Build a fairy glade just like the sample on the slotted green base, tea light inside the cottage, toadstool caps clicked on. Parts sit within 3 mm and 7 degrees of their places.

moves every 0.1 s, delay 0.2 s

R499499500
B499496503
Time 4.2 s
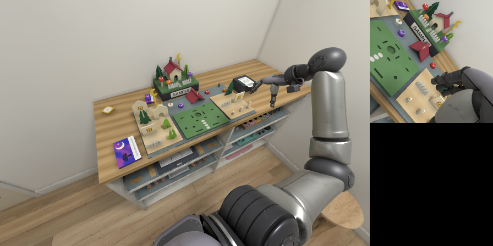C549 R580581358499600500450500587081t513490603i518589604m503590605r489590602e597586284

B497486510
R500500500 B493471519
B490457528
B488447535
B487440540
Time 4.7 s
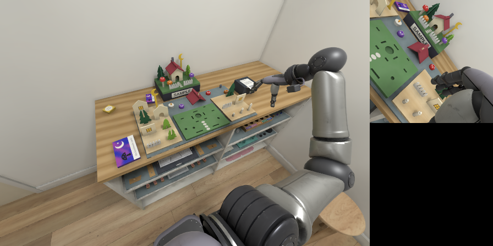C549 R580580358500600500450500587081t513490603i518589604m503590605r489590602e599586285

B486437542
B487438541
B488444538
B490453532
B492464524
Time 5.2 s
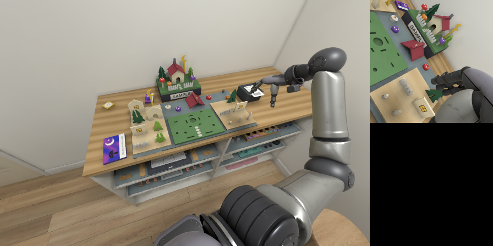C549 R579581358499600500450500587081t513490603i518589604m503590605r489590602e594586282

B495478514
hold
hold
hold
hold
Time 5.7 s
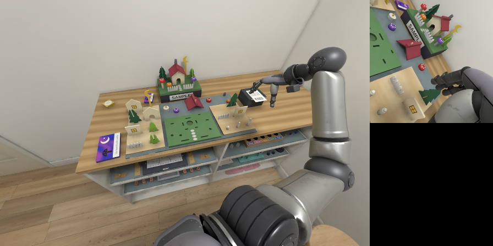C549 R579581357499600500450500587081t513490603i518589604m503590605r489590602e595586284

hold
hold
hold
hold
hold
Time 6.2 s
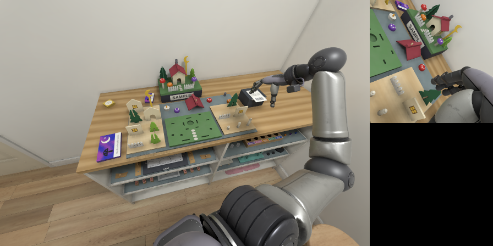C549 R580581358499600500450500587081t513490603i518589604m503590605r489590602e597586284

Rr500496501
Ri501500500m501500500r500476499
Ri502500500r501449481
Rm502500500r502450459
Rr503472459
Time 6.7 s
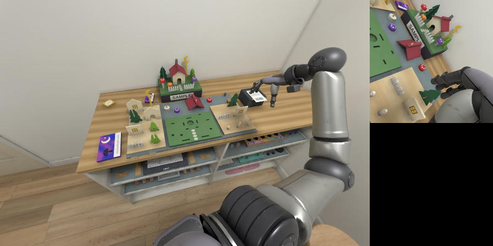C549 R580581358499600500450500587081t513490603i518589604m504590605r489574603e597586284

Rr502493472
hold
Rr500500495
R498500501
R492502511499503500500
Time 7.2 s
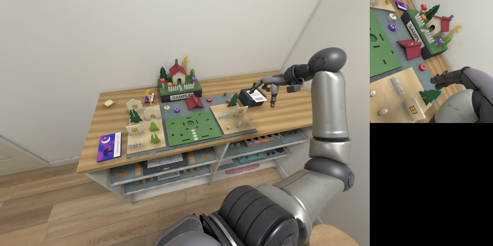C549 R580581358499600500450500587081t513489603i520589604m505590605r492534557e597586284

R479508528499508500500
R464517549498515500500
R453527563499519500500
R450535566501521499500
R457536557502518499500
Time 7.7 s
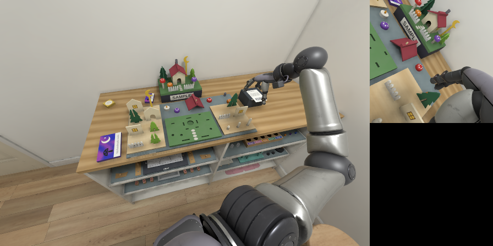C549 R575582364499600498456501590081t513489603i520589604m505590605r491534556e596583287

R469528539503513499500
R482517522
hold
hold
hold
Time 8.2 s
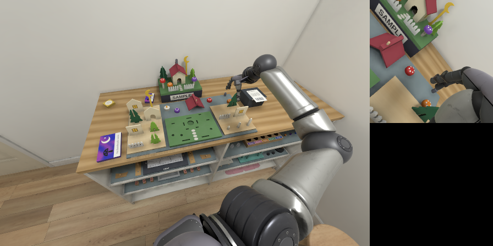C549 R561594384500600499476501597081t513489603i520589604m505590605r491534555e592572295

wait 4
R498498498
hold
hold
R499499499
hold
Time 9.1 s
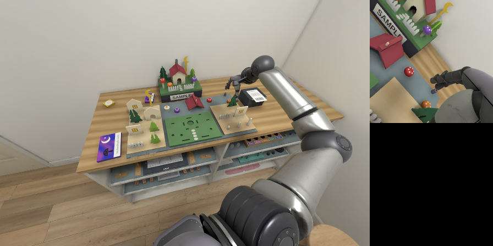C549 R560595385500600500477500597081t513489603i520589604m505590605r491534555e592572296

hold
R499504499t500505501i500492501m500495500
R500510499t500512501i500485501m500488500
R500525499i500486501m500488500
R500538500t500512500i500489500m500488500
R500550500t500512500i500489500m500488500
R500555500500501500500t500513500i500490500m500488500
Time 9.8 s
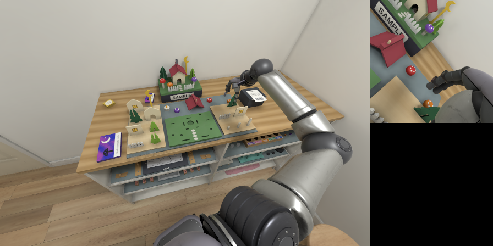C549 R560599384500600500477500597063t513501604i520574606m505578605r491534555e593573295

R500553499t500513500i500489500m500488500
R499547499t500511500i500495500m500488500
R499536499t500509500i500494500m500495500
R499526499t500503500i500496500m500495500
R500516499i500499500m500499500
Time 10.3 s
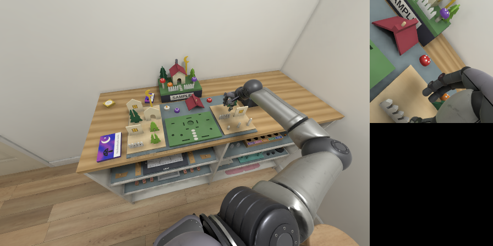C549 R560618385500600500478500597030t513518605i520561606m505560605r491534555e594576293

Rt500503499i500497499m500496499r500500499
Rt500502500i500499500m500499500r500499500
Rt500503499i500497499m500498499r500499500
Rt501507499i500496499m500497499r500500498
Rt500499500i500501500m500501500r500501500
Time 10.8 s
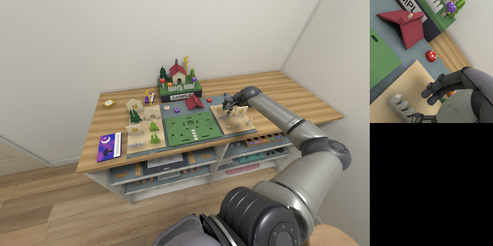C549 R560624385500600500478500597022t513522604i520557605m505556605r491534555e594577293

R499500500i500502501m500501501r500500501
R499505500
R498511501
R498515501
R499517500
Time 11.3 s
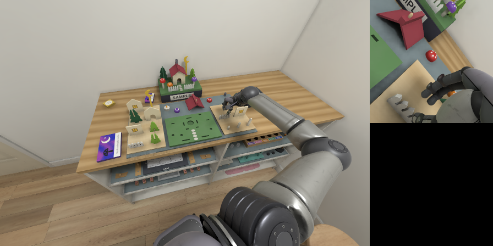C549 R560624385500600500478500597022t513522604i520557606m505557605r491533556e594577293

R499516500
R499516499t500504501i500495500m500495500
R499513500i500494500
R499510499t500505500i500494500m500494500
Rt500506500i500493500m500494500
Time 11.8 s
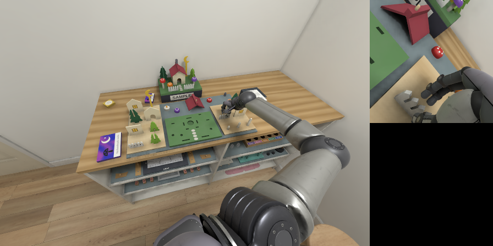C549 R560631385500600500478500597019t513523605i520555606m505554606r491533556e593577294

Rt500506500i500494500m500494500
Rt500505500i500493500m500494500
Rt500506499i500494499m500494499
Rt500503499i500497499m500498499
Rt501508497i499496498m500498498r500501499
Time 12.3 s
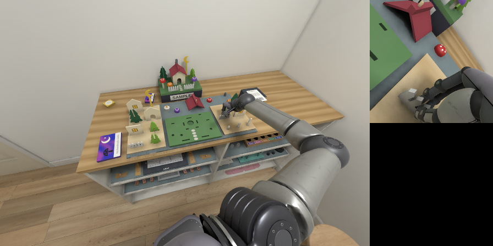C549 R560633385500600500478500597004t513530605i520546607m505546606r491533556e593576294

Rt501513495i498495497m499496497r500500497
Rt501513495i498494497
Rt501512496r500500498
R499494500m500495497r500500498
R500489500r500500498
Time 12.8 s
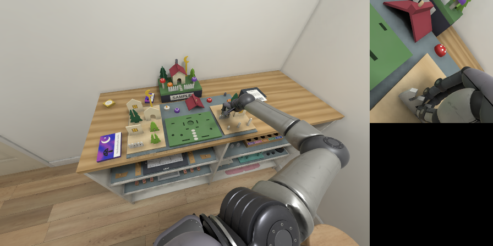C549 R560633385500600500478500597002t513532604i520546606m505546605r492534553e593576294

R499484500
R498481498r500500498
R494478495499500500500
R488475489496500499500m499495498r500500498
R475477479493500498500
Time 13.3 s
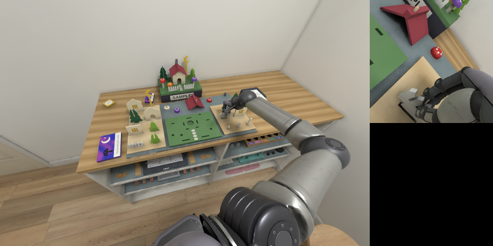C549 R560629385500600500478500597002t513532604i520546605m506546605r492534550e593577294

R463482468489500497500r500501498
R453490460486500497500
R448497456484500496500
R448502455483500496500
R450507456483499496500r500501499
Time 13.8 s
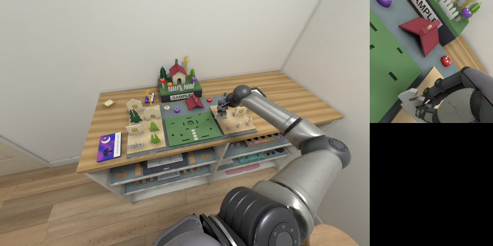C549 R549622375502599488478512597002t513532604i520546605m505546605r491535548e593576294

R456509461486499497500
R463510467489500498500
R472511475493500498500
R481511482495500499500
R489509490
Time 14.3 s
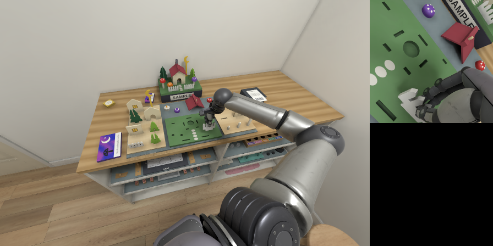C549 R532625360507595470478531593002t513532604i520546605m505546605r491536547e590571299

hold
hold
R499500499
hold
hold
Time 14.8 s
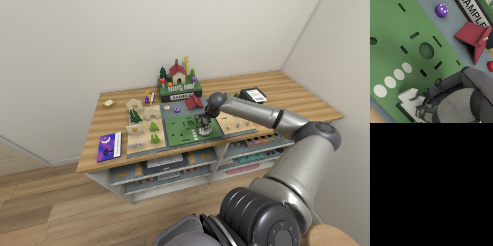C549 R528627356508594467478534592002t513532604i520546605m505546605r491536547e588570301

R500502495500501498500
R500505492501502497500
R500507492
R499507495
R499505499500501499500
R498503502
R498502505
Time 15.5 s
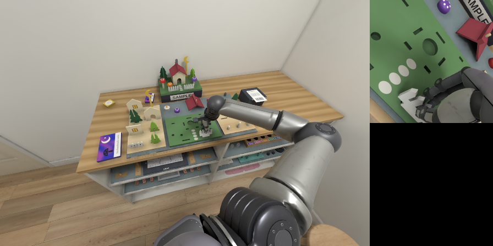C549 R529629354509594467481534592002t512532604i520546605m505546605r491536547e588570301

R498502505501500500500
R499501502506500501500
R500500497512500503500
R501499493517500504500
R501499490520500505500
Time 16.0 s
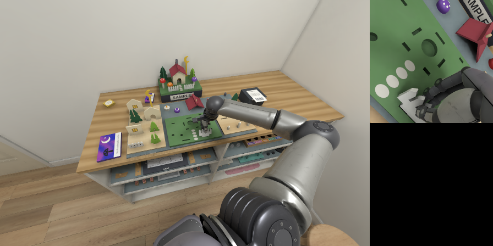C549 R528631356509595470481532593002t512532604i520546605m505546605r491536547e588569302

R501500489522500505500
R501500488521500505500
R501500491516500504500
hold
hold
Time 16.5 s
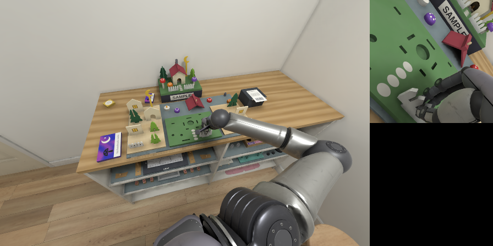C549 R529631353503600495480505598002t512532604i520546605m505546605r491536547e594578292

hold
hold
hold
R499502498502501499500t501505499i499496499m500497499
R499504498504501499500t499500500i500499500m500499500e502505496
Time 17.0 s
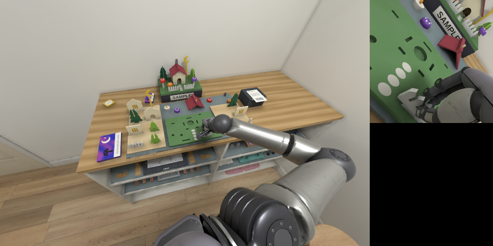C549 R529631353502600501480500598002t512532604i520546605m505546605r491536547e596581288

R499504498t500499500i500502500m500502500
R499502499t500498500i500503500m500503500
Rt500497500i500504500m500504500
R499500499501500500500t500492500i500509500m500508500r500499502
Rr500499504
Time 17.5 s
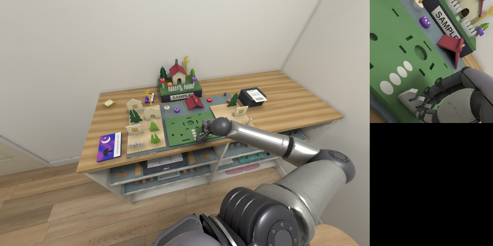C549 R529632352503600504481496598006t512529605i520548606m505549606r491536547e596582287

Rm500505500r500500505
Rr500499505
R499498500r500499504
R499490500r500499503
R498479500r500500502
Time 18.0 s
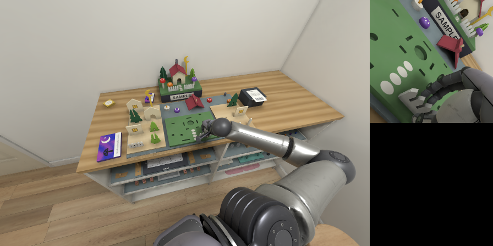C549 R529632352502600505481496598022t512522605i520556606m505556606r492534553e596582287

R494465499
R486455497
R470454495499499500500
R454460492
R440473489
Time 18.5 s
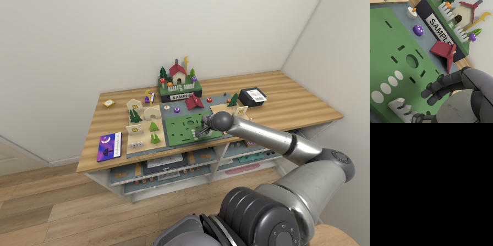C549 R528624352502600505481496598022t512522605i520556606m505556606r492534555e596582288

R432484487499499500500
R428493486499499501500
R426498486498499501500
R426501485
R425502485
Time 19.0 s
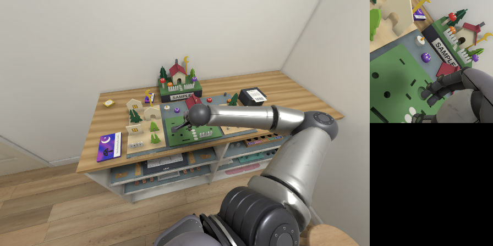C549 R504613348502600504480497598022t512522605i520556606m505556606r492534555e584564305

R425502485499499501500e424473530
R425502485
R425502485499499501500
R426503485499499501500
R427505485499499501500e427497507
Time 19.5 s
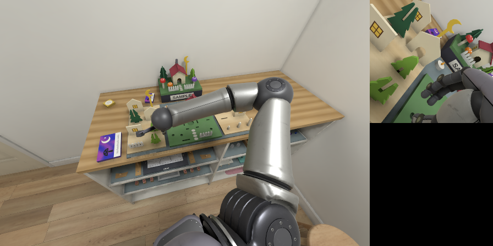C549 R476614343502600502479498598022t512522605i520556606m505556606r492534555e556549319

R431509486499499501500e432505504
R440515487499499501500
R451520489499499501500
R467522492
R480520495
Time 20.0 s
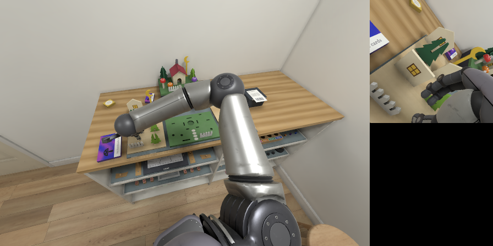C549 R450617339501600500478500598022t512522605i520556606m505556606r492534555e528548323

R491514497
hold
hold
hold
hold
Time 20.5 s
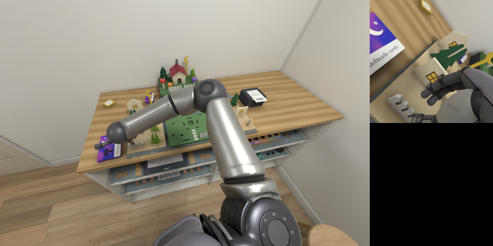C549 R443624337500600500478500598022t512522605i520556606m505556606r492534555e519552322

hold
hold
hold
R500499500
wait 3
R500506500
R500512500501500501500
R500517500
R500517500
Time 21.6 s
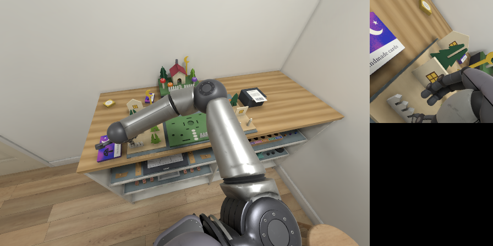C549 R443624337500600500478500597022t512522605i520556606m505556606r492534555e519552322

R500516499
R500515499t501505500i500494500m500495500
R500513499t501506500m500494500
R500509499i500493500m500494500e500509502
R500505499t500505500i500493500m500494500e499506501
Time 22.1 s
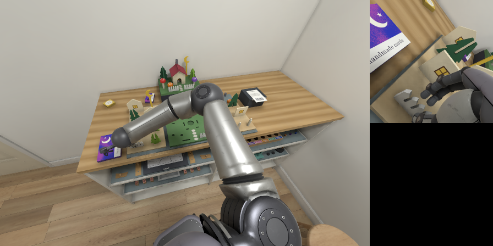C549 R443631338500600501478499598017t512524605i520554606m505554606r492534555e517555323

Rt500505500i500493500m500494500e501504501
Rt500505500i500493499m500494499
Rt500505500m500494499
Rt500504498m500498498
Rt501509496i498495498m500498498r500500498
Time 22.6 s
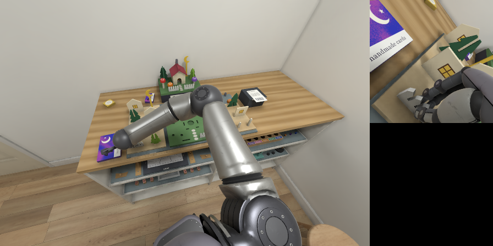C549 R443633338499600501478499597003t513530605i521545606m505546606r492534555e517557323

Rt501513495i498493497m500496497
Rr500500497
hold
R499494499t501511496r500500498
R499489499r500500498
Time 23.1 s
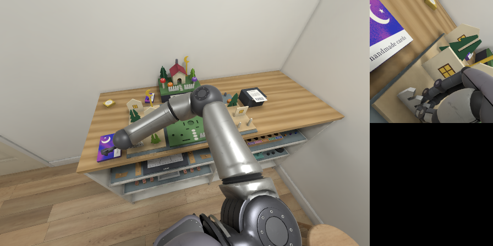C549 R443633338499600501478499598002t513531604i521545606m506545605r492534553e517557323

R499484499
R501481500r500500498
R505476503499500499500
R512473509497500499500r500501498
R525475520495500498500e533491503
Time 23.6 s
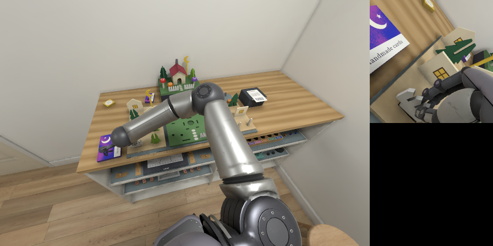C549 R443628338499600501478499597002t513531604i521544606m506545605r492534550e518555323

R538481530493500498500
R550489538491500498500r500501498
R556496540489500498500
R561500535489500497500e557507500
R565502528488500497500e557510497
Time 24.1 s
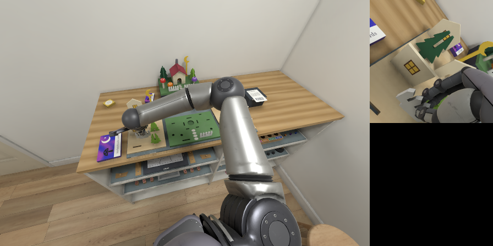C549 R455621347502600493478508597002t513531604i521544606m506545605r491535548e530551324

R568503516488500497500
R570504506488500497500
R568504496489500497500
R565505490490500497500
R557506488492500498500
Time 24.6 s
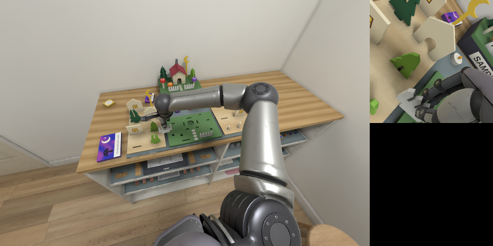C549 R478622355505598478478522595002t513531604i521544606m506545605r491536547e552554322

R548508488493500498500t502512496r500501500
R535510490
R523512493
R512509496498500499500
hold
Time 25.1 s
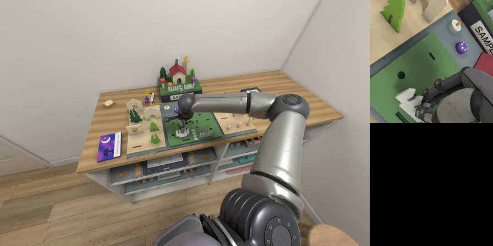C549 R501625351507594468479533592001t513531604i521544606m506545605r491537547e570558315

hold
R500500499
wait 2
R502503495502503499500
R503506491504506499500
R503508491504507499500e505507498
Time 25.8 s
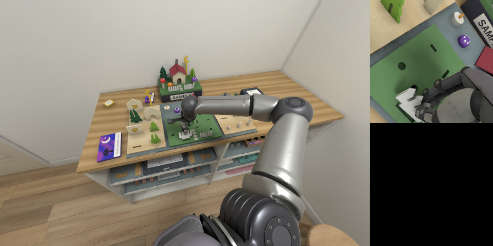C549 R503627351508594466479535591001t513531604i521544606m506545605r491537547e572560314

R502507495t503512496
R500505499
R498503503
R498502505
R498501505
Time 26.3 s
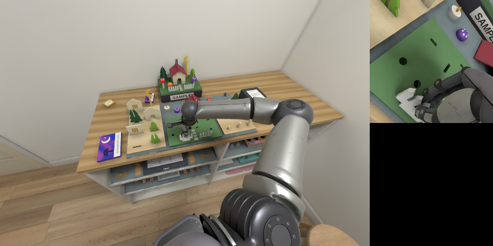C549 R504630349507595469485531594001t513531604i521544606m506545605r491537547e573561314

R499501501505500501500
R500500497511500502500
R501500493517500504500
R502499490520500505500
R502500488522500505500
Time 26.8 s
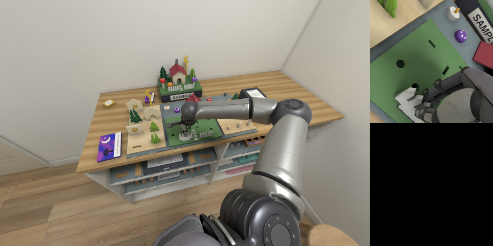C549 R504631350506596473485528595001t513531604i521544606m506546605r491537547e573562314

R501500488521500505500
R500500491516500504500
R500500494
hold
hold
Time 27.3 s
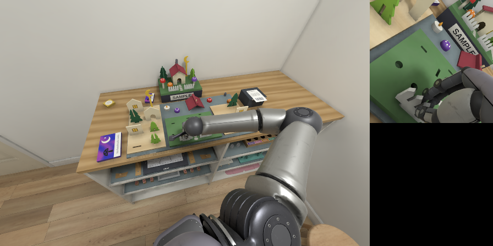C549 R504631348500600499485501599001t513531604i521544606m506546605r491537547e579565310

hold
hold
R499501499501499500500t502509497i498495498m499497499
R499503499502499500500t501503499i499498499m500499499
Rt500499500i500501500m500501500
R499502499t500498500i500502500m500502500
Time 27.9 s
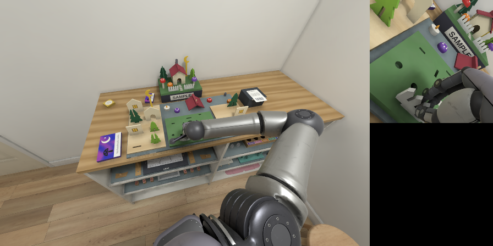C549 R504631347499600503484497599002t513531604i521544606m506546605r491537547e580566309

Rt500497500i500503500m500503500
Rt500496500i500504500m500504500
Rt500492500i500510500m500509500r500499504
Rt500495500r500497505
Rr500498505
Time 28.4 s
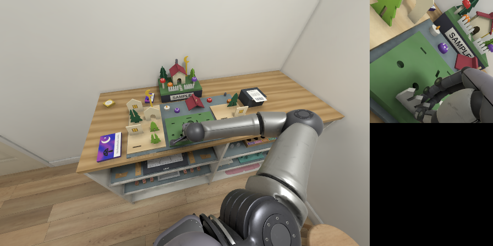C549 R504632347499600504484496599009t513528604i521548606m506549605r491537547e580566309

Rr500499505
hold
Ri499500500r500500503
R499498499
R499490499
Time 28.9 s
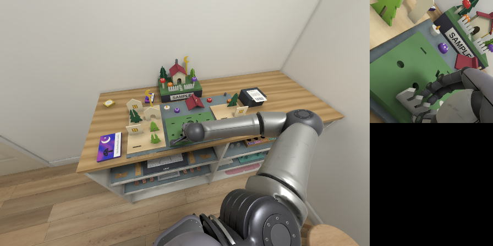C549 R504632347499600504484496599022t513523604i521557606m506557605r492534554e580566309

R501479500t500497500i500503500m500502500
R508470502500502500500
R518466505500505500500
R536471511499509499500
R552479516499512499500
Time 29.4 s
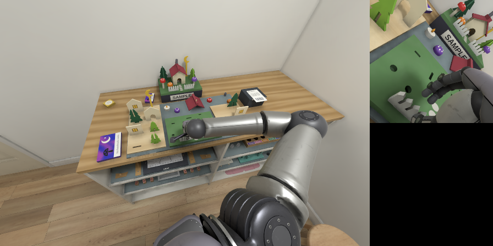C549 R505628347499600504484496599025t513521604i520559606m506558605r492534555e582566308

R564489520499515499500
R570496521499517500500
R572501522498518500500
R572503522498519500500
R571504522498518499500
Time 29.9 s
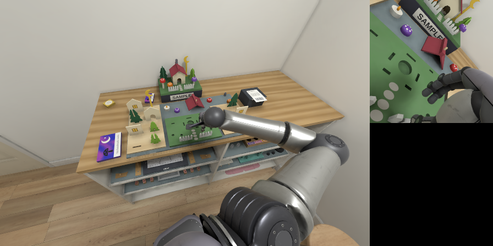C549 R526620354500600503502497600027t513520604i520559606m506559605r492534555e592575295

R569506521499517499500
R562507518499514499500
R553509515499511500500
R539510511500508500500
R527511508
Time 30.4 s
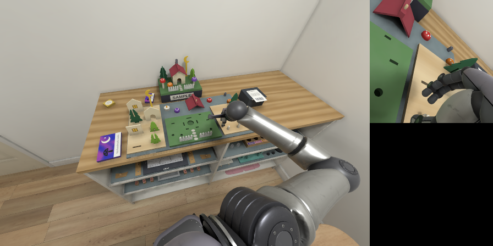C549 R553622362500600500524500597027t513519604i520559606m506559605r492534555e598584283

R515509504500503499500
hold
hold
hold
hold
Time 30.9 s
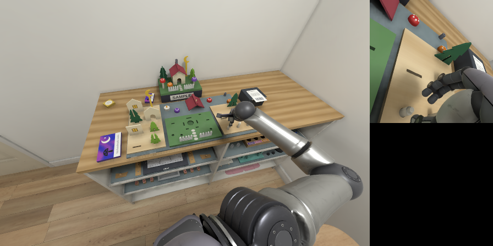C549 R562625364500600500529500596027t513519604i520559606m506559605r492534555e598586280

hold
hold
R498499500
R498499501
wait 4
R499506500
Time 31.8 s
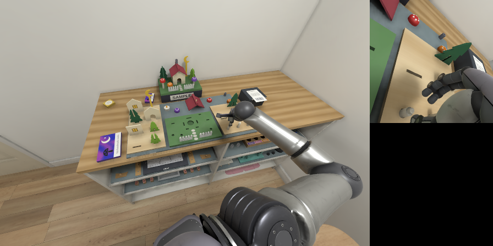C549 R562626365500600500529500596027t513519604i520559606m506559605r492534555e598586280

R500512500
R500517500
R500518500500500501500
R499518500
R499516500t500504500i500495500m500496500
R499514499t500505500i500494500m500495500
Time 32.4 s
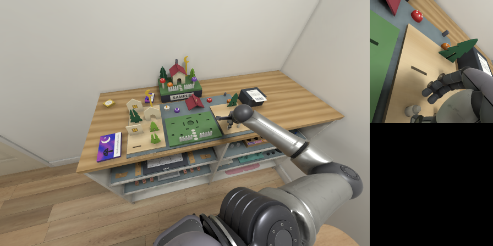C549 R562630365500600500530500596027t513519604i520559606m506559605r492534555e598586280

R499510500i500494500m500495500
Rt500504500i500494500m500495500
Rt500503500i500494500m500495500
Rt499503500i500493500m500495500
R499500499t499504500i500493500m500494500
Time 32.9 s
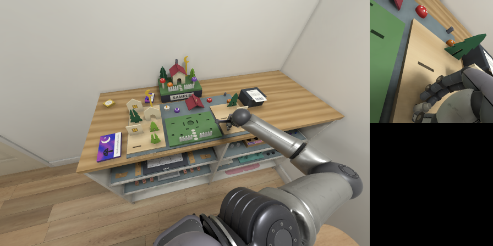C549 R562635365499600500529500596015t513525604i520552606m506552605r492534555e598586280

Rt500504500i500493499m500494500
Rt500501500i500497499m500499499
Rt501506498i499497498m499498498r500500499
Rt501508498m499497498r500500497
Rt501509497i499497499m499495498
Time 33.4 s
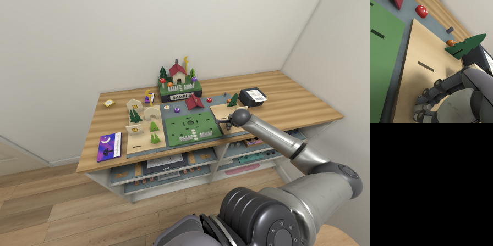C549 R562635365499600500529500596007t513526605i520544606m506548606r492534555e598586280

Rt500505499m500496499
Rr500500498
Rr500500498
hold
hold
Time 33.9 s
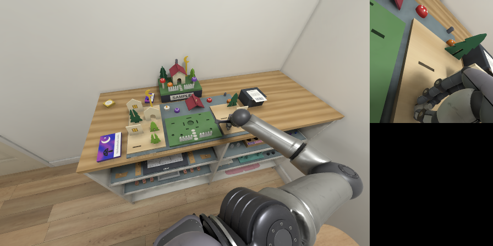C549 R562635365499600500529500596006t513528605i520544605m505548606r492534552e598586280

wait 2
R500495499
R500489499
R499484499
R496481499
R485480498499503500500
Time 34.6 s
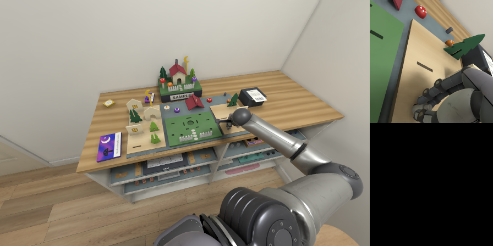C549 R562634365499600500530500596006t513528605i520544605m505548606r492534551e599586280

R471481496497506501500t500506498i500499500r500501499
R453484494495510501500
R439489492493514502500
R431493491492517503500i499497499m500496498
R427496490491519504500t500506499
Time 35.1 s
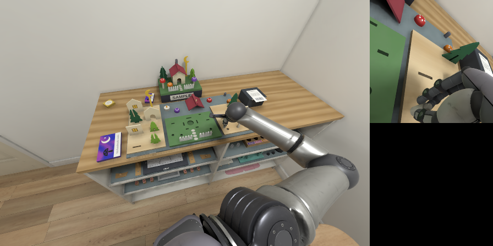C549 R553627364498600497535503593006t513528604i521545606m505548606r492535550e597583285

R426497490491520505500t500507498m500495498r500500499
R426498489491521505500t500508498
R427500489492521505500e441464547
R429500489493519505500
R436503490494516505500
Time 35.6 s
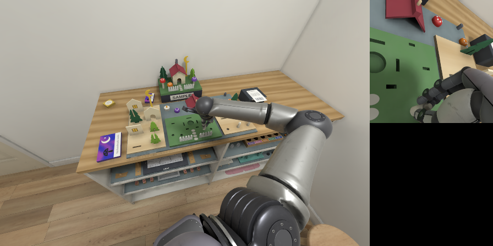C549 R525626360491599487557516581005t513528604i520544606m506548606r492535549e583565307

R445505491495512505500
R459508493497508504500
R472509495498505503500
R484507496
R492504498
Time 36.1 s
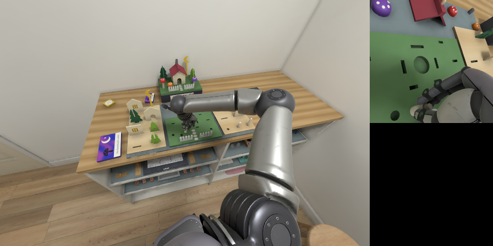C549 R505627357483597483569524568005t513528604i520544606m506548606r492535549e562557319

hold
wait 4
R500498499
hold
hold
Rm499494497r500501499
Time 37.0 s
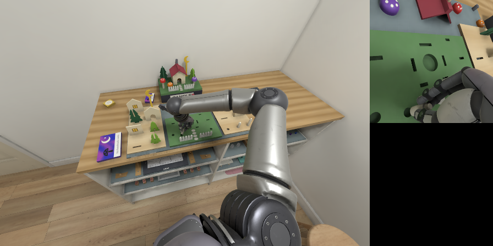C549 R501629356481597482570526566005t513528604i520544606m506548606r492535549e559557321

hold
hold
R496502497501501499500
R493505495502501498500
R492507495
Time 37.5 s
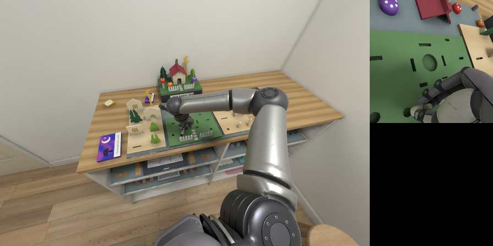C549 R501629356481597482570526566005t513528604i520544606m505547606r492536548e559557321

R495506496501500498500
R498505498
R501504500
R503503502
R503502502501500499500
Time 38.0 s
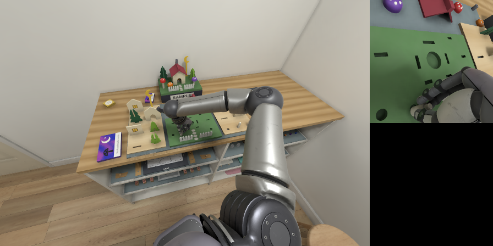C549 R499631355483597484571523566005t513528604i520544606m505547606r492536548e556557322

R501502500505500494500e492502503
R497502497510500489500
R494502494514500485500
R493502494515500484500
R495501495512500488500
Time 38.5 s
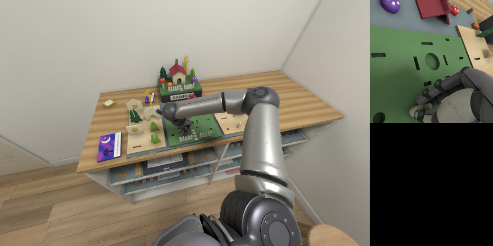C549 R500632356487598487572518567005t513528604i520544606m505547606r492536548e554557322

hold
hold
hold
hold
hold
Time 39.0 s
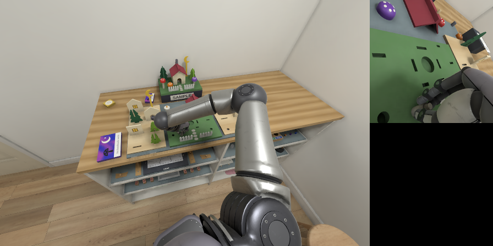C549 R499633355502600501574498568005t513528604i520544606m505547606r492536548e546556324

Rt499507498
R498501498501500498500t499504499i500499500m500498499
R497503497504500495500t501500500i500500501m500499500
R497503497505500493500t500498500i500502500m500501500
Rt500497500i500505500m500503500
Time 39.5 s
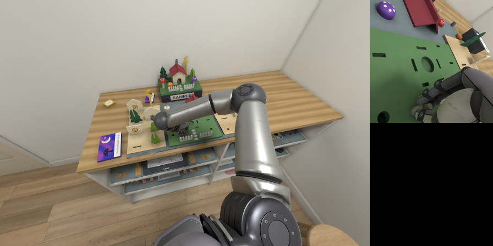C549 R498633355503600502574497568006t513528605i520545606m505548606r492536548e546556324

Rt500496499i500504499m500504499
R500500499t500493500i500513499m500509500r500499502
Rt500493500i500514500m500509500r500499504
Rt500496500i500511499r500499505
Rr500499504
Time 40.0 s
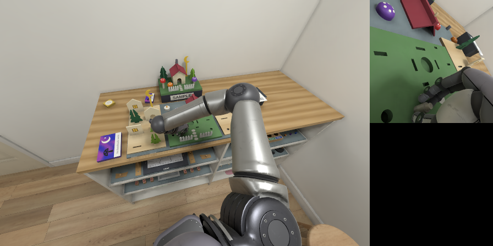C549 R498634355508599506573490567019t513522604i520552606m505554606r492535549e542556325

Rr500499503
R499494499r500499502
R499485499
R502471499500499500500r500500501e513491496
R508458500500497500500
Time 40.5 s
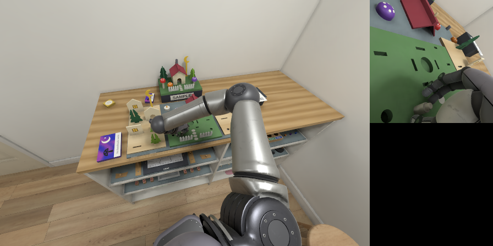C549 R498634355508599506573490567028t513519604i520559605m505559606r492534554e542556325

R521453503499494501500
R538456506499491501500
R554467508499489502500
R565480510499487502500
R571491510498486502500e582531461
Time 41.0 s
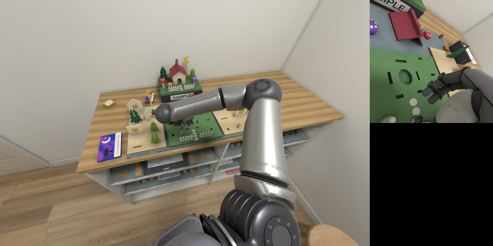C549 R503620356507600506570491571028t513519604i520559605m505559606r492534555e552551321

R572498511498486501500e581546454
R572501511498485501500
R573502511498485501500
R573503511498485501500
R573504511498485501500
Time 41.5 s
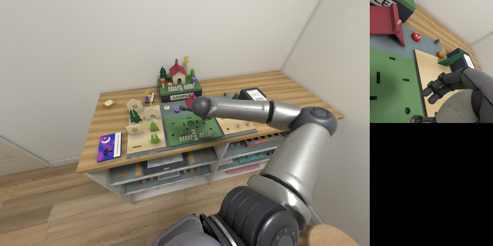C549 R529616360503600504556495583028t513519604i520559605m505559606r492534555e582561306

R574505511498486500500
R573506511498487500500
R568507510499488500500
R560508509499490500500
R548509508
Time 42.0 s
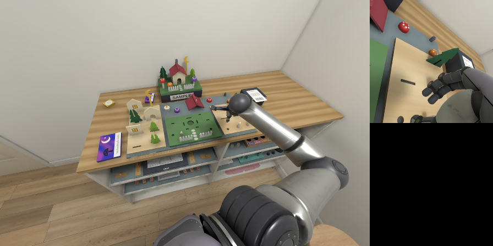C549 R560617365500600501538499593028t513519604i520559605m505559606r492534555e596588285

R534511505500496499500
R521510503500497499500
hold
hold
R500501500500500500500
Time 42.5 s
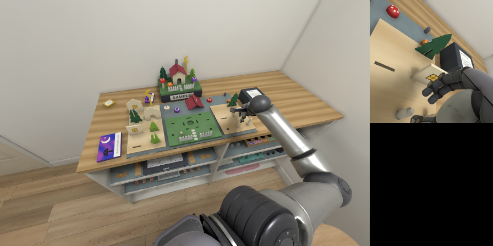C549 R576621368500600500530500595028t513519604i520559605m505559606r492534555e597594277

R499500500
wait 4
R498499500
hold
hold
hold
R499506501
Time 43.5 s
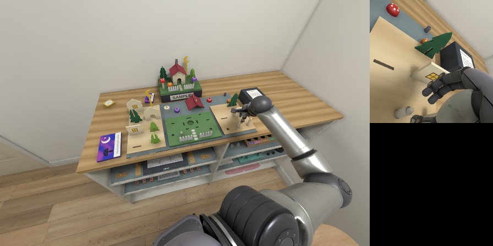C549 R576622368500600500529500596028t513519604i520559605m505559606r492534555e597594277

R500512502
R500518502
R500520501
R499521500
R499521500t500504500i500497500m501495499
R499517499i500496500
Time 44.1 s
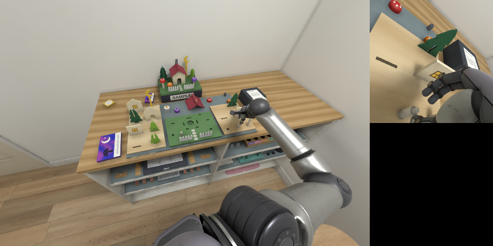C549 R576625369500600500529500596028t513519604i520559605m505559606r492534555e597595277

R499512500t500504500m500495499
R499507499t500504500i500496500m500495500
Ri500496500
Rt500503500i500496500m500496500
Rt500503500i500496500m500495500
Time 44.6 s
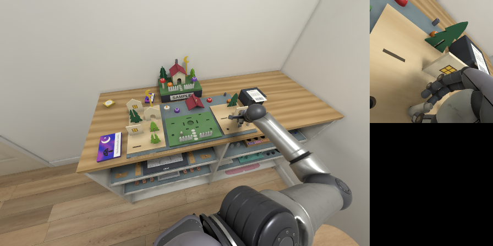C549 R576633369500600500529500596018t513524604i520555605m505553605r492534555e597595276

Rt499504500i500496500
Ri500496500m500496500
Rt500499500i500496500m500501500
Ri500496500m500501500
R499498500t500499500i500495500
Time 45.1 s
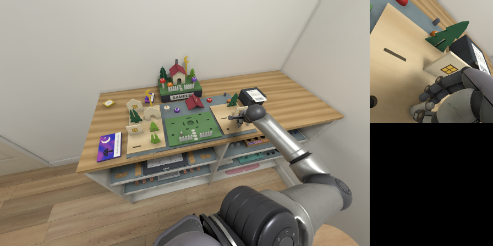C549 R576633368500600500529500596009t513527605i520549605m506548606r492534555e597595276

R499494500i500495500
R499488500t500503499i499499499m500498499
R499484500t500507499i499499499m500496499r500500498
R498480500499499500500
R490476500498496500500t500505499r500500497
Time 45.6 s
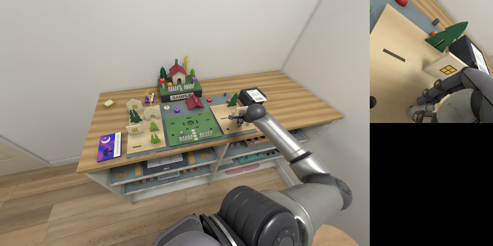C549 R576632368500600500529500596009t513525605i520544606m506549605r492534555e597595276

R480471500496492501500e498491514
R464472501493486501500i500498499m499496498r500500498e497485522
R452476501491482502500t500505499r500501498
R444484501489479501500
R441490500488478501500
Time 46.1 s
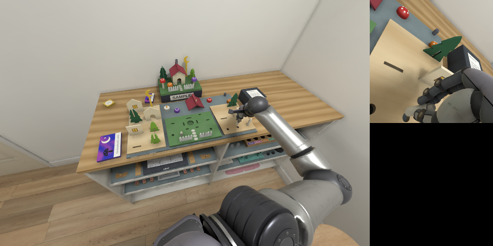C549 R573624369500600498525502597006t513528604i520544605m506549606r492534552e597592279

R439496500488477500500t500507498i499499500m500495498r500500499
R439501500489478500500r500500498
R445509500490480500500i499498500r500501498
R453516500492484500500
R467520499494488500500
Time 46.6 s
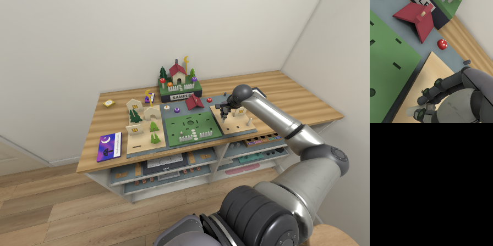C549 R552619369501599484497517599005t513528605i520544605m505548605r492535550e594579292

R480520499
R490514499498496500500
hold
hold
hold
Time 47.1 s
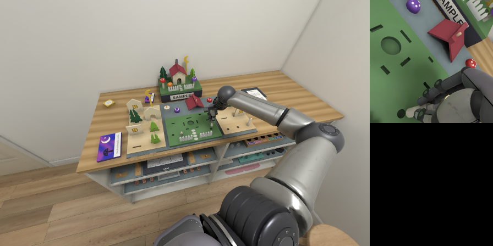C549 R538625368506597475479526594005t513528604i519543605m505548606r492536548e589569300

hold
R500503494502499498500
R500506490504499497500t499507498m500494498
R499508489
R499507493502499498500
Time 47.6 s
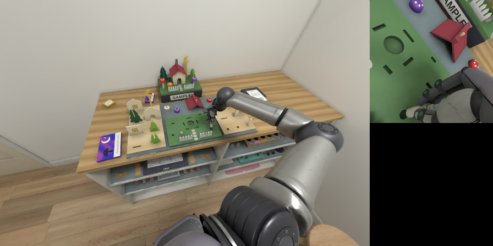C549 R537627368507597475478526594005t513528604i519543605m505548606r492536548e589569301

R499505498
R499504501500500499500
R498503503
R498503503501500500500
R499502500508500501500
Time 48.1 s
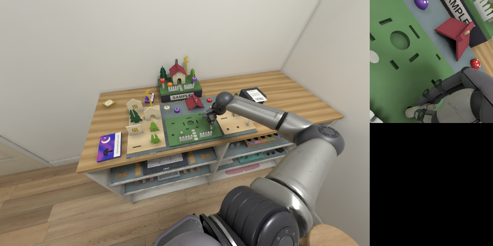C549 R537629366509597478478524595005t513528605i519543605m506548606r492536548e590571299

R501502495515500503500
R502501491520500505500
R502501489522500505500
R500500491516500504500
hold
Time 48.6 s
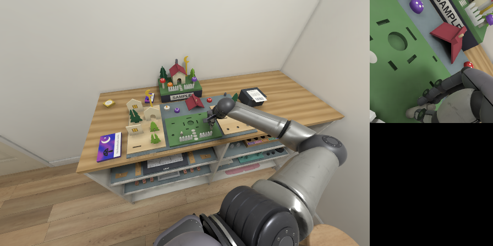C549 R537630366507599489478513597005t513528604i519543605m506548606r492536548e593576295

R499500498504500501500
Rt499507498i500499500m499494497
hold
hold
R499501499501500500500t499505499m500495498
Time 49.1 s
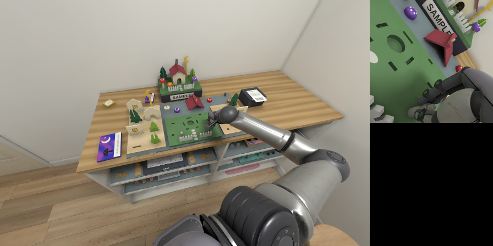C549 R538631365504600503478498597005t512528604i520543605m505548606r492536548e596584288

R499502498502500501500t500502500i500500499m500498500
Rt500499500i500501500m500501500
Rt500498500i500503500m500502500
R499500499t500497499i500504500m500504499
Rt500496499i500505500m500504499
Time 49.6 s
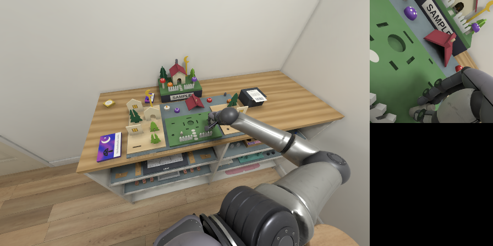C549 R538631365503600504478497597007t512527605i520544605m505549606r492536548e596584287

Rt500492500i500514501m500510500r500499503
Rt500495500i500512500m500508500r500498505
Rr500498505
Rm500501500r500499504
hold
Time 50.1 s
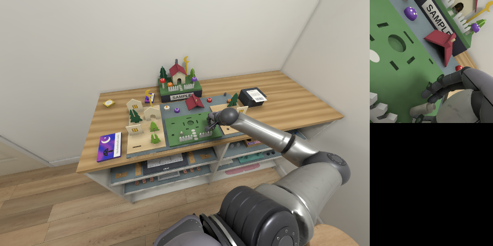C549 R538632364503600505478496597026t512520604i520557605m505559606r492534552e596585287

R499494500
R499486500r500500501
R502475500
R507466500
R520463502
R536467505499500500500
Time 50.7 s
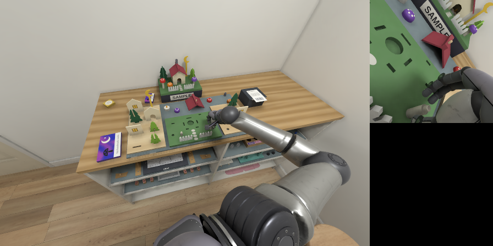C549 R538629365503600505478496597027t512520604i520559605m505559606r492534555e596585287

R552474507
R563482508498500501500
R569489509498500501500e502518481
R571493509498500501500e501515485
R570496509498500501500e500511490
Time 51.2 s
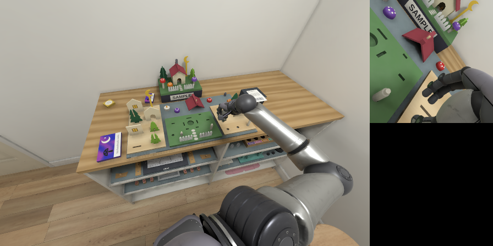C549 R551617366502600504478497597027t512520604i520559605m505559606r492534555e597589281

R569497509498500500500e500505494
R563499508e500502498
R555502507499500500500
R543505505499500500500
R531507504
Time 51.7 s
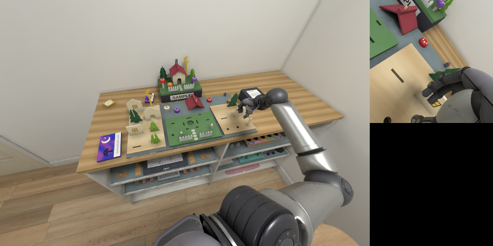C549 R578615370500600501477499597027t512520604i520559605m505559606r492534555e597593277

R519507502
R510505501
hold
hold
hold
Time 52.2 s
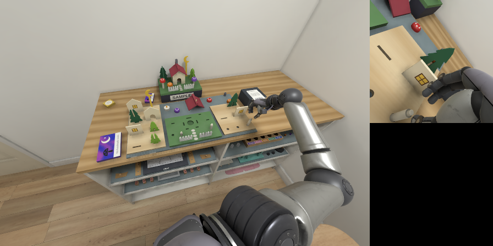C549 R590617371500600500477500597027t512520604i520559605m505559606r492534555e597593278

hold
R499506500
R498512500
R498519500
R499522500
R499523500
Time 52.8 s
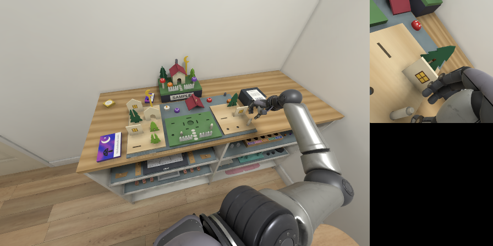C549 R591619372500600500477500597027t512520604i520559605m505559606r492534555e597593277

R499523500t500504500i500497500m500495499
R499518500i500496500m500494499
R499513500t500504500
Rt500504500i500496500m500495500e498505500
Ri500496500
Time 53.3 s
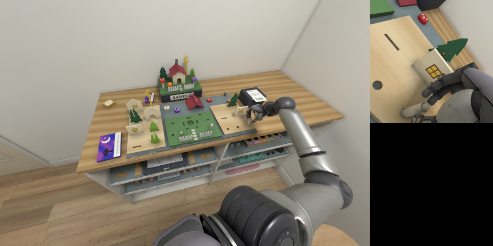C549 R591628372500600500477500597021t512522604i520557605m505556605r492534555e597595276

Rt500503500i500496500m500496500
Rt500504500i500496500m500495500
Rt500504500i500496500
Rt500504500i500496500m500495500
Rt500499500i500499500m500495500
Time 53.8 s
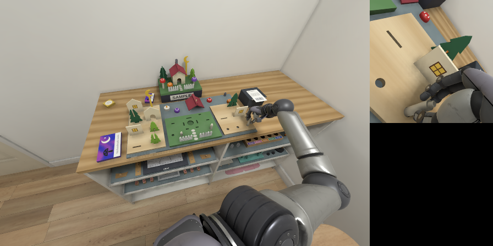C549 R591630372500600500477500597012t512526604i520552605m505550605r492534555e597596276

Rt500503499m500499499
Rt501508498i499497499m500499499r500500498
R499494499t501507498i500498499m500501499
R499488499i500497499m500499499r500500497
R499482499t500504499
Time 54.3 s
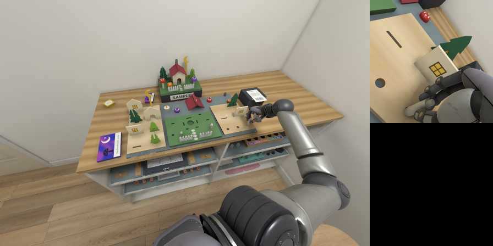C549 R591630372500600500477500597007t513529604i520550605m505546605r492534555e597596276

R497478500i499496499r500500498
R492469499499501500500r500501498
R482461498498501500500
R465460496497500500500
R447466494496500499500
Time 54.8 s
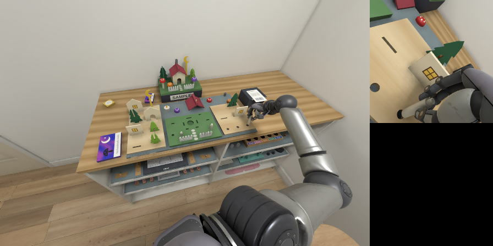C549 R590624372500600500478500597006t512529604i520550605m505546605r492534551e597594277

R433477492495500499500e498488515
R426488491495500499500t501505499r500500499
R423496491495500499500t501506499i499496499
R421500490495500499500t501507498i499495498m500498499r500501498
R421502490494500499500
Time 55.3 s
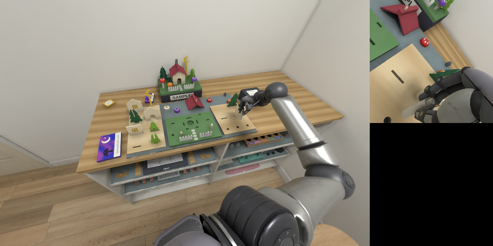C549 R572612370501600495478505597006t512529604i520549605m505546605r492535550e597589281

R420502490494500499500
R420503490494500499500m500498500
R421503490494500499500
R421503490494500499500
R421503490494500499500
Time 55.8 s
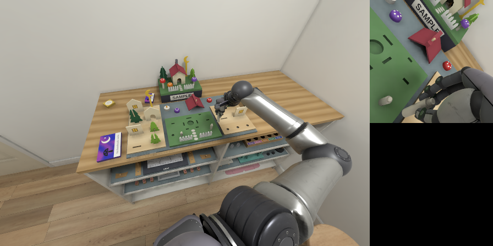C549 R542612366503599488478513597005t512530604i520549605m505546605r492536549e594578292

R421504490494500499500
R421504489495500499500
R422506490495500500500
R425509490496500500500
R434515491496500500500e444484527
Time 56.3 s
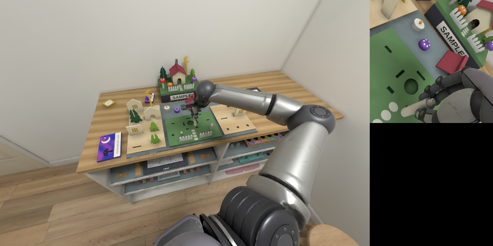C549 R512614363505598480479521596005t512530604i520549605m505546605r492536549e579559309

R446520492
R463523494498499500500
R478521496
R489515497
hold
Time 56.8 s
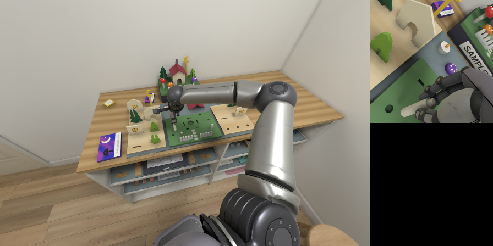C549 R490618360506597475479525594005t512530604i520549605m505546605r492536549e559551319

hold
hold
hold
hold
hold
R500499499
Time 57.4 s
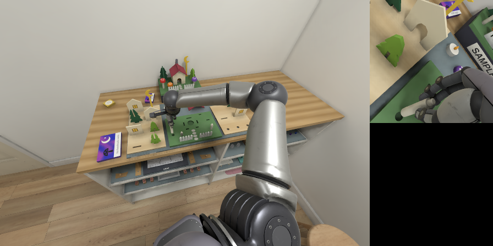C549 R486623359506597475478526594005t512530604i520549605m505546605r492536549e555552321

R501499499
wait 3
Rt502506498m500498499
hold
hold
R502503493502501502500
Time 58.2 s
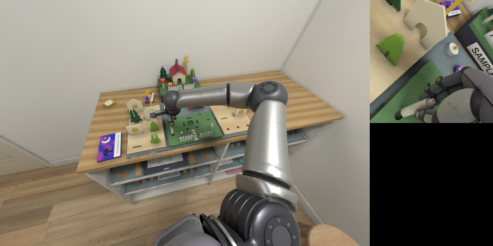C549 R486623359506597475478526594005t513530604i520549605m505546605r492536549e556552320

R504505487504501503500
R504507487
R502505491
R500505497
R499504500500500501500
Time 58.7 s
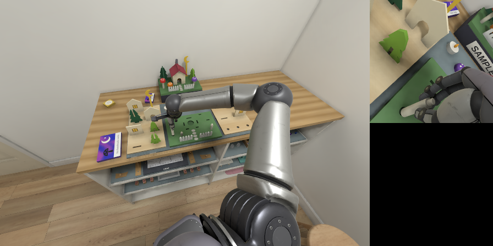C549 R487625357504597477479523595005t513530604i520549605m505545605r492536549e558553320

R499504502
R499502503501500501500
R500502499508500502500
R501501494515500503500
R502502488520500504500
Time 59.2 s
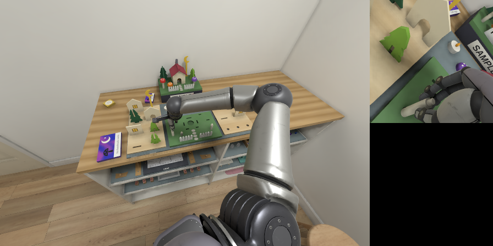C549 R487627357502598478478522595005t513530604i520549605m505545605r492536549e559553320

R502501486521500505500
R501501489516500504500
R500500493
hold
R499500498
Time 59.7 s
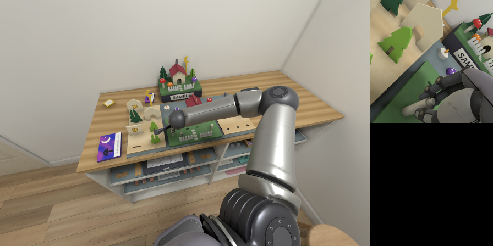C549 R488628355498600501478498598005t513530604i520549605m505545605r492536549e562554319

hold
hold
R499501499500500501500t500505499i499496499m500499500
R500503499t500502500i500499500m500499500
Rt500499500i500501500m500501500
Rt500498500i500502500m500502500
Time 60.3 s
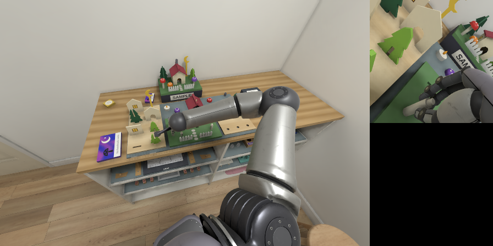C549 R488628354497600503478496597006t513529604i520549605m505545605r492536549e563555318

Rt500497500i500503500m500504500
Rt500496500i500504500m500505500
Rt500493500i500507500m500511500r500499503
Rt500494500m500510500r500499504
Rt500495500r500499505
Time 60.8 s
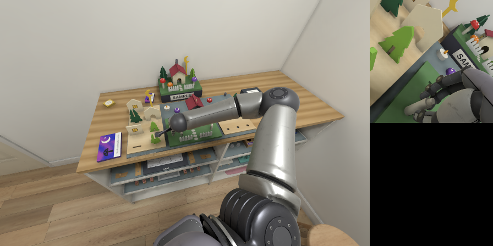C549 R488629354496600503478496597012t513526605i520553605m505549605r492536549e563555318

Rr500499504
Ri500501500
hold
Rr500500501
R499491499
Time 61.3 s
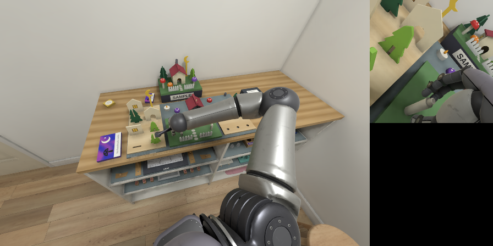C549 R488629354496600503478496598027t513520605i520559605m505559605r492534555e563555318

R499481500t500498500i500502500m500502500e508497496
R502465501500502500500t500490500i500510500m500511500
R506452503500506500500t500490500i500510500
R519447509500511500500
R533448515500515500500
R548459523499519499500
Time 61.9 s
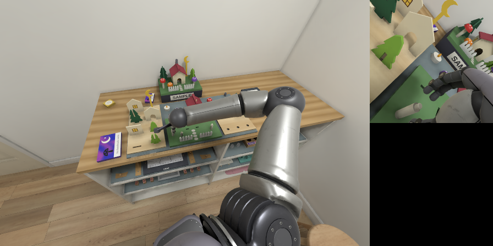C549 R488621355496600503480496598042t512513605i520567606m505567605r492534555e566553317

R558470528499522499500
R563480531499524499500
R565486531499525499500
R564490531499525499500
R563492530499526499500e516516490
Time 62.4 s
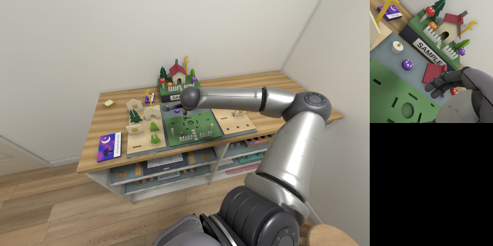C549 R505605363497600503504497600048t512509605i520569605m505570605r492534555e576554310

R562492530499526499500
R561492530499527499500
R561492530499526499500
R561492529499526499500
R562492530499526499500
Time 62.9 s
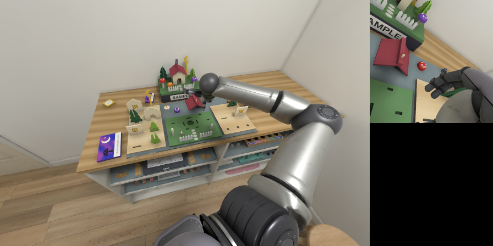C549 R528602374498600502534498594048t512509605i520569605m505570605r492534555e583559306

R563492530499527499500
R565492531500526499500
R566492532500526499500
R566494532500524499500
R565497532500522499500e480494516
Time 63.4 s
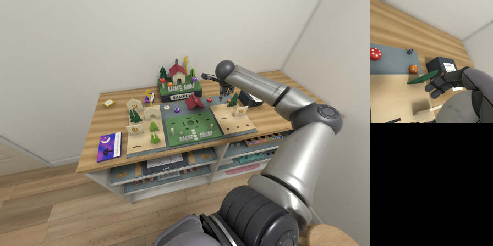C549 R554599387499600501567500574048t512509605i520569605m505570605r492534555e582558306

R558504528500519499500
R549510524500515499500
R534516517500511500500
R520518510501507500500
R510514505501504500500
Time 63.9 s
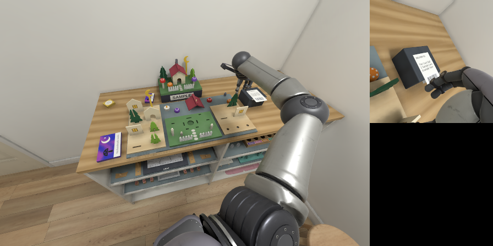C549 R578599398499600500585501552048t512509605i520569605m505570605r492534555e575556311

hold
hold
hold
hold
hold
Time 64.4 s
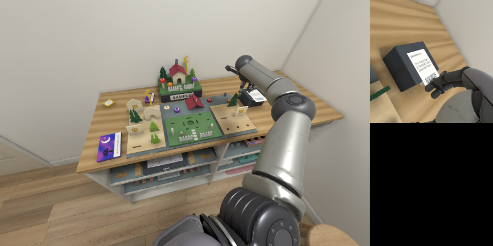C549 R584604401499600500588501547048t512509605i520569605m505570605r492534555e572557314

B507499500
B521496499
B537492499
B547490499
B547490499
B538492498
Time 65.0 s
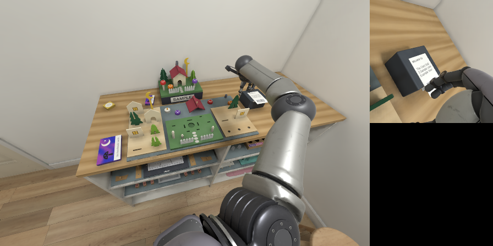C549 R584604402499600501588500547048t512509605i520569605m505570605r492534555e570558318

B522495499
hold
R501496493
hold
hold
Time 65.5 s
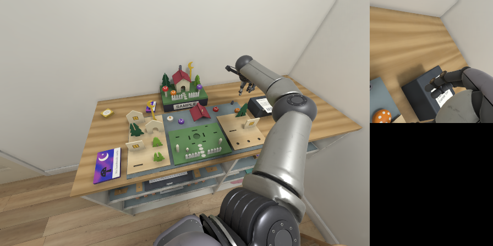C549 R584605400500600500588501547048t512509605i520569605m505570605r492534555e573557312

hold
hold
hold
R500499498
R499505499
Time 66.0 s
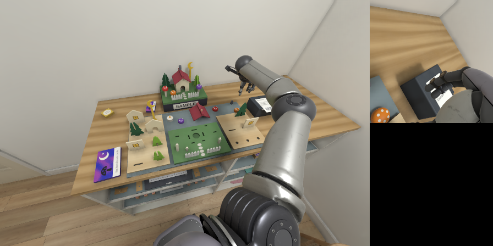C549 R584605401499600500588500547048t512509605i520569605m505570605r492534555e572557313

R500513500
R500530500
R500545500
R500553499
R500553499
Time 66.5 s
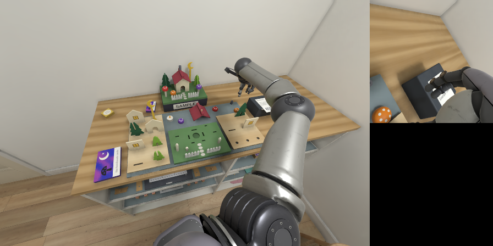C549 R584608401499600500588500547048t512509605i520569605m505570605r492534555e572558314

R499544499
R499533499
R499519499
hold
hold
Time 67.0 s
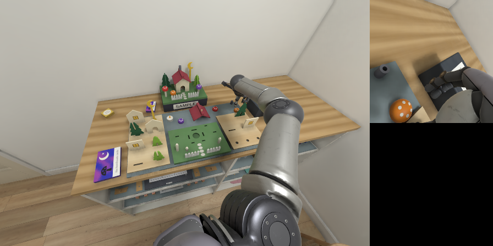C549 R584627402500600500588500547048t512509605i520569605m505570605r492534555e570564316

hold
hold
R501505501500499499500
R503512503
R502516503
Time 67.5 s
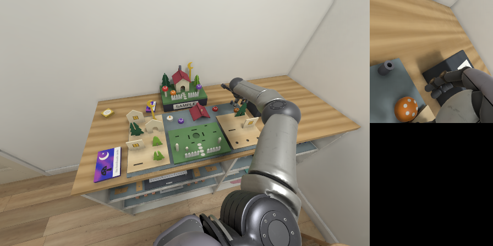C549 R584629402500600500588500547048t512509605i520569605m505570605r492534555e569565317

R501518502
R500517500
R500516499
R500514499
R500511499
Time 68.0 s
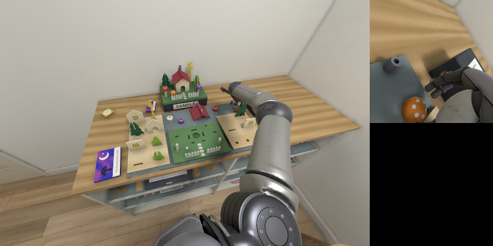C549 R585636403500600500588500548048t512509605i520569605m505570605r492534555e567567318

hold
hold
R499500499
hold
hold
R499499499t500505500i500496500m500496500
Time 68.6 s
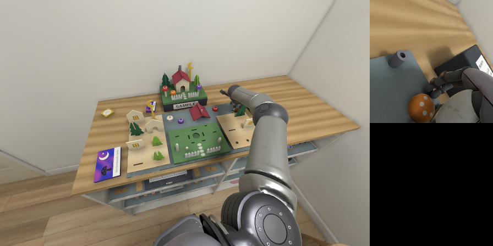C549 R585639403500600500588500548048t512509605i520569605m505570605r492534555e565569319

R499498499i500495500m500495500
Rt500505500i500495500
Rt500505500i500495500m500495500
Rt500504500i500495500m500495500
Rt500504500i500494500m500495500
Rt500504500i500494500m500495500
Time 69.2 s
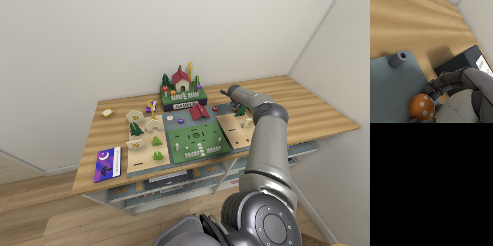C549 R585639403500600500588500548039t513514605i520564605m505565605r492534555e565569319

Rt500499500i500499500m500495500
Rt500502500i499498500m500499500
Rt501507499i499496499m500499499r500500499
R499497499t501508499r500500497
R499489498m500498499
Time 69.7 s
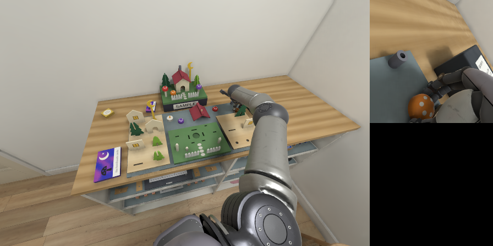C549 R585639403500600500588500548032t512515605i520560606m505559606r492534555e566569319

R499478498500500501500e509493495
R498462497499499502500r500501498
R496449495499498502500t500507499
R489440489498497503500r500501498
R482437482498497503500i500495499
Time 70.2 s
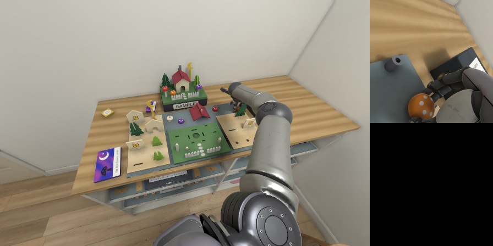C549 R585634403500600500588500548031t513516605i520559606m505560605r492534552e568567318

R470445472498496504500t501508499m500497500
R461457464497496504500r500500499
R453475457497495505500m500497499e528504478
R448490453496495505500r500500499
R446501451496495505500
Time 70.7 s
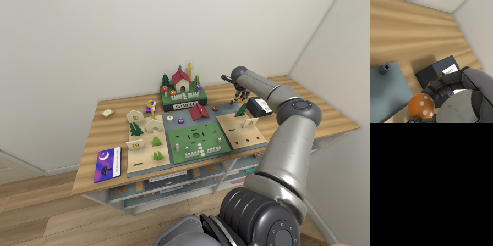C549 R579615397496600498586505551030t512517605i521559606m505560605r492535550e577560311

R445507450496495505500
R445509450496495505500
R444511450496495506500
R444511450496495506500
R444512449495495506500
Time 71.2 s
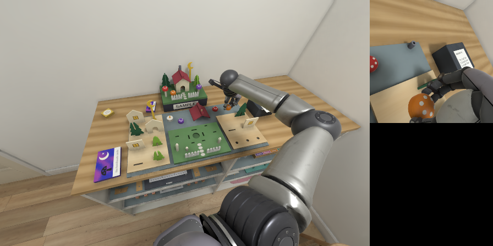C549 R557612378489599493581513557030t512517605i521559606m505559605r492535549e585563304

R445511449495495505500
R445511449495495505500
R445511450495495505500
R445512450495495505500
R446513451495495504500
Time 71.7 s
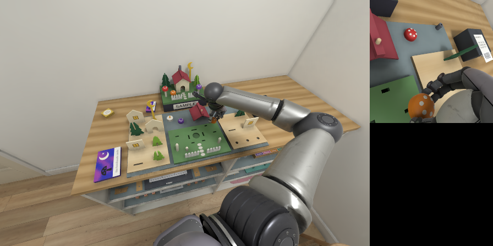C549 R536616359483598487576521561030t512517605i521559606m505559605r492535549e585563304

R448513452496496504500e477485517
R454514457497497503500e474487518
R461514464497498503500
R471514473
R480514481498499502500
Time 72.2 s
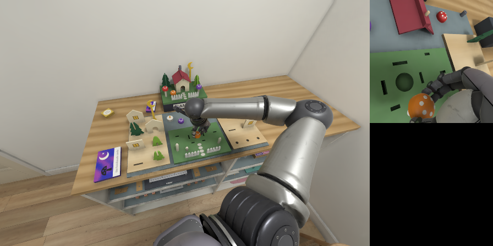C549 R515621341479596481571528565030t512517605i521559606m505559605r492535549e578557310

R488510489
hold
hold
hold
hold
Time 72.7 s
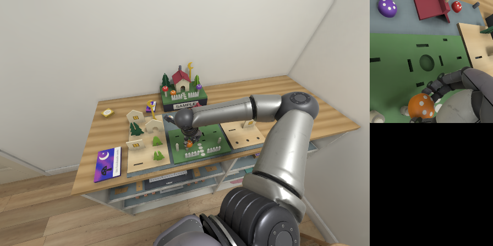C549 R508626334478595479570531565030t512517605i521559606m505559605r492535549e572555314

R499504499501500502500
R499508498502501503500
R498510498502501503500
R498509497
R497506497501500501500
R497504496
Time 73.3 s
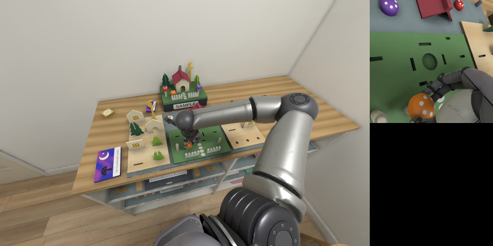C549 R507627334476595480569532565030t512517605i521559606m505559605r492535549e572556314

R496502496
R495502495
R495501496503500497500
R495500496506500494500
R496500497509500491500
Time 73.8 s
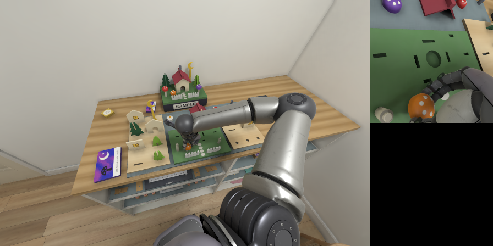C549 R506630333474595481569532565030t512517605i521559606m505559605r492535549e571556314

R497500497510500490500
R498501498510500489500
R498501498510500489500
R498501498510500489500e473495510
R498501498510500490500
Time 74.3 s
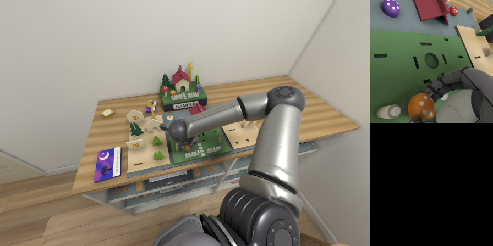C549 R505630332484598491572518568030t512517605i521559606m505559605r492535549e564553318

R499501498507500492500
hold
hold
hold
hold
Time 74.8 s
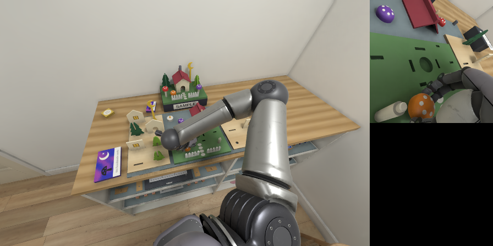C549 R505631332496600502573502569030t512517605i521559606m505559605r492535549e555551321

hold
Rt501504499i499497499m500499500
Rt500501500i500499500m500499500
Rt500499500i500502500m500502500
Rt500497500i500503500m500503500
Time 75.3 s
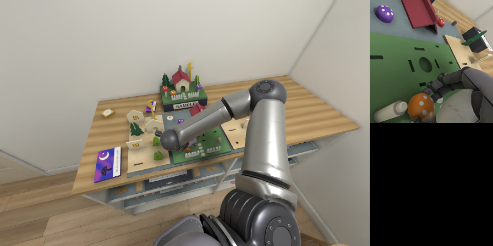C549 R505631332497600502573501569030t512516605i521559605m505559605r492535549e555551321

Rt500496500i500504500m500504500
Rt500497500
Rt500499500i500503500m500502500r500499503
Rt500501500r500499504
R499496499m500501500r500499505
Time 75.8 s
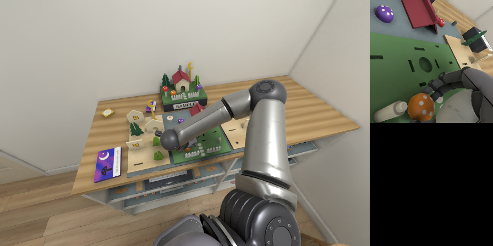C549 R505631332497600502573501569038t512512605i521563606m505563605r492535549e555551321

R499491499
R499487500500500499500t500509500i499491500m500492500r500500502
R498484500499500497500t500513500i499487500m500488500r500500501
R498485500498500497500t500512500m500489500
R498489500t501510498i500495499m500496499
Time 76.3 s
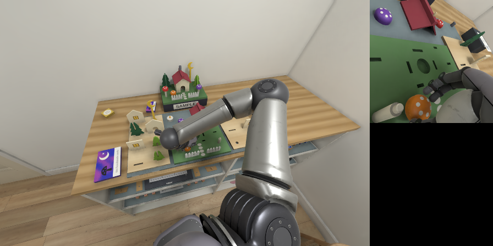C549 R505629332497600502573501568036t512515605i520563606m505563605r492534555e555550320

R499493500t500502500i500497500m500497500
R500496500500500499500t501507498i500495499m500496499
Rt502516494i499490497m500491497r500500498
R499500499t500499500i500501500m501500500r500500501
R499502499m500503501r500500501
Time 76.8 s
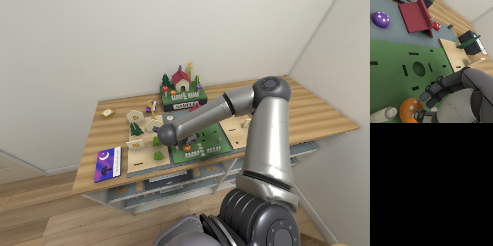C549 R505625332500600500573500569011t513528604i520551605m505552605r492534555e555548320

R499504499
R499506499m500502501
R500507499
R500509499
R500509499
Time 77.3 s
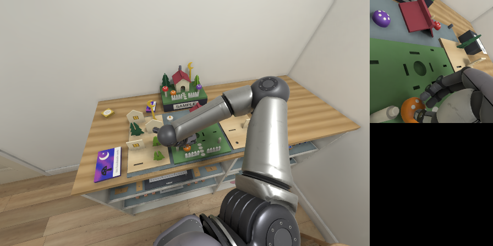C549 R505626332500600500573500568012t513527604i520552605m505552605r492534556e554549320

R499510499
hold
Rt500503500i500498500
Rt500507498i500497499m500499500r500500498
hold
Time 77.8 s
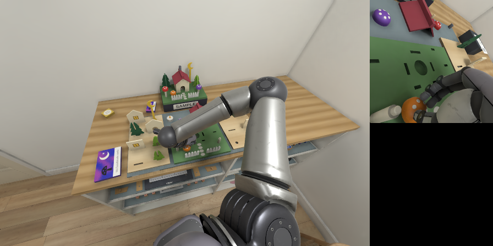C549 R505628333500600501573499568013t513526604i520552605m505551604r492534556e553549321

Rm500498500r500500497
hold
R499502500t500504499i500499500m500499501
R499492500499499500500t500496501i500507501m500507502r500500501
R498479505499496500500t500486501i500516501m500515502r500500502e512495494
R497465514500490500500t500482501i500516500m500517501r500500503
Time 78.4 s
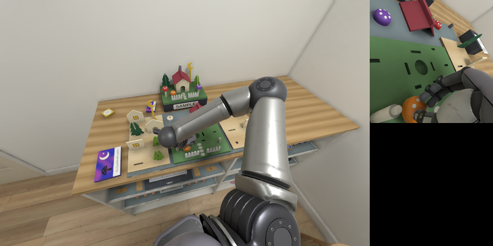C549 R505628333500600501573499568012t513527604i520551605m505552604r492534553e553549321

R494461527500484500500i500512500
R492468541500479500500
R490481552500476500500i500503500
R490493557500474500500
R490502558501474500500e507510501
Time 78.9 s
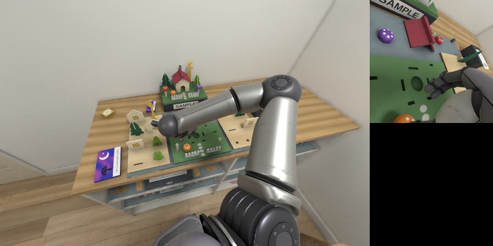C549 R504618337500600500565500576045t513511605i520568606m505569605r492534555e559546317

R490507558501473500500
R490511558501473500500
R490515559501473500500
R490520556501475500500
R491525549501478500500
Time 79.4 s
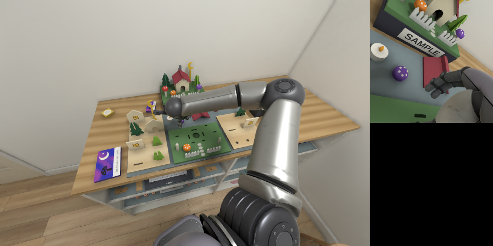C549 R500617361500600499533501594048t513509605i520570606m505570605r492534556e561549317

R493527538501483500500
R496526524501488500500
R497520513
hold
R499506501
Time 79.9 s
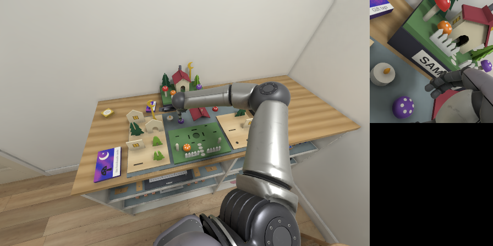C549 R497625378501600500508500600048t513509605i520570606m505570605r492534556e557553320

R499502499500499501500
hold
hold
hold
R500505501
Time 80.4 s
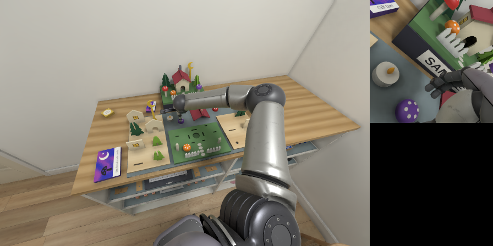C549 R497629380500600500503500600048t513509605i520570606m505570605r492534556e556554321

R500511502e498508503
R501516502
R500517501
R500516500
R500515499
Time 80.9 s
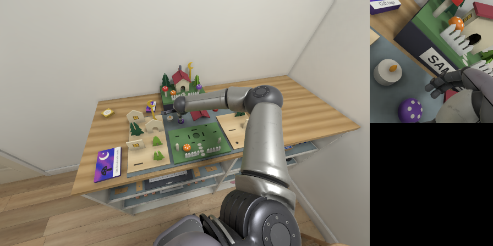C549 R497633381500600500503500600048t513509605i520570606m505570605r492534556e555556322

R500514499
R499511499
R499507499
hold
hold
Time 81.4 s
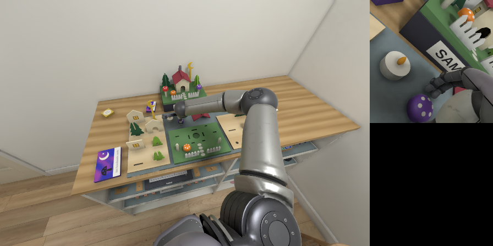C549 R497639381500600500503500600048t513509605i520570606m505570605r492534556e554559323

hold
R500499499t500505500i500496500m500496500
Rm500495500
R500498499t500505500i500496500
Rt500505500i500495500m500495500
Ri500495500m500495500
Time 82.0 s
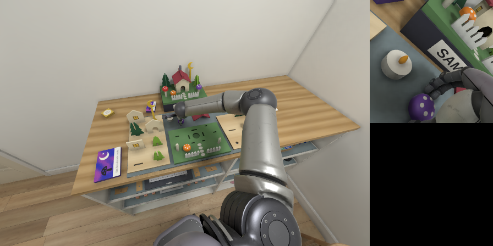C549 R497639381500600500503500600041t513513605i520567606m505566605r492534556e554559323

Rt500504500i500494500m500495500
Rt500505500i500494500m500495500
Rt500500499i500494500m500499500
Rt500504499i500498499m500499499
Rt500509498i499497499m500497499r500500498
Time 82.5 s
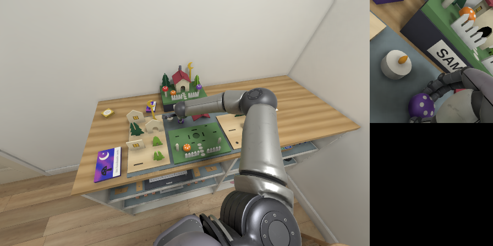C549 R497639381500600500503500600031t513517605i520560606m505561606r492534556e554559323

R500498499i499498499
R501491498t501508499r500500497
R503482496499498500500
R513473489497495500500i500496499r500500498
R524467481495492500500r500500498
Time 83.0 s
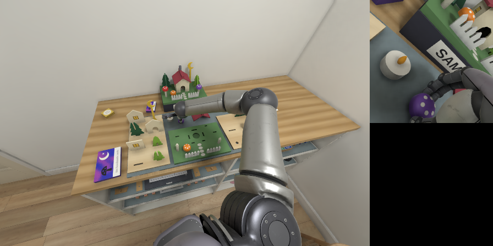C549 R498638381500600500503500600031t513518604i520560605m505561605r492534553e554559323

R538469471493488499500e556499473
R546473464491485499500r500501498e565508465
R551479460490482498500e568522459
R552482458489481498500
R552485457488480497500
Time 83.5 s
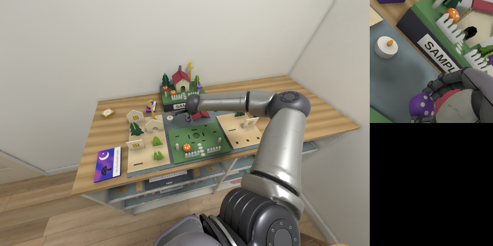C549 R509627373501600492490508599030t513518605i520560605m505561605r492534550e569556315

R552486456488480497500
R551488457488481496500
R550490458490482496500
R545493463491485496500
R539497468493489497500
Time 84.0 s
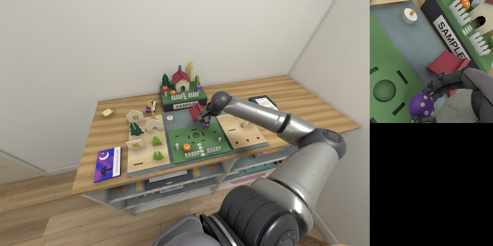C549 R529621356508598479466522592030t513518605i520560605m505561605r492535550e591572298

R530502476495493497500
R521505483497495498500
R512505490
hold
R501501498499500499500
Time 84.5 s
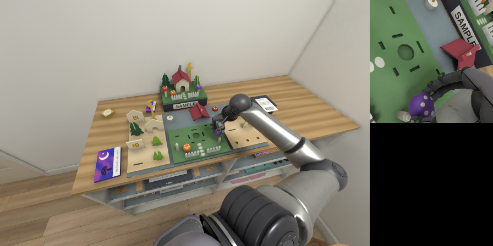C549 R543621346514596474456530585030t513518605i520560605m505561605r492535550e596589285

R500500500
hold
hold
R500505499500500499500
R500509498500499498500
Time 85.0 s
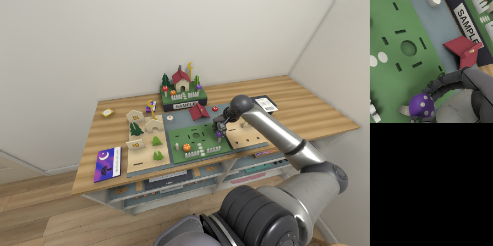C549 R544622345515595473455531584030t513518605i520560605m505561605r492535550e596590283

R500511497
R500509497
R501506497
R501504496
R502503495
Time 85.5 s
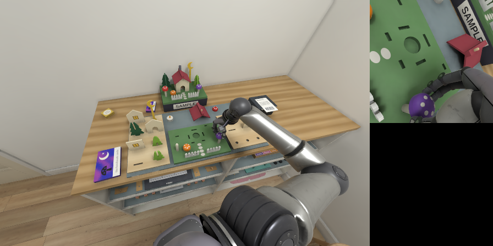C549 R544625344516595473455532584030t513518605i520560605m505561605r492535550e596590283

R502502495
R502501495504500502500
R501500496507500504500
R501500496511500506500
R501500497512500506500
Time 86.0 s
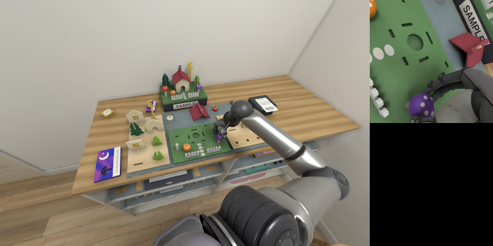C549 R545626343516595474455531584030t513518605i520560605m505561605r492535550e597592280

R501501497513500506500
R500501498513500507500
R500501498513500507500
R500501498512500507500
R499501499509500505500
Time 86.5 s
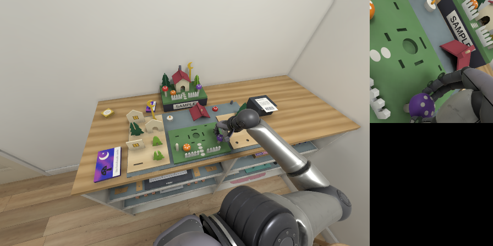C549 R545627342507599490453512587030t513518605i520560605m505561605r492535550e597600271

hold
R499500500
hold
hold
hold
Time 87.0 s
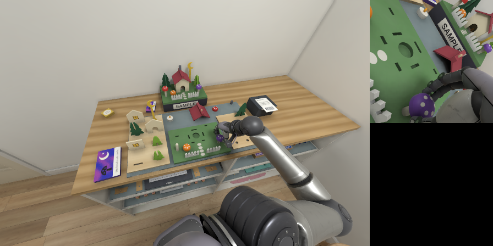C549 R545627343502600500453501588030t513518605i520560605m505561605r492535550e596604264

hold
hold
R498500500
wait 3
Rt501505499i499498500m500497499r500500499
Rt500502500i500499500m500499500
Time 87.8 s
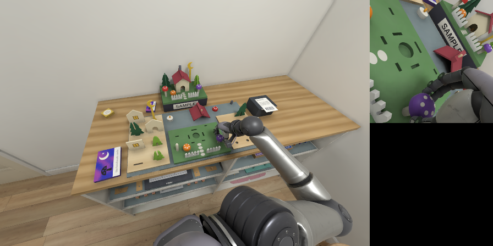C549 R545627343502600500453501588030t513518605i520560605m505561605r492535550e596604264

Rt500499500i500501500m500501500r500500501
Rt500498500i500502500m500502500r500500501
Rt500497500i500503500m500504500
hold
Ri500502500m500502500r500500501
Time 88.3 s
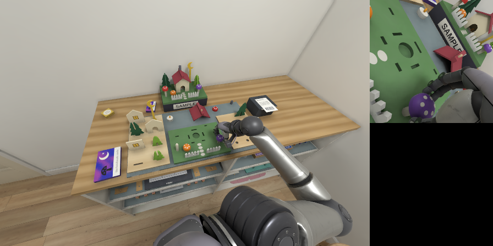C549 R545627343502600500453501588034t513516605i520562605m505562605r492535550e596604264

Rr500499503
R499499500r500499504
R499494500r500499504
R499489500t500505500i500495500m500496500r500500503
R499485500500500501500t500513500i500488500m500488500
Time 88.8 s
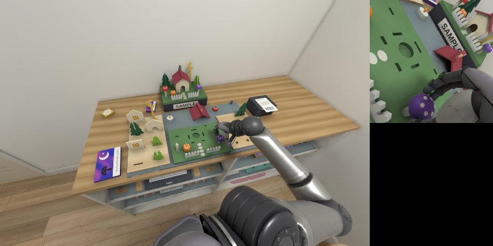C549 R545627343502600500453501588038t513514605i520564605m505565605r492534553e596604264

R499484500i500488500m500488500
R499487500t500509498i499495499m500495499r500500499
R499491500500500501500t500510497i499495498m500495498r500500498
R499494500t500509497i499495498m500496498
R499497500t499498501i500499501m500498501r500500501
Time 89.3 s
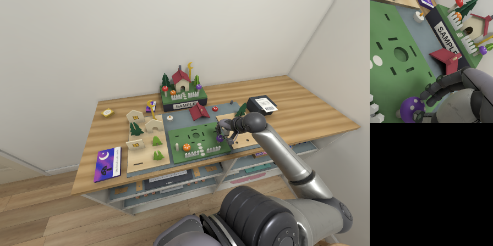C549 R545623343501600500453501588015t513526604i520553605m505554605r492534555e596603265

R499499500t500501500i500500501m500498500r500500501
R499501500t502513495i499494498m499493497r500500499
R499503500t500501500i500499500m500499500r500500501
R499505500t499494503i501502501m500503502
R499507500t499490504
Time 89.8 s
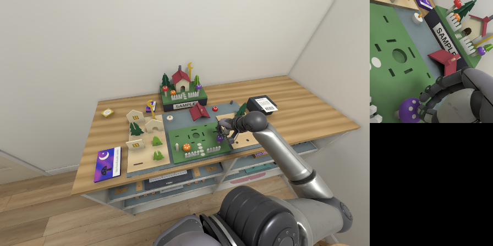C549 R545621343500600500453500588000t514537601i519547604m505547603r492534554e596603265

R499509500e498505496
R499509500i500501500
R499510499t500498500
R499510500
hold
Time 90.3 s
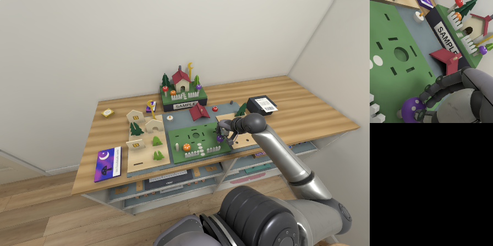C549 R545624343500600500453500588012t512527605i520551605m505552606r492534556e596604265

Rt501501500m500498499
Rt501502500
Rt502503500
Rt502504499m500496499
hold
R499505501t502499500i500506500m501501499
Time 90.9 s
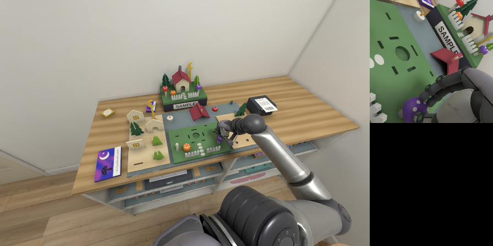C549 R545624343500600500453500588016t512524605i520551605m505554606r492534556e596604265

R499498500t502490500i500516500m501511499
R499487502t502482499i499522499m501518498
R499473508500502500500t502482499i499514500m500517499
R500463516501503500500t500491500i500504500m499507500
R501467532501505500500t499499501e501480537
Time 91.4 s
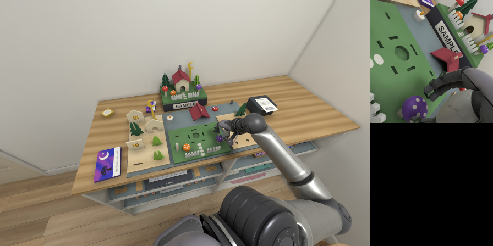C549 R545623343500600500453500588043t514513604i520569605m506567605r492534556e596604264

R503477548500506500500m500498501
R504491561500507500500t499502500
R505503567500508500500m500499500
R505511569501508500500
R506516570501509500500
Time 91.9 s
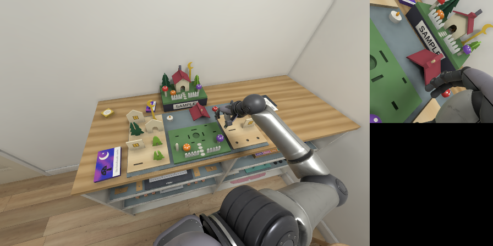C549 R546614355500600500458500591049t513509605i520570605m506570605r492534556e596596278

R506518570501509500500
R507519570501509499500
R508520568501508499500
R508519565501508499500
R507519558502507500500
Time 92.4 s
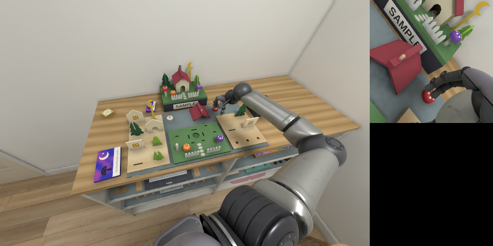C549 R548620384500600499469501595048t513509604i520570605m505570605r492534556e592576295

R504518549502505500500
R502518536502504500500
R500516524
R500512513
hold
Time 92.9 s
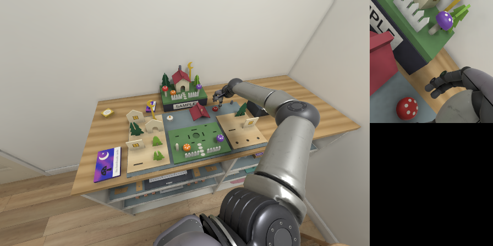C549 R551627404500600499476501597048t513509604i520570605m505570605r492534556e576562312

hold
hold
hold
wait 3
R500498498
hold
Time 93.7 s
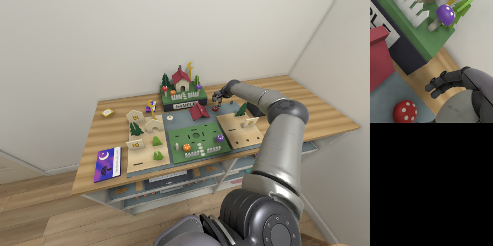C549 R551630407500600500477500597048t513509604i520570605m505570605r492534556e572563315

hold
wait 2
R498505498
R498511498
R498516498
R499517498
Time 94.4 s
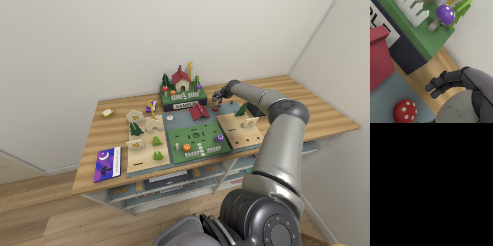C549 R551630406500600500477500597048t513509604i520570605m505570605r492534556e572563315

R499517499
R499516499
R499514499
R499511499
hold
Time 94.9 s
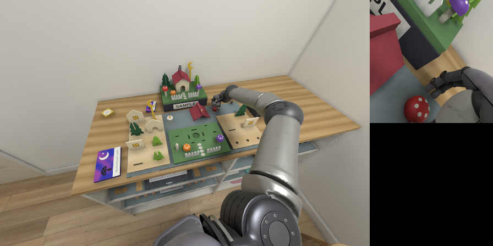C549 R551636406500600500477500597048t513509604i520570605m505570605r492534556e571565316

hold
hold
hold
Rt500505500i500495500m500495500
R500499499
R500498498t500505500i500495500
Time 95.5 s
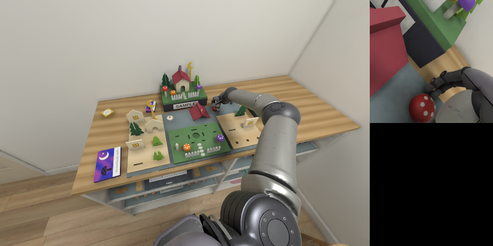C549 R551639406500600500477500597048t513509604i520570605m505570605r492534556e570566317

Rt500504500i500495500m500495500
Rt500504500i500495500m500495500
Rt500504500i500495500
R499499499t500504500i500495500m500495500
Rt500499500i500494500m500500501
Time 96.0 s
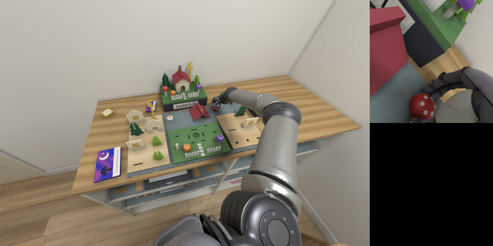C549 R551639406500600500477500597034t513516604i520563605m505561605r492534556e570566316

Rt500502500i500499500m500499500
Rt500507499i499498499m500498499r500500498
R499498499i499499499
R499490499i500498499r500500497
R498479497500501500500m500497499
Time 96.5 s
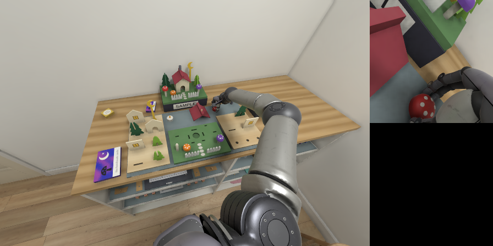C549 R551639406500600500477500597032t513516605i520560606m505560605r492534555e570566316

R493466491498503499500i500497500r500500498
R486458481497505499500r500501498e514476487
R476458469496508499500e519475481
R467463458495509499500
R461473450494511499500i499497499r500500499
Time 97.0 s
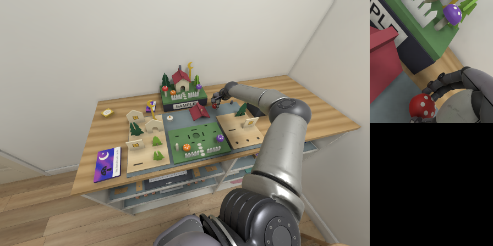C549 R549630403501600498480502598031t513517605i520560606m505560605r492534551e572561314

R457481446493512499500t501507499i499496499m500496499
R455487443493512499500r500500498
R455490442492513499500e502487494
R455492442492513500500r500501499
R455492442492513500500
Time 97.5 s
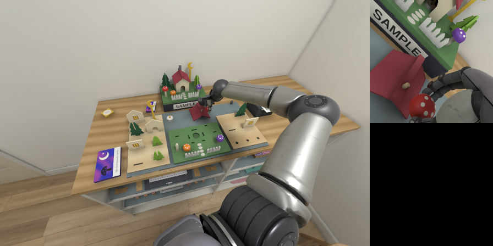C549 R533621384501600490495510599031t513517605i520560605m505560605r492535549e578554308

R455493442492513500500
R455493442492513501500
R455493442492513501500
R455493442492512501500e477479506
R456494443492511501500e474480507
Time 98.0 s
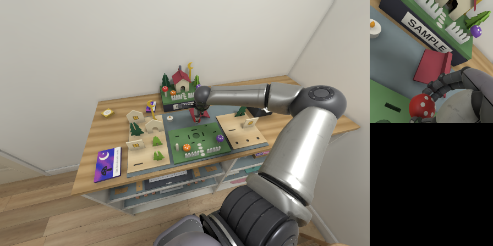C549 R516618362498598480512520597031t513517605i520560605m505560605r492536549e575547308

R458496446493510501500e472482507
R463499451494508501500e472483506
R468501458496506501500e474486506
R476505468497505501500
R483507478
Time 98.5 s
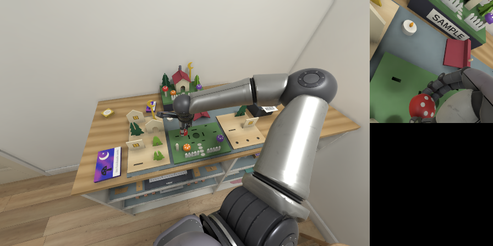C549 R500616342493596473525528593031t513517605i520560605m505560605r492536549e565539310

R490507487
hold
hold
hold
hold
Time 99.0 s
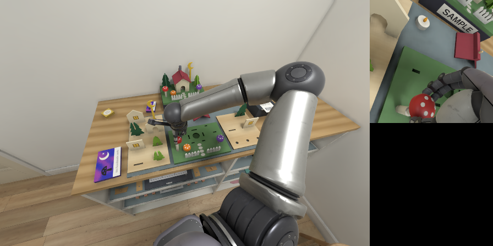C549 R495619335491595471528530591031t513517605i520560605m505560605r492536549e559536312

R499503499498500500500
R499507498497500500500
R498508498
R498508497498500500500
R498506497
R498504496
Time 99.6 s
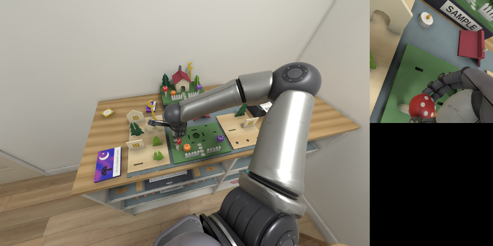C549 R494620334491595469528533590031t513517605i520560605m505560605r492536549e558537313

R498503494
R498501493501500500500
R498501493504500499500
R498500495508500498500
R498500496512500497500
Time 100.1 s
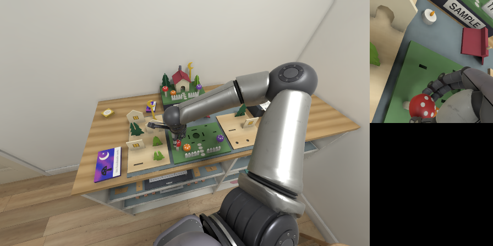C549 R494622333491594468528533590031t513517605i520560605m505560605r492536549e557537313

R498500496514500496500
R499500497514500496500
R499501497514500496500e483494500
R499501498514500496500
R499501498513500496500t500508499i500497500m500497500
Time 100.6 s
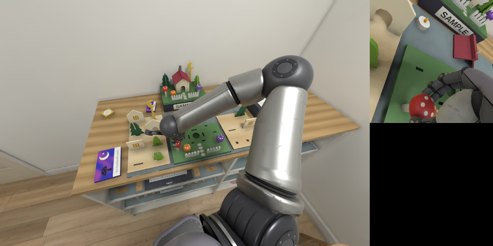C549 R494623332495598483529518594031t513517605i520560605m505560605r492536549e553534313

R499500498510500497500
hold
R499500499
hold
hold
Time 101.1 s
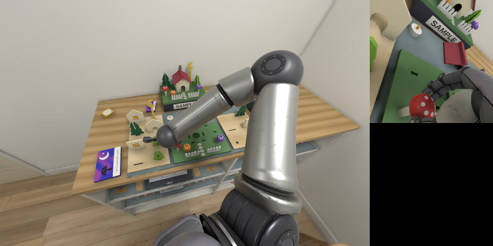C549 R494623332499600497529503596031t513517605i520560606m505561606r492536549e547532313

hold
Rt500505499m500497499
Rt500502500i500499500m500499500
Rt500499500i500501500m500501500
Rt500498500i500503500m500503500
Rt500497500i500504500m500504500
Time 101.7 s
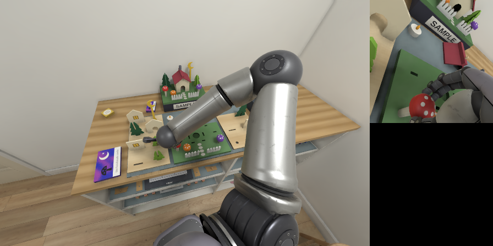C549 R494623332499600497529503596031t513517605i520560606m505560606r492536549e546532313

Rt500497500i500504500m500504500
Rt500498500r500499502
Rm500501500r500499504
R500498499t500501500r500499504
R500494499r500499504
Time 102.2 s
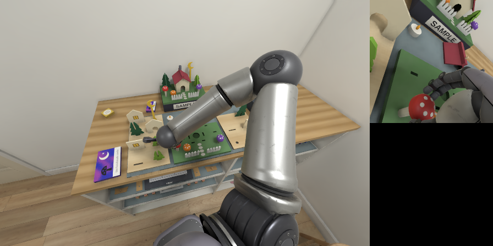C549 R494623332499600497529503596039t513513605i520565606m505565606r492535549e546532313

R500489499t500505500i499494500m500495500r500499503
R499485499502500499500t500512500i499487500m500487500
R499484499504500499500t500512499i500487499m500487499
R499487499t501510498i500494499m500494498
R499491499t501508498i500496499m500496498r500500499
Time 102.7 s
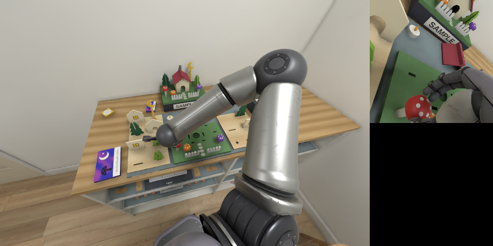C549 R494621332499600497529503596030t513518605i520560606m505561606r492534555e547531312

R499495499t500507498i499497499r500500498
Rt499497501i500499500m500498501r500500501
R499499499t500501500i500498500m500498500r500500501
R499501499t501513495i499492497m499493497r500501499
R500503499t500502500i500499500m500498500r500501500
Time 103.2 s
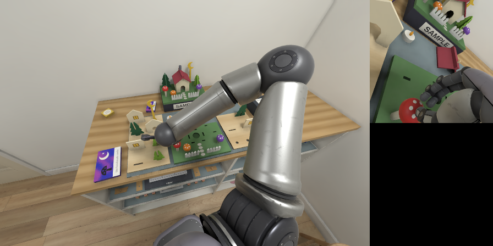C549 R494617332500600500529500596008t513530603i519551605m505552604r492534554e547529311

R500505499t501507498i499497499m500496499r500500499
R500507499t499491503i501505502m500504502r500500501
R499508499
R499509499t499492503r500500501
R499511499t499493503
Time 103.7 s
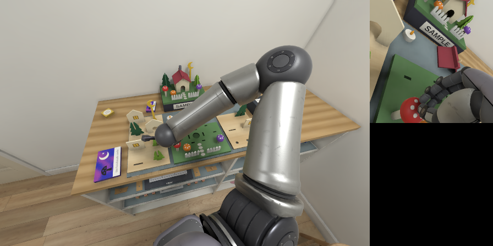C549 R494618332500600500529500596000t513535602i519547604m505547604r492534554e547529311

R500511499t500492502
R500511500t500491502
Rt500489503
Rt500488504
Rt501487504
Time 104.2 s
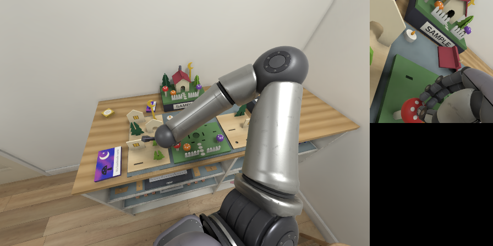C549 R493619333499600501529499596006t512533602i520551605m505551605r492534555e546530312

Rt501486504
hold
R501510501t501481503i500505500m500505500
R501503501t502471501i500513500m500514500
R499491504500499499500t502466497i500520500m500517500e506498498
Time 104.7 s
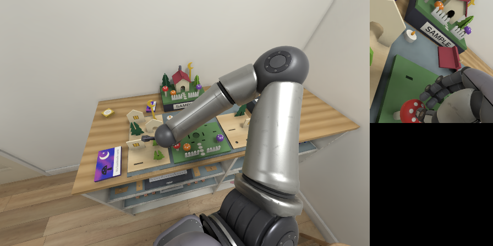C549 R493619333499600501529499596009t512530604i520551605m505551605r492534555e546529312

R497478510501496499500t501482497m500517500e513495494
R494475520501493500500t499500499m500509500
R490483537500489500500t500510501
R486492552500486500500t500509501
R484502562500483500500t499505500
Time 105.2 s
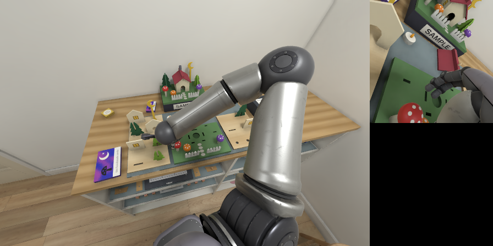C549 R493616335500600500526499596061t514497604i520571605m505571605r492534555e549529311

R484508566500481500500e498519514
R484512567501479500500e495523517
R484514566501479500500
R484515564501480500500
R485516561501482501500
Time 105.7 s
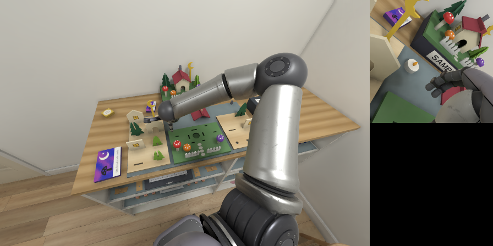C549 R488616357501600499505501600053t513507604i520572605m505572605r492534555e549534314

R486516554501485501500
R489516545501488501500
R491515532501491501500
R494514521
R496509511501497500500
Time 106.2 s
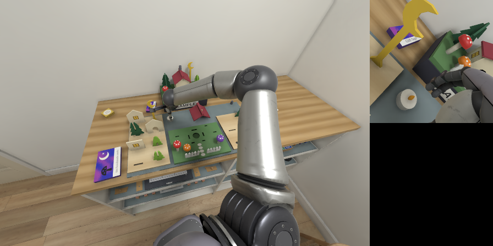C549 R483622379501600499482501598053t512507604i520572605m505572605r492534555e543543320

hold
hold
hold
R500500499
hold
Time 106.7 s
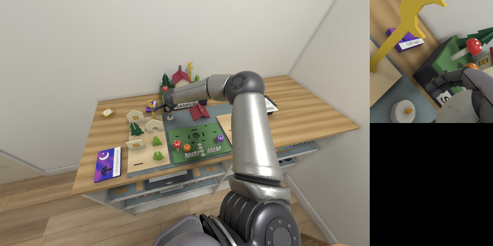C549 R481626385500600500477500597053t512507604i520572605m505572605r492534555e540546322

hold
hold
R499505499
R499511500
R499517500e499512504
R500520500e498512504
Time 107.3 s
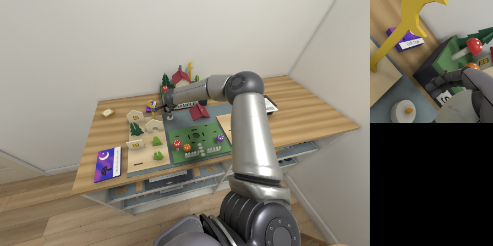C549 R481627385500600500477500597053t512507604i520572605m505572605r492534555e539547322

R500520499500500501500
R500520499t500504500i500496500m500496500
R499516499t500505500i500495500m500495500
R500512499500500500500t500505500i500495500
Rt500505500i500495500m500495500
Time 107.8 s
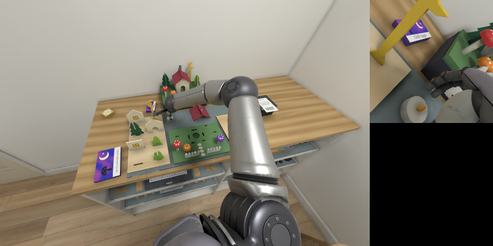C549 R481635385500600500477500597049t513508604i520570605m505570605r492534555e538551323

Rt500504500i500495500m500495500
Rt500504500i500495500m500495500
R499499498t500504500i500495500m500495500
Rt500504500i500495500m500495500
Rt500504500i500495500m500495500
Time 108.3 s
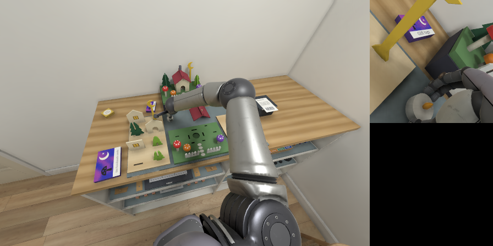C549 R481637385500600500477500597035t513515604i520562605m505562605r492534555e537552324

Rt500501500i500499500m501500500
Rt500506499i499498499m500499499
R500498499t501510498i499497499m500497499r500500497
R501491498
R503482496499500500500i500495499m500495499
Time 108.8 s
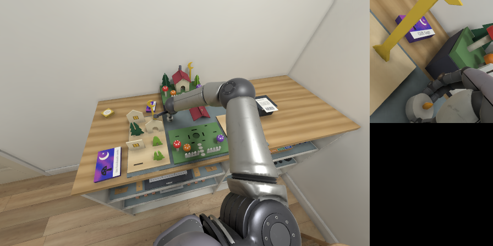C549 R481637385500600500477500597031t512516605i520560605m505560605r492534555e537552324

R513475489498500499500r500500498
R524473480496500499500r500500498
R536477469495500498500r500500498e546482486
R545482462494500498500
R550489458493500498500r500500498
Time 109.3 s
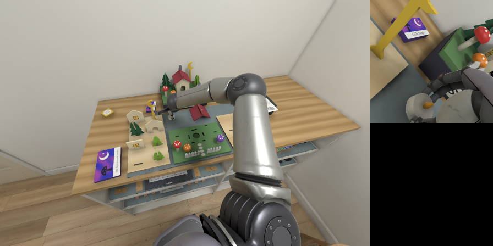C549 R485630382500600498477502597030t513517604i520560605m505559605r492534551e542548322

R552493456492500498500
R551497456492500498500
R548500458493500498500r500501498
R542503462494500498500e551516474
R535505468495500499500
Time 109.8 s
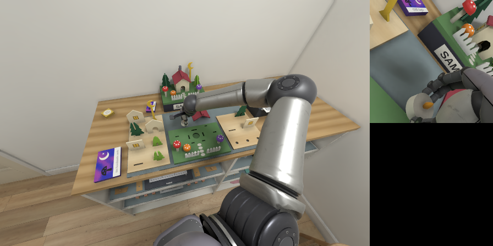C549 R502627368502599490478510597030t513517604i520560605m505559605r492534549e563544314

R526508476496499499500
R517509483r500501499
R509507490
R503504495499500499500
hold
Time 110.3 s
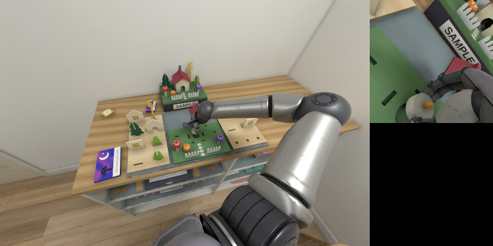C549 R516629356503599484477517596030t513517604i520560605m505559605r492536547e579550306

hold
hold
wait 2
R501504496501500500500
R502507493502500499500
R502509493
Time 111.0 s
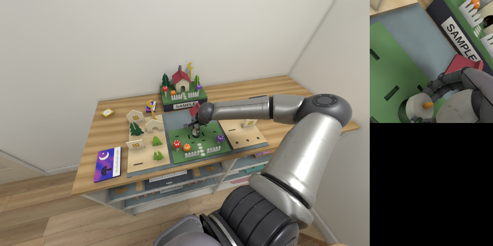C549 R517630355504598483478517596030t513517604i520560605m505559605r492536546e580551305

R501507495
R500506498
R499505501
R498504503
R498503504501500500500
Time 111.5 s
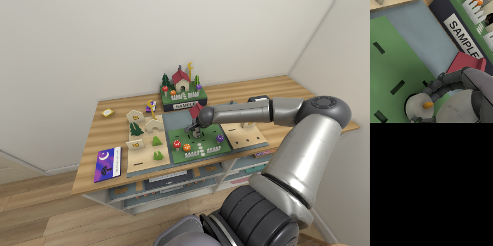C549 R518633354505599485478516596030t513517604i520560605m505559605r492536546e581552305

R499503502506500501500
R500503498511500503500
R501503495514500504500
R500503495514500504500
hold
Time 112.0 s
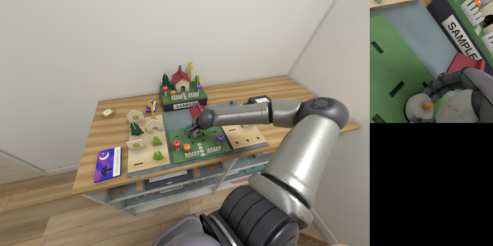C549 R518634355504599489478512597030t513516604i520559605m505559605r492536546e581553306

R499501497506500501500
hold
R499499499
hold
hold
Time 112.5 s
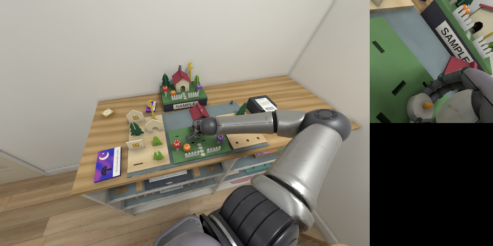C549 R518635354501600502477498597030t513516604i520559605m505559605r492536546e586560303

hold
R499501499t501507499i499497500m500497499
R498502499499499499500t500502500i500499500m500499500
Rt500499500i500501500m500501500
Rt500498500i500502500m500502500
Rt500497500i500503500m500503500
Rt500496500i500504500m500504500
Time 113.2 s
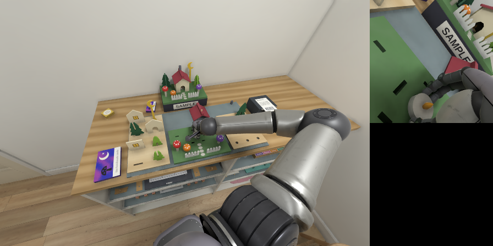C549 R517636354501600501477499597032t513515604i520560605m505560605r492536546e585559303

Rt500490500i500512500m500511500r500499504
Rt500492500i500513500m500509500r500499505
Rt500495500i499511499r500500505
Rt500499500i499504500m500503500r500499505
Rt500501500i500498500
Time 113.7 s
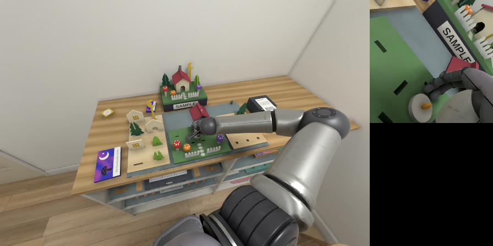C549 R517636354502600501477499597050t513507604i520571605m505569605r492535549e585559303

R500500501m500502500r500499503
hold
hold
Ri500499500
hold
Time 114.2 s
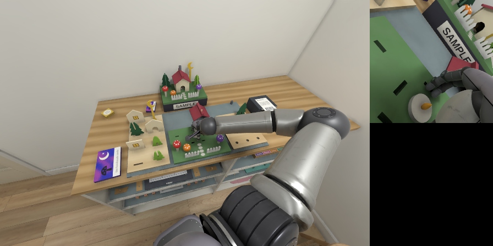C549 R517636354502600501477499597053t513507604i520572605m505572605r492534555e585559303

hold
R499490499
R498479499t500505500i500496500m500496500
R495462500t500512500i500488500m500488500e503488492
R489450501t500512500i500488500m500488500e499479494
R475445503500501500500t500511500i500489500m500489500e485465503
R460448504t500503500i500499500m500498500
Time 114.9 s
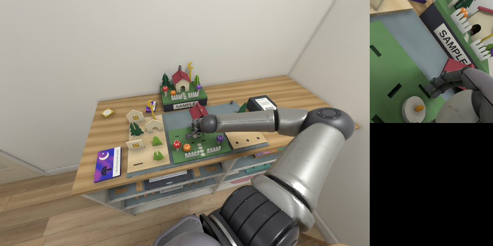C549 R517633354502600501477499597048t513509604i520569605m505570605r492534555e586558302

R445457506i500497500m500497500
R434467507t500500499
R427476507499499501500t500505499i499496499m500496499r500500499
R424481507t500501500i500499500m500499500r500500501
R424485507t500505499i500498499m500498499r500500499
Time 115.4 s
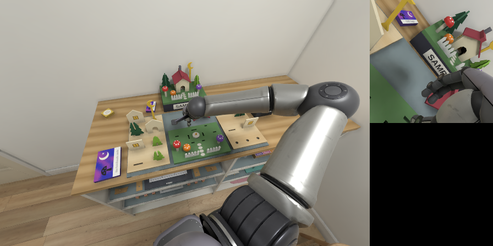C549 R503613356502600501478499598026t513519604i520557605m505558605r492534555e573541306

R427487507500500502500t500499500i500501500m500499500r500500501
R434491505t500504500i500498500m500497500r500500499e441495512
R443494504t500499500i500501500m500500501r500500501e450501510
R457500503t500504500i500498500m500498500r500500499
R470504502t500498500i500501500m500502500r500500501
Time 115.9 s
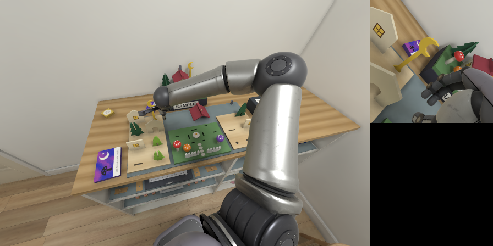C549 R476607360501600500478500597020t513523604i520556605m505555605r492534555e547532313

R483505500t500498501
hold
R497500499
hold
R499499499
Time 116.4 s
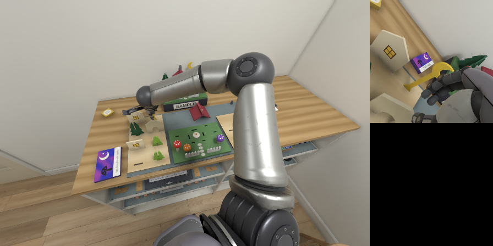C549 R464607361500600500478500597022t513522604i520556605m505556605r492534556e536534316

hold
R499500499
R499505499
R499512499499500500500
R500517499
R500519499
R500520499
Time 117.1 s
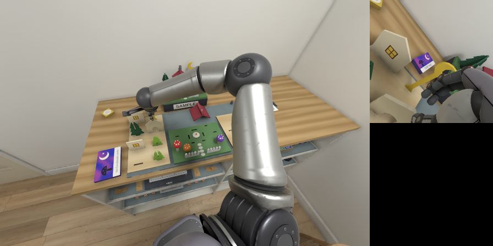C549 R464609361500600500477500597022t513522605i520556605m505557605r492534556e535534316

R499519499t500505500i500497501m500496500
R499516498t500506500m500495500
R499511499t500506500i500496500m500495500
R500506499t500506500i500493500m500495500
Rt500505500m500495500
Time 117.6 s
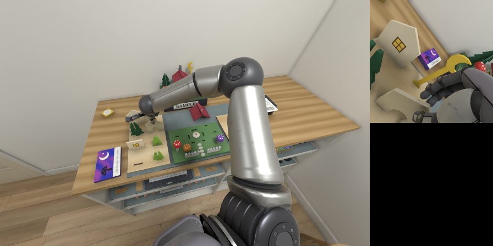C549 R464617361500600499478501597015t513526605i520554606m505553605r492534556e533537317

Rt500505500i500494500m500495500
Rt500505500i500493500m500495500
Rt500501500
Rt500506498i499497499m500498499r500500499
Rt501511496i498496498m500497498r500500497
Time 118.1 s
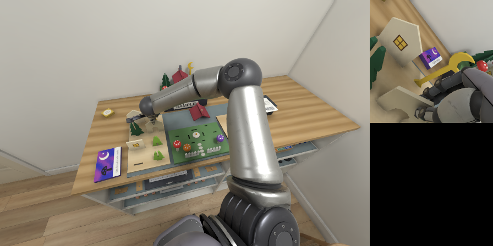C549 R464618361500600499478501597004t513531605i520547606m505547606r492534556e532537318

Rt501515494i498496497m500497497
R499498499t501513495i499494497m499496497
R499493499t501513495i499492497m499494497r500500498
R499487499t501512496r500500498
R500482499m500493498r500500498
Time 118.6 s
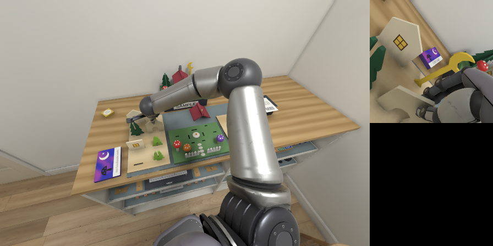C549 R464618361500600499478501597002t513533604i520547606m505547605r492534553e532537318

R503480498
R516480496498500499500r500500498e523494496
R533482495495500499500
R552486494491500498500
R566491492488500497500r500501498
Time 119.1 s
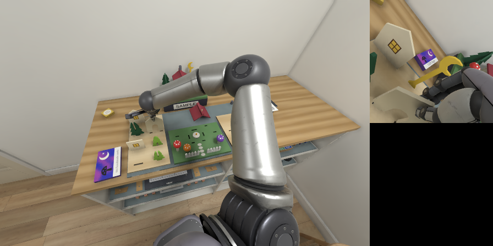C549 R466612360500600499478501597002t513532605i521545606m506546606r492534550e535535316

R573496490486500496500
R575499489485500496500e568517485
R575501489484500496500e566524483
R573503490485500496500t502514496m499494497r499501499
R566505491487499497500
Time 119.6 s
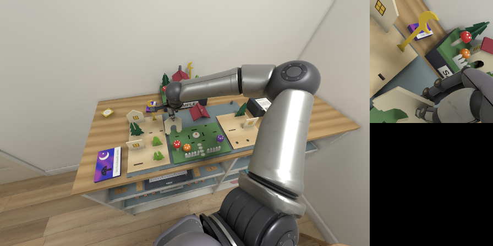C549 R491609357504598483478517596002t512532605i521545606m506546606r492535548e557536313

R557507491489499497500
R542510493492499498500
R529511495495500498500
R516509497
hold
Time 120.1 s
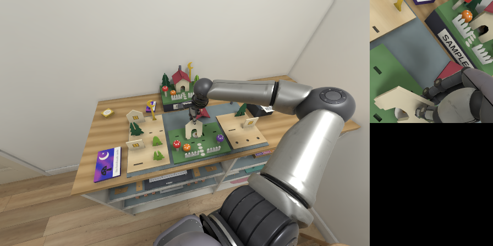C549 R514611354507595468478533592001t513532605i521546606m505546606r491536547e577547306

hold
hold
hold
R500502494500501497500
R501505490500503494500
R501507490500503494500
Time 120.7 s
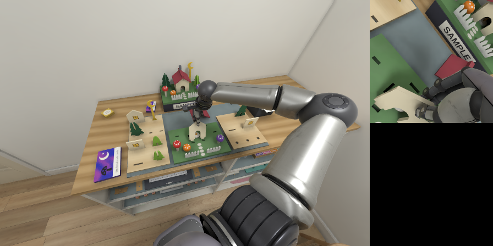C549 R517613353508594467479534592001t513532605i521546606m505546606r491536547e580550304

R500506494t503514495
R499505499
R498503502
R498502504
R498501504501500500500
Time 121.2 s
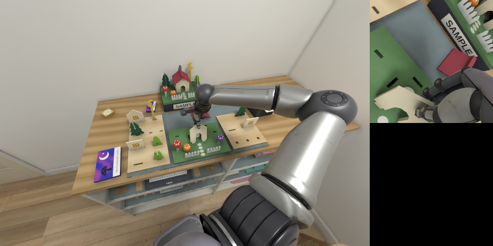C549 R518616351512593466483535592001t513532605i521546606m505546606r491536547e579548305

R500500499506500501500e509510496
R502498492511500502500e522526490
R503497484517500504500e534547483
R504497480520500505500e537567479
R503499477522499506500e533586476
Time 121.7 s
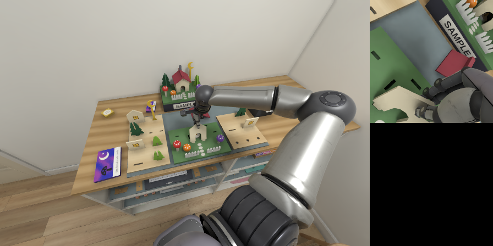C549 R518616352512594469483533593001t513532605i521546606m505546606r491536547e581550304

R503500477521500505500
R503501483516501504500
hold
hold
hold
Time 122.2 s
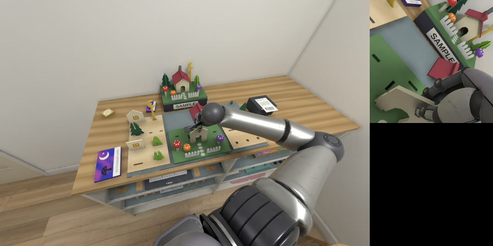C549 R519616346505600494481507598001t514532605i521546606m505546605r491536547e592578296

hold
hold
R500497499
R500492500498500499500
R499492506493499498500
R497494513488499498500
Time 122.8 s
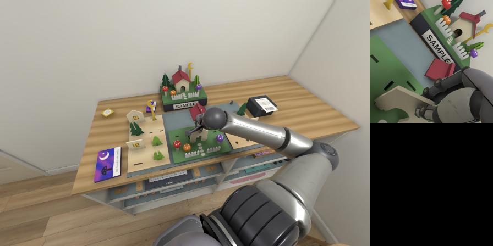C549 R519615344504600500482501598001t514532605i521546606m505546605r491536547e592582295

R496497518483499497500e488445520
R495499520481500497500
R494500521480500497500
R493500520481500498500
R494499515486500499500
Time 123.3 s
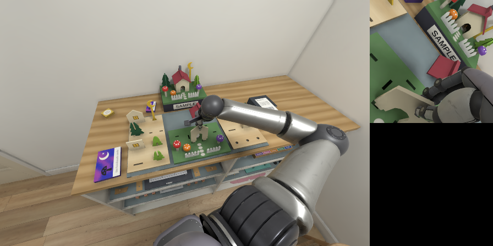C549 R519614348507599485482516597001t514532605i521546606m505546605r491536547e589567300

hold
hold
hold
hold
hold
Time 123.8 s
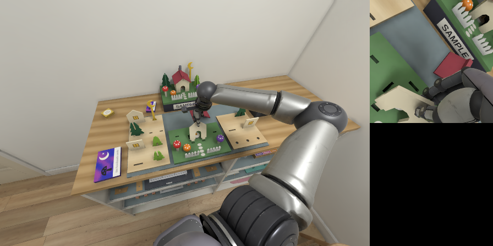C549 R518614353509594468482533593001t514532605i521546606m505546605r491536547e582556305

R500503495500499500500
R500506491500498500500
R501507491
R500507494
R499505499
R498503502
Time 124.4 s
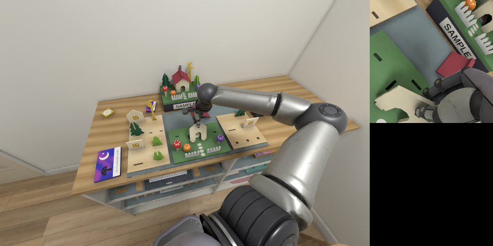C549 R518615351509594468481534592001t514532605i521546606m505546605r491536547e583557305

R498502505
hold
R500500499505500501500t501514495
R502498492511500502500
R503498484517500504500
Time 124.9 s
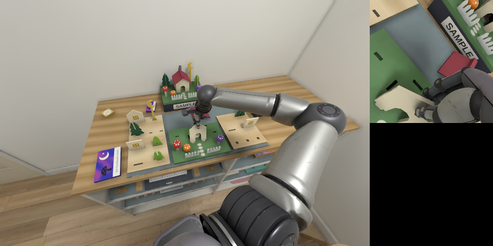C549 R518617352509594468480534592001t514532605i521546606m505546605r491536547e582557305

R503497480520500505500
R503498477522500505500
R503499478521500505500e519563470
R502500483516500504500e513547475
hold
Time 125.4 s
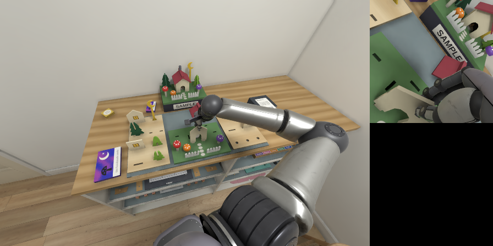C549 R519616348505599486479514597001t513532605i521546606m505546606r491536547e590570299

hold
hold
hold
hold
R500501499t501507498i499496499m500497499
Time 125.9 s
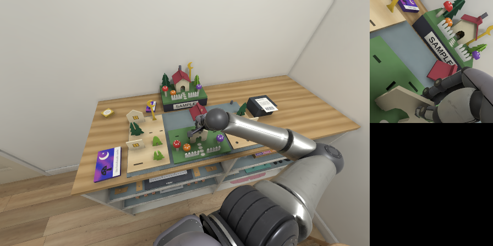C549 R520616344502600500479500598001t513532605i521546606m505546606r491536547e594582292

R500502499501501500500t501500500i500499500m500499500
Rt500498500i500501500m500501500
Rt500498500i500503500m500503500
Rt500497500i500504500m500504500
Rt500493499i500508499m500508499r500499502
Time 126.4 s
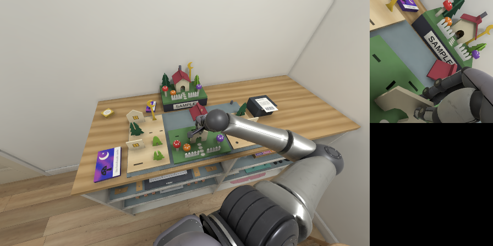C549 R520617344501600501480499598005t513530606i521547606m505547606r491536547e594582292

Rt499492499i499509499m500508499r500498505
Ri499506499r501498506
Ri499503500r501499505
R499498499t500499500r500500504
R499491499
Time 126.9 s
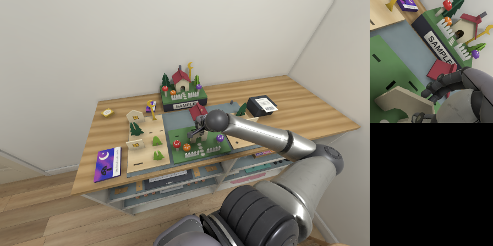C549 R520617344501600501480499598022t513522605i520556605m505557605r491534552e594582292

R500481500
R503470501r500500501
R509465504
R524468509e504514489
R541477514e506527478
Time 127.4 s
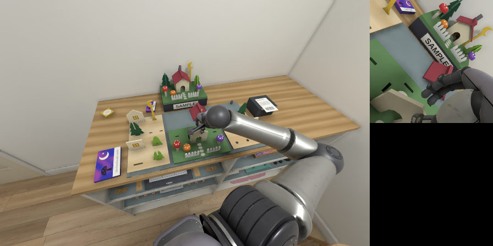C549 R520611344501600501480499598023t513521605i520557605m505557605r491534555e594582292

R555488519
R564497521500499500500
R567503522
R567506523500499500500
R567507523
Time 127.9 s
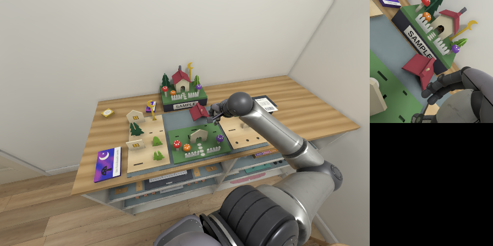C549 R537605351501600501479499598023t513521605i520557605m505557605r491534556e595591285

R568508523e499516485
R568508523499500500500e499511490
R568509523e499507495
R565509522e499503499
R562510521500499499500
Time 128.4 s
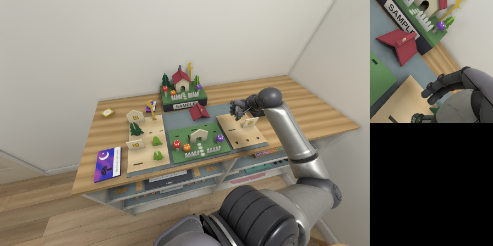C549 R561607359500600500478500598023t513521605i520557605m505557605r491534556e595599277

R555511518
R546512516
R534513512
R523512508
R512509504
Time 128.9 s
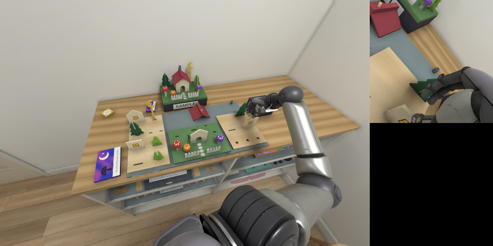C549 R586612367500600500477500597023t513521605i520557605m505557605r491534556e595599277

hold
hold
hold
hold
hold
hold
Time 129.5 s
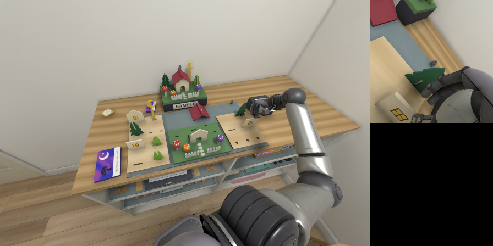C549 R590615368500600500477500597023t513521605i520557605m505557605r491534556e595598278

hold
R498498500
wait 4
R499506500500500501500
R499512500
R499517500
R499518500e497508497
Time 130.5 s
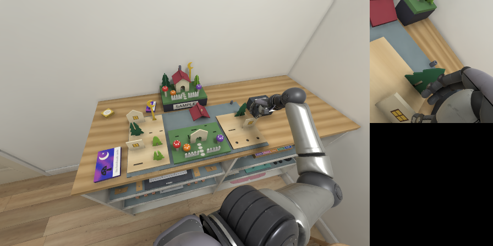C549 R590616369500600500477500597023t513521605i520557605m505557605r491534556e595598278

R499518500e497509497
R499518500t500505500i500496500m500496500
R499515500i500495500
R499511499t500505500i500495500m500496500
Rt500505500i500495500m500496500
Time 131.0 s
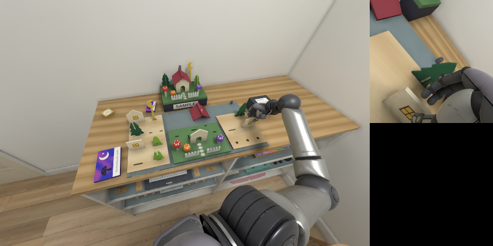C549 R590623369499600500477500597019t513524605i520555605m505555605r491534556e595601276

Rt500505500i500495500m500496500
Rt500505500i500495500m500496500
R499500500t500505500i500495500m500495500
Rt500505500i500494500m500495500
Rt500500499i500499499m500495500
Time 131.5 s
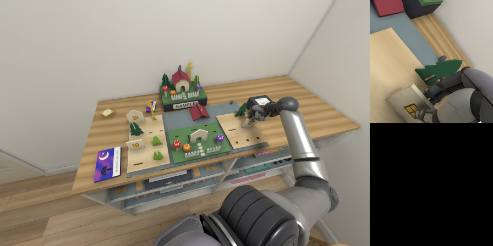C549 R590625369499600500477500597006t513531605i520548606m505549605r491534556e594602275

Rt500504499i499497499m500499500
Rt501509497i499496498m500499499r500500499
R499499500t501514496i499494498m500497498r500500497
R499494500t501514495i499493497m499495497
R499488500
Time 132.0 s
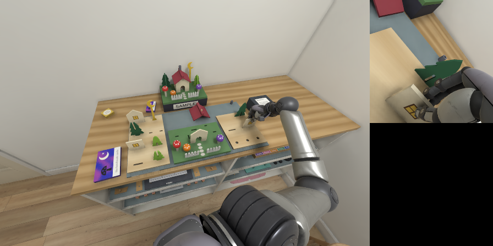C549 R590625369499600500477500597003t513531605i520546606m505547606r491534556e594602276

R499483500r500500498
R497480500499499500500r500500498
R489475502498494500500
R478471505496488500500r500500498
R460473511493479500500
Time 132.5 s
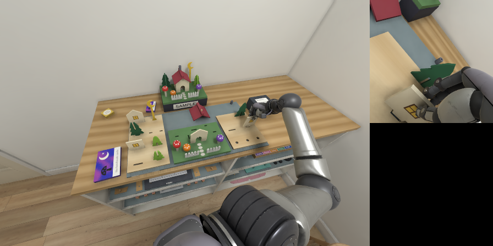C549 R590620369499600500477500597002t512532605i521546605m505547605r491534551e595600276

R444479515490471499500t502512496r500501498
R432487517488465498500
R427493516486461497500
R427496511486459496500r500501498
R428498504486458494500
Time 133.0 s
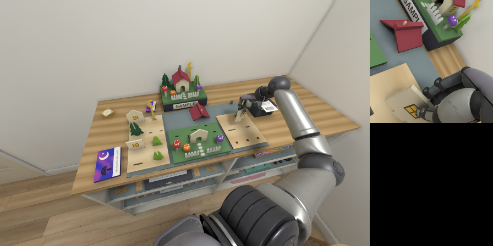C549 R572612373502599489447511584002t513532605i521546605m505547605r491535549e595588287

R429498496488458493500
R429499489489458492500
R429500481490458491500
R429501473490458490500
R430504468492460489500
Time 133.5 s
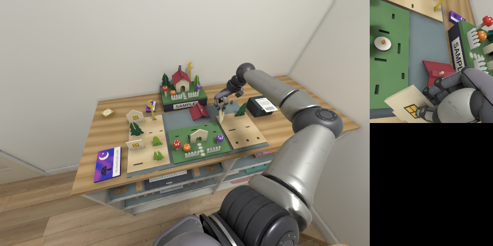C549 R546611373521595478413529541002t513532605i521546605m505547605r491536547e584561305

R434507465494463489500e461483521
R443513467496469490500
R455519472497475492500
R469521480498482495500
R482520488499488497500
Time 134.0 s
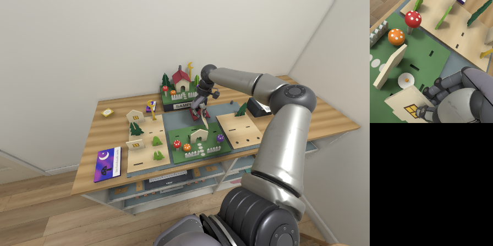C549 R522613362544589486410544492002t513532605i521546605m505547605r491536547e568551314

R491514494
hold
hold
hold
hold
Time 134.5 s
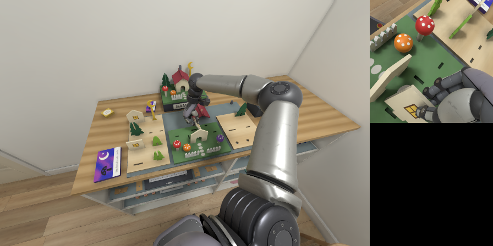C549 R516619359549587491414547480002t513532605i521546605m505547605r491536547e562551318

hold
hold
R500499498
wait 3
R500499499t503512496i497493498m500494497
hold
hold
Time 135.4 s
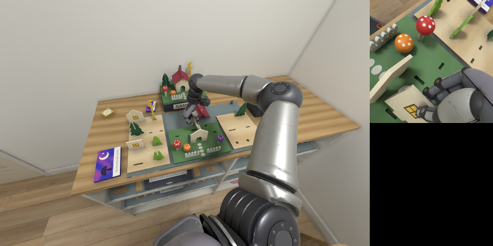C549 R516620359549587491414547480002t513532605i521546605m505547605r491536547e562551318

R504501496501503500500
R508503494502505500500
R509505493
R507506495501503500500
R503506496
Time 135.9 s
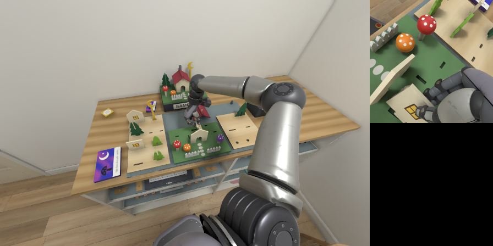C549 R518620358549587491413547483002t513532605i519546606m505546605r491536547e563551317

R500505498
R498504498
R496503499
R496502499500500502500
R496500500499500505500t501512496
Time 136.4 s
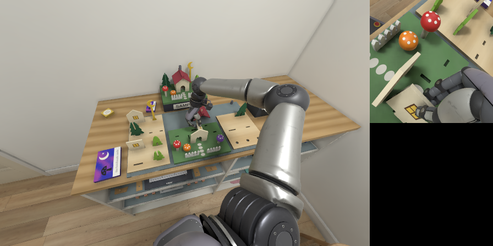C549 R519622357549587490413547485002t513532605i519546606m505546605r491536547e565552316

R501497501498500510500
R507495502497500516500
R512495501499499520500
R515495499502498522500
R517497496505498523500
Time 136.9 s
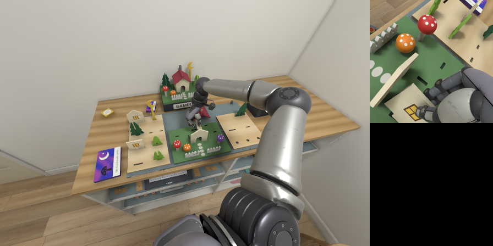C549 R518623357541590489410539484002t513532605i519546606m505546605r491536547e568553316

R518499494507498523500
R519501493507498523500
R518503493507499521500
R513503495505499516500
hold
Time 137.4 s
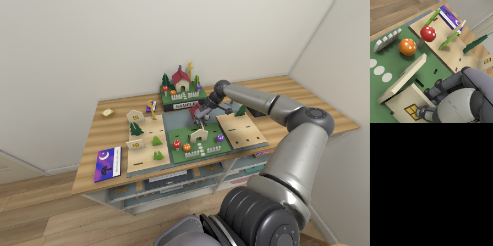C549 R524621357510599495402509483001t513532605i519546606m505546605r491536547e582563307

R502502498
hold
hold
R500501499
R500500499
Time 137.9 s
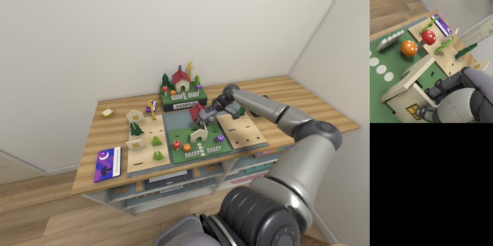C549 R526622356499600499402498482001t513532605i519546606m505546605r491536547e588569301

R500495499
R499490500500500498500
R494490501498500493500
R488493503497500487500
R484498504495501481500
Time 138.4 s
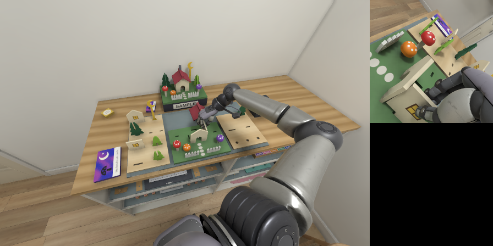C549 R527621355500600499402499482002t513532605i519546606m505546605r491536547e588569301

R481501505494501478500
R481502505493501477500
R481502505493501478500
R481502505493500478500e454479526
R483502504494500479500e456485523
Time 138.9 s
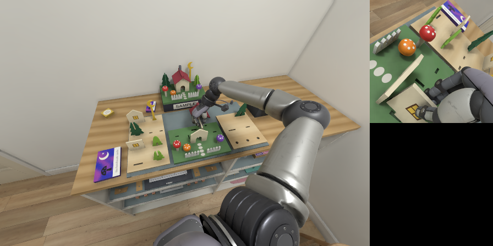C549 R522620357521597492404520482002t513532605i519546606m505546605r491536547e578559309

R486501503496500484500t500512496m500496498
hold
hold
hold
hold
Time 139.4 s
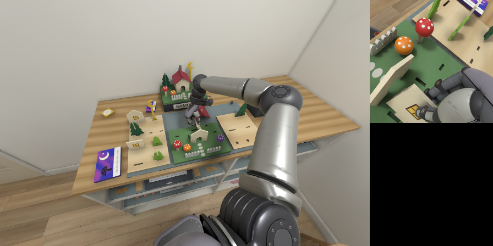C549 R517621358545588485411542480002t512532605i519546606m505547605r491536547e564553317

hold
R503500497503502499500
R506502494504505498500
R507504493504505498500
R505505493
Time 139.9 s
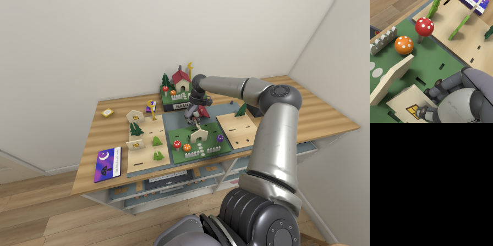C549 R518621358545588485411543481002t512532605i519546606m505547605r491536547e563553318

R502505496
R500505497
R498504499
R496503499
R495501499500500501500
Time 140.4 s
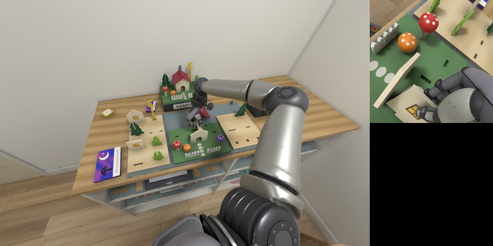C549 R519623357546588486411544486002t512532605i519546606m505547605r491536547e566553316

R496500500499500504500
R501498502498500510500
R507496503497500516500
R512495501499499520500
R515495498502498522500
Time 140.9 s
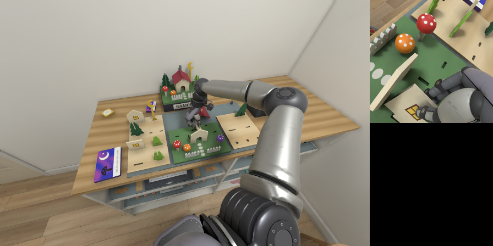C549 R518624357541590485409539485002t512532605i519546606m505547605r491536547e566554316

R516497495505497523500
R517498493507497523500
R517500493508498523500
R516501493508499522500
R512501494
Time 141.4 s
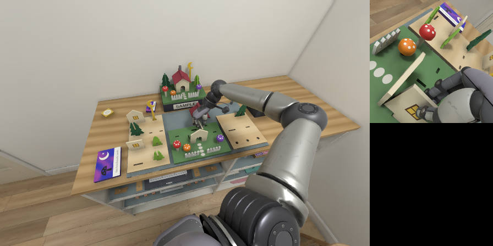C549 R523623356514598489402512483002t512532605i519546606m505547605r491536547e579561310

R507501496503500509500
R502500498
hold
hold
hold
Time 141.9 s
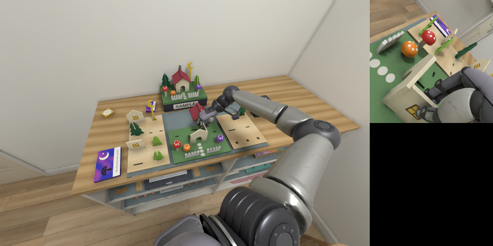C549 R526624355497600495401497483002t512532605i519546606m505547605r491536547e587569302

R501501499500501501500t501509497i500495498m500496498
R501503500500502503500t500503499i500498499m500499499
Rt500499500i500501500m500501500
Rt500498500i500502500m500502500
Rt500497500i500503500m500503500
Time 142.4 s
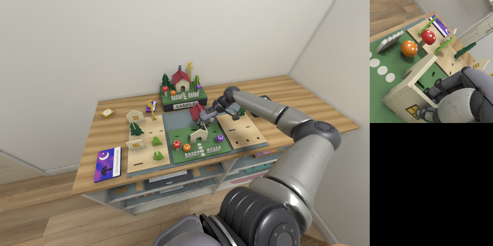C549 R527624355496600495401495484002t512532605i520546606m506547605r491536547e588569301

R500500499t500496500i499504500m500504500
Rt500492500i499510500m500508500r500499504
Ri500508500
Rm500504500r500499505
Rr500499504
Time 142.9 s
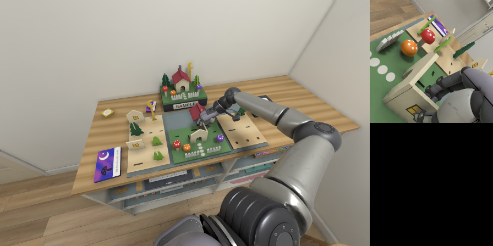C549 R527625355494600495401494485016t512525605i519553606m506554605r491535549e588570301

Rr500499504
hold
R499497499
R499490499
R498479499500501500500
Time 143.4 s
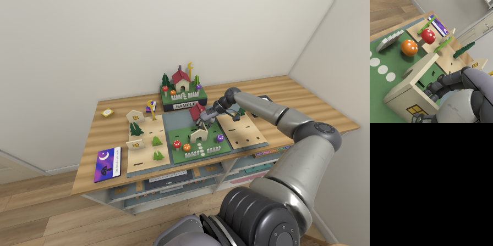C549 R527625355494600495401494485022t512522605i520557606m506557605r491534555e588570301

R497463499500505500500
R493450498500511500500
R482444495501518499500
R468446491501523499500
R452458486501528498500
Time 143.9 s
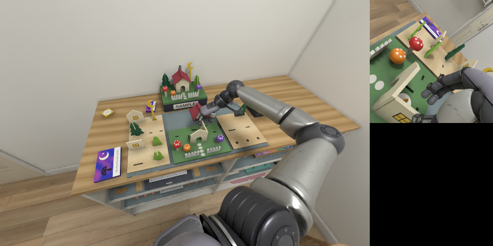C549 R526614355494600496401494491022t512522605i520557606m506557605r491534555e589570300

R440473483501532499500
R432490482500535499500
R429501481500537499500
R427508480500538499500
R427511479500539499500e459456531
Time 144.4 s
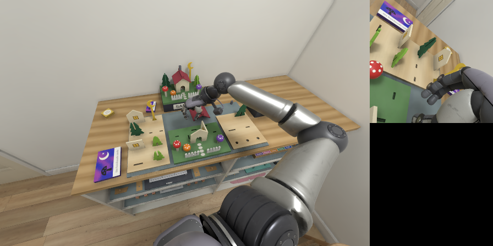C549 R507601351496600499405497530022t512522605i520557606m506557605r491534555e589568300

R426512478501539500500
R426513479501538500500
R426513479501537500500
R426513480500536500500
R428513480500534500500e399473519
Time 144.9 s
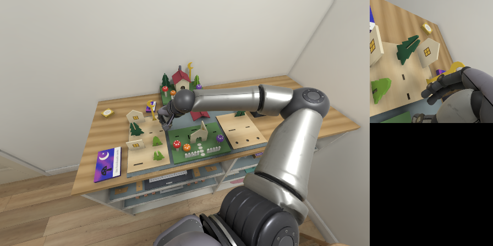C549 R480605343499600500431499573022t512522605i520557606m506557605r491534555e573551311

R431514481500531500500
R438515482500526500500
R448515484500521501500
R462515487500514501500
R474514491500509501500
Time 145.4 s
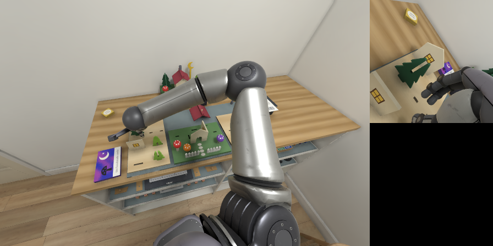C549 R456610338501600500464500593022t512522605i520557606m506557605r491534555e536539319

R486510495
R493505497500502500500
hold
hold
R500500499
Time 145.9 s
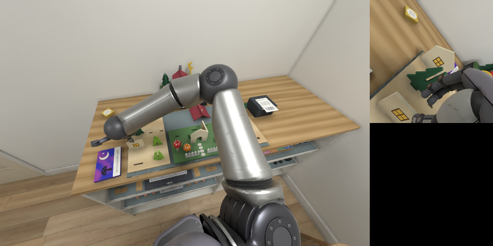C549 R446615334500600500477500597022t512522605i520557606m506557605r491534555e521541318

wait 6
R500506500
R500512500501501500500
R500517500e496510504
R500517500
R500517500
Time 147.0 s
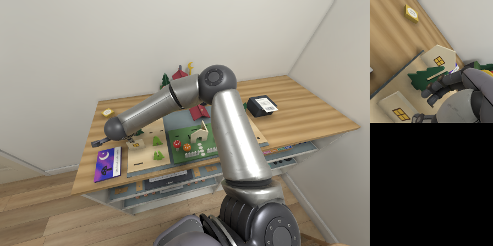C549 R446616335500600500477500597022t512522605i520557606m506557605r491534555e520541318

R500516499t501506499i500494499m500496500
R500513499i500493499
R499510499t501506500m500495501
Ri500496500m500495500
Rt500503500i500496500m500495500
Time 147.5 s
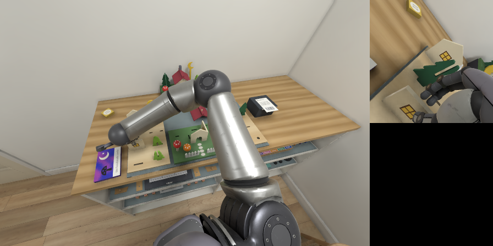C549 R446623335500600501478500598015t512526604i520552605m506554605r491534555e518545320

Rt500504500m500494500
Rt500505500i500496500m500495500
Ri500496500m500494500
Rt500500499i500495500m499499499
Rt500505498i500499499m499497498
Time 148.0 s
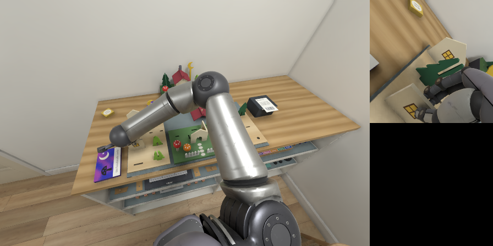C549 R446624335500600501478499597005t513530605i520547605m506547606r491534555e518545320

R500500499t501511496i499498498m499496497r500500498
R500499499t501515495i499497498m500495497
R500494499t501513496m500495498r500500497
R500489499i499495498
R500484499r500500498
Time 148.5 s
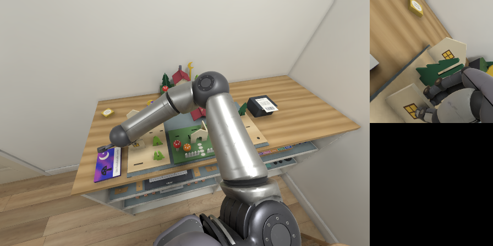C549 R446624335500600501478499597002t513531604i520546605m505545605r491534554e518545320

R500480499499499500500t501511496m499493497r500500498
R501472499498494500500
R504462501495487500500m499494497r500500498e529488500
R514453505492477500500e549490502
R526449511490470500500r500501498e564495502
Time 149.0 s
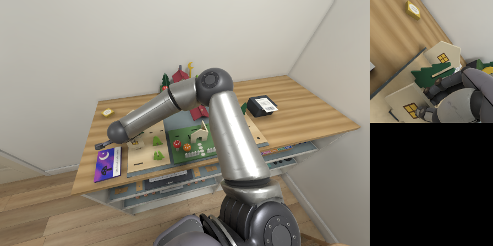C549 R446620335500600500477500597002t513532604i520546605m505546606r491534551e520542319

R538456516488464499500e572505502
R547468519487461498500e570516502
R552482521487459496500e561525502
R553494521487458495500r500501499
R553501522488458493500
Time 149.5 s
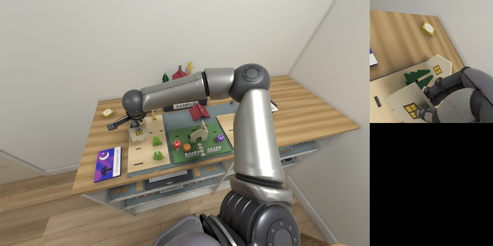C549 R454604338503599489447511584002t513532604i520546605m505546605r491535548e542542320

R553506521489458492500
R553509520490458490500
R554514519491458489500
R552521519492459488500
R548528517493461488500e498517505
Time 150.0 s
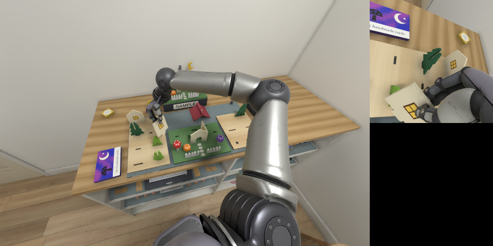C549 R475602346520595478414528542002t513532604i520546605m505546605r491536547e556551320

R539535513495467489500e495517506
R528537509497473491500e494517506
R516533505498481494500
R508526502499488496500
R503516500500493498500
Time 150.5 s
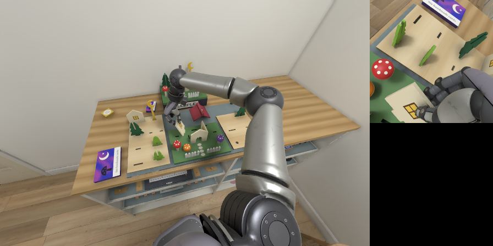C549 R495613353545588486411544490002t513532604i520546605m505546605r491536547e556557322

R501508499
hold
hold
hold
hold
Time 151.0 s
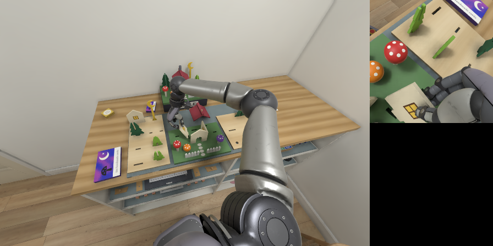C549 R498620354549587491414547480002t513532604i520546605m505546605r491536547e555560323

hold
Rt500511497i498494498r500501499
R499499498
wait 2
R499499499
hold
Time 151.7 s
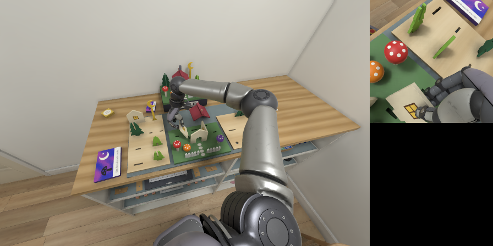C549 R498620354549587491414547480002t513532605i519546605m505545605r491537546e555560323

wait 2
R503501497498497500500
R506503494497495500500
R508505494497495500500
R506505494
R503505496t500511496m500495498
R501505498
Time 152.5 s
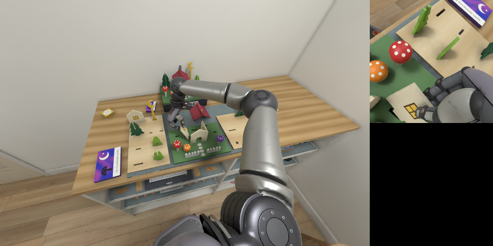C549 R498621353549587491414546476002t513532605i519546605m505545605r491537546e555560323

R498504499
R496503499
R495501499500500502500
R497500500499500504500
R501497501498500510500
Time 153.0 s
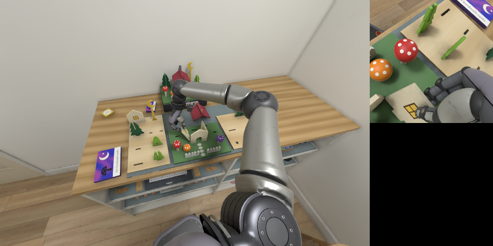C549 R499623353549586491415546474002t512532605i519546605m505546606r491537546e555561323

R507495502497500515500
R512495501499499520500
R515495498502498522500
R517496495505497523500
R518497493507497523500
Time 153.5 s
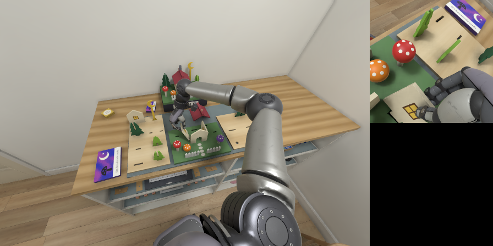C549 R500623353538592489410534473002t512532605i519546605m505546606r491537546e560563321

R519499492508498523500
R518500492507499522500
R513501494505499516500
hold
hold
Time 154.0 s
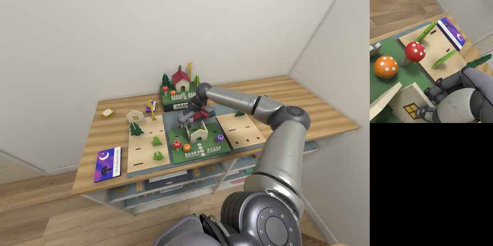C549 R505622352511599497405510472002t512532605i519546605m505546606r491537546e577567312

hold
hold
hold
hold
hold
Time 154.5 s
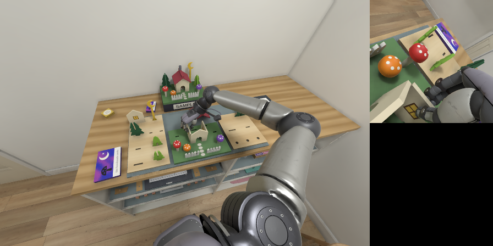C549 R507623351500600500404500471002t512532605i519546605m505546606r491537546e581569309

hold
R499500499
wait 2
R501502500500501502500t500505498i500497499m500497499
R501504500500503503500t499500500i500499500m500499500
R502504500t500499500i500502500m500502500
Rt500498500i500503500m500503500
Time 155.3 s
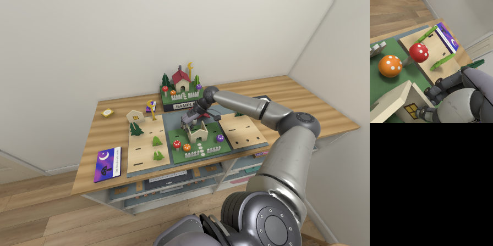C549 R507623351500600500404500471003t512531605i519546605m505546606r491537546e581569309

Rt500497500i500504500m500504500
Rt500493500i500508500m500508500r500499502
Rt500493500i500507500m500508499r500498505
Rr500498506
Rr500498506
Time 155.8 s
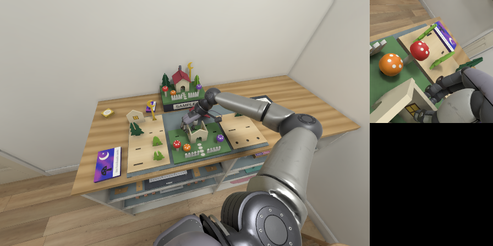C549 R508624351498600500404498474014t512526605i519553605m505553606r491536547e582570308

R499497499i501501500r500499504
R499489499r500500503
R498478499500501500500
R494464501500506500500
R487453503500513500500
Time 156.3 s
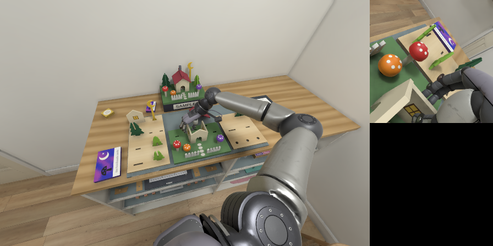C549 R508623351498600500404498474022t512522605i520556605m505557605r491534555e582569308

R472451509501522500500
R456455514501530500500e485487512
R442467519500537500500
R433477522500541500500
R430485523500544500500
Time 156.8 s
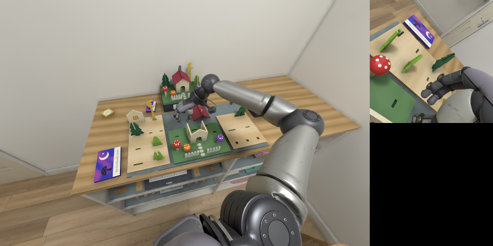C549 R499607354498600501400498497022t512522605i520556605m505557605r491534555e580566309

R429489523500545500500
R429492523500546500500
R428493523501546501500e429472521
R428494524501546501500e420475517
R427495524501546501500e412481511
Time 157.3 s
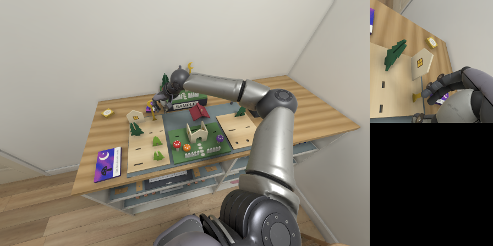C549 R474602363500600500415500552022t512522605i520556605m505557605r491534555e563557319

R429498525501543500500e405488505
R431502524501540500500e403498498
R439509520501533500500
R450515515501527500500
R466519509501519500500
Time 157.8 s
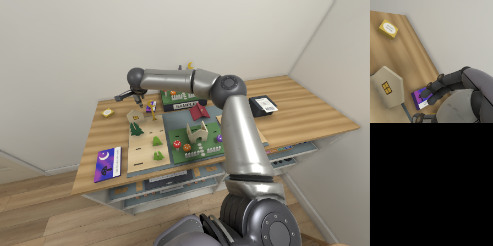C549 R447600373500600500456501590022t512522605i520556605m505557605r491534555e531550323

R480519505501512500500
R491514502
hold
hold
R499500499500501500500
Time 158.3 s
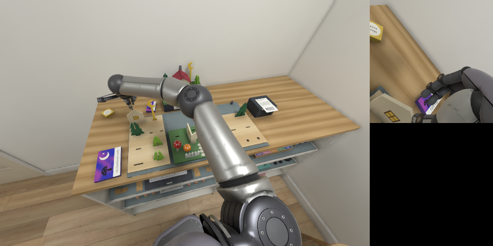C549 R436607377500600500476500597022t512522605i520556605m505557605r491534555e510555320

hold
hold
hold
R500506499
R500512500
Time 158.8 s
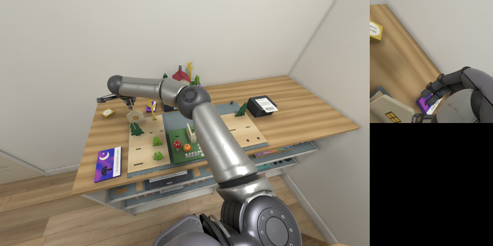C549 R436607377500600500477500597022t512522605i520556605m505557605r491534555e509555320

R500518500
R500520499
R500520499
R500519498t501506500i500496500m500496500
R500516498i500495500m500495500
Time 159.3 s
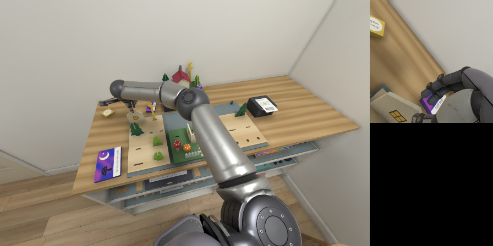C549 R436612377500600500478500597022t512522605i520556605m505557605r491534555e508557320

R500511499t500506500i500495500
R500506499t500506500i500495500m500495500
Rt500505500i500495500m500495500
Rt500506500i500494500m500495500
Rt500506500i500494500m500495500
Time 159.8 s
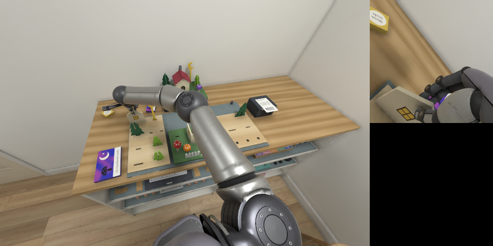C549 R436618377500600500477500597008t513530605i520550606m505551605r491534555e508559320

Rt500501500i499499500m500497500
Rt501507498i499497499m500498499
Rt501512496i498496498m499497498r500500498
Rt501515494i499494497m499496497
R500498499r500500497
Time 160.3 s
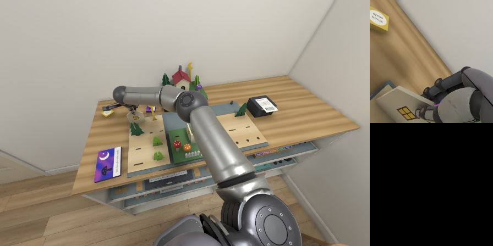C549 R436618377500600500477500597003t513532606i520547606m506547606r491534555e508559321

R500493498t501512495m500495497
R500487498r500500498
R500482498r500500498e503495500
R501477499
R504466500498500500500r500500498
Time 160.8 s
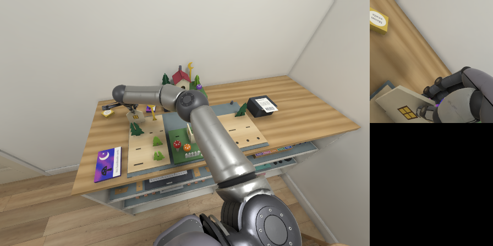C549 R436617377500600500477500597002t512533605i520547605m505548605r491534552e508559320

R510454500496500500500
R524449500493501501500r500501498
R540452500491501501500e538479506
R557468500489501501500
R569485500487501501500t502512496r500501498
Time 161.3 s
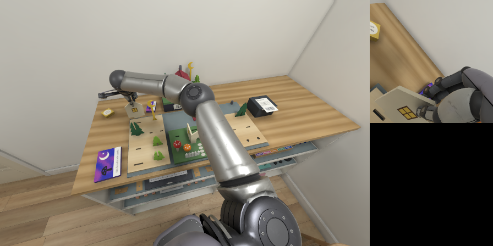C549 R440602377500600496478504597002t512533605i520547605m505548605r491535549e511553320

R575501500486501501500
R577510500485501501500
R578515500485501501500e564512502
R577517500485501501500e560516499
R577518500485501501500e556518496
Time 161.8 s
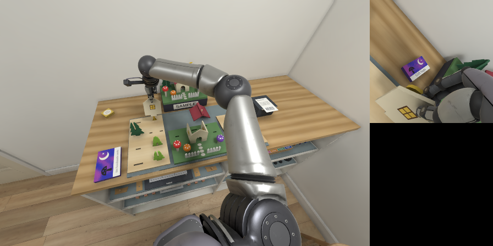C549 R463598377498598481479518596002t513533605i520547605m505548605r491536547e533550323

R577519500485501500500e552518492
R576519499486500500500
R574519499488500500500
R567519499490500501500
R557519499492501501500
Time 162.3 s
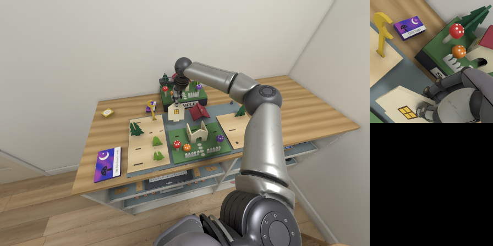C549 R495606377496592460480538590002t513533605i520547605m505548605r491536547e555556322

R542518499494501500500
R528516500
R515511499498500499500
hold
R502502499
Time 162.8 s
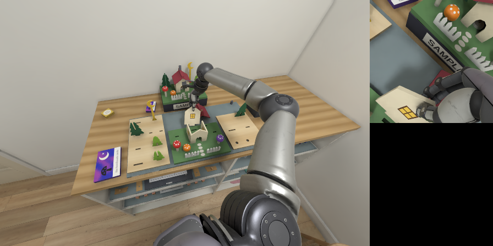C549 R514613377495588452480546586002t513533605i520547605m505548605r491536547e566560318

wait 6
R499498499
hold
hold
R500501492500502499500
R501504487500503499500
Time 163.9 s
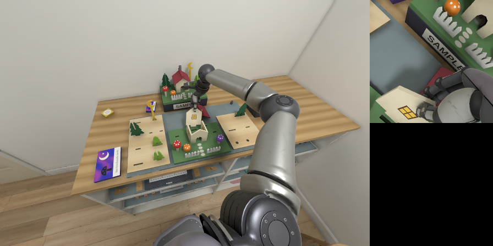C549 R515614377496587452480547586002t513533605i520547605m505548605r491536547e567561318

R501506486
R501506490500502499500
R500505495
R500505498
R500504500
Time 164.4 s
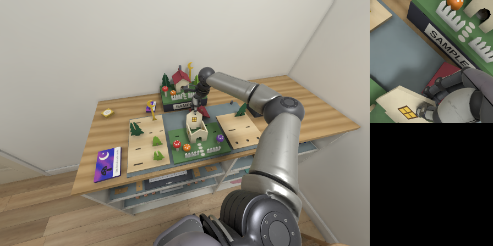C549 R515616374495587452483547587002t513533605i520547605m505548605r491536547e569561316

R500503501
R501501502501500501500
R502499501504500501500
R504497495510500502500
R505494488516500503500
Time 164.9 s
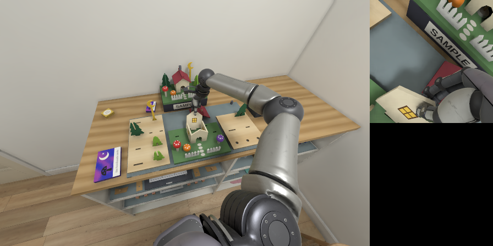C549 R516618374495588452483547587002t513533605i520547605m505548605r491536547e569562316

R503493482520499502500
R500493479522498500500
R496495477522498498500
R493497476522498496500
R492499476522498496500
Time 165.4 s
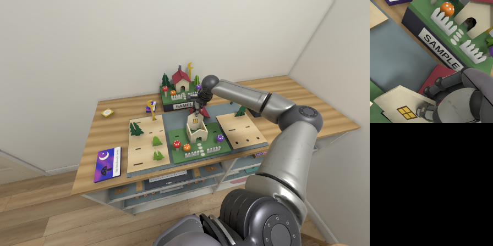C549 R517616370494596472482527595002t513533605i521547605m505548605r491536547e578564310

R493500477521498496500
R495500483516499497500
hold
R498499495
hold
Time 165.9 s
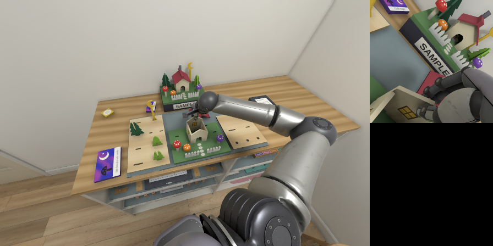C549 R515616363500600498480502598002t513533605i521547605m505548605r491536547e586568304

hold
hold
R499501499t502509497i499495499m500496499
R499503499500500501500t501503499i499498499m500499499
R499504499t500499500i500501500m500501500
Rt500498500i500502500m500502500
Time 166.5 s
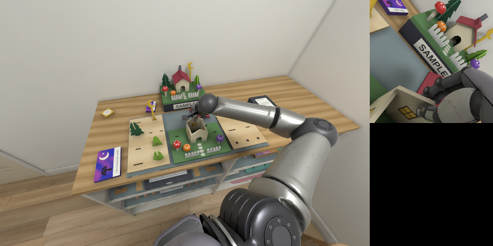C549 R515616363500600500481500598002t513533605i521547605m505548605r491536547e586568303

Rt500497500i500503500m500503500
Rt500496500i500504500m500504500
Rt500491500i500507500m500508500r500499504
Rm500505500r500498505
Rm500503500r500498506
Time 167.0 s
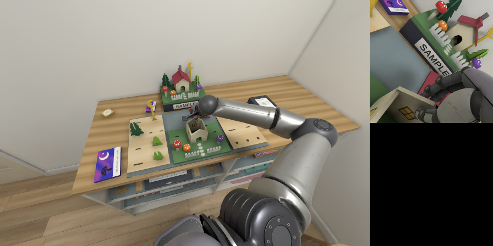C549 R515618363499600500481500598009t513529605i520550605m506551605r491536547e586569303

Rr500499505
R500494499
R500483499i499501500r500500502
R495472499
R488462498
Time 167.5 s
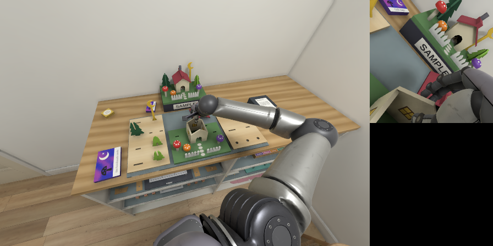C549 R515617363499600500481500598022t513522605i521556606m506556605r491534554e586569303

R472463497
R453469495e470478526
R436480493500499499500
R425489491
R421495490
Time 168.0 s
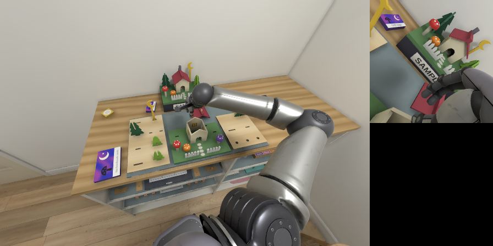C549 R506605362499600500481500598022t513522605i520557606m506556605r491534555e582564307

R419498490500498500500
R420500490
R419501490e427487521
R420501490
R421502490500499500500
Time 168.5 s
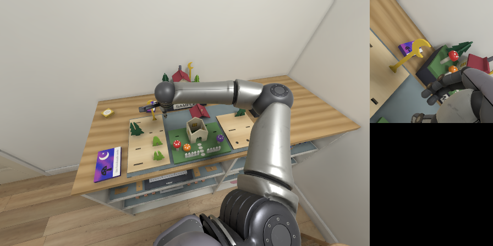C549 R477603359500600500479500598022t513522605i520557606m506556605r491534555e559553320

R426504490
R434505491
R447508492501499501500e449507499
R461510494
R476510496
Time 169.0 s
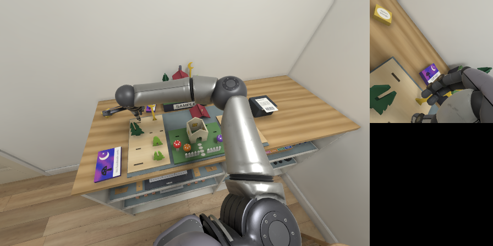C549 R449604356501600499478501598022t513522605i520557606m506556605r491534555e531551324

hold
hold
R498500499500500500500
hold
hold
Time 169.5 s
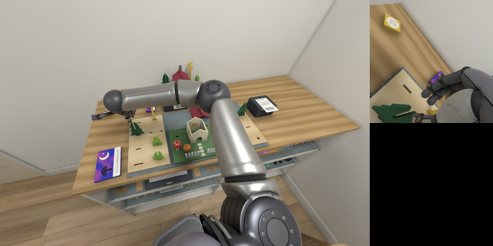C549 R441607355500600500477500597022t513522605i520557606m506556605r491534555e522553323

hold
R501505498
R501512499
R501518499
R500521499
R500522499
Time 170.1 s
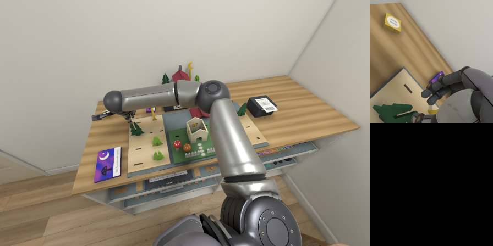C549 R441608355500600500477500597022t513522605i520557606m506556605r491534555e521553323

R500522499t500506500i500495500m500496501
R500518498i500494500
R500513498t500506500i500494500m500495500
Rt500506500i500494500m500494500
Rt500506500i500494500m500494500
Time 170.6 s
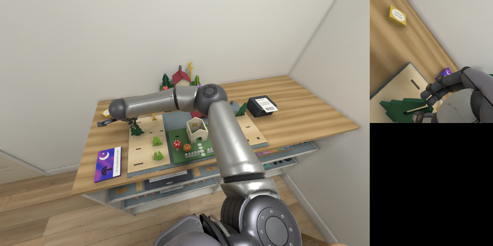C549 R441617355500600500477500597015t513526605i520553606m506554606r491534555e520557324

R499500499t500506500i500494500m500494500
Rt500506499i500493499m500493499
Ri500497499m500498499
Rt501509496i499497498m499497497r500500499
R500500499t501514495i498496498m499496497r500500497
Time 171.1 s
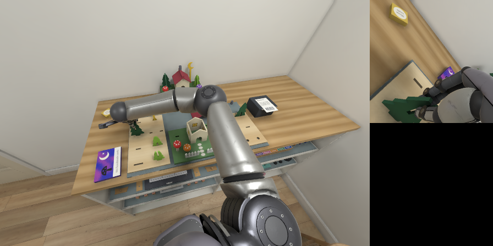C549 R441619355500600500477500597002t513531606i520546606m506546606r491534555e520557324

Ri498495498m499494497
R500498499t501511496i499494498
R500494499r500500498
R500488499r500500498
R500483499e503497500
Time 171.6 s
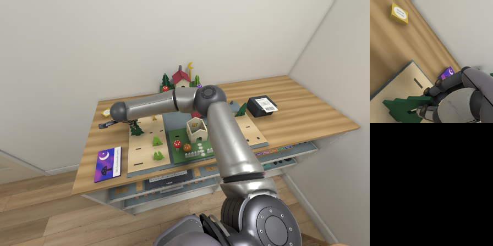C549 R441619355500600500477500597001t513533605i519546606m505547605r491534552e520557324

R502481499r500500498e505496500
R513481500498500499500
R527482503495500499500
R546485506491500498500r500501498
R560489508488500497500
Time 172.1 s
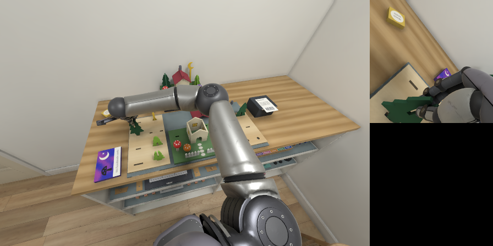C549 R442614355500600500477500597001t513533605i520546606m505546605r491534550e522556324

R569494509486500496500e560501500
R572497509485500496500e560507498
R572500509484500496500r500501499
R570502509485500496500
R563504508487500497500
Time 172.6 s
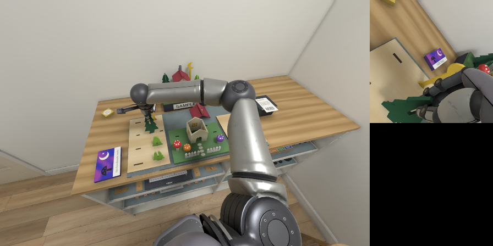C549 R463610358504599485478515596001t513533605i520546606m505546605r491535548e541554324

R553506506489500497500
R539509504
R527510502495500498500
R515508501
hold
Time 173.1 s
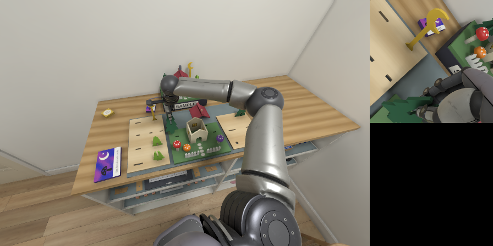C549 R486612361507595469478532592001t513533605i520546606m505546605r491536547e557557321

hold
hold
hold
R501503494502502501500
R502506490503503502500
R502508490
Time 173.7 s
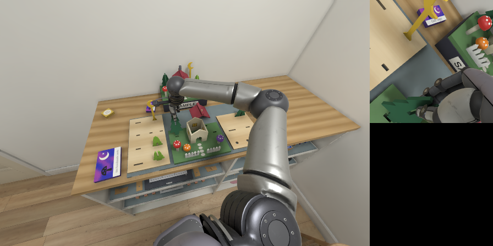C549 R490614361508594467479534591001t513533605i520546606m505546605r491536547e560558321

R501507494
R499505498
R498503502
R498502504
R498501504501500500500
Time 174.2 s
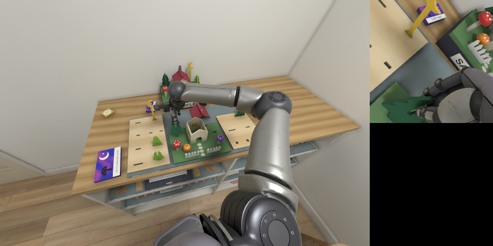C549 R491617359506595469480532593001t513533605i520546606m505546605r491536547e562559320

R500500499506500501500i498493497m500495498r500501500
R501498492512500502500e515505494
R503497485517500504500
R504497480520500505500
R505498477522500505500
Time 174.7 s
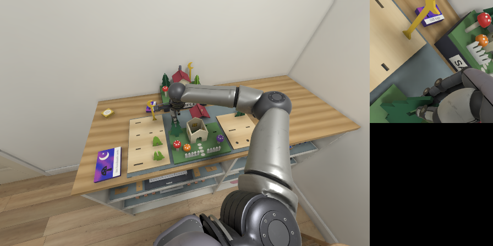C549 R491617360505596473480527594000t512533605i519545605m505546606r491536547e563560319

R504499477521500505500
R502500483516500504500
hold
R500500495
hold
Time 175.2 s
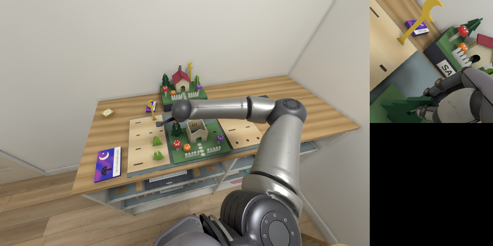C549 R492617354499600500480500598000t512533605i519545605m506546606r491536547e571562315

hold
hold
R499501499500501500500t501509497i499496498m500496498
R499502499501501500500t500503499i500499499m500499499
Rt500499500i500501500m500501500
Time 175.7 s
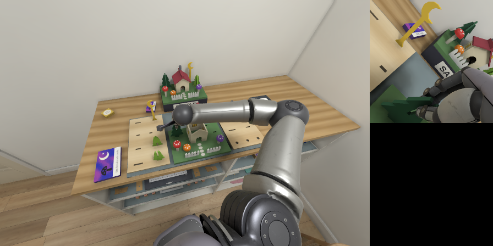C549 R493617353498600503480497598000t512533605i519545605m506546606r491536547e572563315

Rt500498500i500502500m500502500
Rt500497500i500503500m500503500
Rt500496500i500504500m500504500
Rt500491500i500508500m500509500r500499504
Ri500507500m500507500r500497505
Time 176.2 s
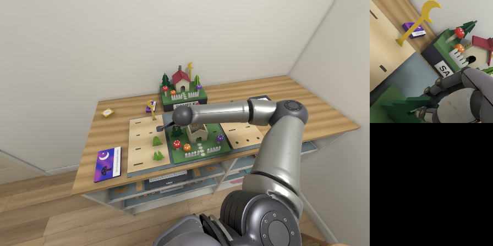C549 R493618353498600504481496598005t512531605i519548605m506548606r491536547e572563315

Rt500495500r500498505
Rr500499504
Rr500500504
hold
R500498499
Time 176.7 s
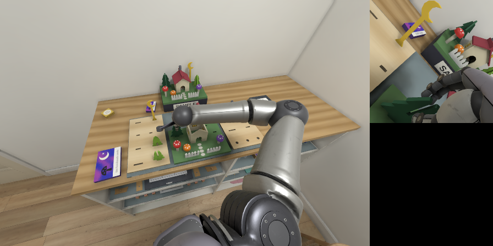C549 R493618353498600504481496598022t512522605i519556605m506557606r491534552e572563315

R500490499
R500480499
R503469500
R509462503
R524464509
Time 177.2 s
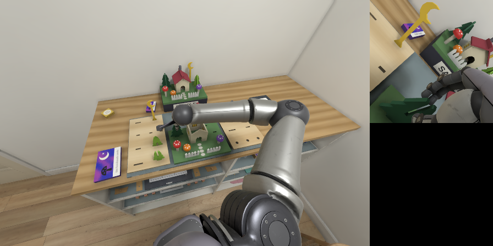C549 R493617353498600504481496598022t512522605i519556605m506557606r491534555e572562315

R540470516
R555480522499500500500
R563488525
R567494527
R567498527499499499500
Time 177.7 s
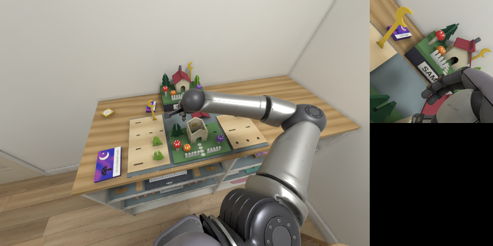C549 R503604357498600504481496598022t512522605i519556605m506557606r491534555e581563309

R568500527
R568500527
R568500528500499499500
R568500528
R568500528499499499500
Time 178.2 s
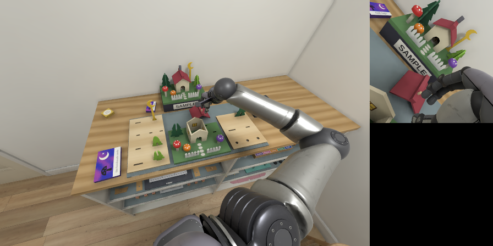C549 R528603367498600502480498598022t512522605i519556605m506557606r491534555e592572296

R568500527
R568500527
R568500527500499499500
R567501527
R564502526500499498500
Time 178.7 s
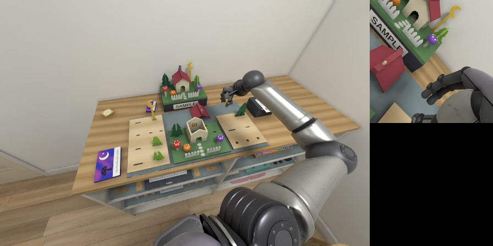C549 R552603377499600501478499598022t512522605i519556605m506557606r491534555e595576291

R557504523
R548506520
R536508514500500499500
R525509509
R514507505
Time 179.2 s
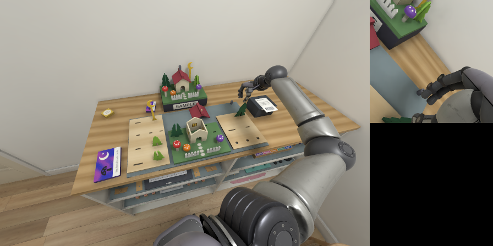C549 R579604387499600500477500597022t512522605i519556605m506557606r491534555e594575293

hold
hold
hold
hold
R498506500
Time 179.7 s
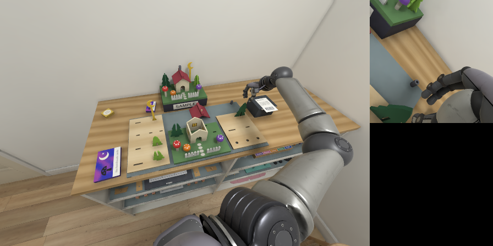C549 R585607390500600500477500597022t512522605i519556605m506557606r491534555e593574294

R498512500499500500500
R498517500
R499519500
R499519500
R499518499t500505500i500497500m499495500
R499515499t500506500i500496500m499494500
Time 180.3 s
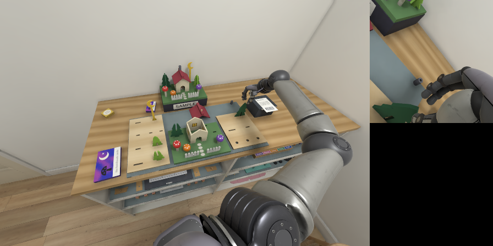C549 R585611390500600499477501597022t512522605i519556605m506557606r491534555e593574294

R499511499t500506500i500496500m500494500
Rt500506500i500496500m500494500
Rt500505500i500496500m500494500
Rt500505499i500495500m500494499
Rt500506499i500495500m500494499
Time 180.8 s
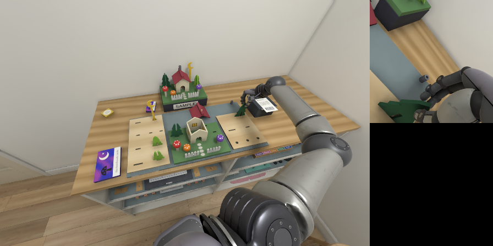C549 R585617390500600499477501597010t512528605i519552605m505550606r491534555e593574294

Rt500501499i500495500m500499499
Ri500495500
Rt501505498i500499499m500497498
Rt501510497i499498498m500495498r500500498
Rt502515496i499497498m499493498
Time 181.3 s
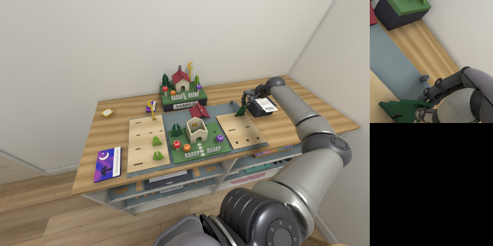C549 R585617390500600499477501597004t512530605i520546606m505546606r491534555e593575294

R499494499t501513496i499495498r500500497
R499488499m499493497
R499483500r500500498
R498479499r500500498
R494470498500495500500
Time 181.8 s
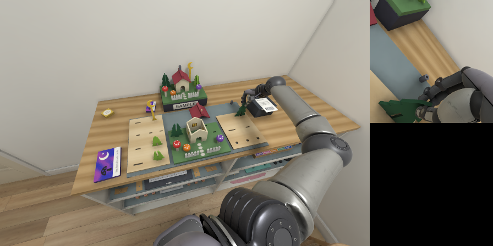C549 R585617390500600499477501597002t513532604i520547605m505546606r491534553e593574294

R488462495500490500500r500500498
R474456489500484500500
R460456483500479500500r500501498
R446463477500474500500
R438471474500470500500
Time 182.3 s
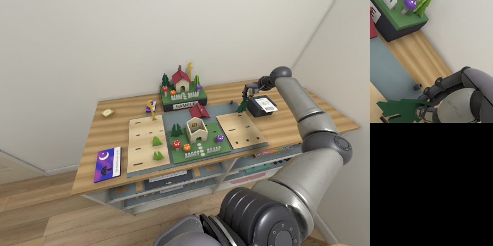C549 R582605389500600499470500595002t513532604i520547605m505546606r491534550e593573295

R434479472500468500500r500501498
R431485471500466500500
R430487470500465500500
R430488470500464500500
R430489470500463500500
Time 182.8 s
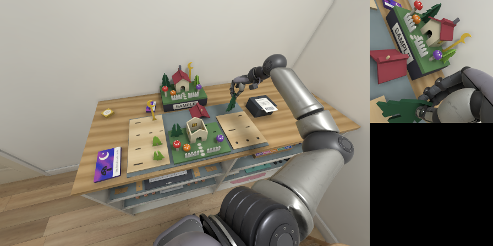C549 R563595381500600500440500580002t513532604i520547605m505546606r491536547e592572295

R430489470499463500500
R430489470499463501500
R430489470499464501500
R430489470499465501500e477483523
R431489470500467500500e473483525
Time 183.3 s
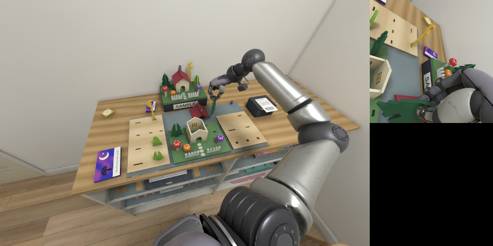C549 R534590369501600500408501539002t513532604i520547605m505546606r491536547e589567300

R432490471500469500500e470483525
R434492472500472501500
R440494474500477501500
R449498477499482501500
R461502482500487500500
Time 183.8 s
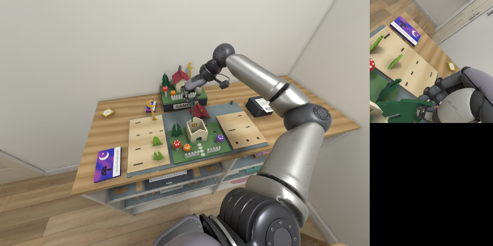C549 R510586360501600500400501500002t513532604i520547605m505546606r491536547e579560309

R473506488500491500500
R485506493
hold
R497501498
hold
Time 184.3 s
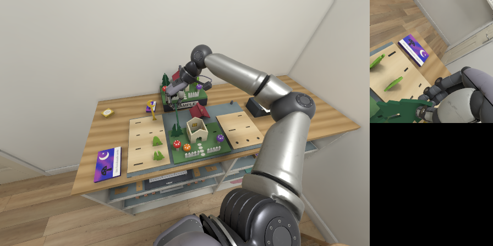C549 R493586352500600500402500478002t513532604i520547605m505546606r491536547e571556314

hold
hold
R500499498501497503500
R501499498502495506500
R501500498502495506500
R501503499
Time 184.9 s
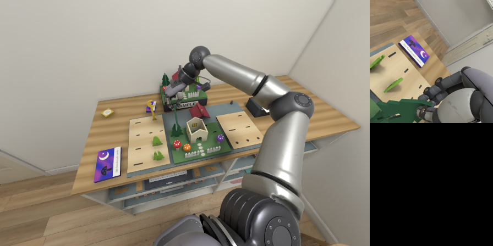C549 R492587352500600500403500477002t513532604i520547605m505546606r491536547e571556315

R500506499
R499509499
R499516499
R499522499
R499526499
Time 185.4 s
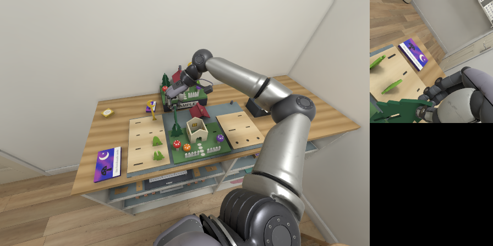C549 R492588352495600502404495473002t513532604i520547605m505546606r491536547e572558314

R499526499
R500522499
R500517499
R500514498
R499513498
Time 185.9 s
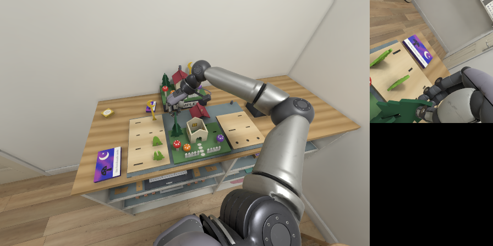C549 R492597352494600502404495473002t513532604i520547605m505546606r491536547e573560314

R499512499
R499511499
R499508499
Rt500511496i499494498
hold
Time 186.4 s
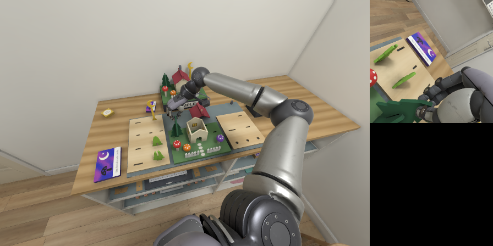C549 R492603352495600502404495473002t513532604i520547605m505546606r491536547e573562314

hold
hold
R500511500t500509497i499496498m500495497
R500521500500501500500t500503499i500499499m500498499
R501522500t500499500i500501500m500501500
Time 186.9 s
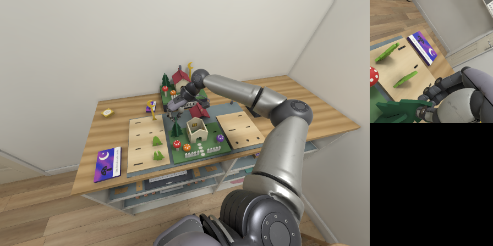C549 R492604352495600502404495473002t512532604i520546605m505546606r491536547e573562314

R500515499t500498500i500502500m500502500
R500506499500501500500t500497500i500503500m500503500
Rt500496500i500505500m500504500
Rt500492500i500508501m500509500r500499504
Rr500498505
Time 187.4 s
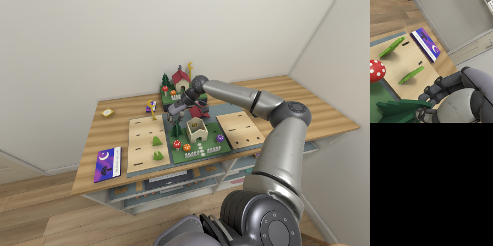C549 R493610352494600502404495473006t512530605i520548605m505548606r491536547e574563314

Ri500504500m500505499r500498507
hold
Rt501500500r500500503
Rr500500502
R499498499
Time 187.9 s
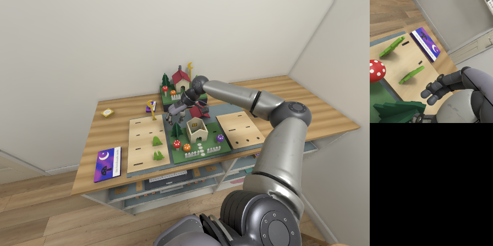C549 R493610352495600502404495474022t512522605i520556606m505556605r491534553e574563314

R499490499
R499479498500501500500
R497466496500509500500
R495457491500519499500
R489460482500530499500e513494489
R483470473500538499500
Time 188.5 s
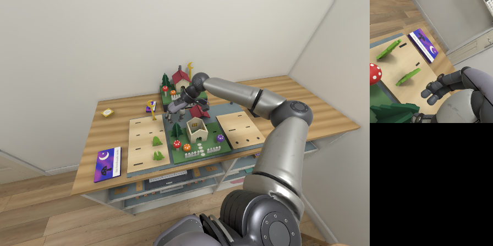C549 R492606352495600502403495476022t513522605i520556605m505556605r491533555e574562313

R479484467499542499500
R477496464499544500500
R477505464499545500500
R478510465499545501500
R479513466499546501500
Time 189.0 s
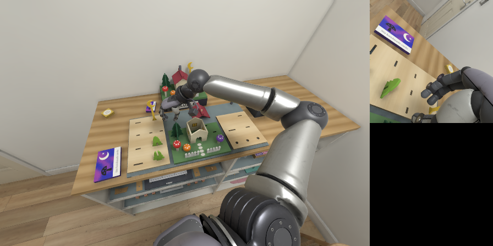C549 R487596343499600503402498522022t513522605i520556605m505556605r491533555e578560310

R479515467499546501500e470481516
R479518467499546501500e457477520
R479522468499545501500
R480526470499543501500
R483530474499538501500
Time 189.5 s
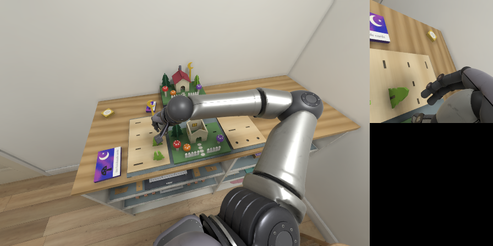C549 R480600331501600502427499569022t513522605i520556605m505556605r491533555e571553314

R488528481499530501500
R492524487500520501500
R496516493500512501500
hold
hold
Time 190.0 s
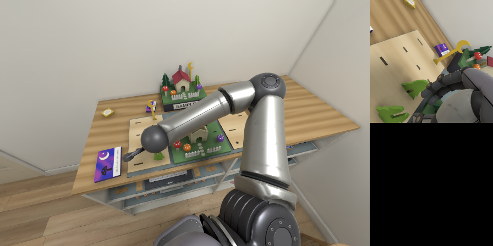C549 R474611321500600500472500596022t513522605i520556605m505556605r491533555e550546320

hold
hold
hold
R500506500
R500512500500500499500
R500518500
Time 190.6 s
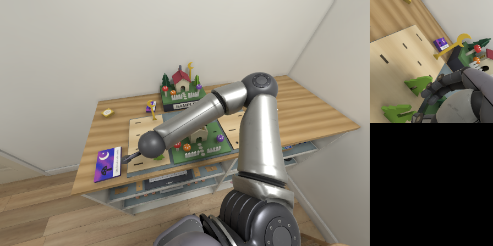C549 R473614320500600500477500597022t513522605i520556605m505556605r491533555e547547321

R499519500
R499521499e495513506
R499520499t500505500i500496500m500496500e494512505
R500517499t500506500i500495500e496511504
R500512499i500495500m500495500
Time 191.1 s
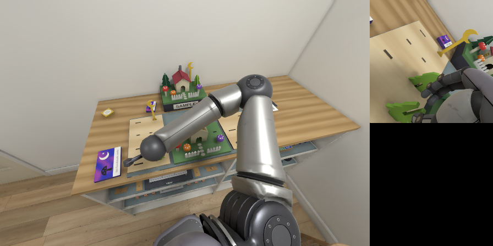C549 R473620321501600500477500597022t513522605i520556605m505556605r491533555e545549322

Rt500505500i500495500m500495500
Rt500505500i500495500m500495500
Rt500505500i500494500m500495500
Rt500505500i500494500m500495500
Rt500503500i499494500m500495500
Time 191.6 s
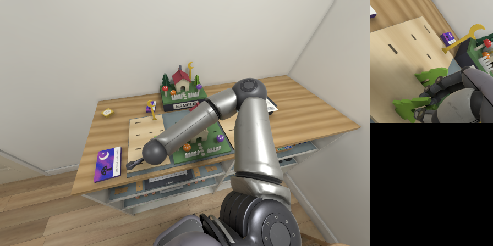C549 R473624321501600500478500597007t513530605i520549606m505549605r491533555e544552323

Rt500504498i499498499m500499499
Rt501509496i499497498m500498498r500500499
Rt501514494i499496497m499497497r500500497
R499499499i498494498m499496498
R499494499t501511496i498494498
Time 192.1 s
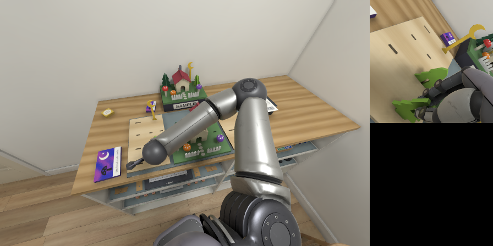C549 R473624321501600500477500597002t513531605i520546606m506546605r491533555e544552323

R499488499m500495498r500500498
R499482499i499493497r500500498
R500478500
R504468506499500500500r500500498
R509459514497500499500
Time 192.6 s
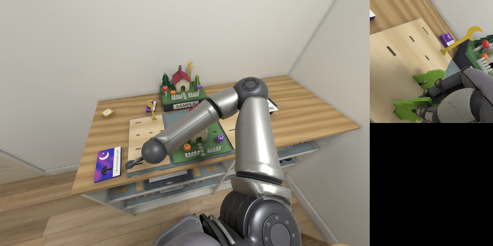C549 R473622321500600500477500597001t513533604i520546606m505547605r491534552e545551323

R519455528496500499500i498494498r500501498
R529459541494500499500e552504484
R537468552493500498500e556514484
R543478559493500498500r500501498
R548485560493500498500
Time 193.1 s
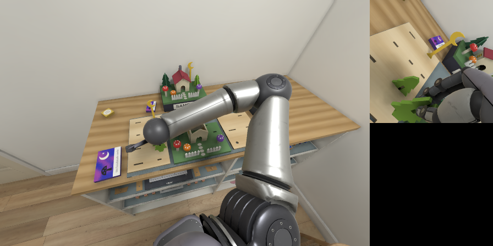C549 R478608328501600497477504597001t513533604i520546606m505547605r491534549e556547319

R552489558492500498500
R558491552492500498500
R563491547492500498500
R567492540492500498500
R571492534492500498500
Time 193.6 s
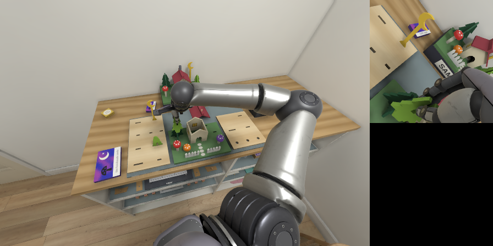C549 R496601349503599486478515596001t513533604i520546606m505547605r491535547e573554312

R573496527492500497500
R573503522492499497500
R567518518493499497500
R558533515493500498500
R543544511494500498500
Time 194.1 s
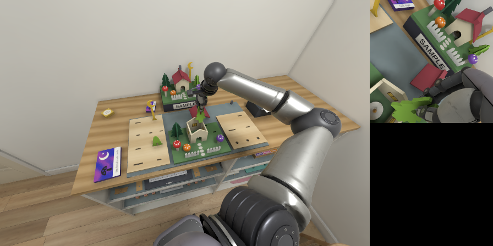C549 R523599362506597475478526594001t513533604i520546606m505547605r491535547e584562305

R528547507
R515541503497500499500
R507532501
R502520500
hold
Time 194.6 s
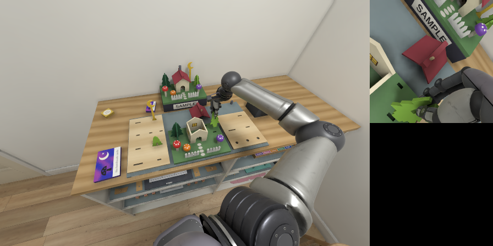C549 R539612366507594468478533592001t513533604i520546606m505547605r491535547e589569300

hold
hold
hold
R501503493504502499500
R502506487508504499500t502510497r500501500
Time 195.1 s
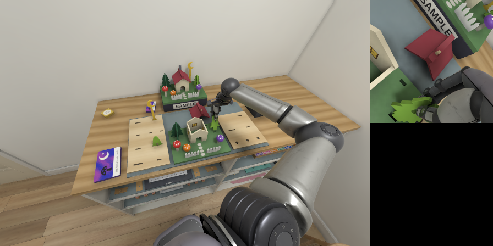C549 R541619367508594467478534592001t513533604i520546606m505547605r491535547e589569300

R502508487508504499500
R501506492
R499505499
R498503503
R497502505
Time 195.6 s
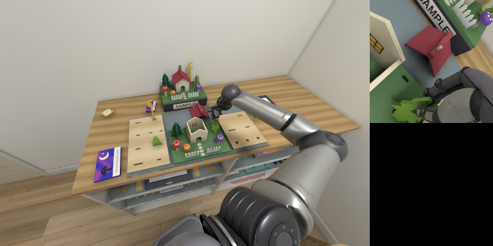C549 R542621364508596474482527595001t513533604i520546606m505547605r491536547e592573297

R498501504501500501500
R499500500506500502500
R501499494512500503500
R502498488517500504500e517523470
R503498484520500505500
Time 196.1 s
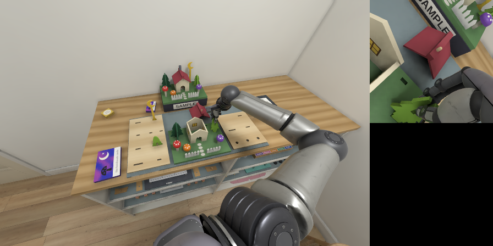C549 R541623365507597476482525595001t513533604i520546606m505547605r491536547e592573297

R503500482521500505500
R503500482521500505500
R502500487516500504500
hold
hold
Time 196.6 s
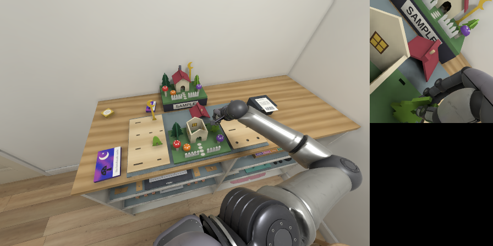C549 R542622361501600499481501598001t513533604i520546606m505547605r491536547e598583284

hold
hold
hold
hold
hold
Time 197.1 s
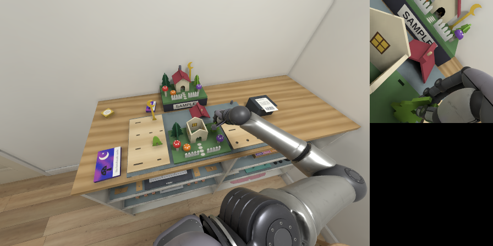C549 R543623360499600508481492598001t513533604i520546606m505547605r491536547e599586279

hold
R499500500
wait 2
R500502500t501505499i499497499m500497499
R500504500t500499500i500499500m500499500
Rt500499500i500502500m500502500
Rt500498500i500503500m500503500
Rt500497500i500504500m500504500
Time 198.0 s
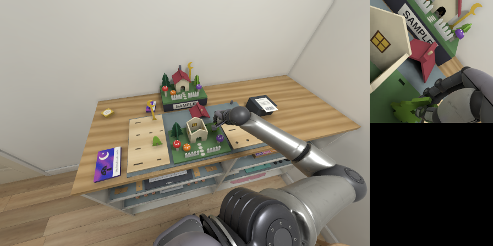C549 R543623360499600507481492598003t513531605i520546606m506547605r491536547e599586279

Rt500492500i500509500m500508500r500499502
Rt500492500r500498505
Rr500498506
Rr500499505
R499498500r500500504
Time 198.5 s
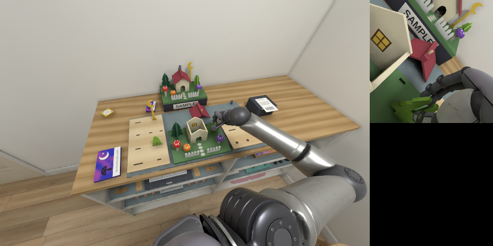C549 R543624360499600507481493598019t512524605i520555606m506555605r491535550e599586278

R499489500
R499478500
R495463499
R488453497
R473451493499499500500
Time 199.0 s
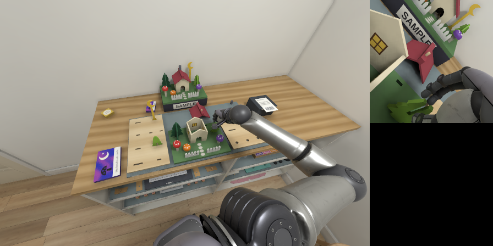C549 R543620360499600507481492598022t512522605i520556606m506556605r491534555e599586279

R457457488
R442470484498499500500
R432482482498499500500
R427492480498499500500
R425498479498498499500
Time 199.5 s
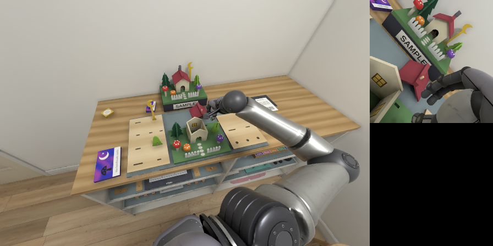C549 R532605357499600507481493598022t512522605i520556606m506556605r491534555e597580287

R425501479497498499500
R425502479
R425502479498499500500
R426504479498499500500
R427506479498499500500
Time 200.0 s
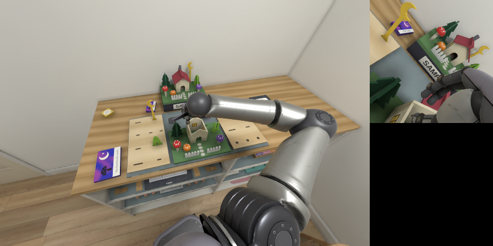C549 R502604349500600503479497598022t512522605i520556606m506556605r491534555e583563306

R430509480498499500500
R438515482498499500500e438486523
R450520486
R466522490
R480521494
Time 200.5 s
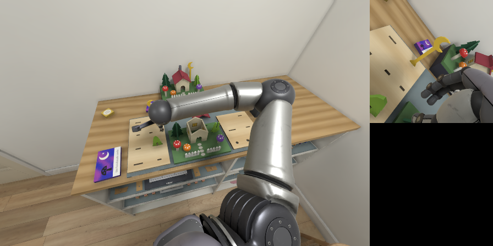C549 R478606343501600501478499598022t512522605i520556606m506556605r491534555e558550319

R490514496
hold
hold
hold
hold
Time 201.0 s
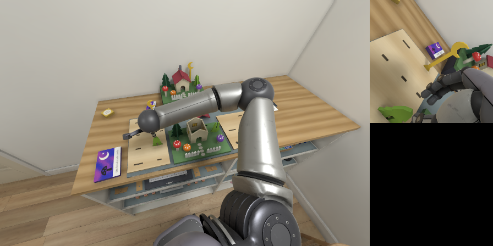C549 R469613340500600500478500597022t512522605i520556606m506556605r491534555e548551322

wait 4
R500506498
R500512498500499500500
R499516498
R499517499
R499516499
R499516499t500505500i500494500m500496500
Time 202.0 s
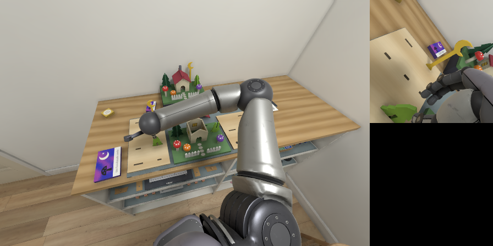C549 R469616340500600500477500597022t512522605i520556606m506556605r491534555e547552323

R500513499t500506500i500493500m500495500
R500510499t500506500i500493500m500495500
Rt500505500i500493499m500495500
R499502499t500505500i500493499m500495500
Rt500505500i500494500m500495500
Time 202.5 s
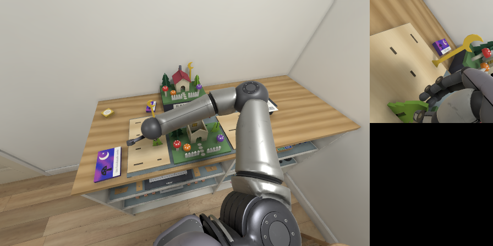C549 R469622340500600500477500597011t513527605i520550606m506552605r491534555e546554324

Rt500501500i500498500m500495500
Ri499500499m500495500
Rt500506498i499495498m500499499
Rt501512496i499495498m499499498r500500499
Rt502517495i499495498m499497498r500500498
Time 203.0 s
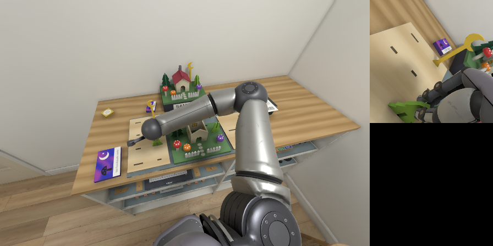C549 R469623340500600500477500597004t512530605i520545606m506546606r491534555e546554324

Rt502516495i499495498
R500494499r500500498
R500489499i499494498m500497498r500500498
R500484499r500500498
R500479499500499500500e505494497
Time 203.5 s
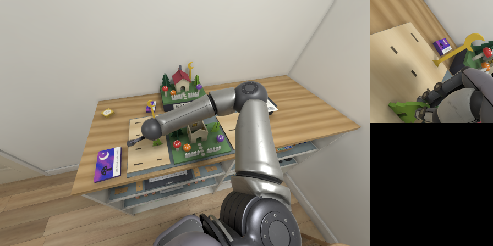C549 R469623340500600500477500597002t512530605i520544606m505545605r491534553e546554324

R501469499500495500500r500500498e512492495
R504459500500489500500e523491492
R513449503500482500500
R525443506500475500500t503514495i498495498m500495498r500501498
R539446509500470500500
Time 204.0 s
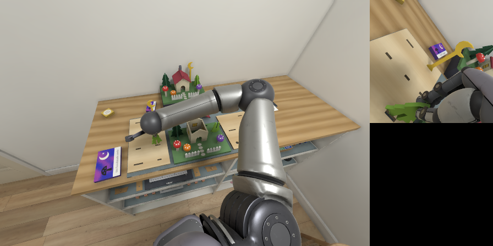C549 R469616340500600500475500597001t511531605i521543606m505546605r491534550e549552322

R551453512500466500500
R560465515500463500500r500501498
R566475517500461500500
R569482518501460500500
R570486518501459501500
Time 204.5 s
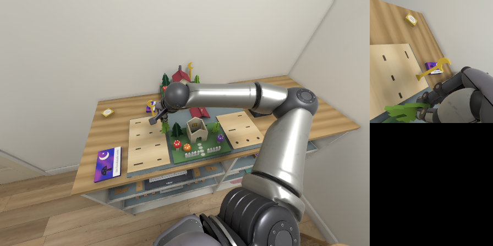C549 R484595344500600499439501579001t511531605i520543606m506546605r491535548e572554313

R571487518501459500500
R571488518500459500500
R571489518500459500500
R570492518500460500500
R568499518500463500500t505514495i499496498m499494497
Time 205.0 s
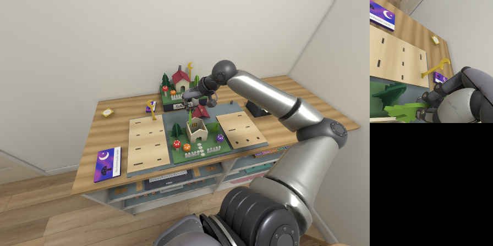C549 R511589351500600500408500538001t511531605i520543606m506546605r491536547e588566301

R564508516500467500500
R552520513500473499500
R538528509500478499500
R523530505500484498500
R511525503501490499500
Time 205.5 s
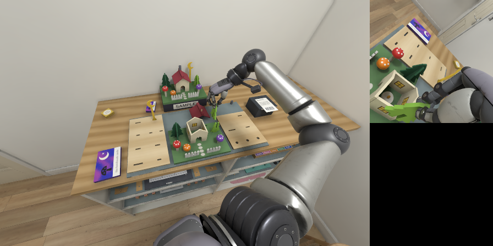C549 R534589357499600500400499495001t512531605i520543606m506546605r491536547e590568299

R504517501500494499500
hold
R500503499500499499500
hold
hold
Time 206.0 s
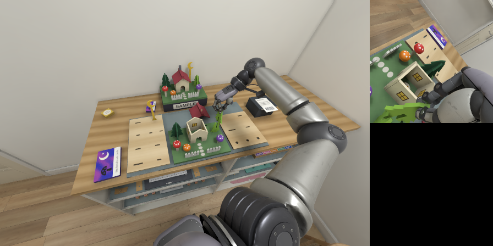C549 R542599359499600500403499478001t512531605i520543606m506546605r491536547e589569300

hold
R499499499501506501500
R499499499501512501500
R498498499502517502500
R498498499502518502500
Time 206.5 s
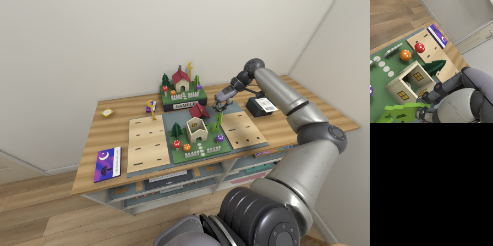C549 R542599359500600500402500479001t512531605i520543606m506546605r491536547e590569299

R498500499502513502500
R499503500501508501500
R499506500
R499509500
R499514499
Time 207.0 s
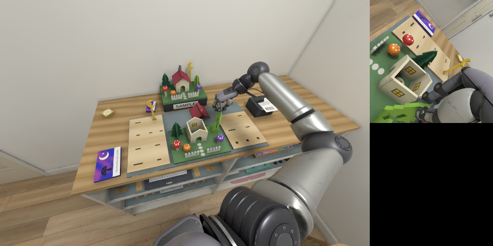C549 R542599359498600502400498497001t512531605i520543606m506546605r491536547e592573295

R499517499
R499519499
R499518499
R499515499t505515495i499497498
R499513499
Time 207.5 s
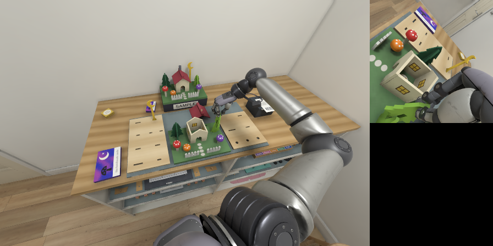C549 R542605359498600502400498498001t512531605i520543606m506546605r491536547e593574294

R500512499
R499512500
R499512500
R499511500
R499508499
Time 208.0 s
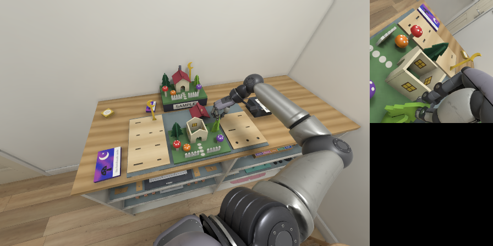C549 R542611359498600502400498498001t512531605i520543606m506546605r491536547e593575294

hold
hold
hold
hold
R500506500500499500500t503508498i499498500m499497499
R500511500500498500500t499500500i500501500m500499500
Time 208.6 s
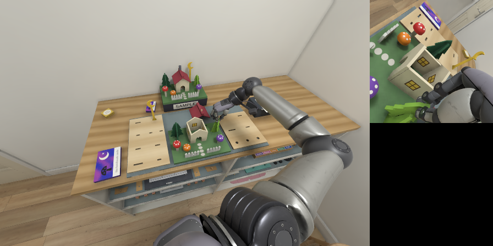C549 R542613359498600502400498498001t512531605i520543606m506546605r491536547e594575293

R500511500t500498500i500501500m500502500
Rt500497500i500501500m500503500
Rt500497500i500503501m500504500
Rt500493500i499510500m500508500r500499502
Ri500512500m500508500r500498505
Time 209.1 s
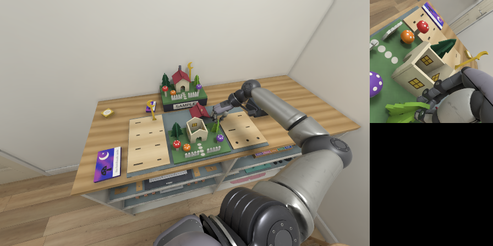C549 R542616359498600502400498496006t512528605i521545606m505548605r491536547e593575294

Rt501496499i499509498r500498506
Ri500505499r500499505
Rr500500504
hold
hold
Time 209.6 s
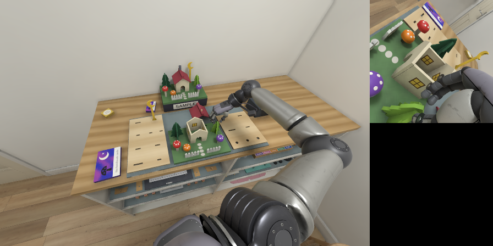C549 R542617359498600502400498496022t512522605i520556606m505556605r491534552e593575294

R499494499r500500501
R499485499
R500473502500506500500t500495500i500504500m500504500
R501461506499517500500
R504459514499529500500
R507464523499538500500t500499500
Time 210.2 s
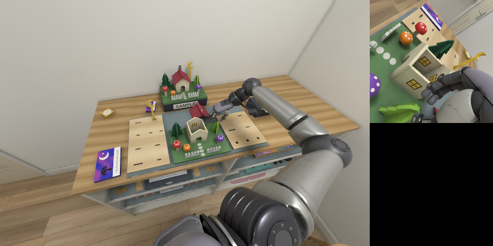C549 R542614359498600502400498496023t513522604i520557605m505557605r491534555e593575294

R510476531500543500500
R511486536500545500500
R512494537500545500500
R511500536500546500500
R511504535500546500500
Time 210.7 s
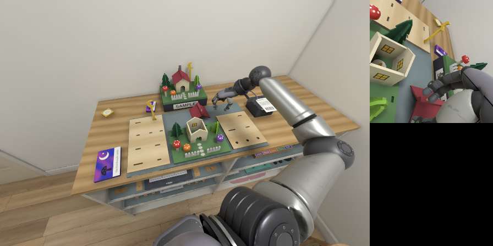C549 R545602368499600502409498542031t513518604i520561605m505561605r491534555e594575293

R510506534500546500500
R510507534500546500500
R510508533500546500500
R510508533500546499500
R510508533501546499500
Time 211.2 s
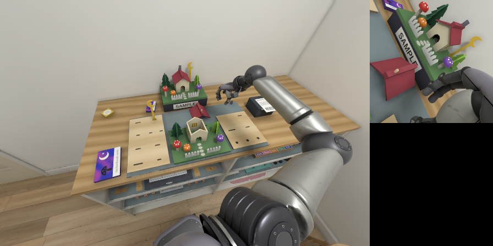C549 R550603382500600501450499586031t513518604i520561605m505561605r491534555e592573295

R511509533501546499500
R511510534501546500500e474486529
R511513535500546500500e467487532
R511516536500546500500e459486535
R510520535500545500500e453490536
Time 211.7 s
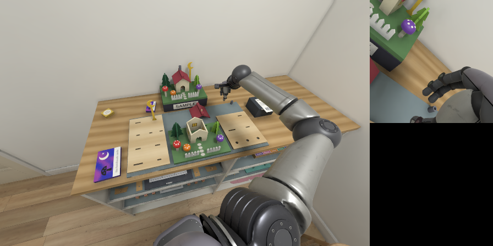C549 R554606393501600500502500600031t513518604i520561605m505561605r491534555e586567304

R510524533501543500500
R509526527501536500500
R506525518501527499500
R503519509500517499500
R501511503
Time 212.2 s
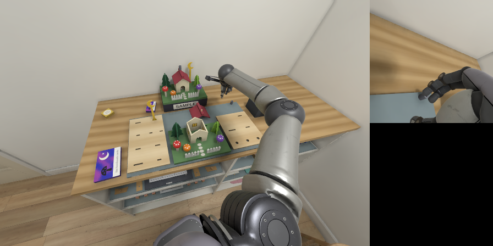C549 R559614408499600500561501579031t513518604i520561605m505561605r491534555e569564317

R500505500500504500500
hold
hold
hold
B500499500
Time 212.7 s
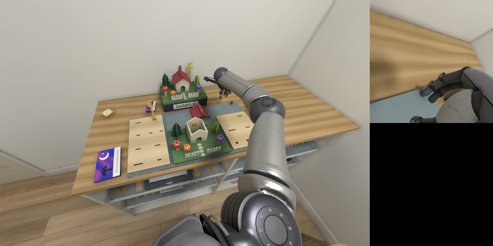C549 R560619410500600500573500569031t513518604i520561605m505561605r491534555e562565321

B499490500
B496475501
B494461502
B494454502
B494456501
B496467501
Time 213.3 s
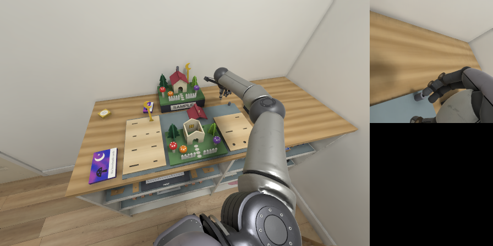C549 R561619411500600500573500569031t513518604i520561605m505561605r491534555e563566321

B498484501
hold
hold
hold
hold
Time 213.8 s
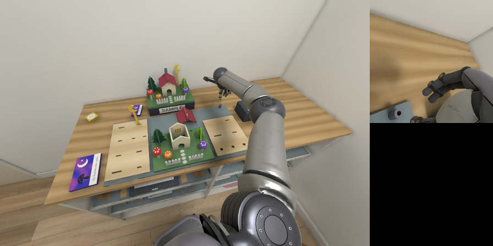C549 R559619410500600500573501569031t513518604i520561605m505561605r491534555e561565320

hold
hold
hold
R499491498
R500485499
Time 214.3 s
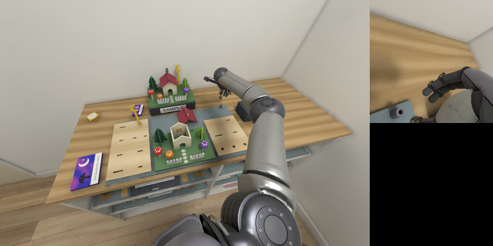C549 R560619410500600500573501569031t513518604i520561605m505561605r491534555e562565321

R500482498
hold
R500503497
R500520498500501500500
R500532498
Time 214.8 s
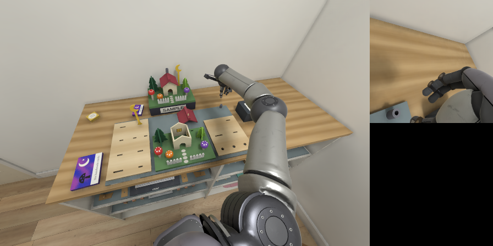C549 R560615410500600500573500569031t513518604i520561605m505561605r491534555e562564320

R499534499
R499529499
R499522499
R499514499
hold
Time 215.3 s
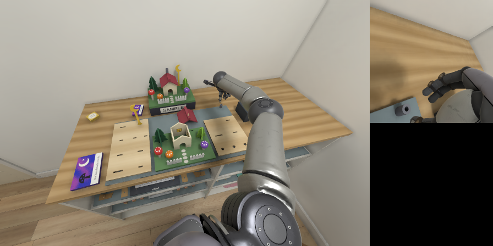C549 R560625410500600499573501568031t513518604i520561605m505561605r491534555e561567321

hold
hold
R500499498
hold
hold
R502500501
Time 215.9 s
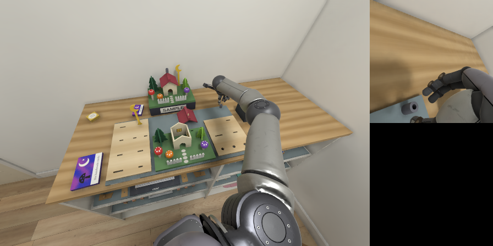C549 R560629410500600500573501568031t513518604i520561605m505561605r491534555e561569322

R504502504501500499500
R504506504
R502510502
R501515500
R500518499t500504500i500495500m500496500
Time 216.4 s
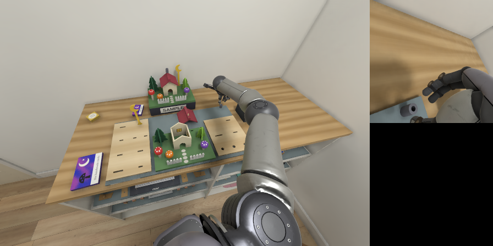C549 R561630411500600500573500568031t513518604i520561605m505561605r491534555e560569322

R500517499t500505500m500495500
R499512499i500494500m500495500
Rt500504500i500494500m500495500
Rt500503500i500494500m500495500
Rt500503500i500494500m500495500
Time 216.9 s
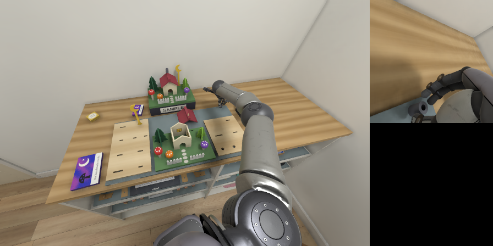C549 R561635411501600500573499568023t513521604i520557606m505557605r491534555e558572323

Rt500503500i500494500m500495500
Rt500504500i500494500m500495500
Rt500502500i500493500m500495500
Ri499498499m500499499
Rt501507498i499497498m500498498r500500499
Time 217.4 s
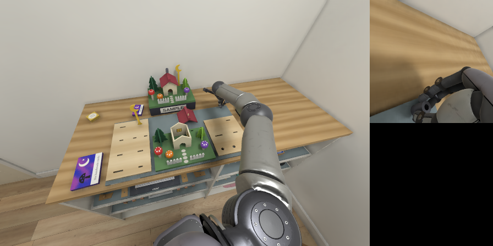C549 R561637411501600500573499568011t513525605i520548606m505549606r491534555e558572323

R500498499t501509498m500498498r500500497
R499490498500501501500t501507498
R496481497499501501500t500504499m500498499
R485472491498503502500r500500498e507488497
R473467484497504503500e509484495
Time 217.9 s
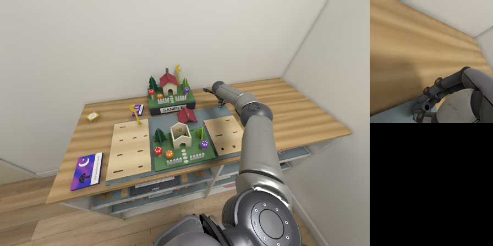C549 R561636411500600500573499568009t513526604i520547606m506549605r491534553e558572323

R460467476496506505500r500501498e509484496
R451470471495507506500
R445475467494509507500t501506498r500501499
R442479465493509508500t501507498m499497499r500500499
R440482464493510509500i499497499r500500498
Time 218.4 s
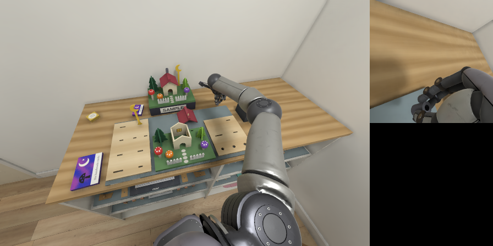C549 R551625406495600497577506563010t513526604i520547605m506549605r491535551e561566321

R440483464493510509500
R441484465494509508500m500497499r500501499e489493503
R444486466495508508500
R450490470496507506500
R457494474497506505500
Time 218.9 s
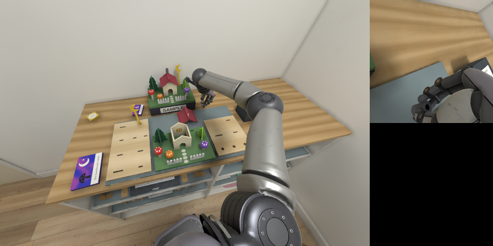C549 R528618393484598490583519552009t513526604i520547605m505549605r491535548e558561322

R467499480497504504500
R477503485
R487504491
R493502495
hold
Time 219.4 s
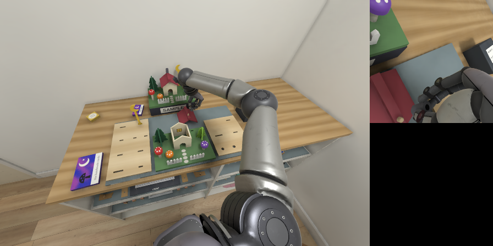C549 R512617383476596487585527545009t513526604i520547605m505549605r491536548e555560323

hold
hold
R500499499
R500500499
R499503499500500498500t499506499
R497507500499500496500
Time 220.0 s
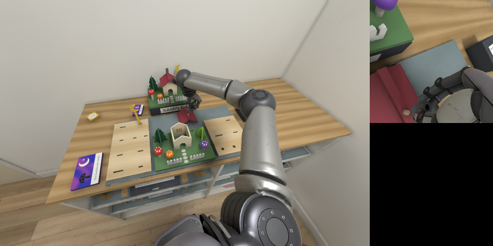C549 R511617382476596487585528545009t513526604i520547605m505549605r491536548e554560323

R496508500
R496508499
R496506498
R497504497
R496502497
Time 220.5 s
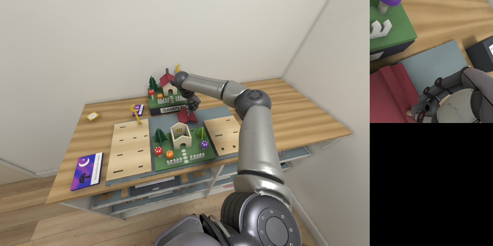C549 R510620383479597486586525545009t512526604i520547605m505549605r491536548e551561324

R495501496501500499500
R494500496504500493500
R494500496508500486500e486499503
R494501496511499481500e481499504
R494502496511500479500e478501504
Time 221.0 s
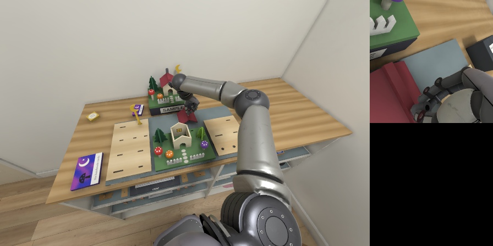C549 R508621382482598488587522545009t512526604i520547605m505549605r491536548e550561324

R496502497509500484500
hold
Rt501506498
hold
hold
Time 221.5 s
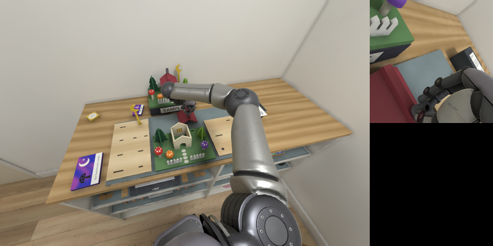C549 R508622382503600499589498546009t512526604i520547605m505549605r491536548e544561325

hold
R499502498t501505499
R499504498t500502500i500499500m500499500
R499505498t500499500i500501500m500501500
Rt500498500i500502500m500502500
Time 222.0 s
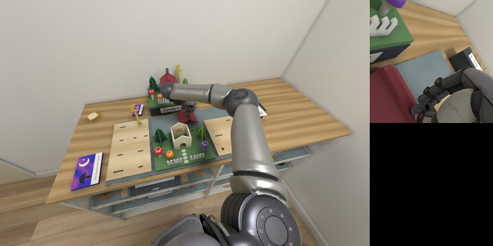C549 R508622381503600499589497546009t513526604i520547605m505549605r491536548e543561325

Rt500497500i500504500m500504500
Rt500496500i500505500m500505500
Rt500492500i500513500m500510500r500499503
Rt500495500i500511500r500498505
Rr500498505
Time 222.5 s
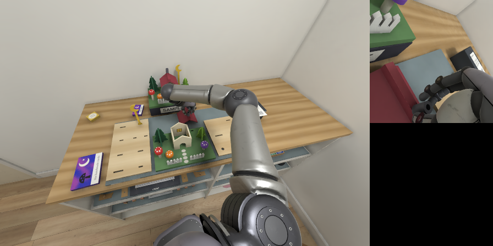C549 R508624381503600499589497546016t512523604i520551606m505553606r491536548e543561326

R500499499500500499500t500499500r500499504
hold
hold
hold
R499494499
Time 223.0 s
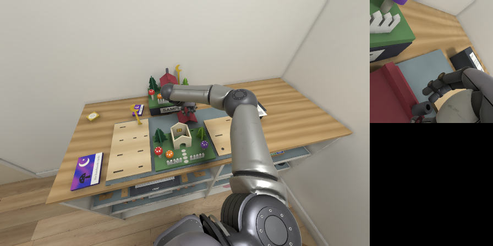C549 R508624381504600499589497546031t512518604i520562606m505561606r492534555e543561326

R499487499
R498479501500502501500i500499500m500499500
R498475506500508502500
R496477513501513502500
R495485519501518502500
R494492522501517502500
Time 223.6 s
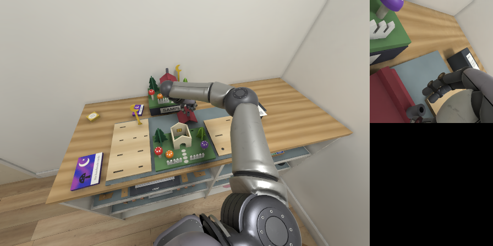C549 R507619382503600499590497544031t512518604i520561606m505561605r492534555e542560325

R494497520501514502500
R495498515
hold
R498499503501502500500
hold
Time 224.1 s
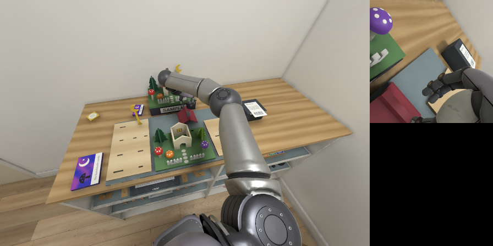C549 R506616389500600499597500526030t512518604i520561606m505560605r492534555e531561326

R500499499
hold
hold
R501505498
R502512498500501500500
R502520498
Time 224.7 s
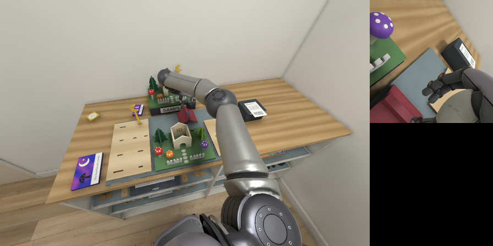C549 R505616391500600500597500524030t512518604i520561606m505560605r492534555e529562326

R501525498
R500528498e500516501
R500529498t500504500i500495500m500495500
R500523499t500505500i500494500
R500516499i500494500m500494500
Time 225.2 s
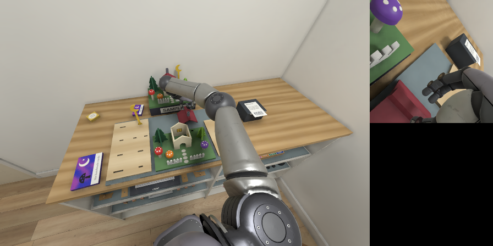C549 R506623390501600500597500523030t512518604i520561606m505560605r492534555e529565326

Rt500505500i500493500m500494500
Rt500504500i500494500m500494500
Rt500504500i500493500m500494500
Rt500504500i499493500m500494500
Rt501500500i499497500m500496500
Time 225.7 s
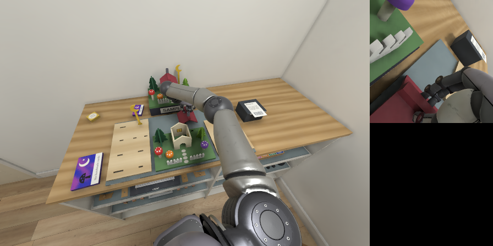C549 R506630390500600500597500523014t512525605i520550606m505551606r492534555e529569327

Rt501506498i499496498m500498498
Rt501512496i499494497m500496497r500500498
Rt501516495i499493497m500495497
R500497499500499500500m500494497r500500497
R500488499500495500500i498492497m500493497
R500477498500488500500r500500498
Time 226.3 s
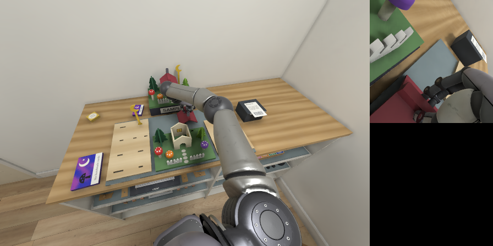C549 R506630390500600500597500523010t513526604i520548606m505548605r492534554e528569327

R499465496499476500500r500500498
R499458492499465500500
R499456488498457499500r500500498e550471492
R498458485498454499500e552476489
R497462482498452498500r500501498e551482487
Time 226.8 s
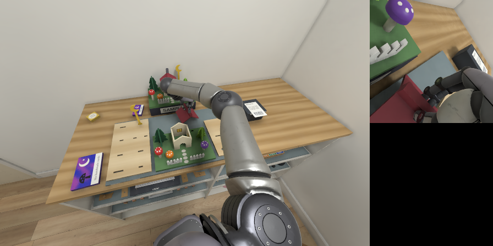C549 R506622390501600499591500542009t512526604i520548606m506548605r492534550e536562326

R496465479499452498500e550486485
R495469476499452498500e548492484
R495472474499452498500
R495476473499452498500t502515496r500501499
R495478472499451498500
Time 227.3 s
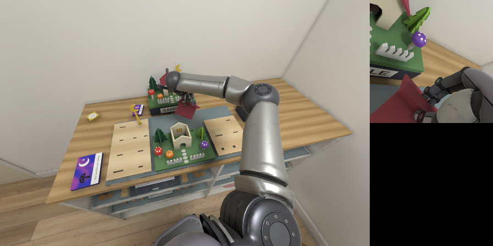C549 R505607384504600498549500587009t512526604i520548606m506548605r492535548e555555321

R495480471500451498500
R495482470500451498500
R495484469501452498500
R495485469501452498500
R494486468501452498500
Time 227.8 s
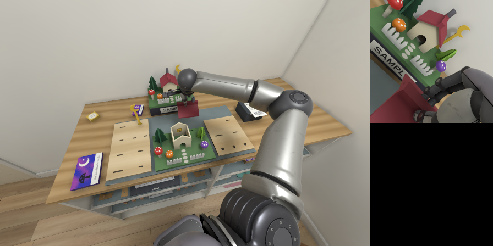C549 R503599374507600501486500599009t512526605i520548606m506548605r491536547e571555314

R494486468501451498500
R494487467501451499500
R495487466501451499500
R495489465502452499500
R495492463502452499500
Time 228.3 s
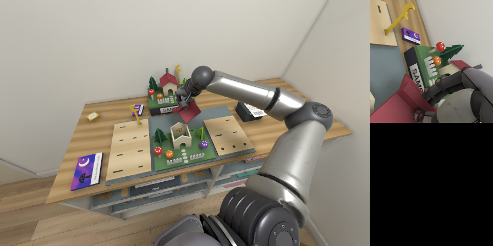C549 R501595363507600506434500575009t512526605i520548606m506548605r491536547e580559308

R494499462502451499500
R494508462502452500500
R495521468501455500500
R496531476501460500500
R498534486501472500500
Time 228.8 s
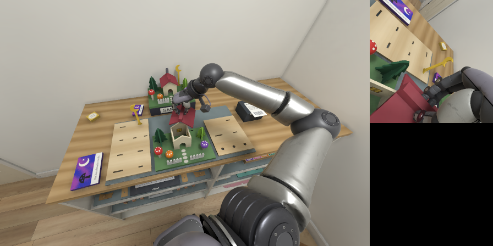C549 R499592348502599513401500515009t512526605i520548606m506548605r491536547e584562305

R499529493
R499519497
R499510498500498500500t503515495i499493498
hold
hold
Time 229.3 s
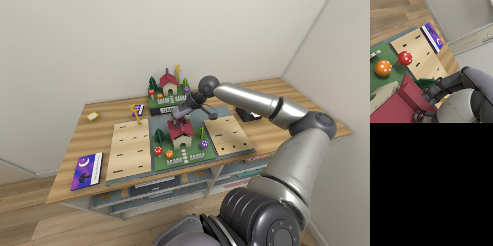C549 R498603342497599514402500478009t512526605i520548606m506548605r491536547e584564305

hold
R500499500
R500500500
R499505501501500501500
R498511501
R498513501502500501500
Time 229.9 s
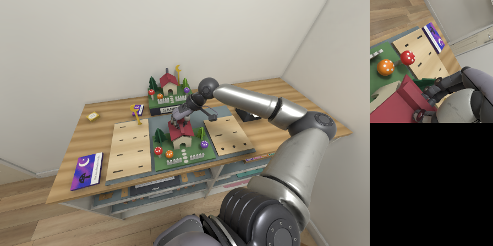C549 R498605342497599514402500478009t513527605i521548606m506549605r491536547e584565306

R499511499
R500507496
R501504493500500500500
R501503494496500499500
R500502497493500498500e497502504
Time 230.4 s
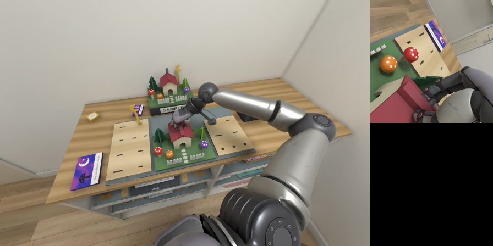C549 R498609343496599515402499478009t513527605i521548606m506549605r491536547e584566305

R499502501490500498500
R498502504490500498500
R498502504492500498500
R498501503494500499500
hold
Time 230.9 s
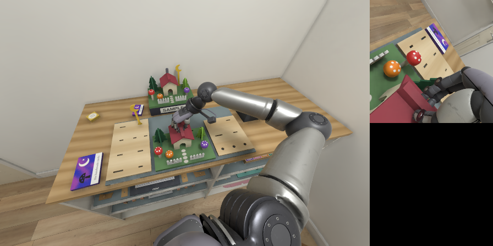C549 R498610342498600505402499478009t513527605i521548606m506549605r491536547e583566307

hold
R499500500
hold
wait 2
R499500499500501499500t501511497i499495498m499495498
Rt500504499i500498499m500498499
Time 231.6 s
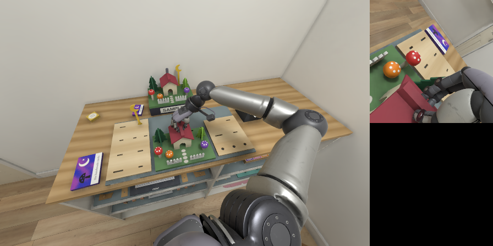C549 R498610343498600501402499478009t513527605i521548606m506549605r491536547e581565308

Rt500499500i500501500m500501500
Rt500498500i500502500m500502500
Rt500497500i500503500m500503500
Rt500496500i500504500m500504500
Rt500491500i499511500m500510500r500499504
Rt500495500r500498505
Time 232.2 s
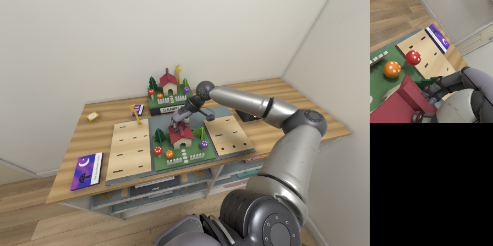C549 R498610343499600501402500479015t513524605i521551606m506552606r491536547e581565308

Rr500498505
Ri499502500r500499504
Rr500500503
hold
R499498499m499500500
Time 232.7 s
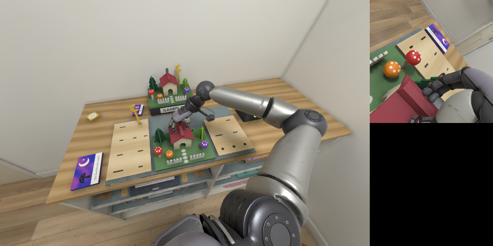C549 R498610343499600501402500479031t513518605i520561606m506561606r492533553e581565308

R499490499r500500501
R499479500t500504500i500496500m500496500
R498463500500503500500t500505499i500495499m500497499
R495451502500508500500t500503500m500497500
R484447507500517500500t500504499i500497499m500498499
R472449514500525500500t499500500i501500500m500499500
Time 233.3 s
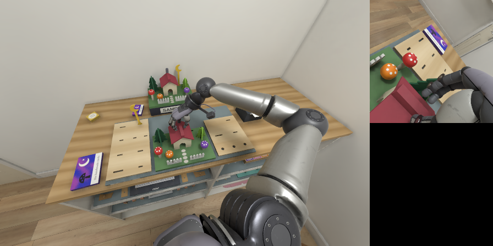C549 R498606343499600501402500479025t513521605i520558606m505558606r492534555e581564308

R457461521500533500500i500501500
R447473527500539500500i500501500
R441485530500543500500
R440493531500545501500e450469518
R440498531500545501500e444470516
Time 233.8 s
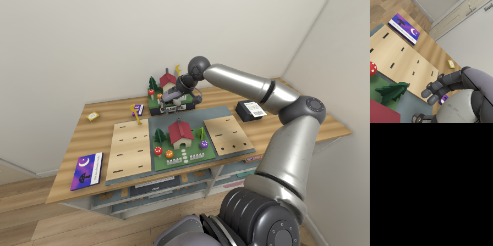C549 R487589348500600501401500511022t512522604i520557605m505557605r492534555e574555312

R440500530501546501500e437471514
R440501531501546501500
R439502531501546500500
R439506532501544500500
R440510531501541500500
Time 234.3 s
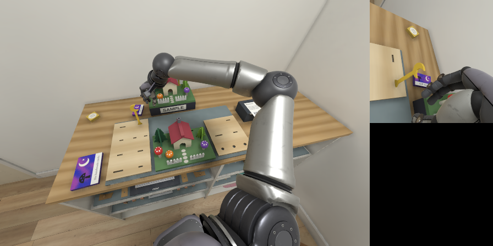C549 R465587361501600499424501566022t512522604i520557605m505557605r492534555e552543318

R447515527502535501500
R457520521502528501500
R471522513501520501500e452518497
R483521507501513500500e470517499
R492515503
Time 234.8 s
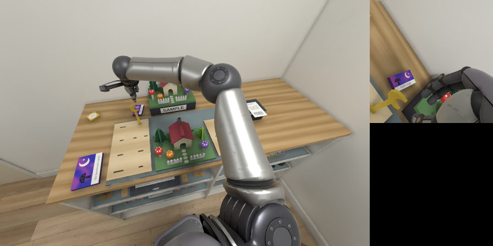C549 R444591372500600499467501594022t512522604i520557605m505557605r492534555e521541318

hold
hold
hold
hold
R500505499
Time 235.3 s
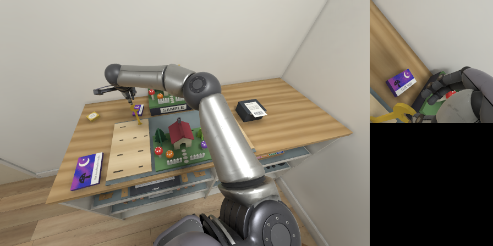C549 R440596374500600500478500598022t512522604i520557605m505557605r492534555e513545318

R500512499
R500518499
R500522499
R500523499
R500524499
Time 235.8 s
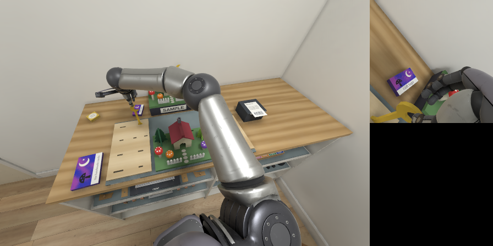C549 R440600375500600500478500598022t512522604i520557605m505557605r492534555e513546318

R500523499500500501500
R500522499t500504500i500497500m500496500
R500518498i500496500m500495500
R500512498t500504500i500496500m500495500
R499506498t500504500i500496500m500495500
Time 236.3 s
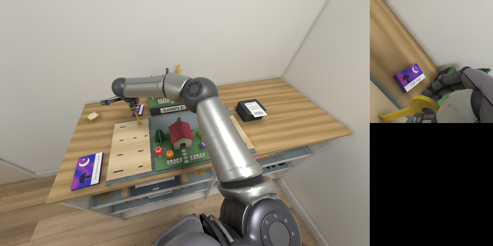C549 R440608375500600500478500598021t512522604i520556605m505556605r492534555e512549319

Rt500504500i500496500m500495500
R500501499t500504500i500496500m500495500
Rt500504500i500495500m500495500
Rt500504500i500495500m500495500
Rt500502500i500495500m500497500
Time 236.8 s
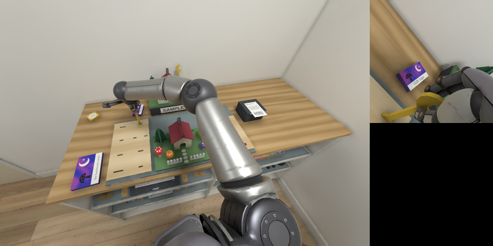C549 R439612375500600500478500598007t513529604i520549605m505547605r492534555e512550320

Rt500499500i500495500m500500499
Rt500505498i499499499m500497498
R500498499t501510497i499498498m499496498r500500498
R500494499t502514496i499497498m499494498
R500488499i499495498r500500497
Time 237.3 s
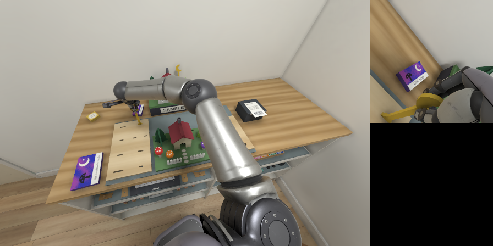C549 R440612375500600500478500598004t512529605i520545606m506545605r492534555e512550320

R500483498t501511496m500494497
R502481498r500500498
R511480498499500500500r500500498e514491501
R525481498497500499500e525490504
R543485499495500498500r500500498e541489506
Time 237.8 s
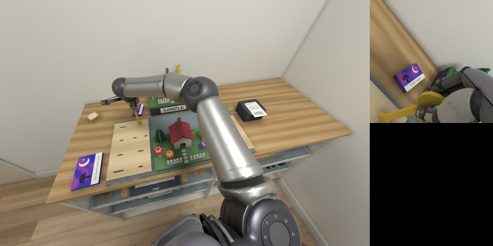C549 R440608375500600500478500598002t513531604i520546605m505545605r492534552e512548319

R558489499493500498500e553489506
R568494499491500498500r500501498e560492505
R572497498489500497500e562496502
R573499498488500497500e561500500
R572500498488500497500r500501498e558503497
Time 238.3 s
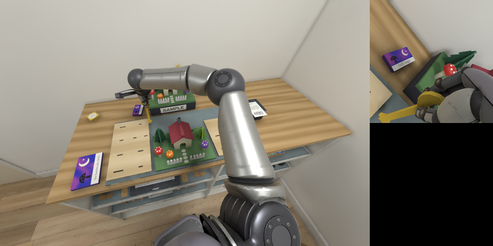C549 R458603375502600492478508597002t513531604i520546605m506545605r492534549e527544321

R572500498488500497500e556506494
R572500498488500497500e553508492
R571501497489500497500e551511490
R569502498490500497500
R561505498492500498500
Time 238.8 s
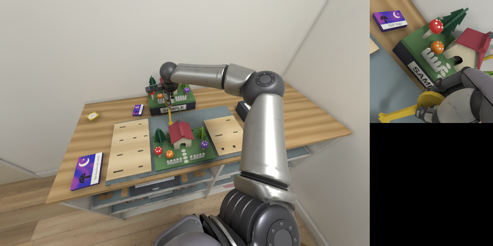C549 R486603374505597477479524595002t513531604i520546605m506545605r492535547e550545320

R552507498493500498500
R538509498
R525510498497500499500
R514507498
R506504499499500499500
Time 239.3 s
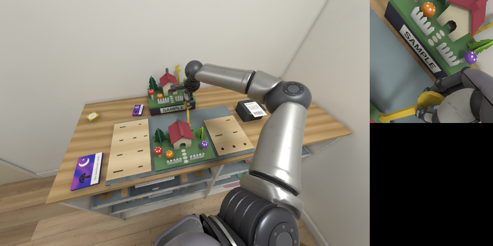C549 R506605373507594468479533592002t513531604i520546605m506545605r492535547e565550316

hold
hold
hold
R499499499502497501500
R500500498504494501500
R500503494505493501500
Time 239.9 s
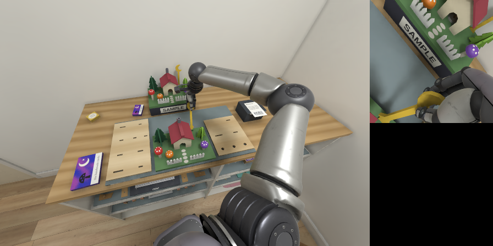C549 R510607373508594466479534592002t513531604i520546605m506545605r492535547e567551315

R501506490
R501508491
R501507494
R500505499
R499503502
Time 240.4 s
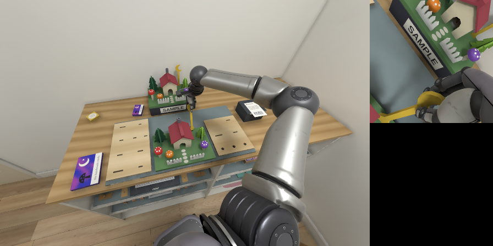C549 R510609371509595471473530591002t513531604i520546605m506545605r492535547e570552314

R498502505
R498501504
R500499497505500502500
R502497489511500503500
R504496480517500504500
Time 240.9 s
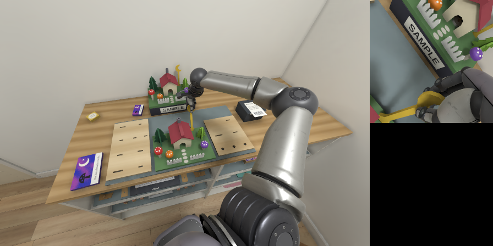C549 R510611372509595471473530591002t513531604i520546605m506545605r492535547e569552314

R505496475520500505500
R505498472522500505500
R504499473521500505500
R502499479516500504500
hold
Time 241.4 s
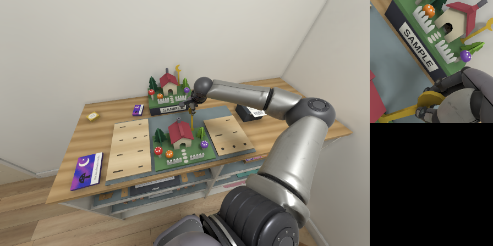C549 R512610368505599488472513595002t513531604i520546605m506545605r492535547e580557308

hold
hold
hold
hold
R500501499t500509497i499495498m499495498r500501500
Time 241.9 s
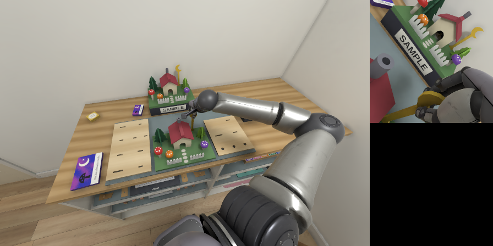C549 R512610362501600504472496596002t513531604i520546605m506545605r492535547e586564303

R500503499501500501500t500506498i499497499m500497499
R500504499t500502500i500499500m500499500r499500500
Rt500499500i500501500m500501500r500499500
Rt500498500i500502500m500502500
R499500499t500497500i500504500m500503500
Rt500496500i500505500m500504500
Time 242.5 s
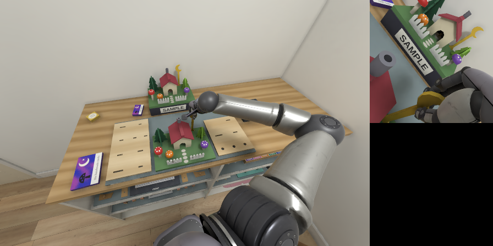C549 R513611362500600505472495596003t512530605i520546606m506545606r491536547e587565303

Rt500493500i500508500m500510500r500499504
Rt500495500m500508499r500499506
Rr500499506
Ri500502500r500500505
Rr500500503
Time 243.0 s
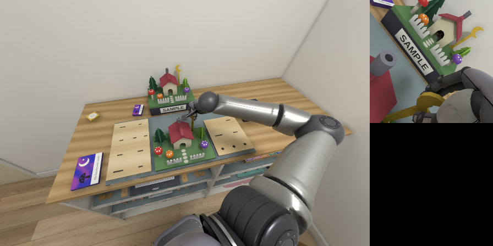C549 R513611362500600505472495596019t512523605i520555605m506555606r492534550e587565303

hold
hold
hold
hold
hold
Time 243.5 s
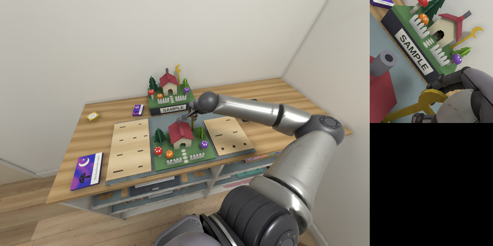C549 R513611362500600505472495596022t512522605i520556605m506556605r492534555e587565303

hold
hold
R499489499
R499478499500499500500t500496500i500504500m500504500
R500460499500497500500t500493500i500507500m500507500
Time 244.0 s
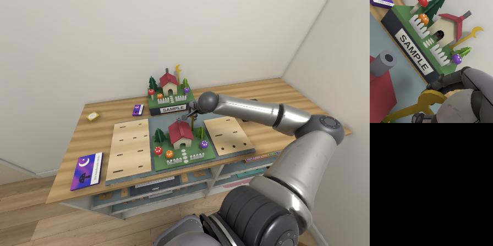C549 R513611362500600505472495596022t512522605i520556605m506556605r492534555e587565303

R501448497499495500500i500506500
R507442492499489500500
R513443484499482499500
R520453476499477499500
R525464470498474499500
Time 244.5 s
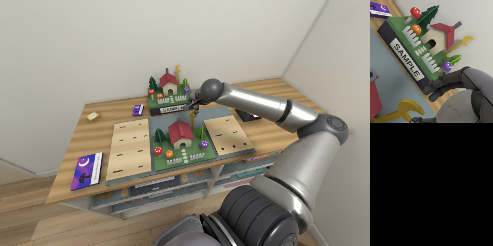C549 R513598361500600505468495595034t512516605i520563605m506563605r492534555e587563302

R528475466498474499500e516536480
R530483464498473499500e513535479
R532490463498474499500
R534496462498474499500
R532505463498476499500e508536475
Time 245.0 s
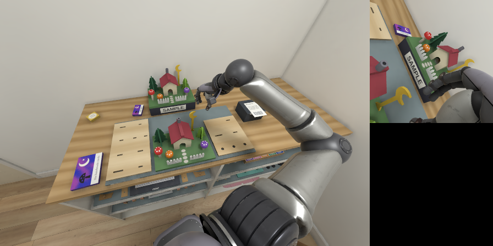C549 R522584351499600503440497580035t512516605i520563605m506563605r492534555e593574295

R529513466498479499500e506533475
R521518475498484499500e505527477
R513519484499489499500
R506514492499494499500
hold
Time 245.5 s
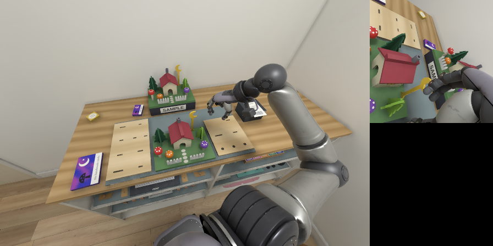C549 R533585339499600501419499559035t512516605i520563605m506563605r492534555e596588286

hold
hold
hold
hold
hold
hold
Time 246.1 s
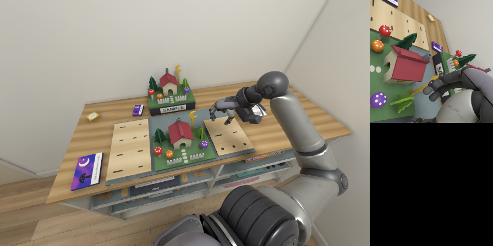C549 R536589336500600500415500553035t512516605i520563605m506563605r492534555e596591283

R498500501
hold
hold
hold
hold
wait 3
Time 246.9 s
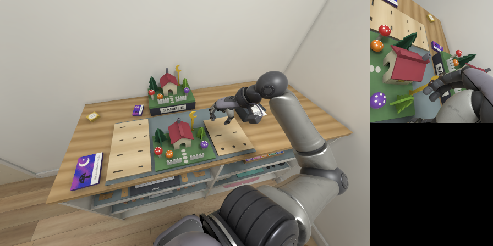C549 R536589336500600500415500553035t512516605i520563605m506563605r492534555e596591283

hold
hold
hold
hold
hold
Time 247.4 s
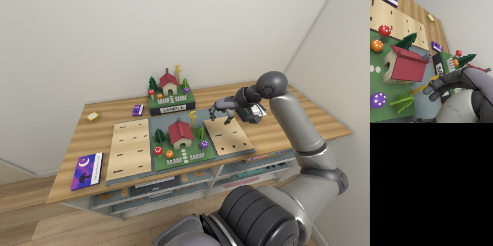C549 R536589336500600500415500553035t512516605i520563605m506563605r492534555e596591283

done
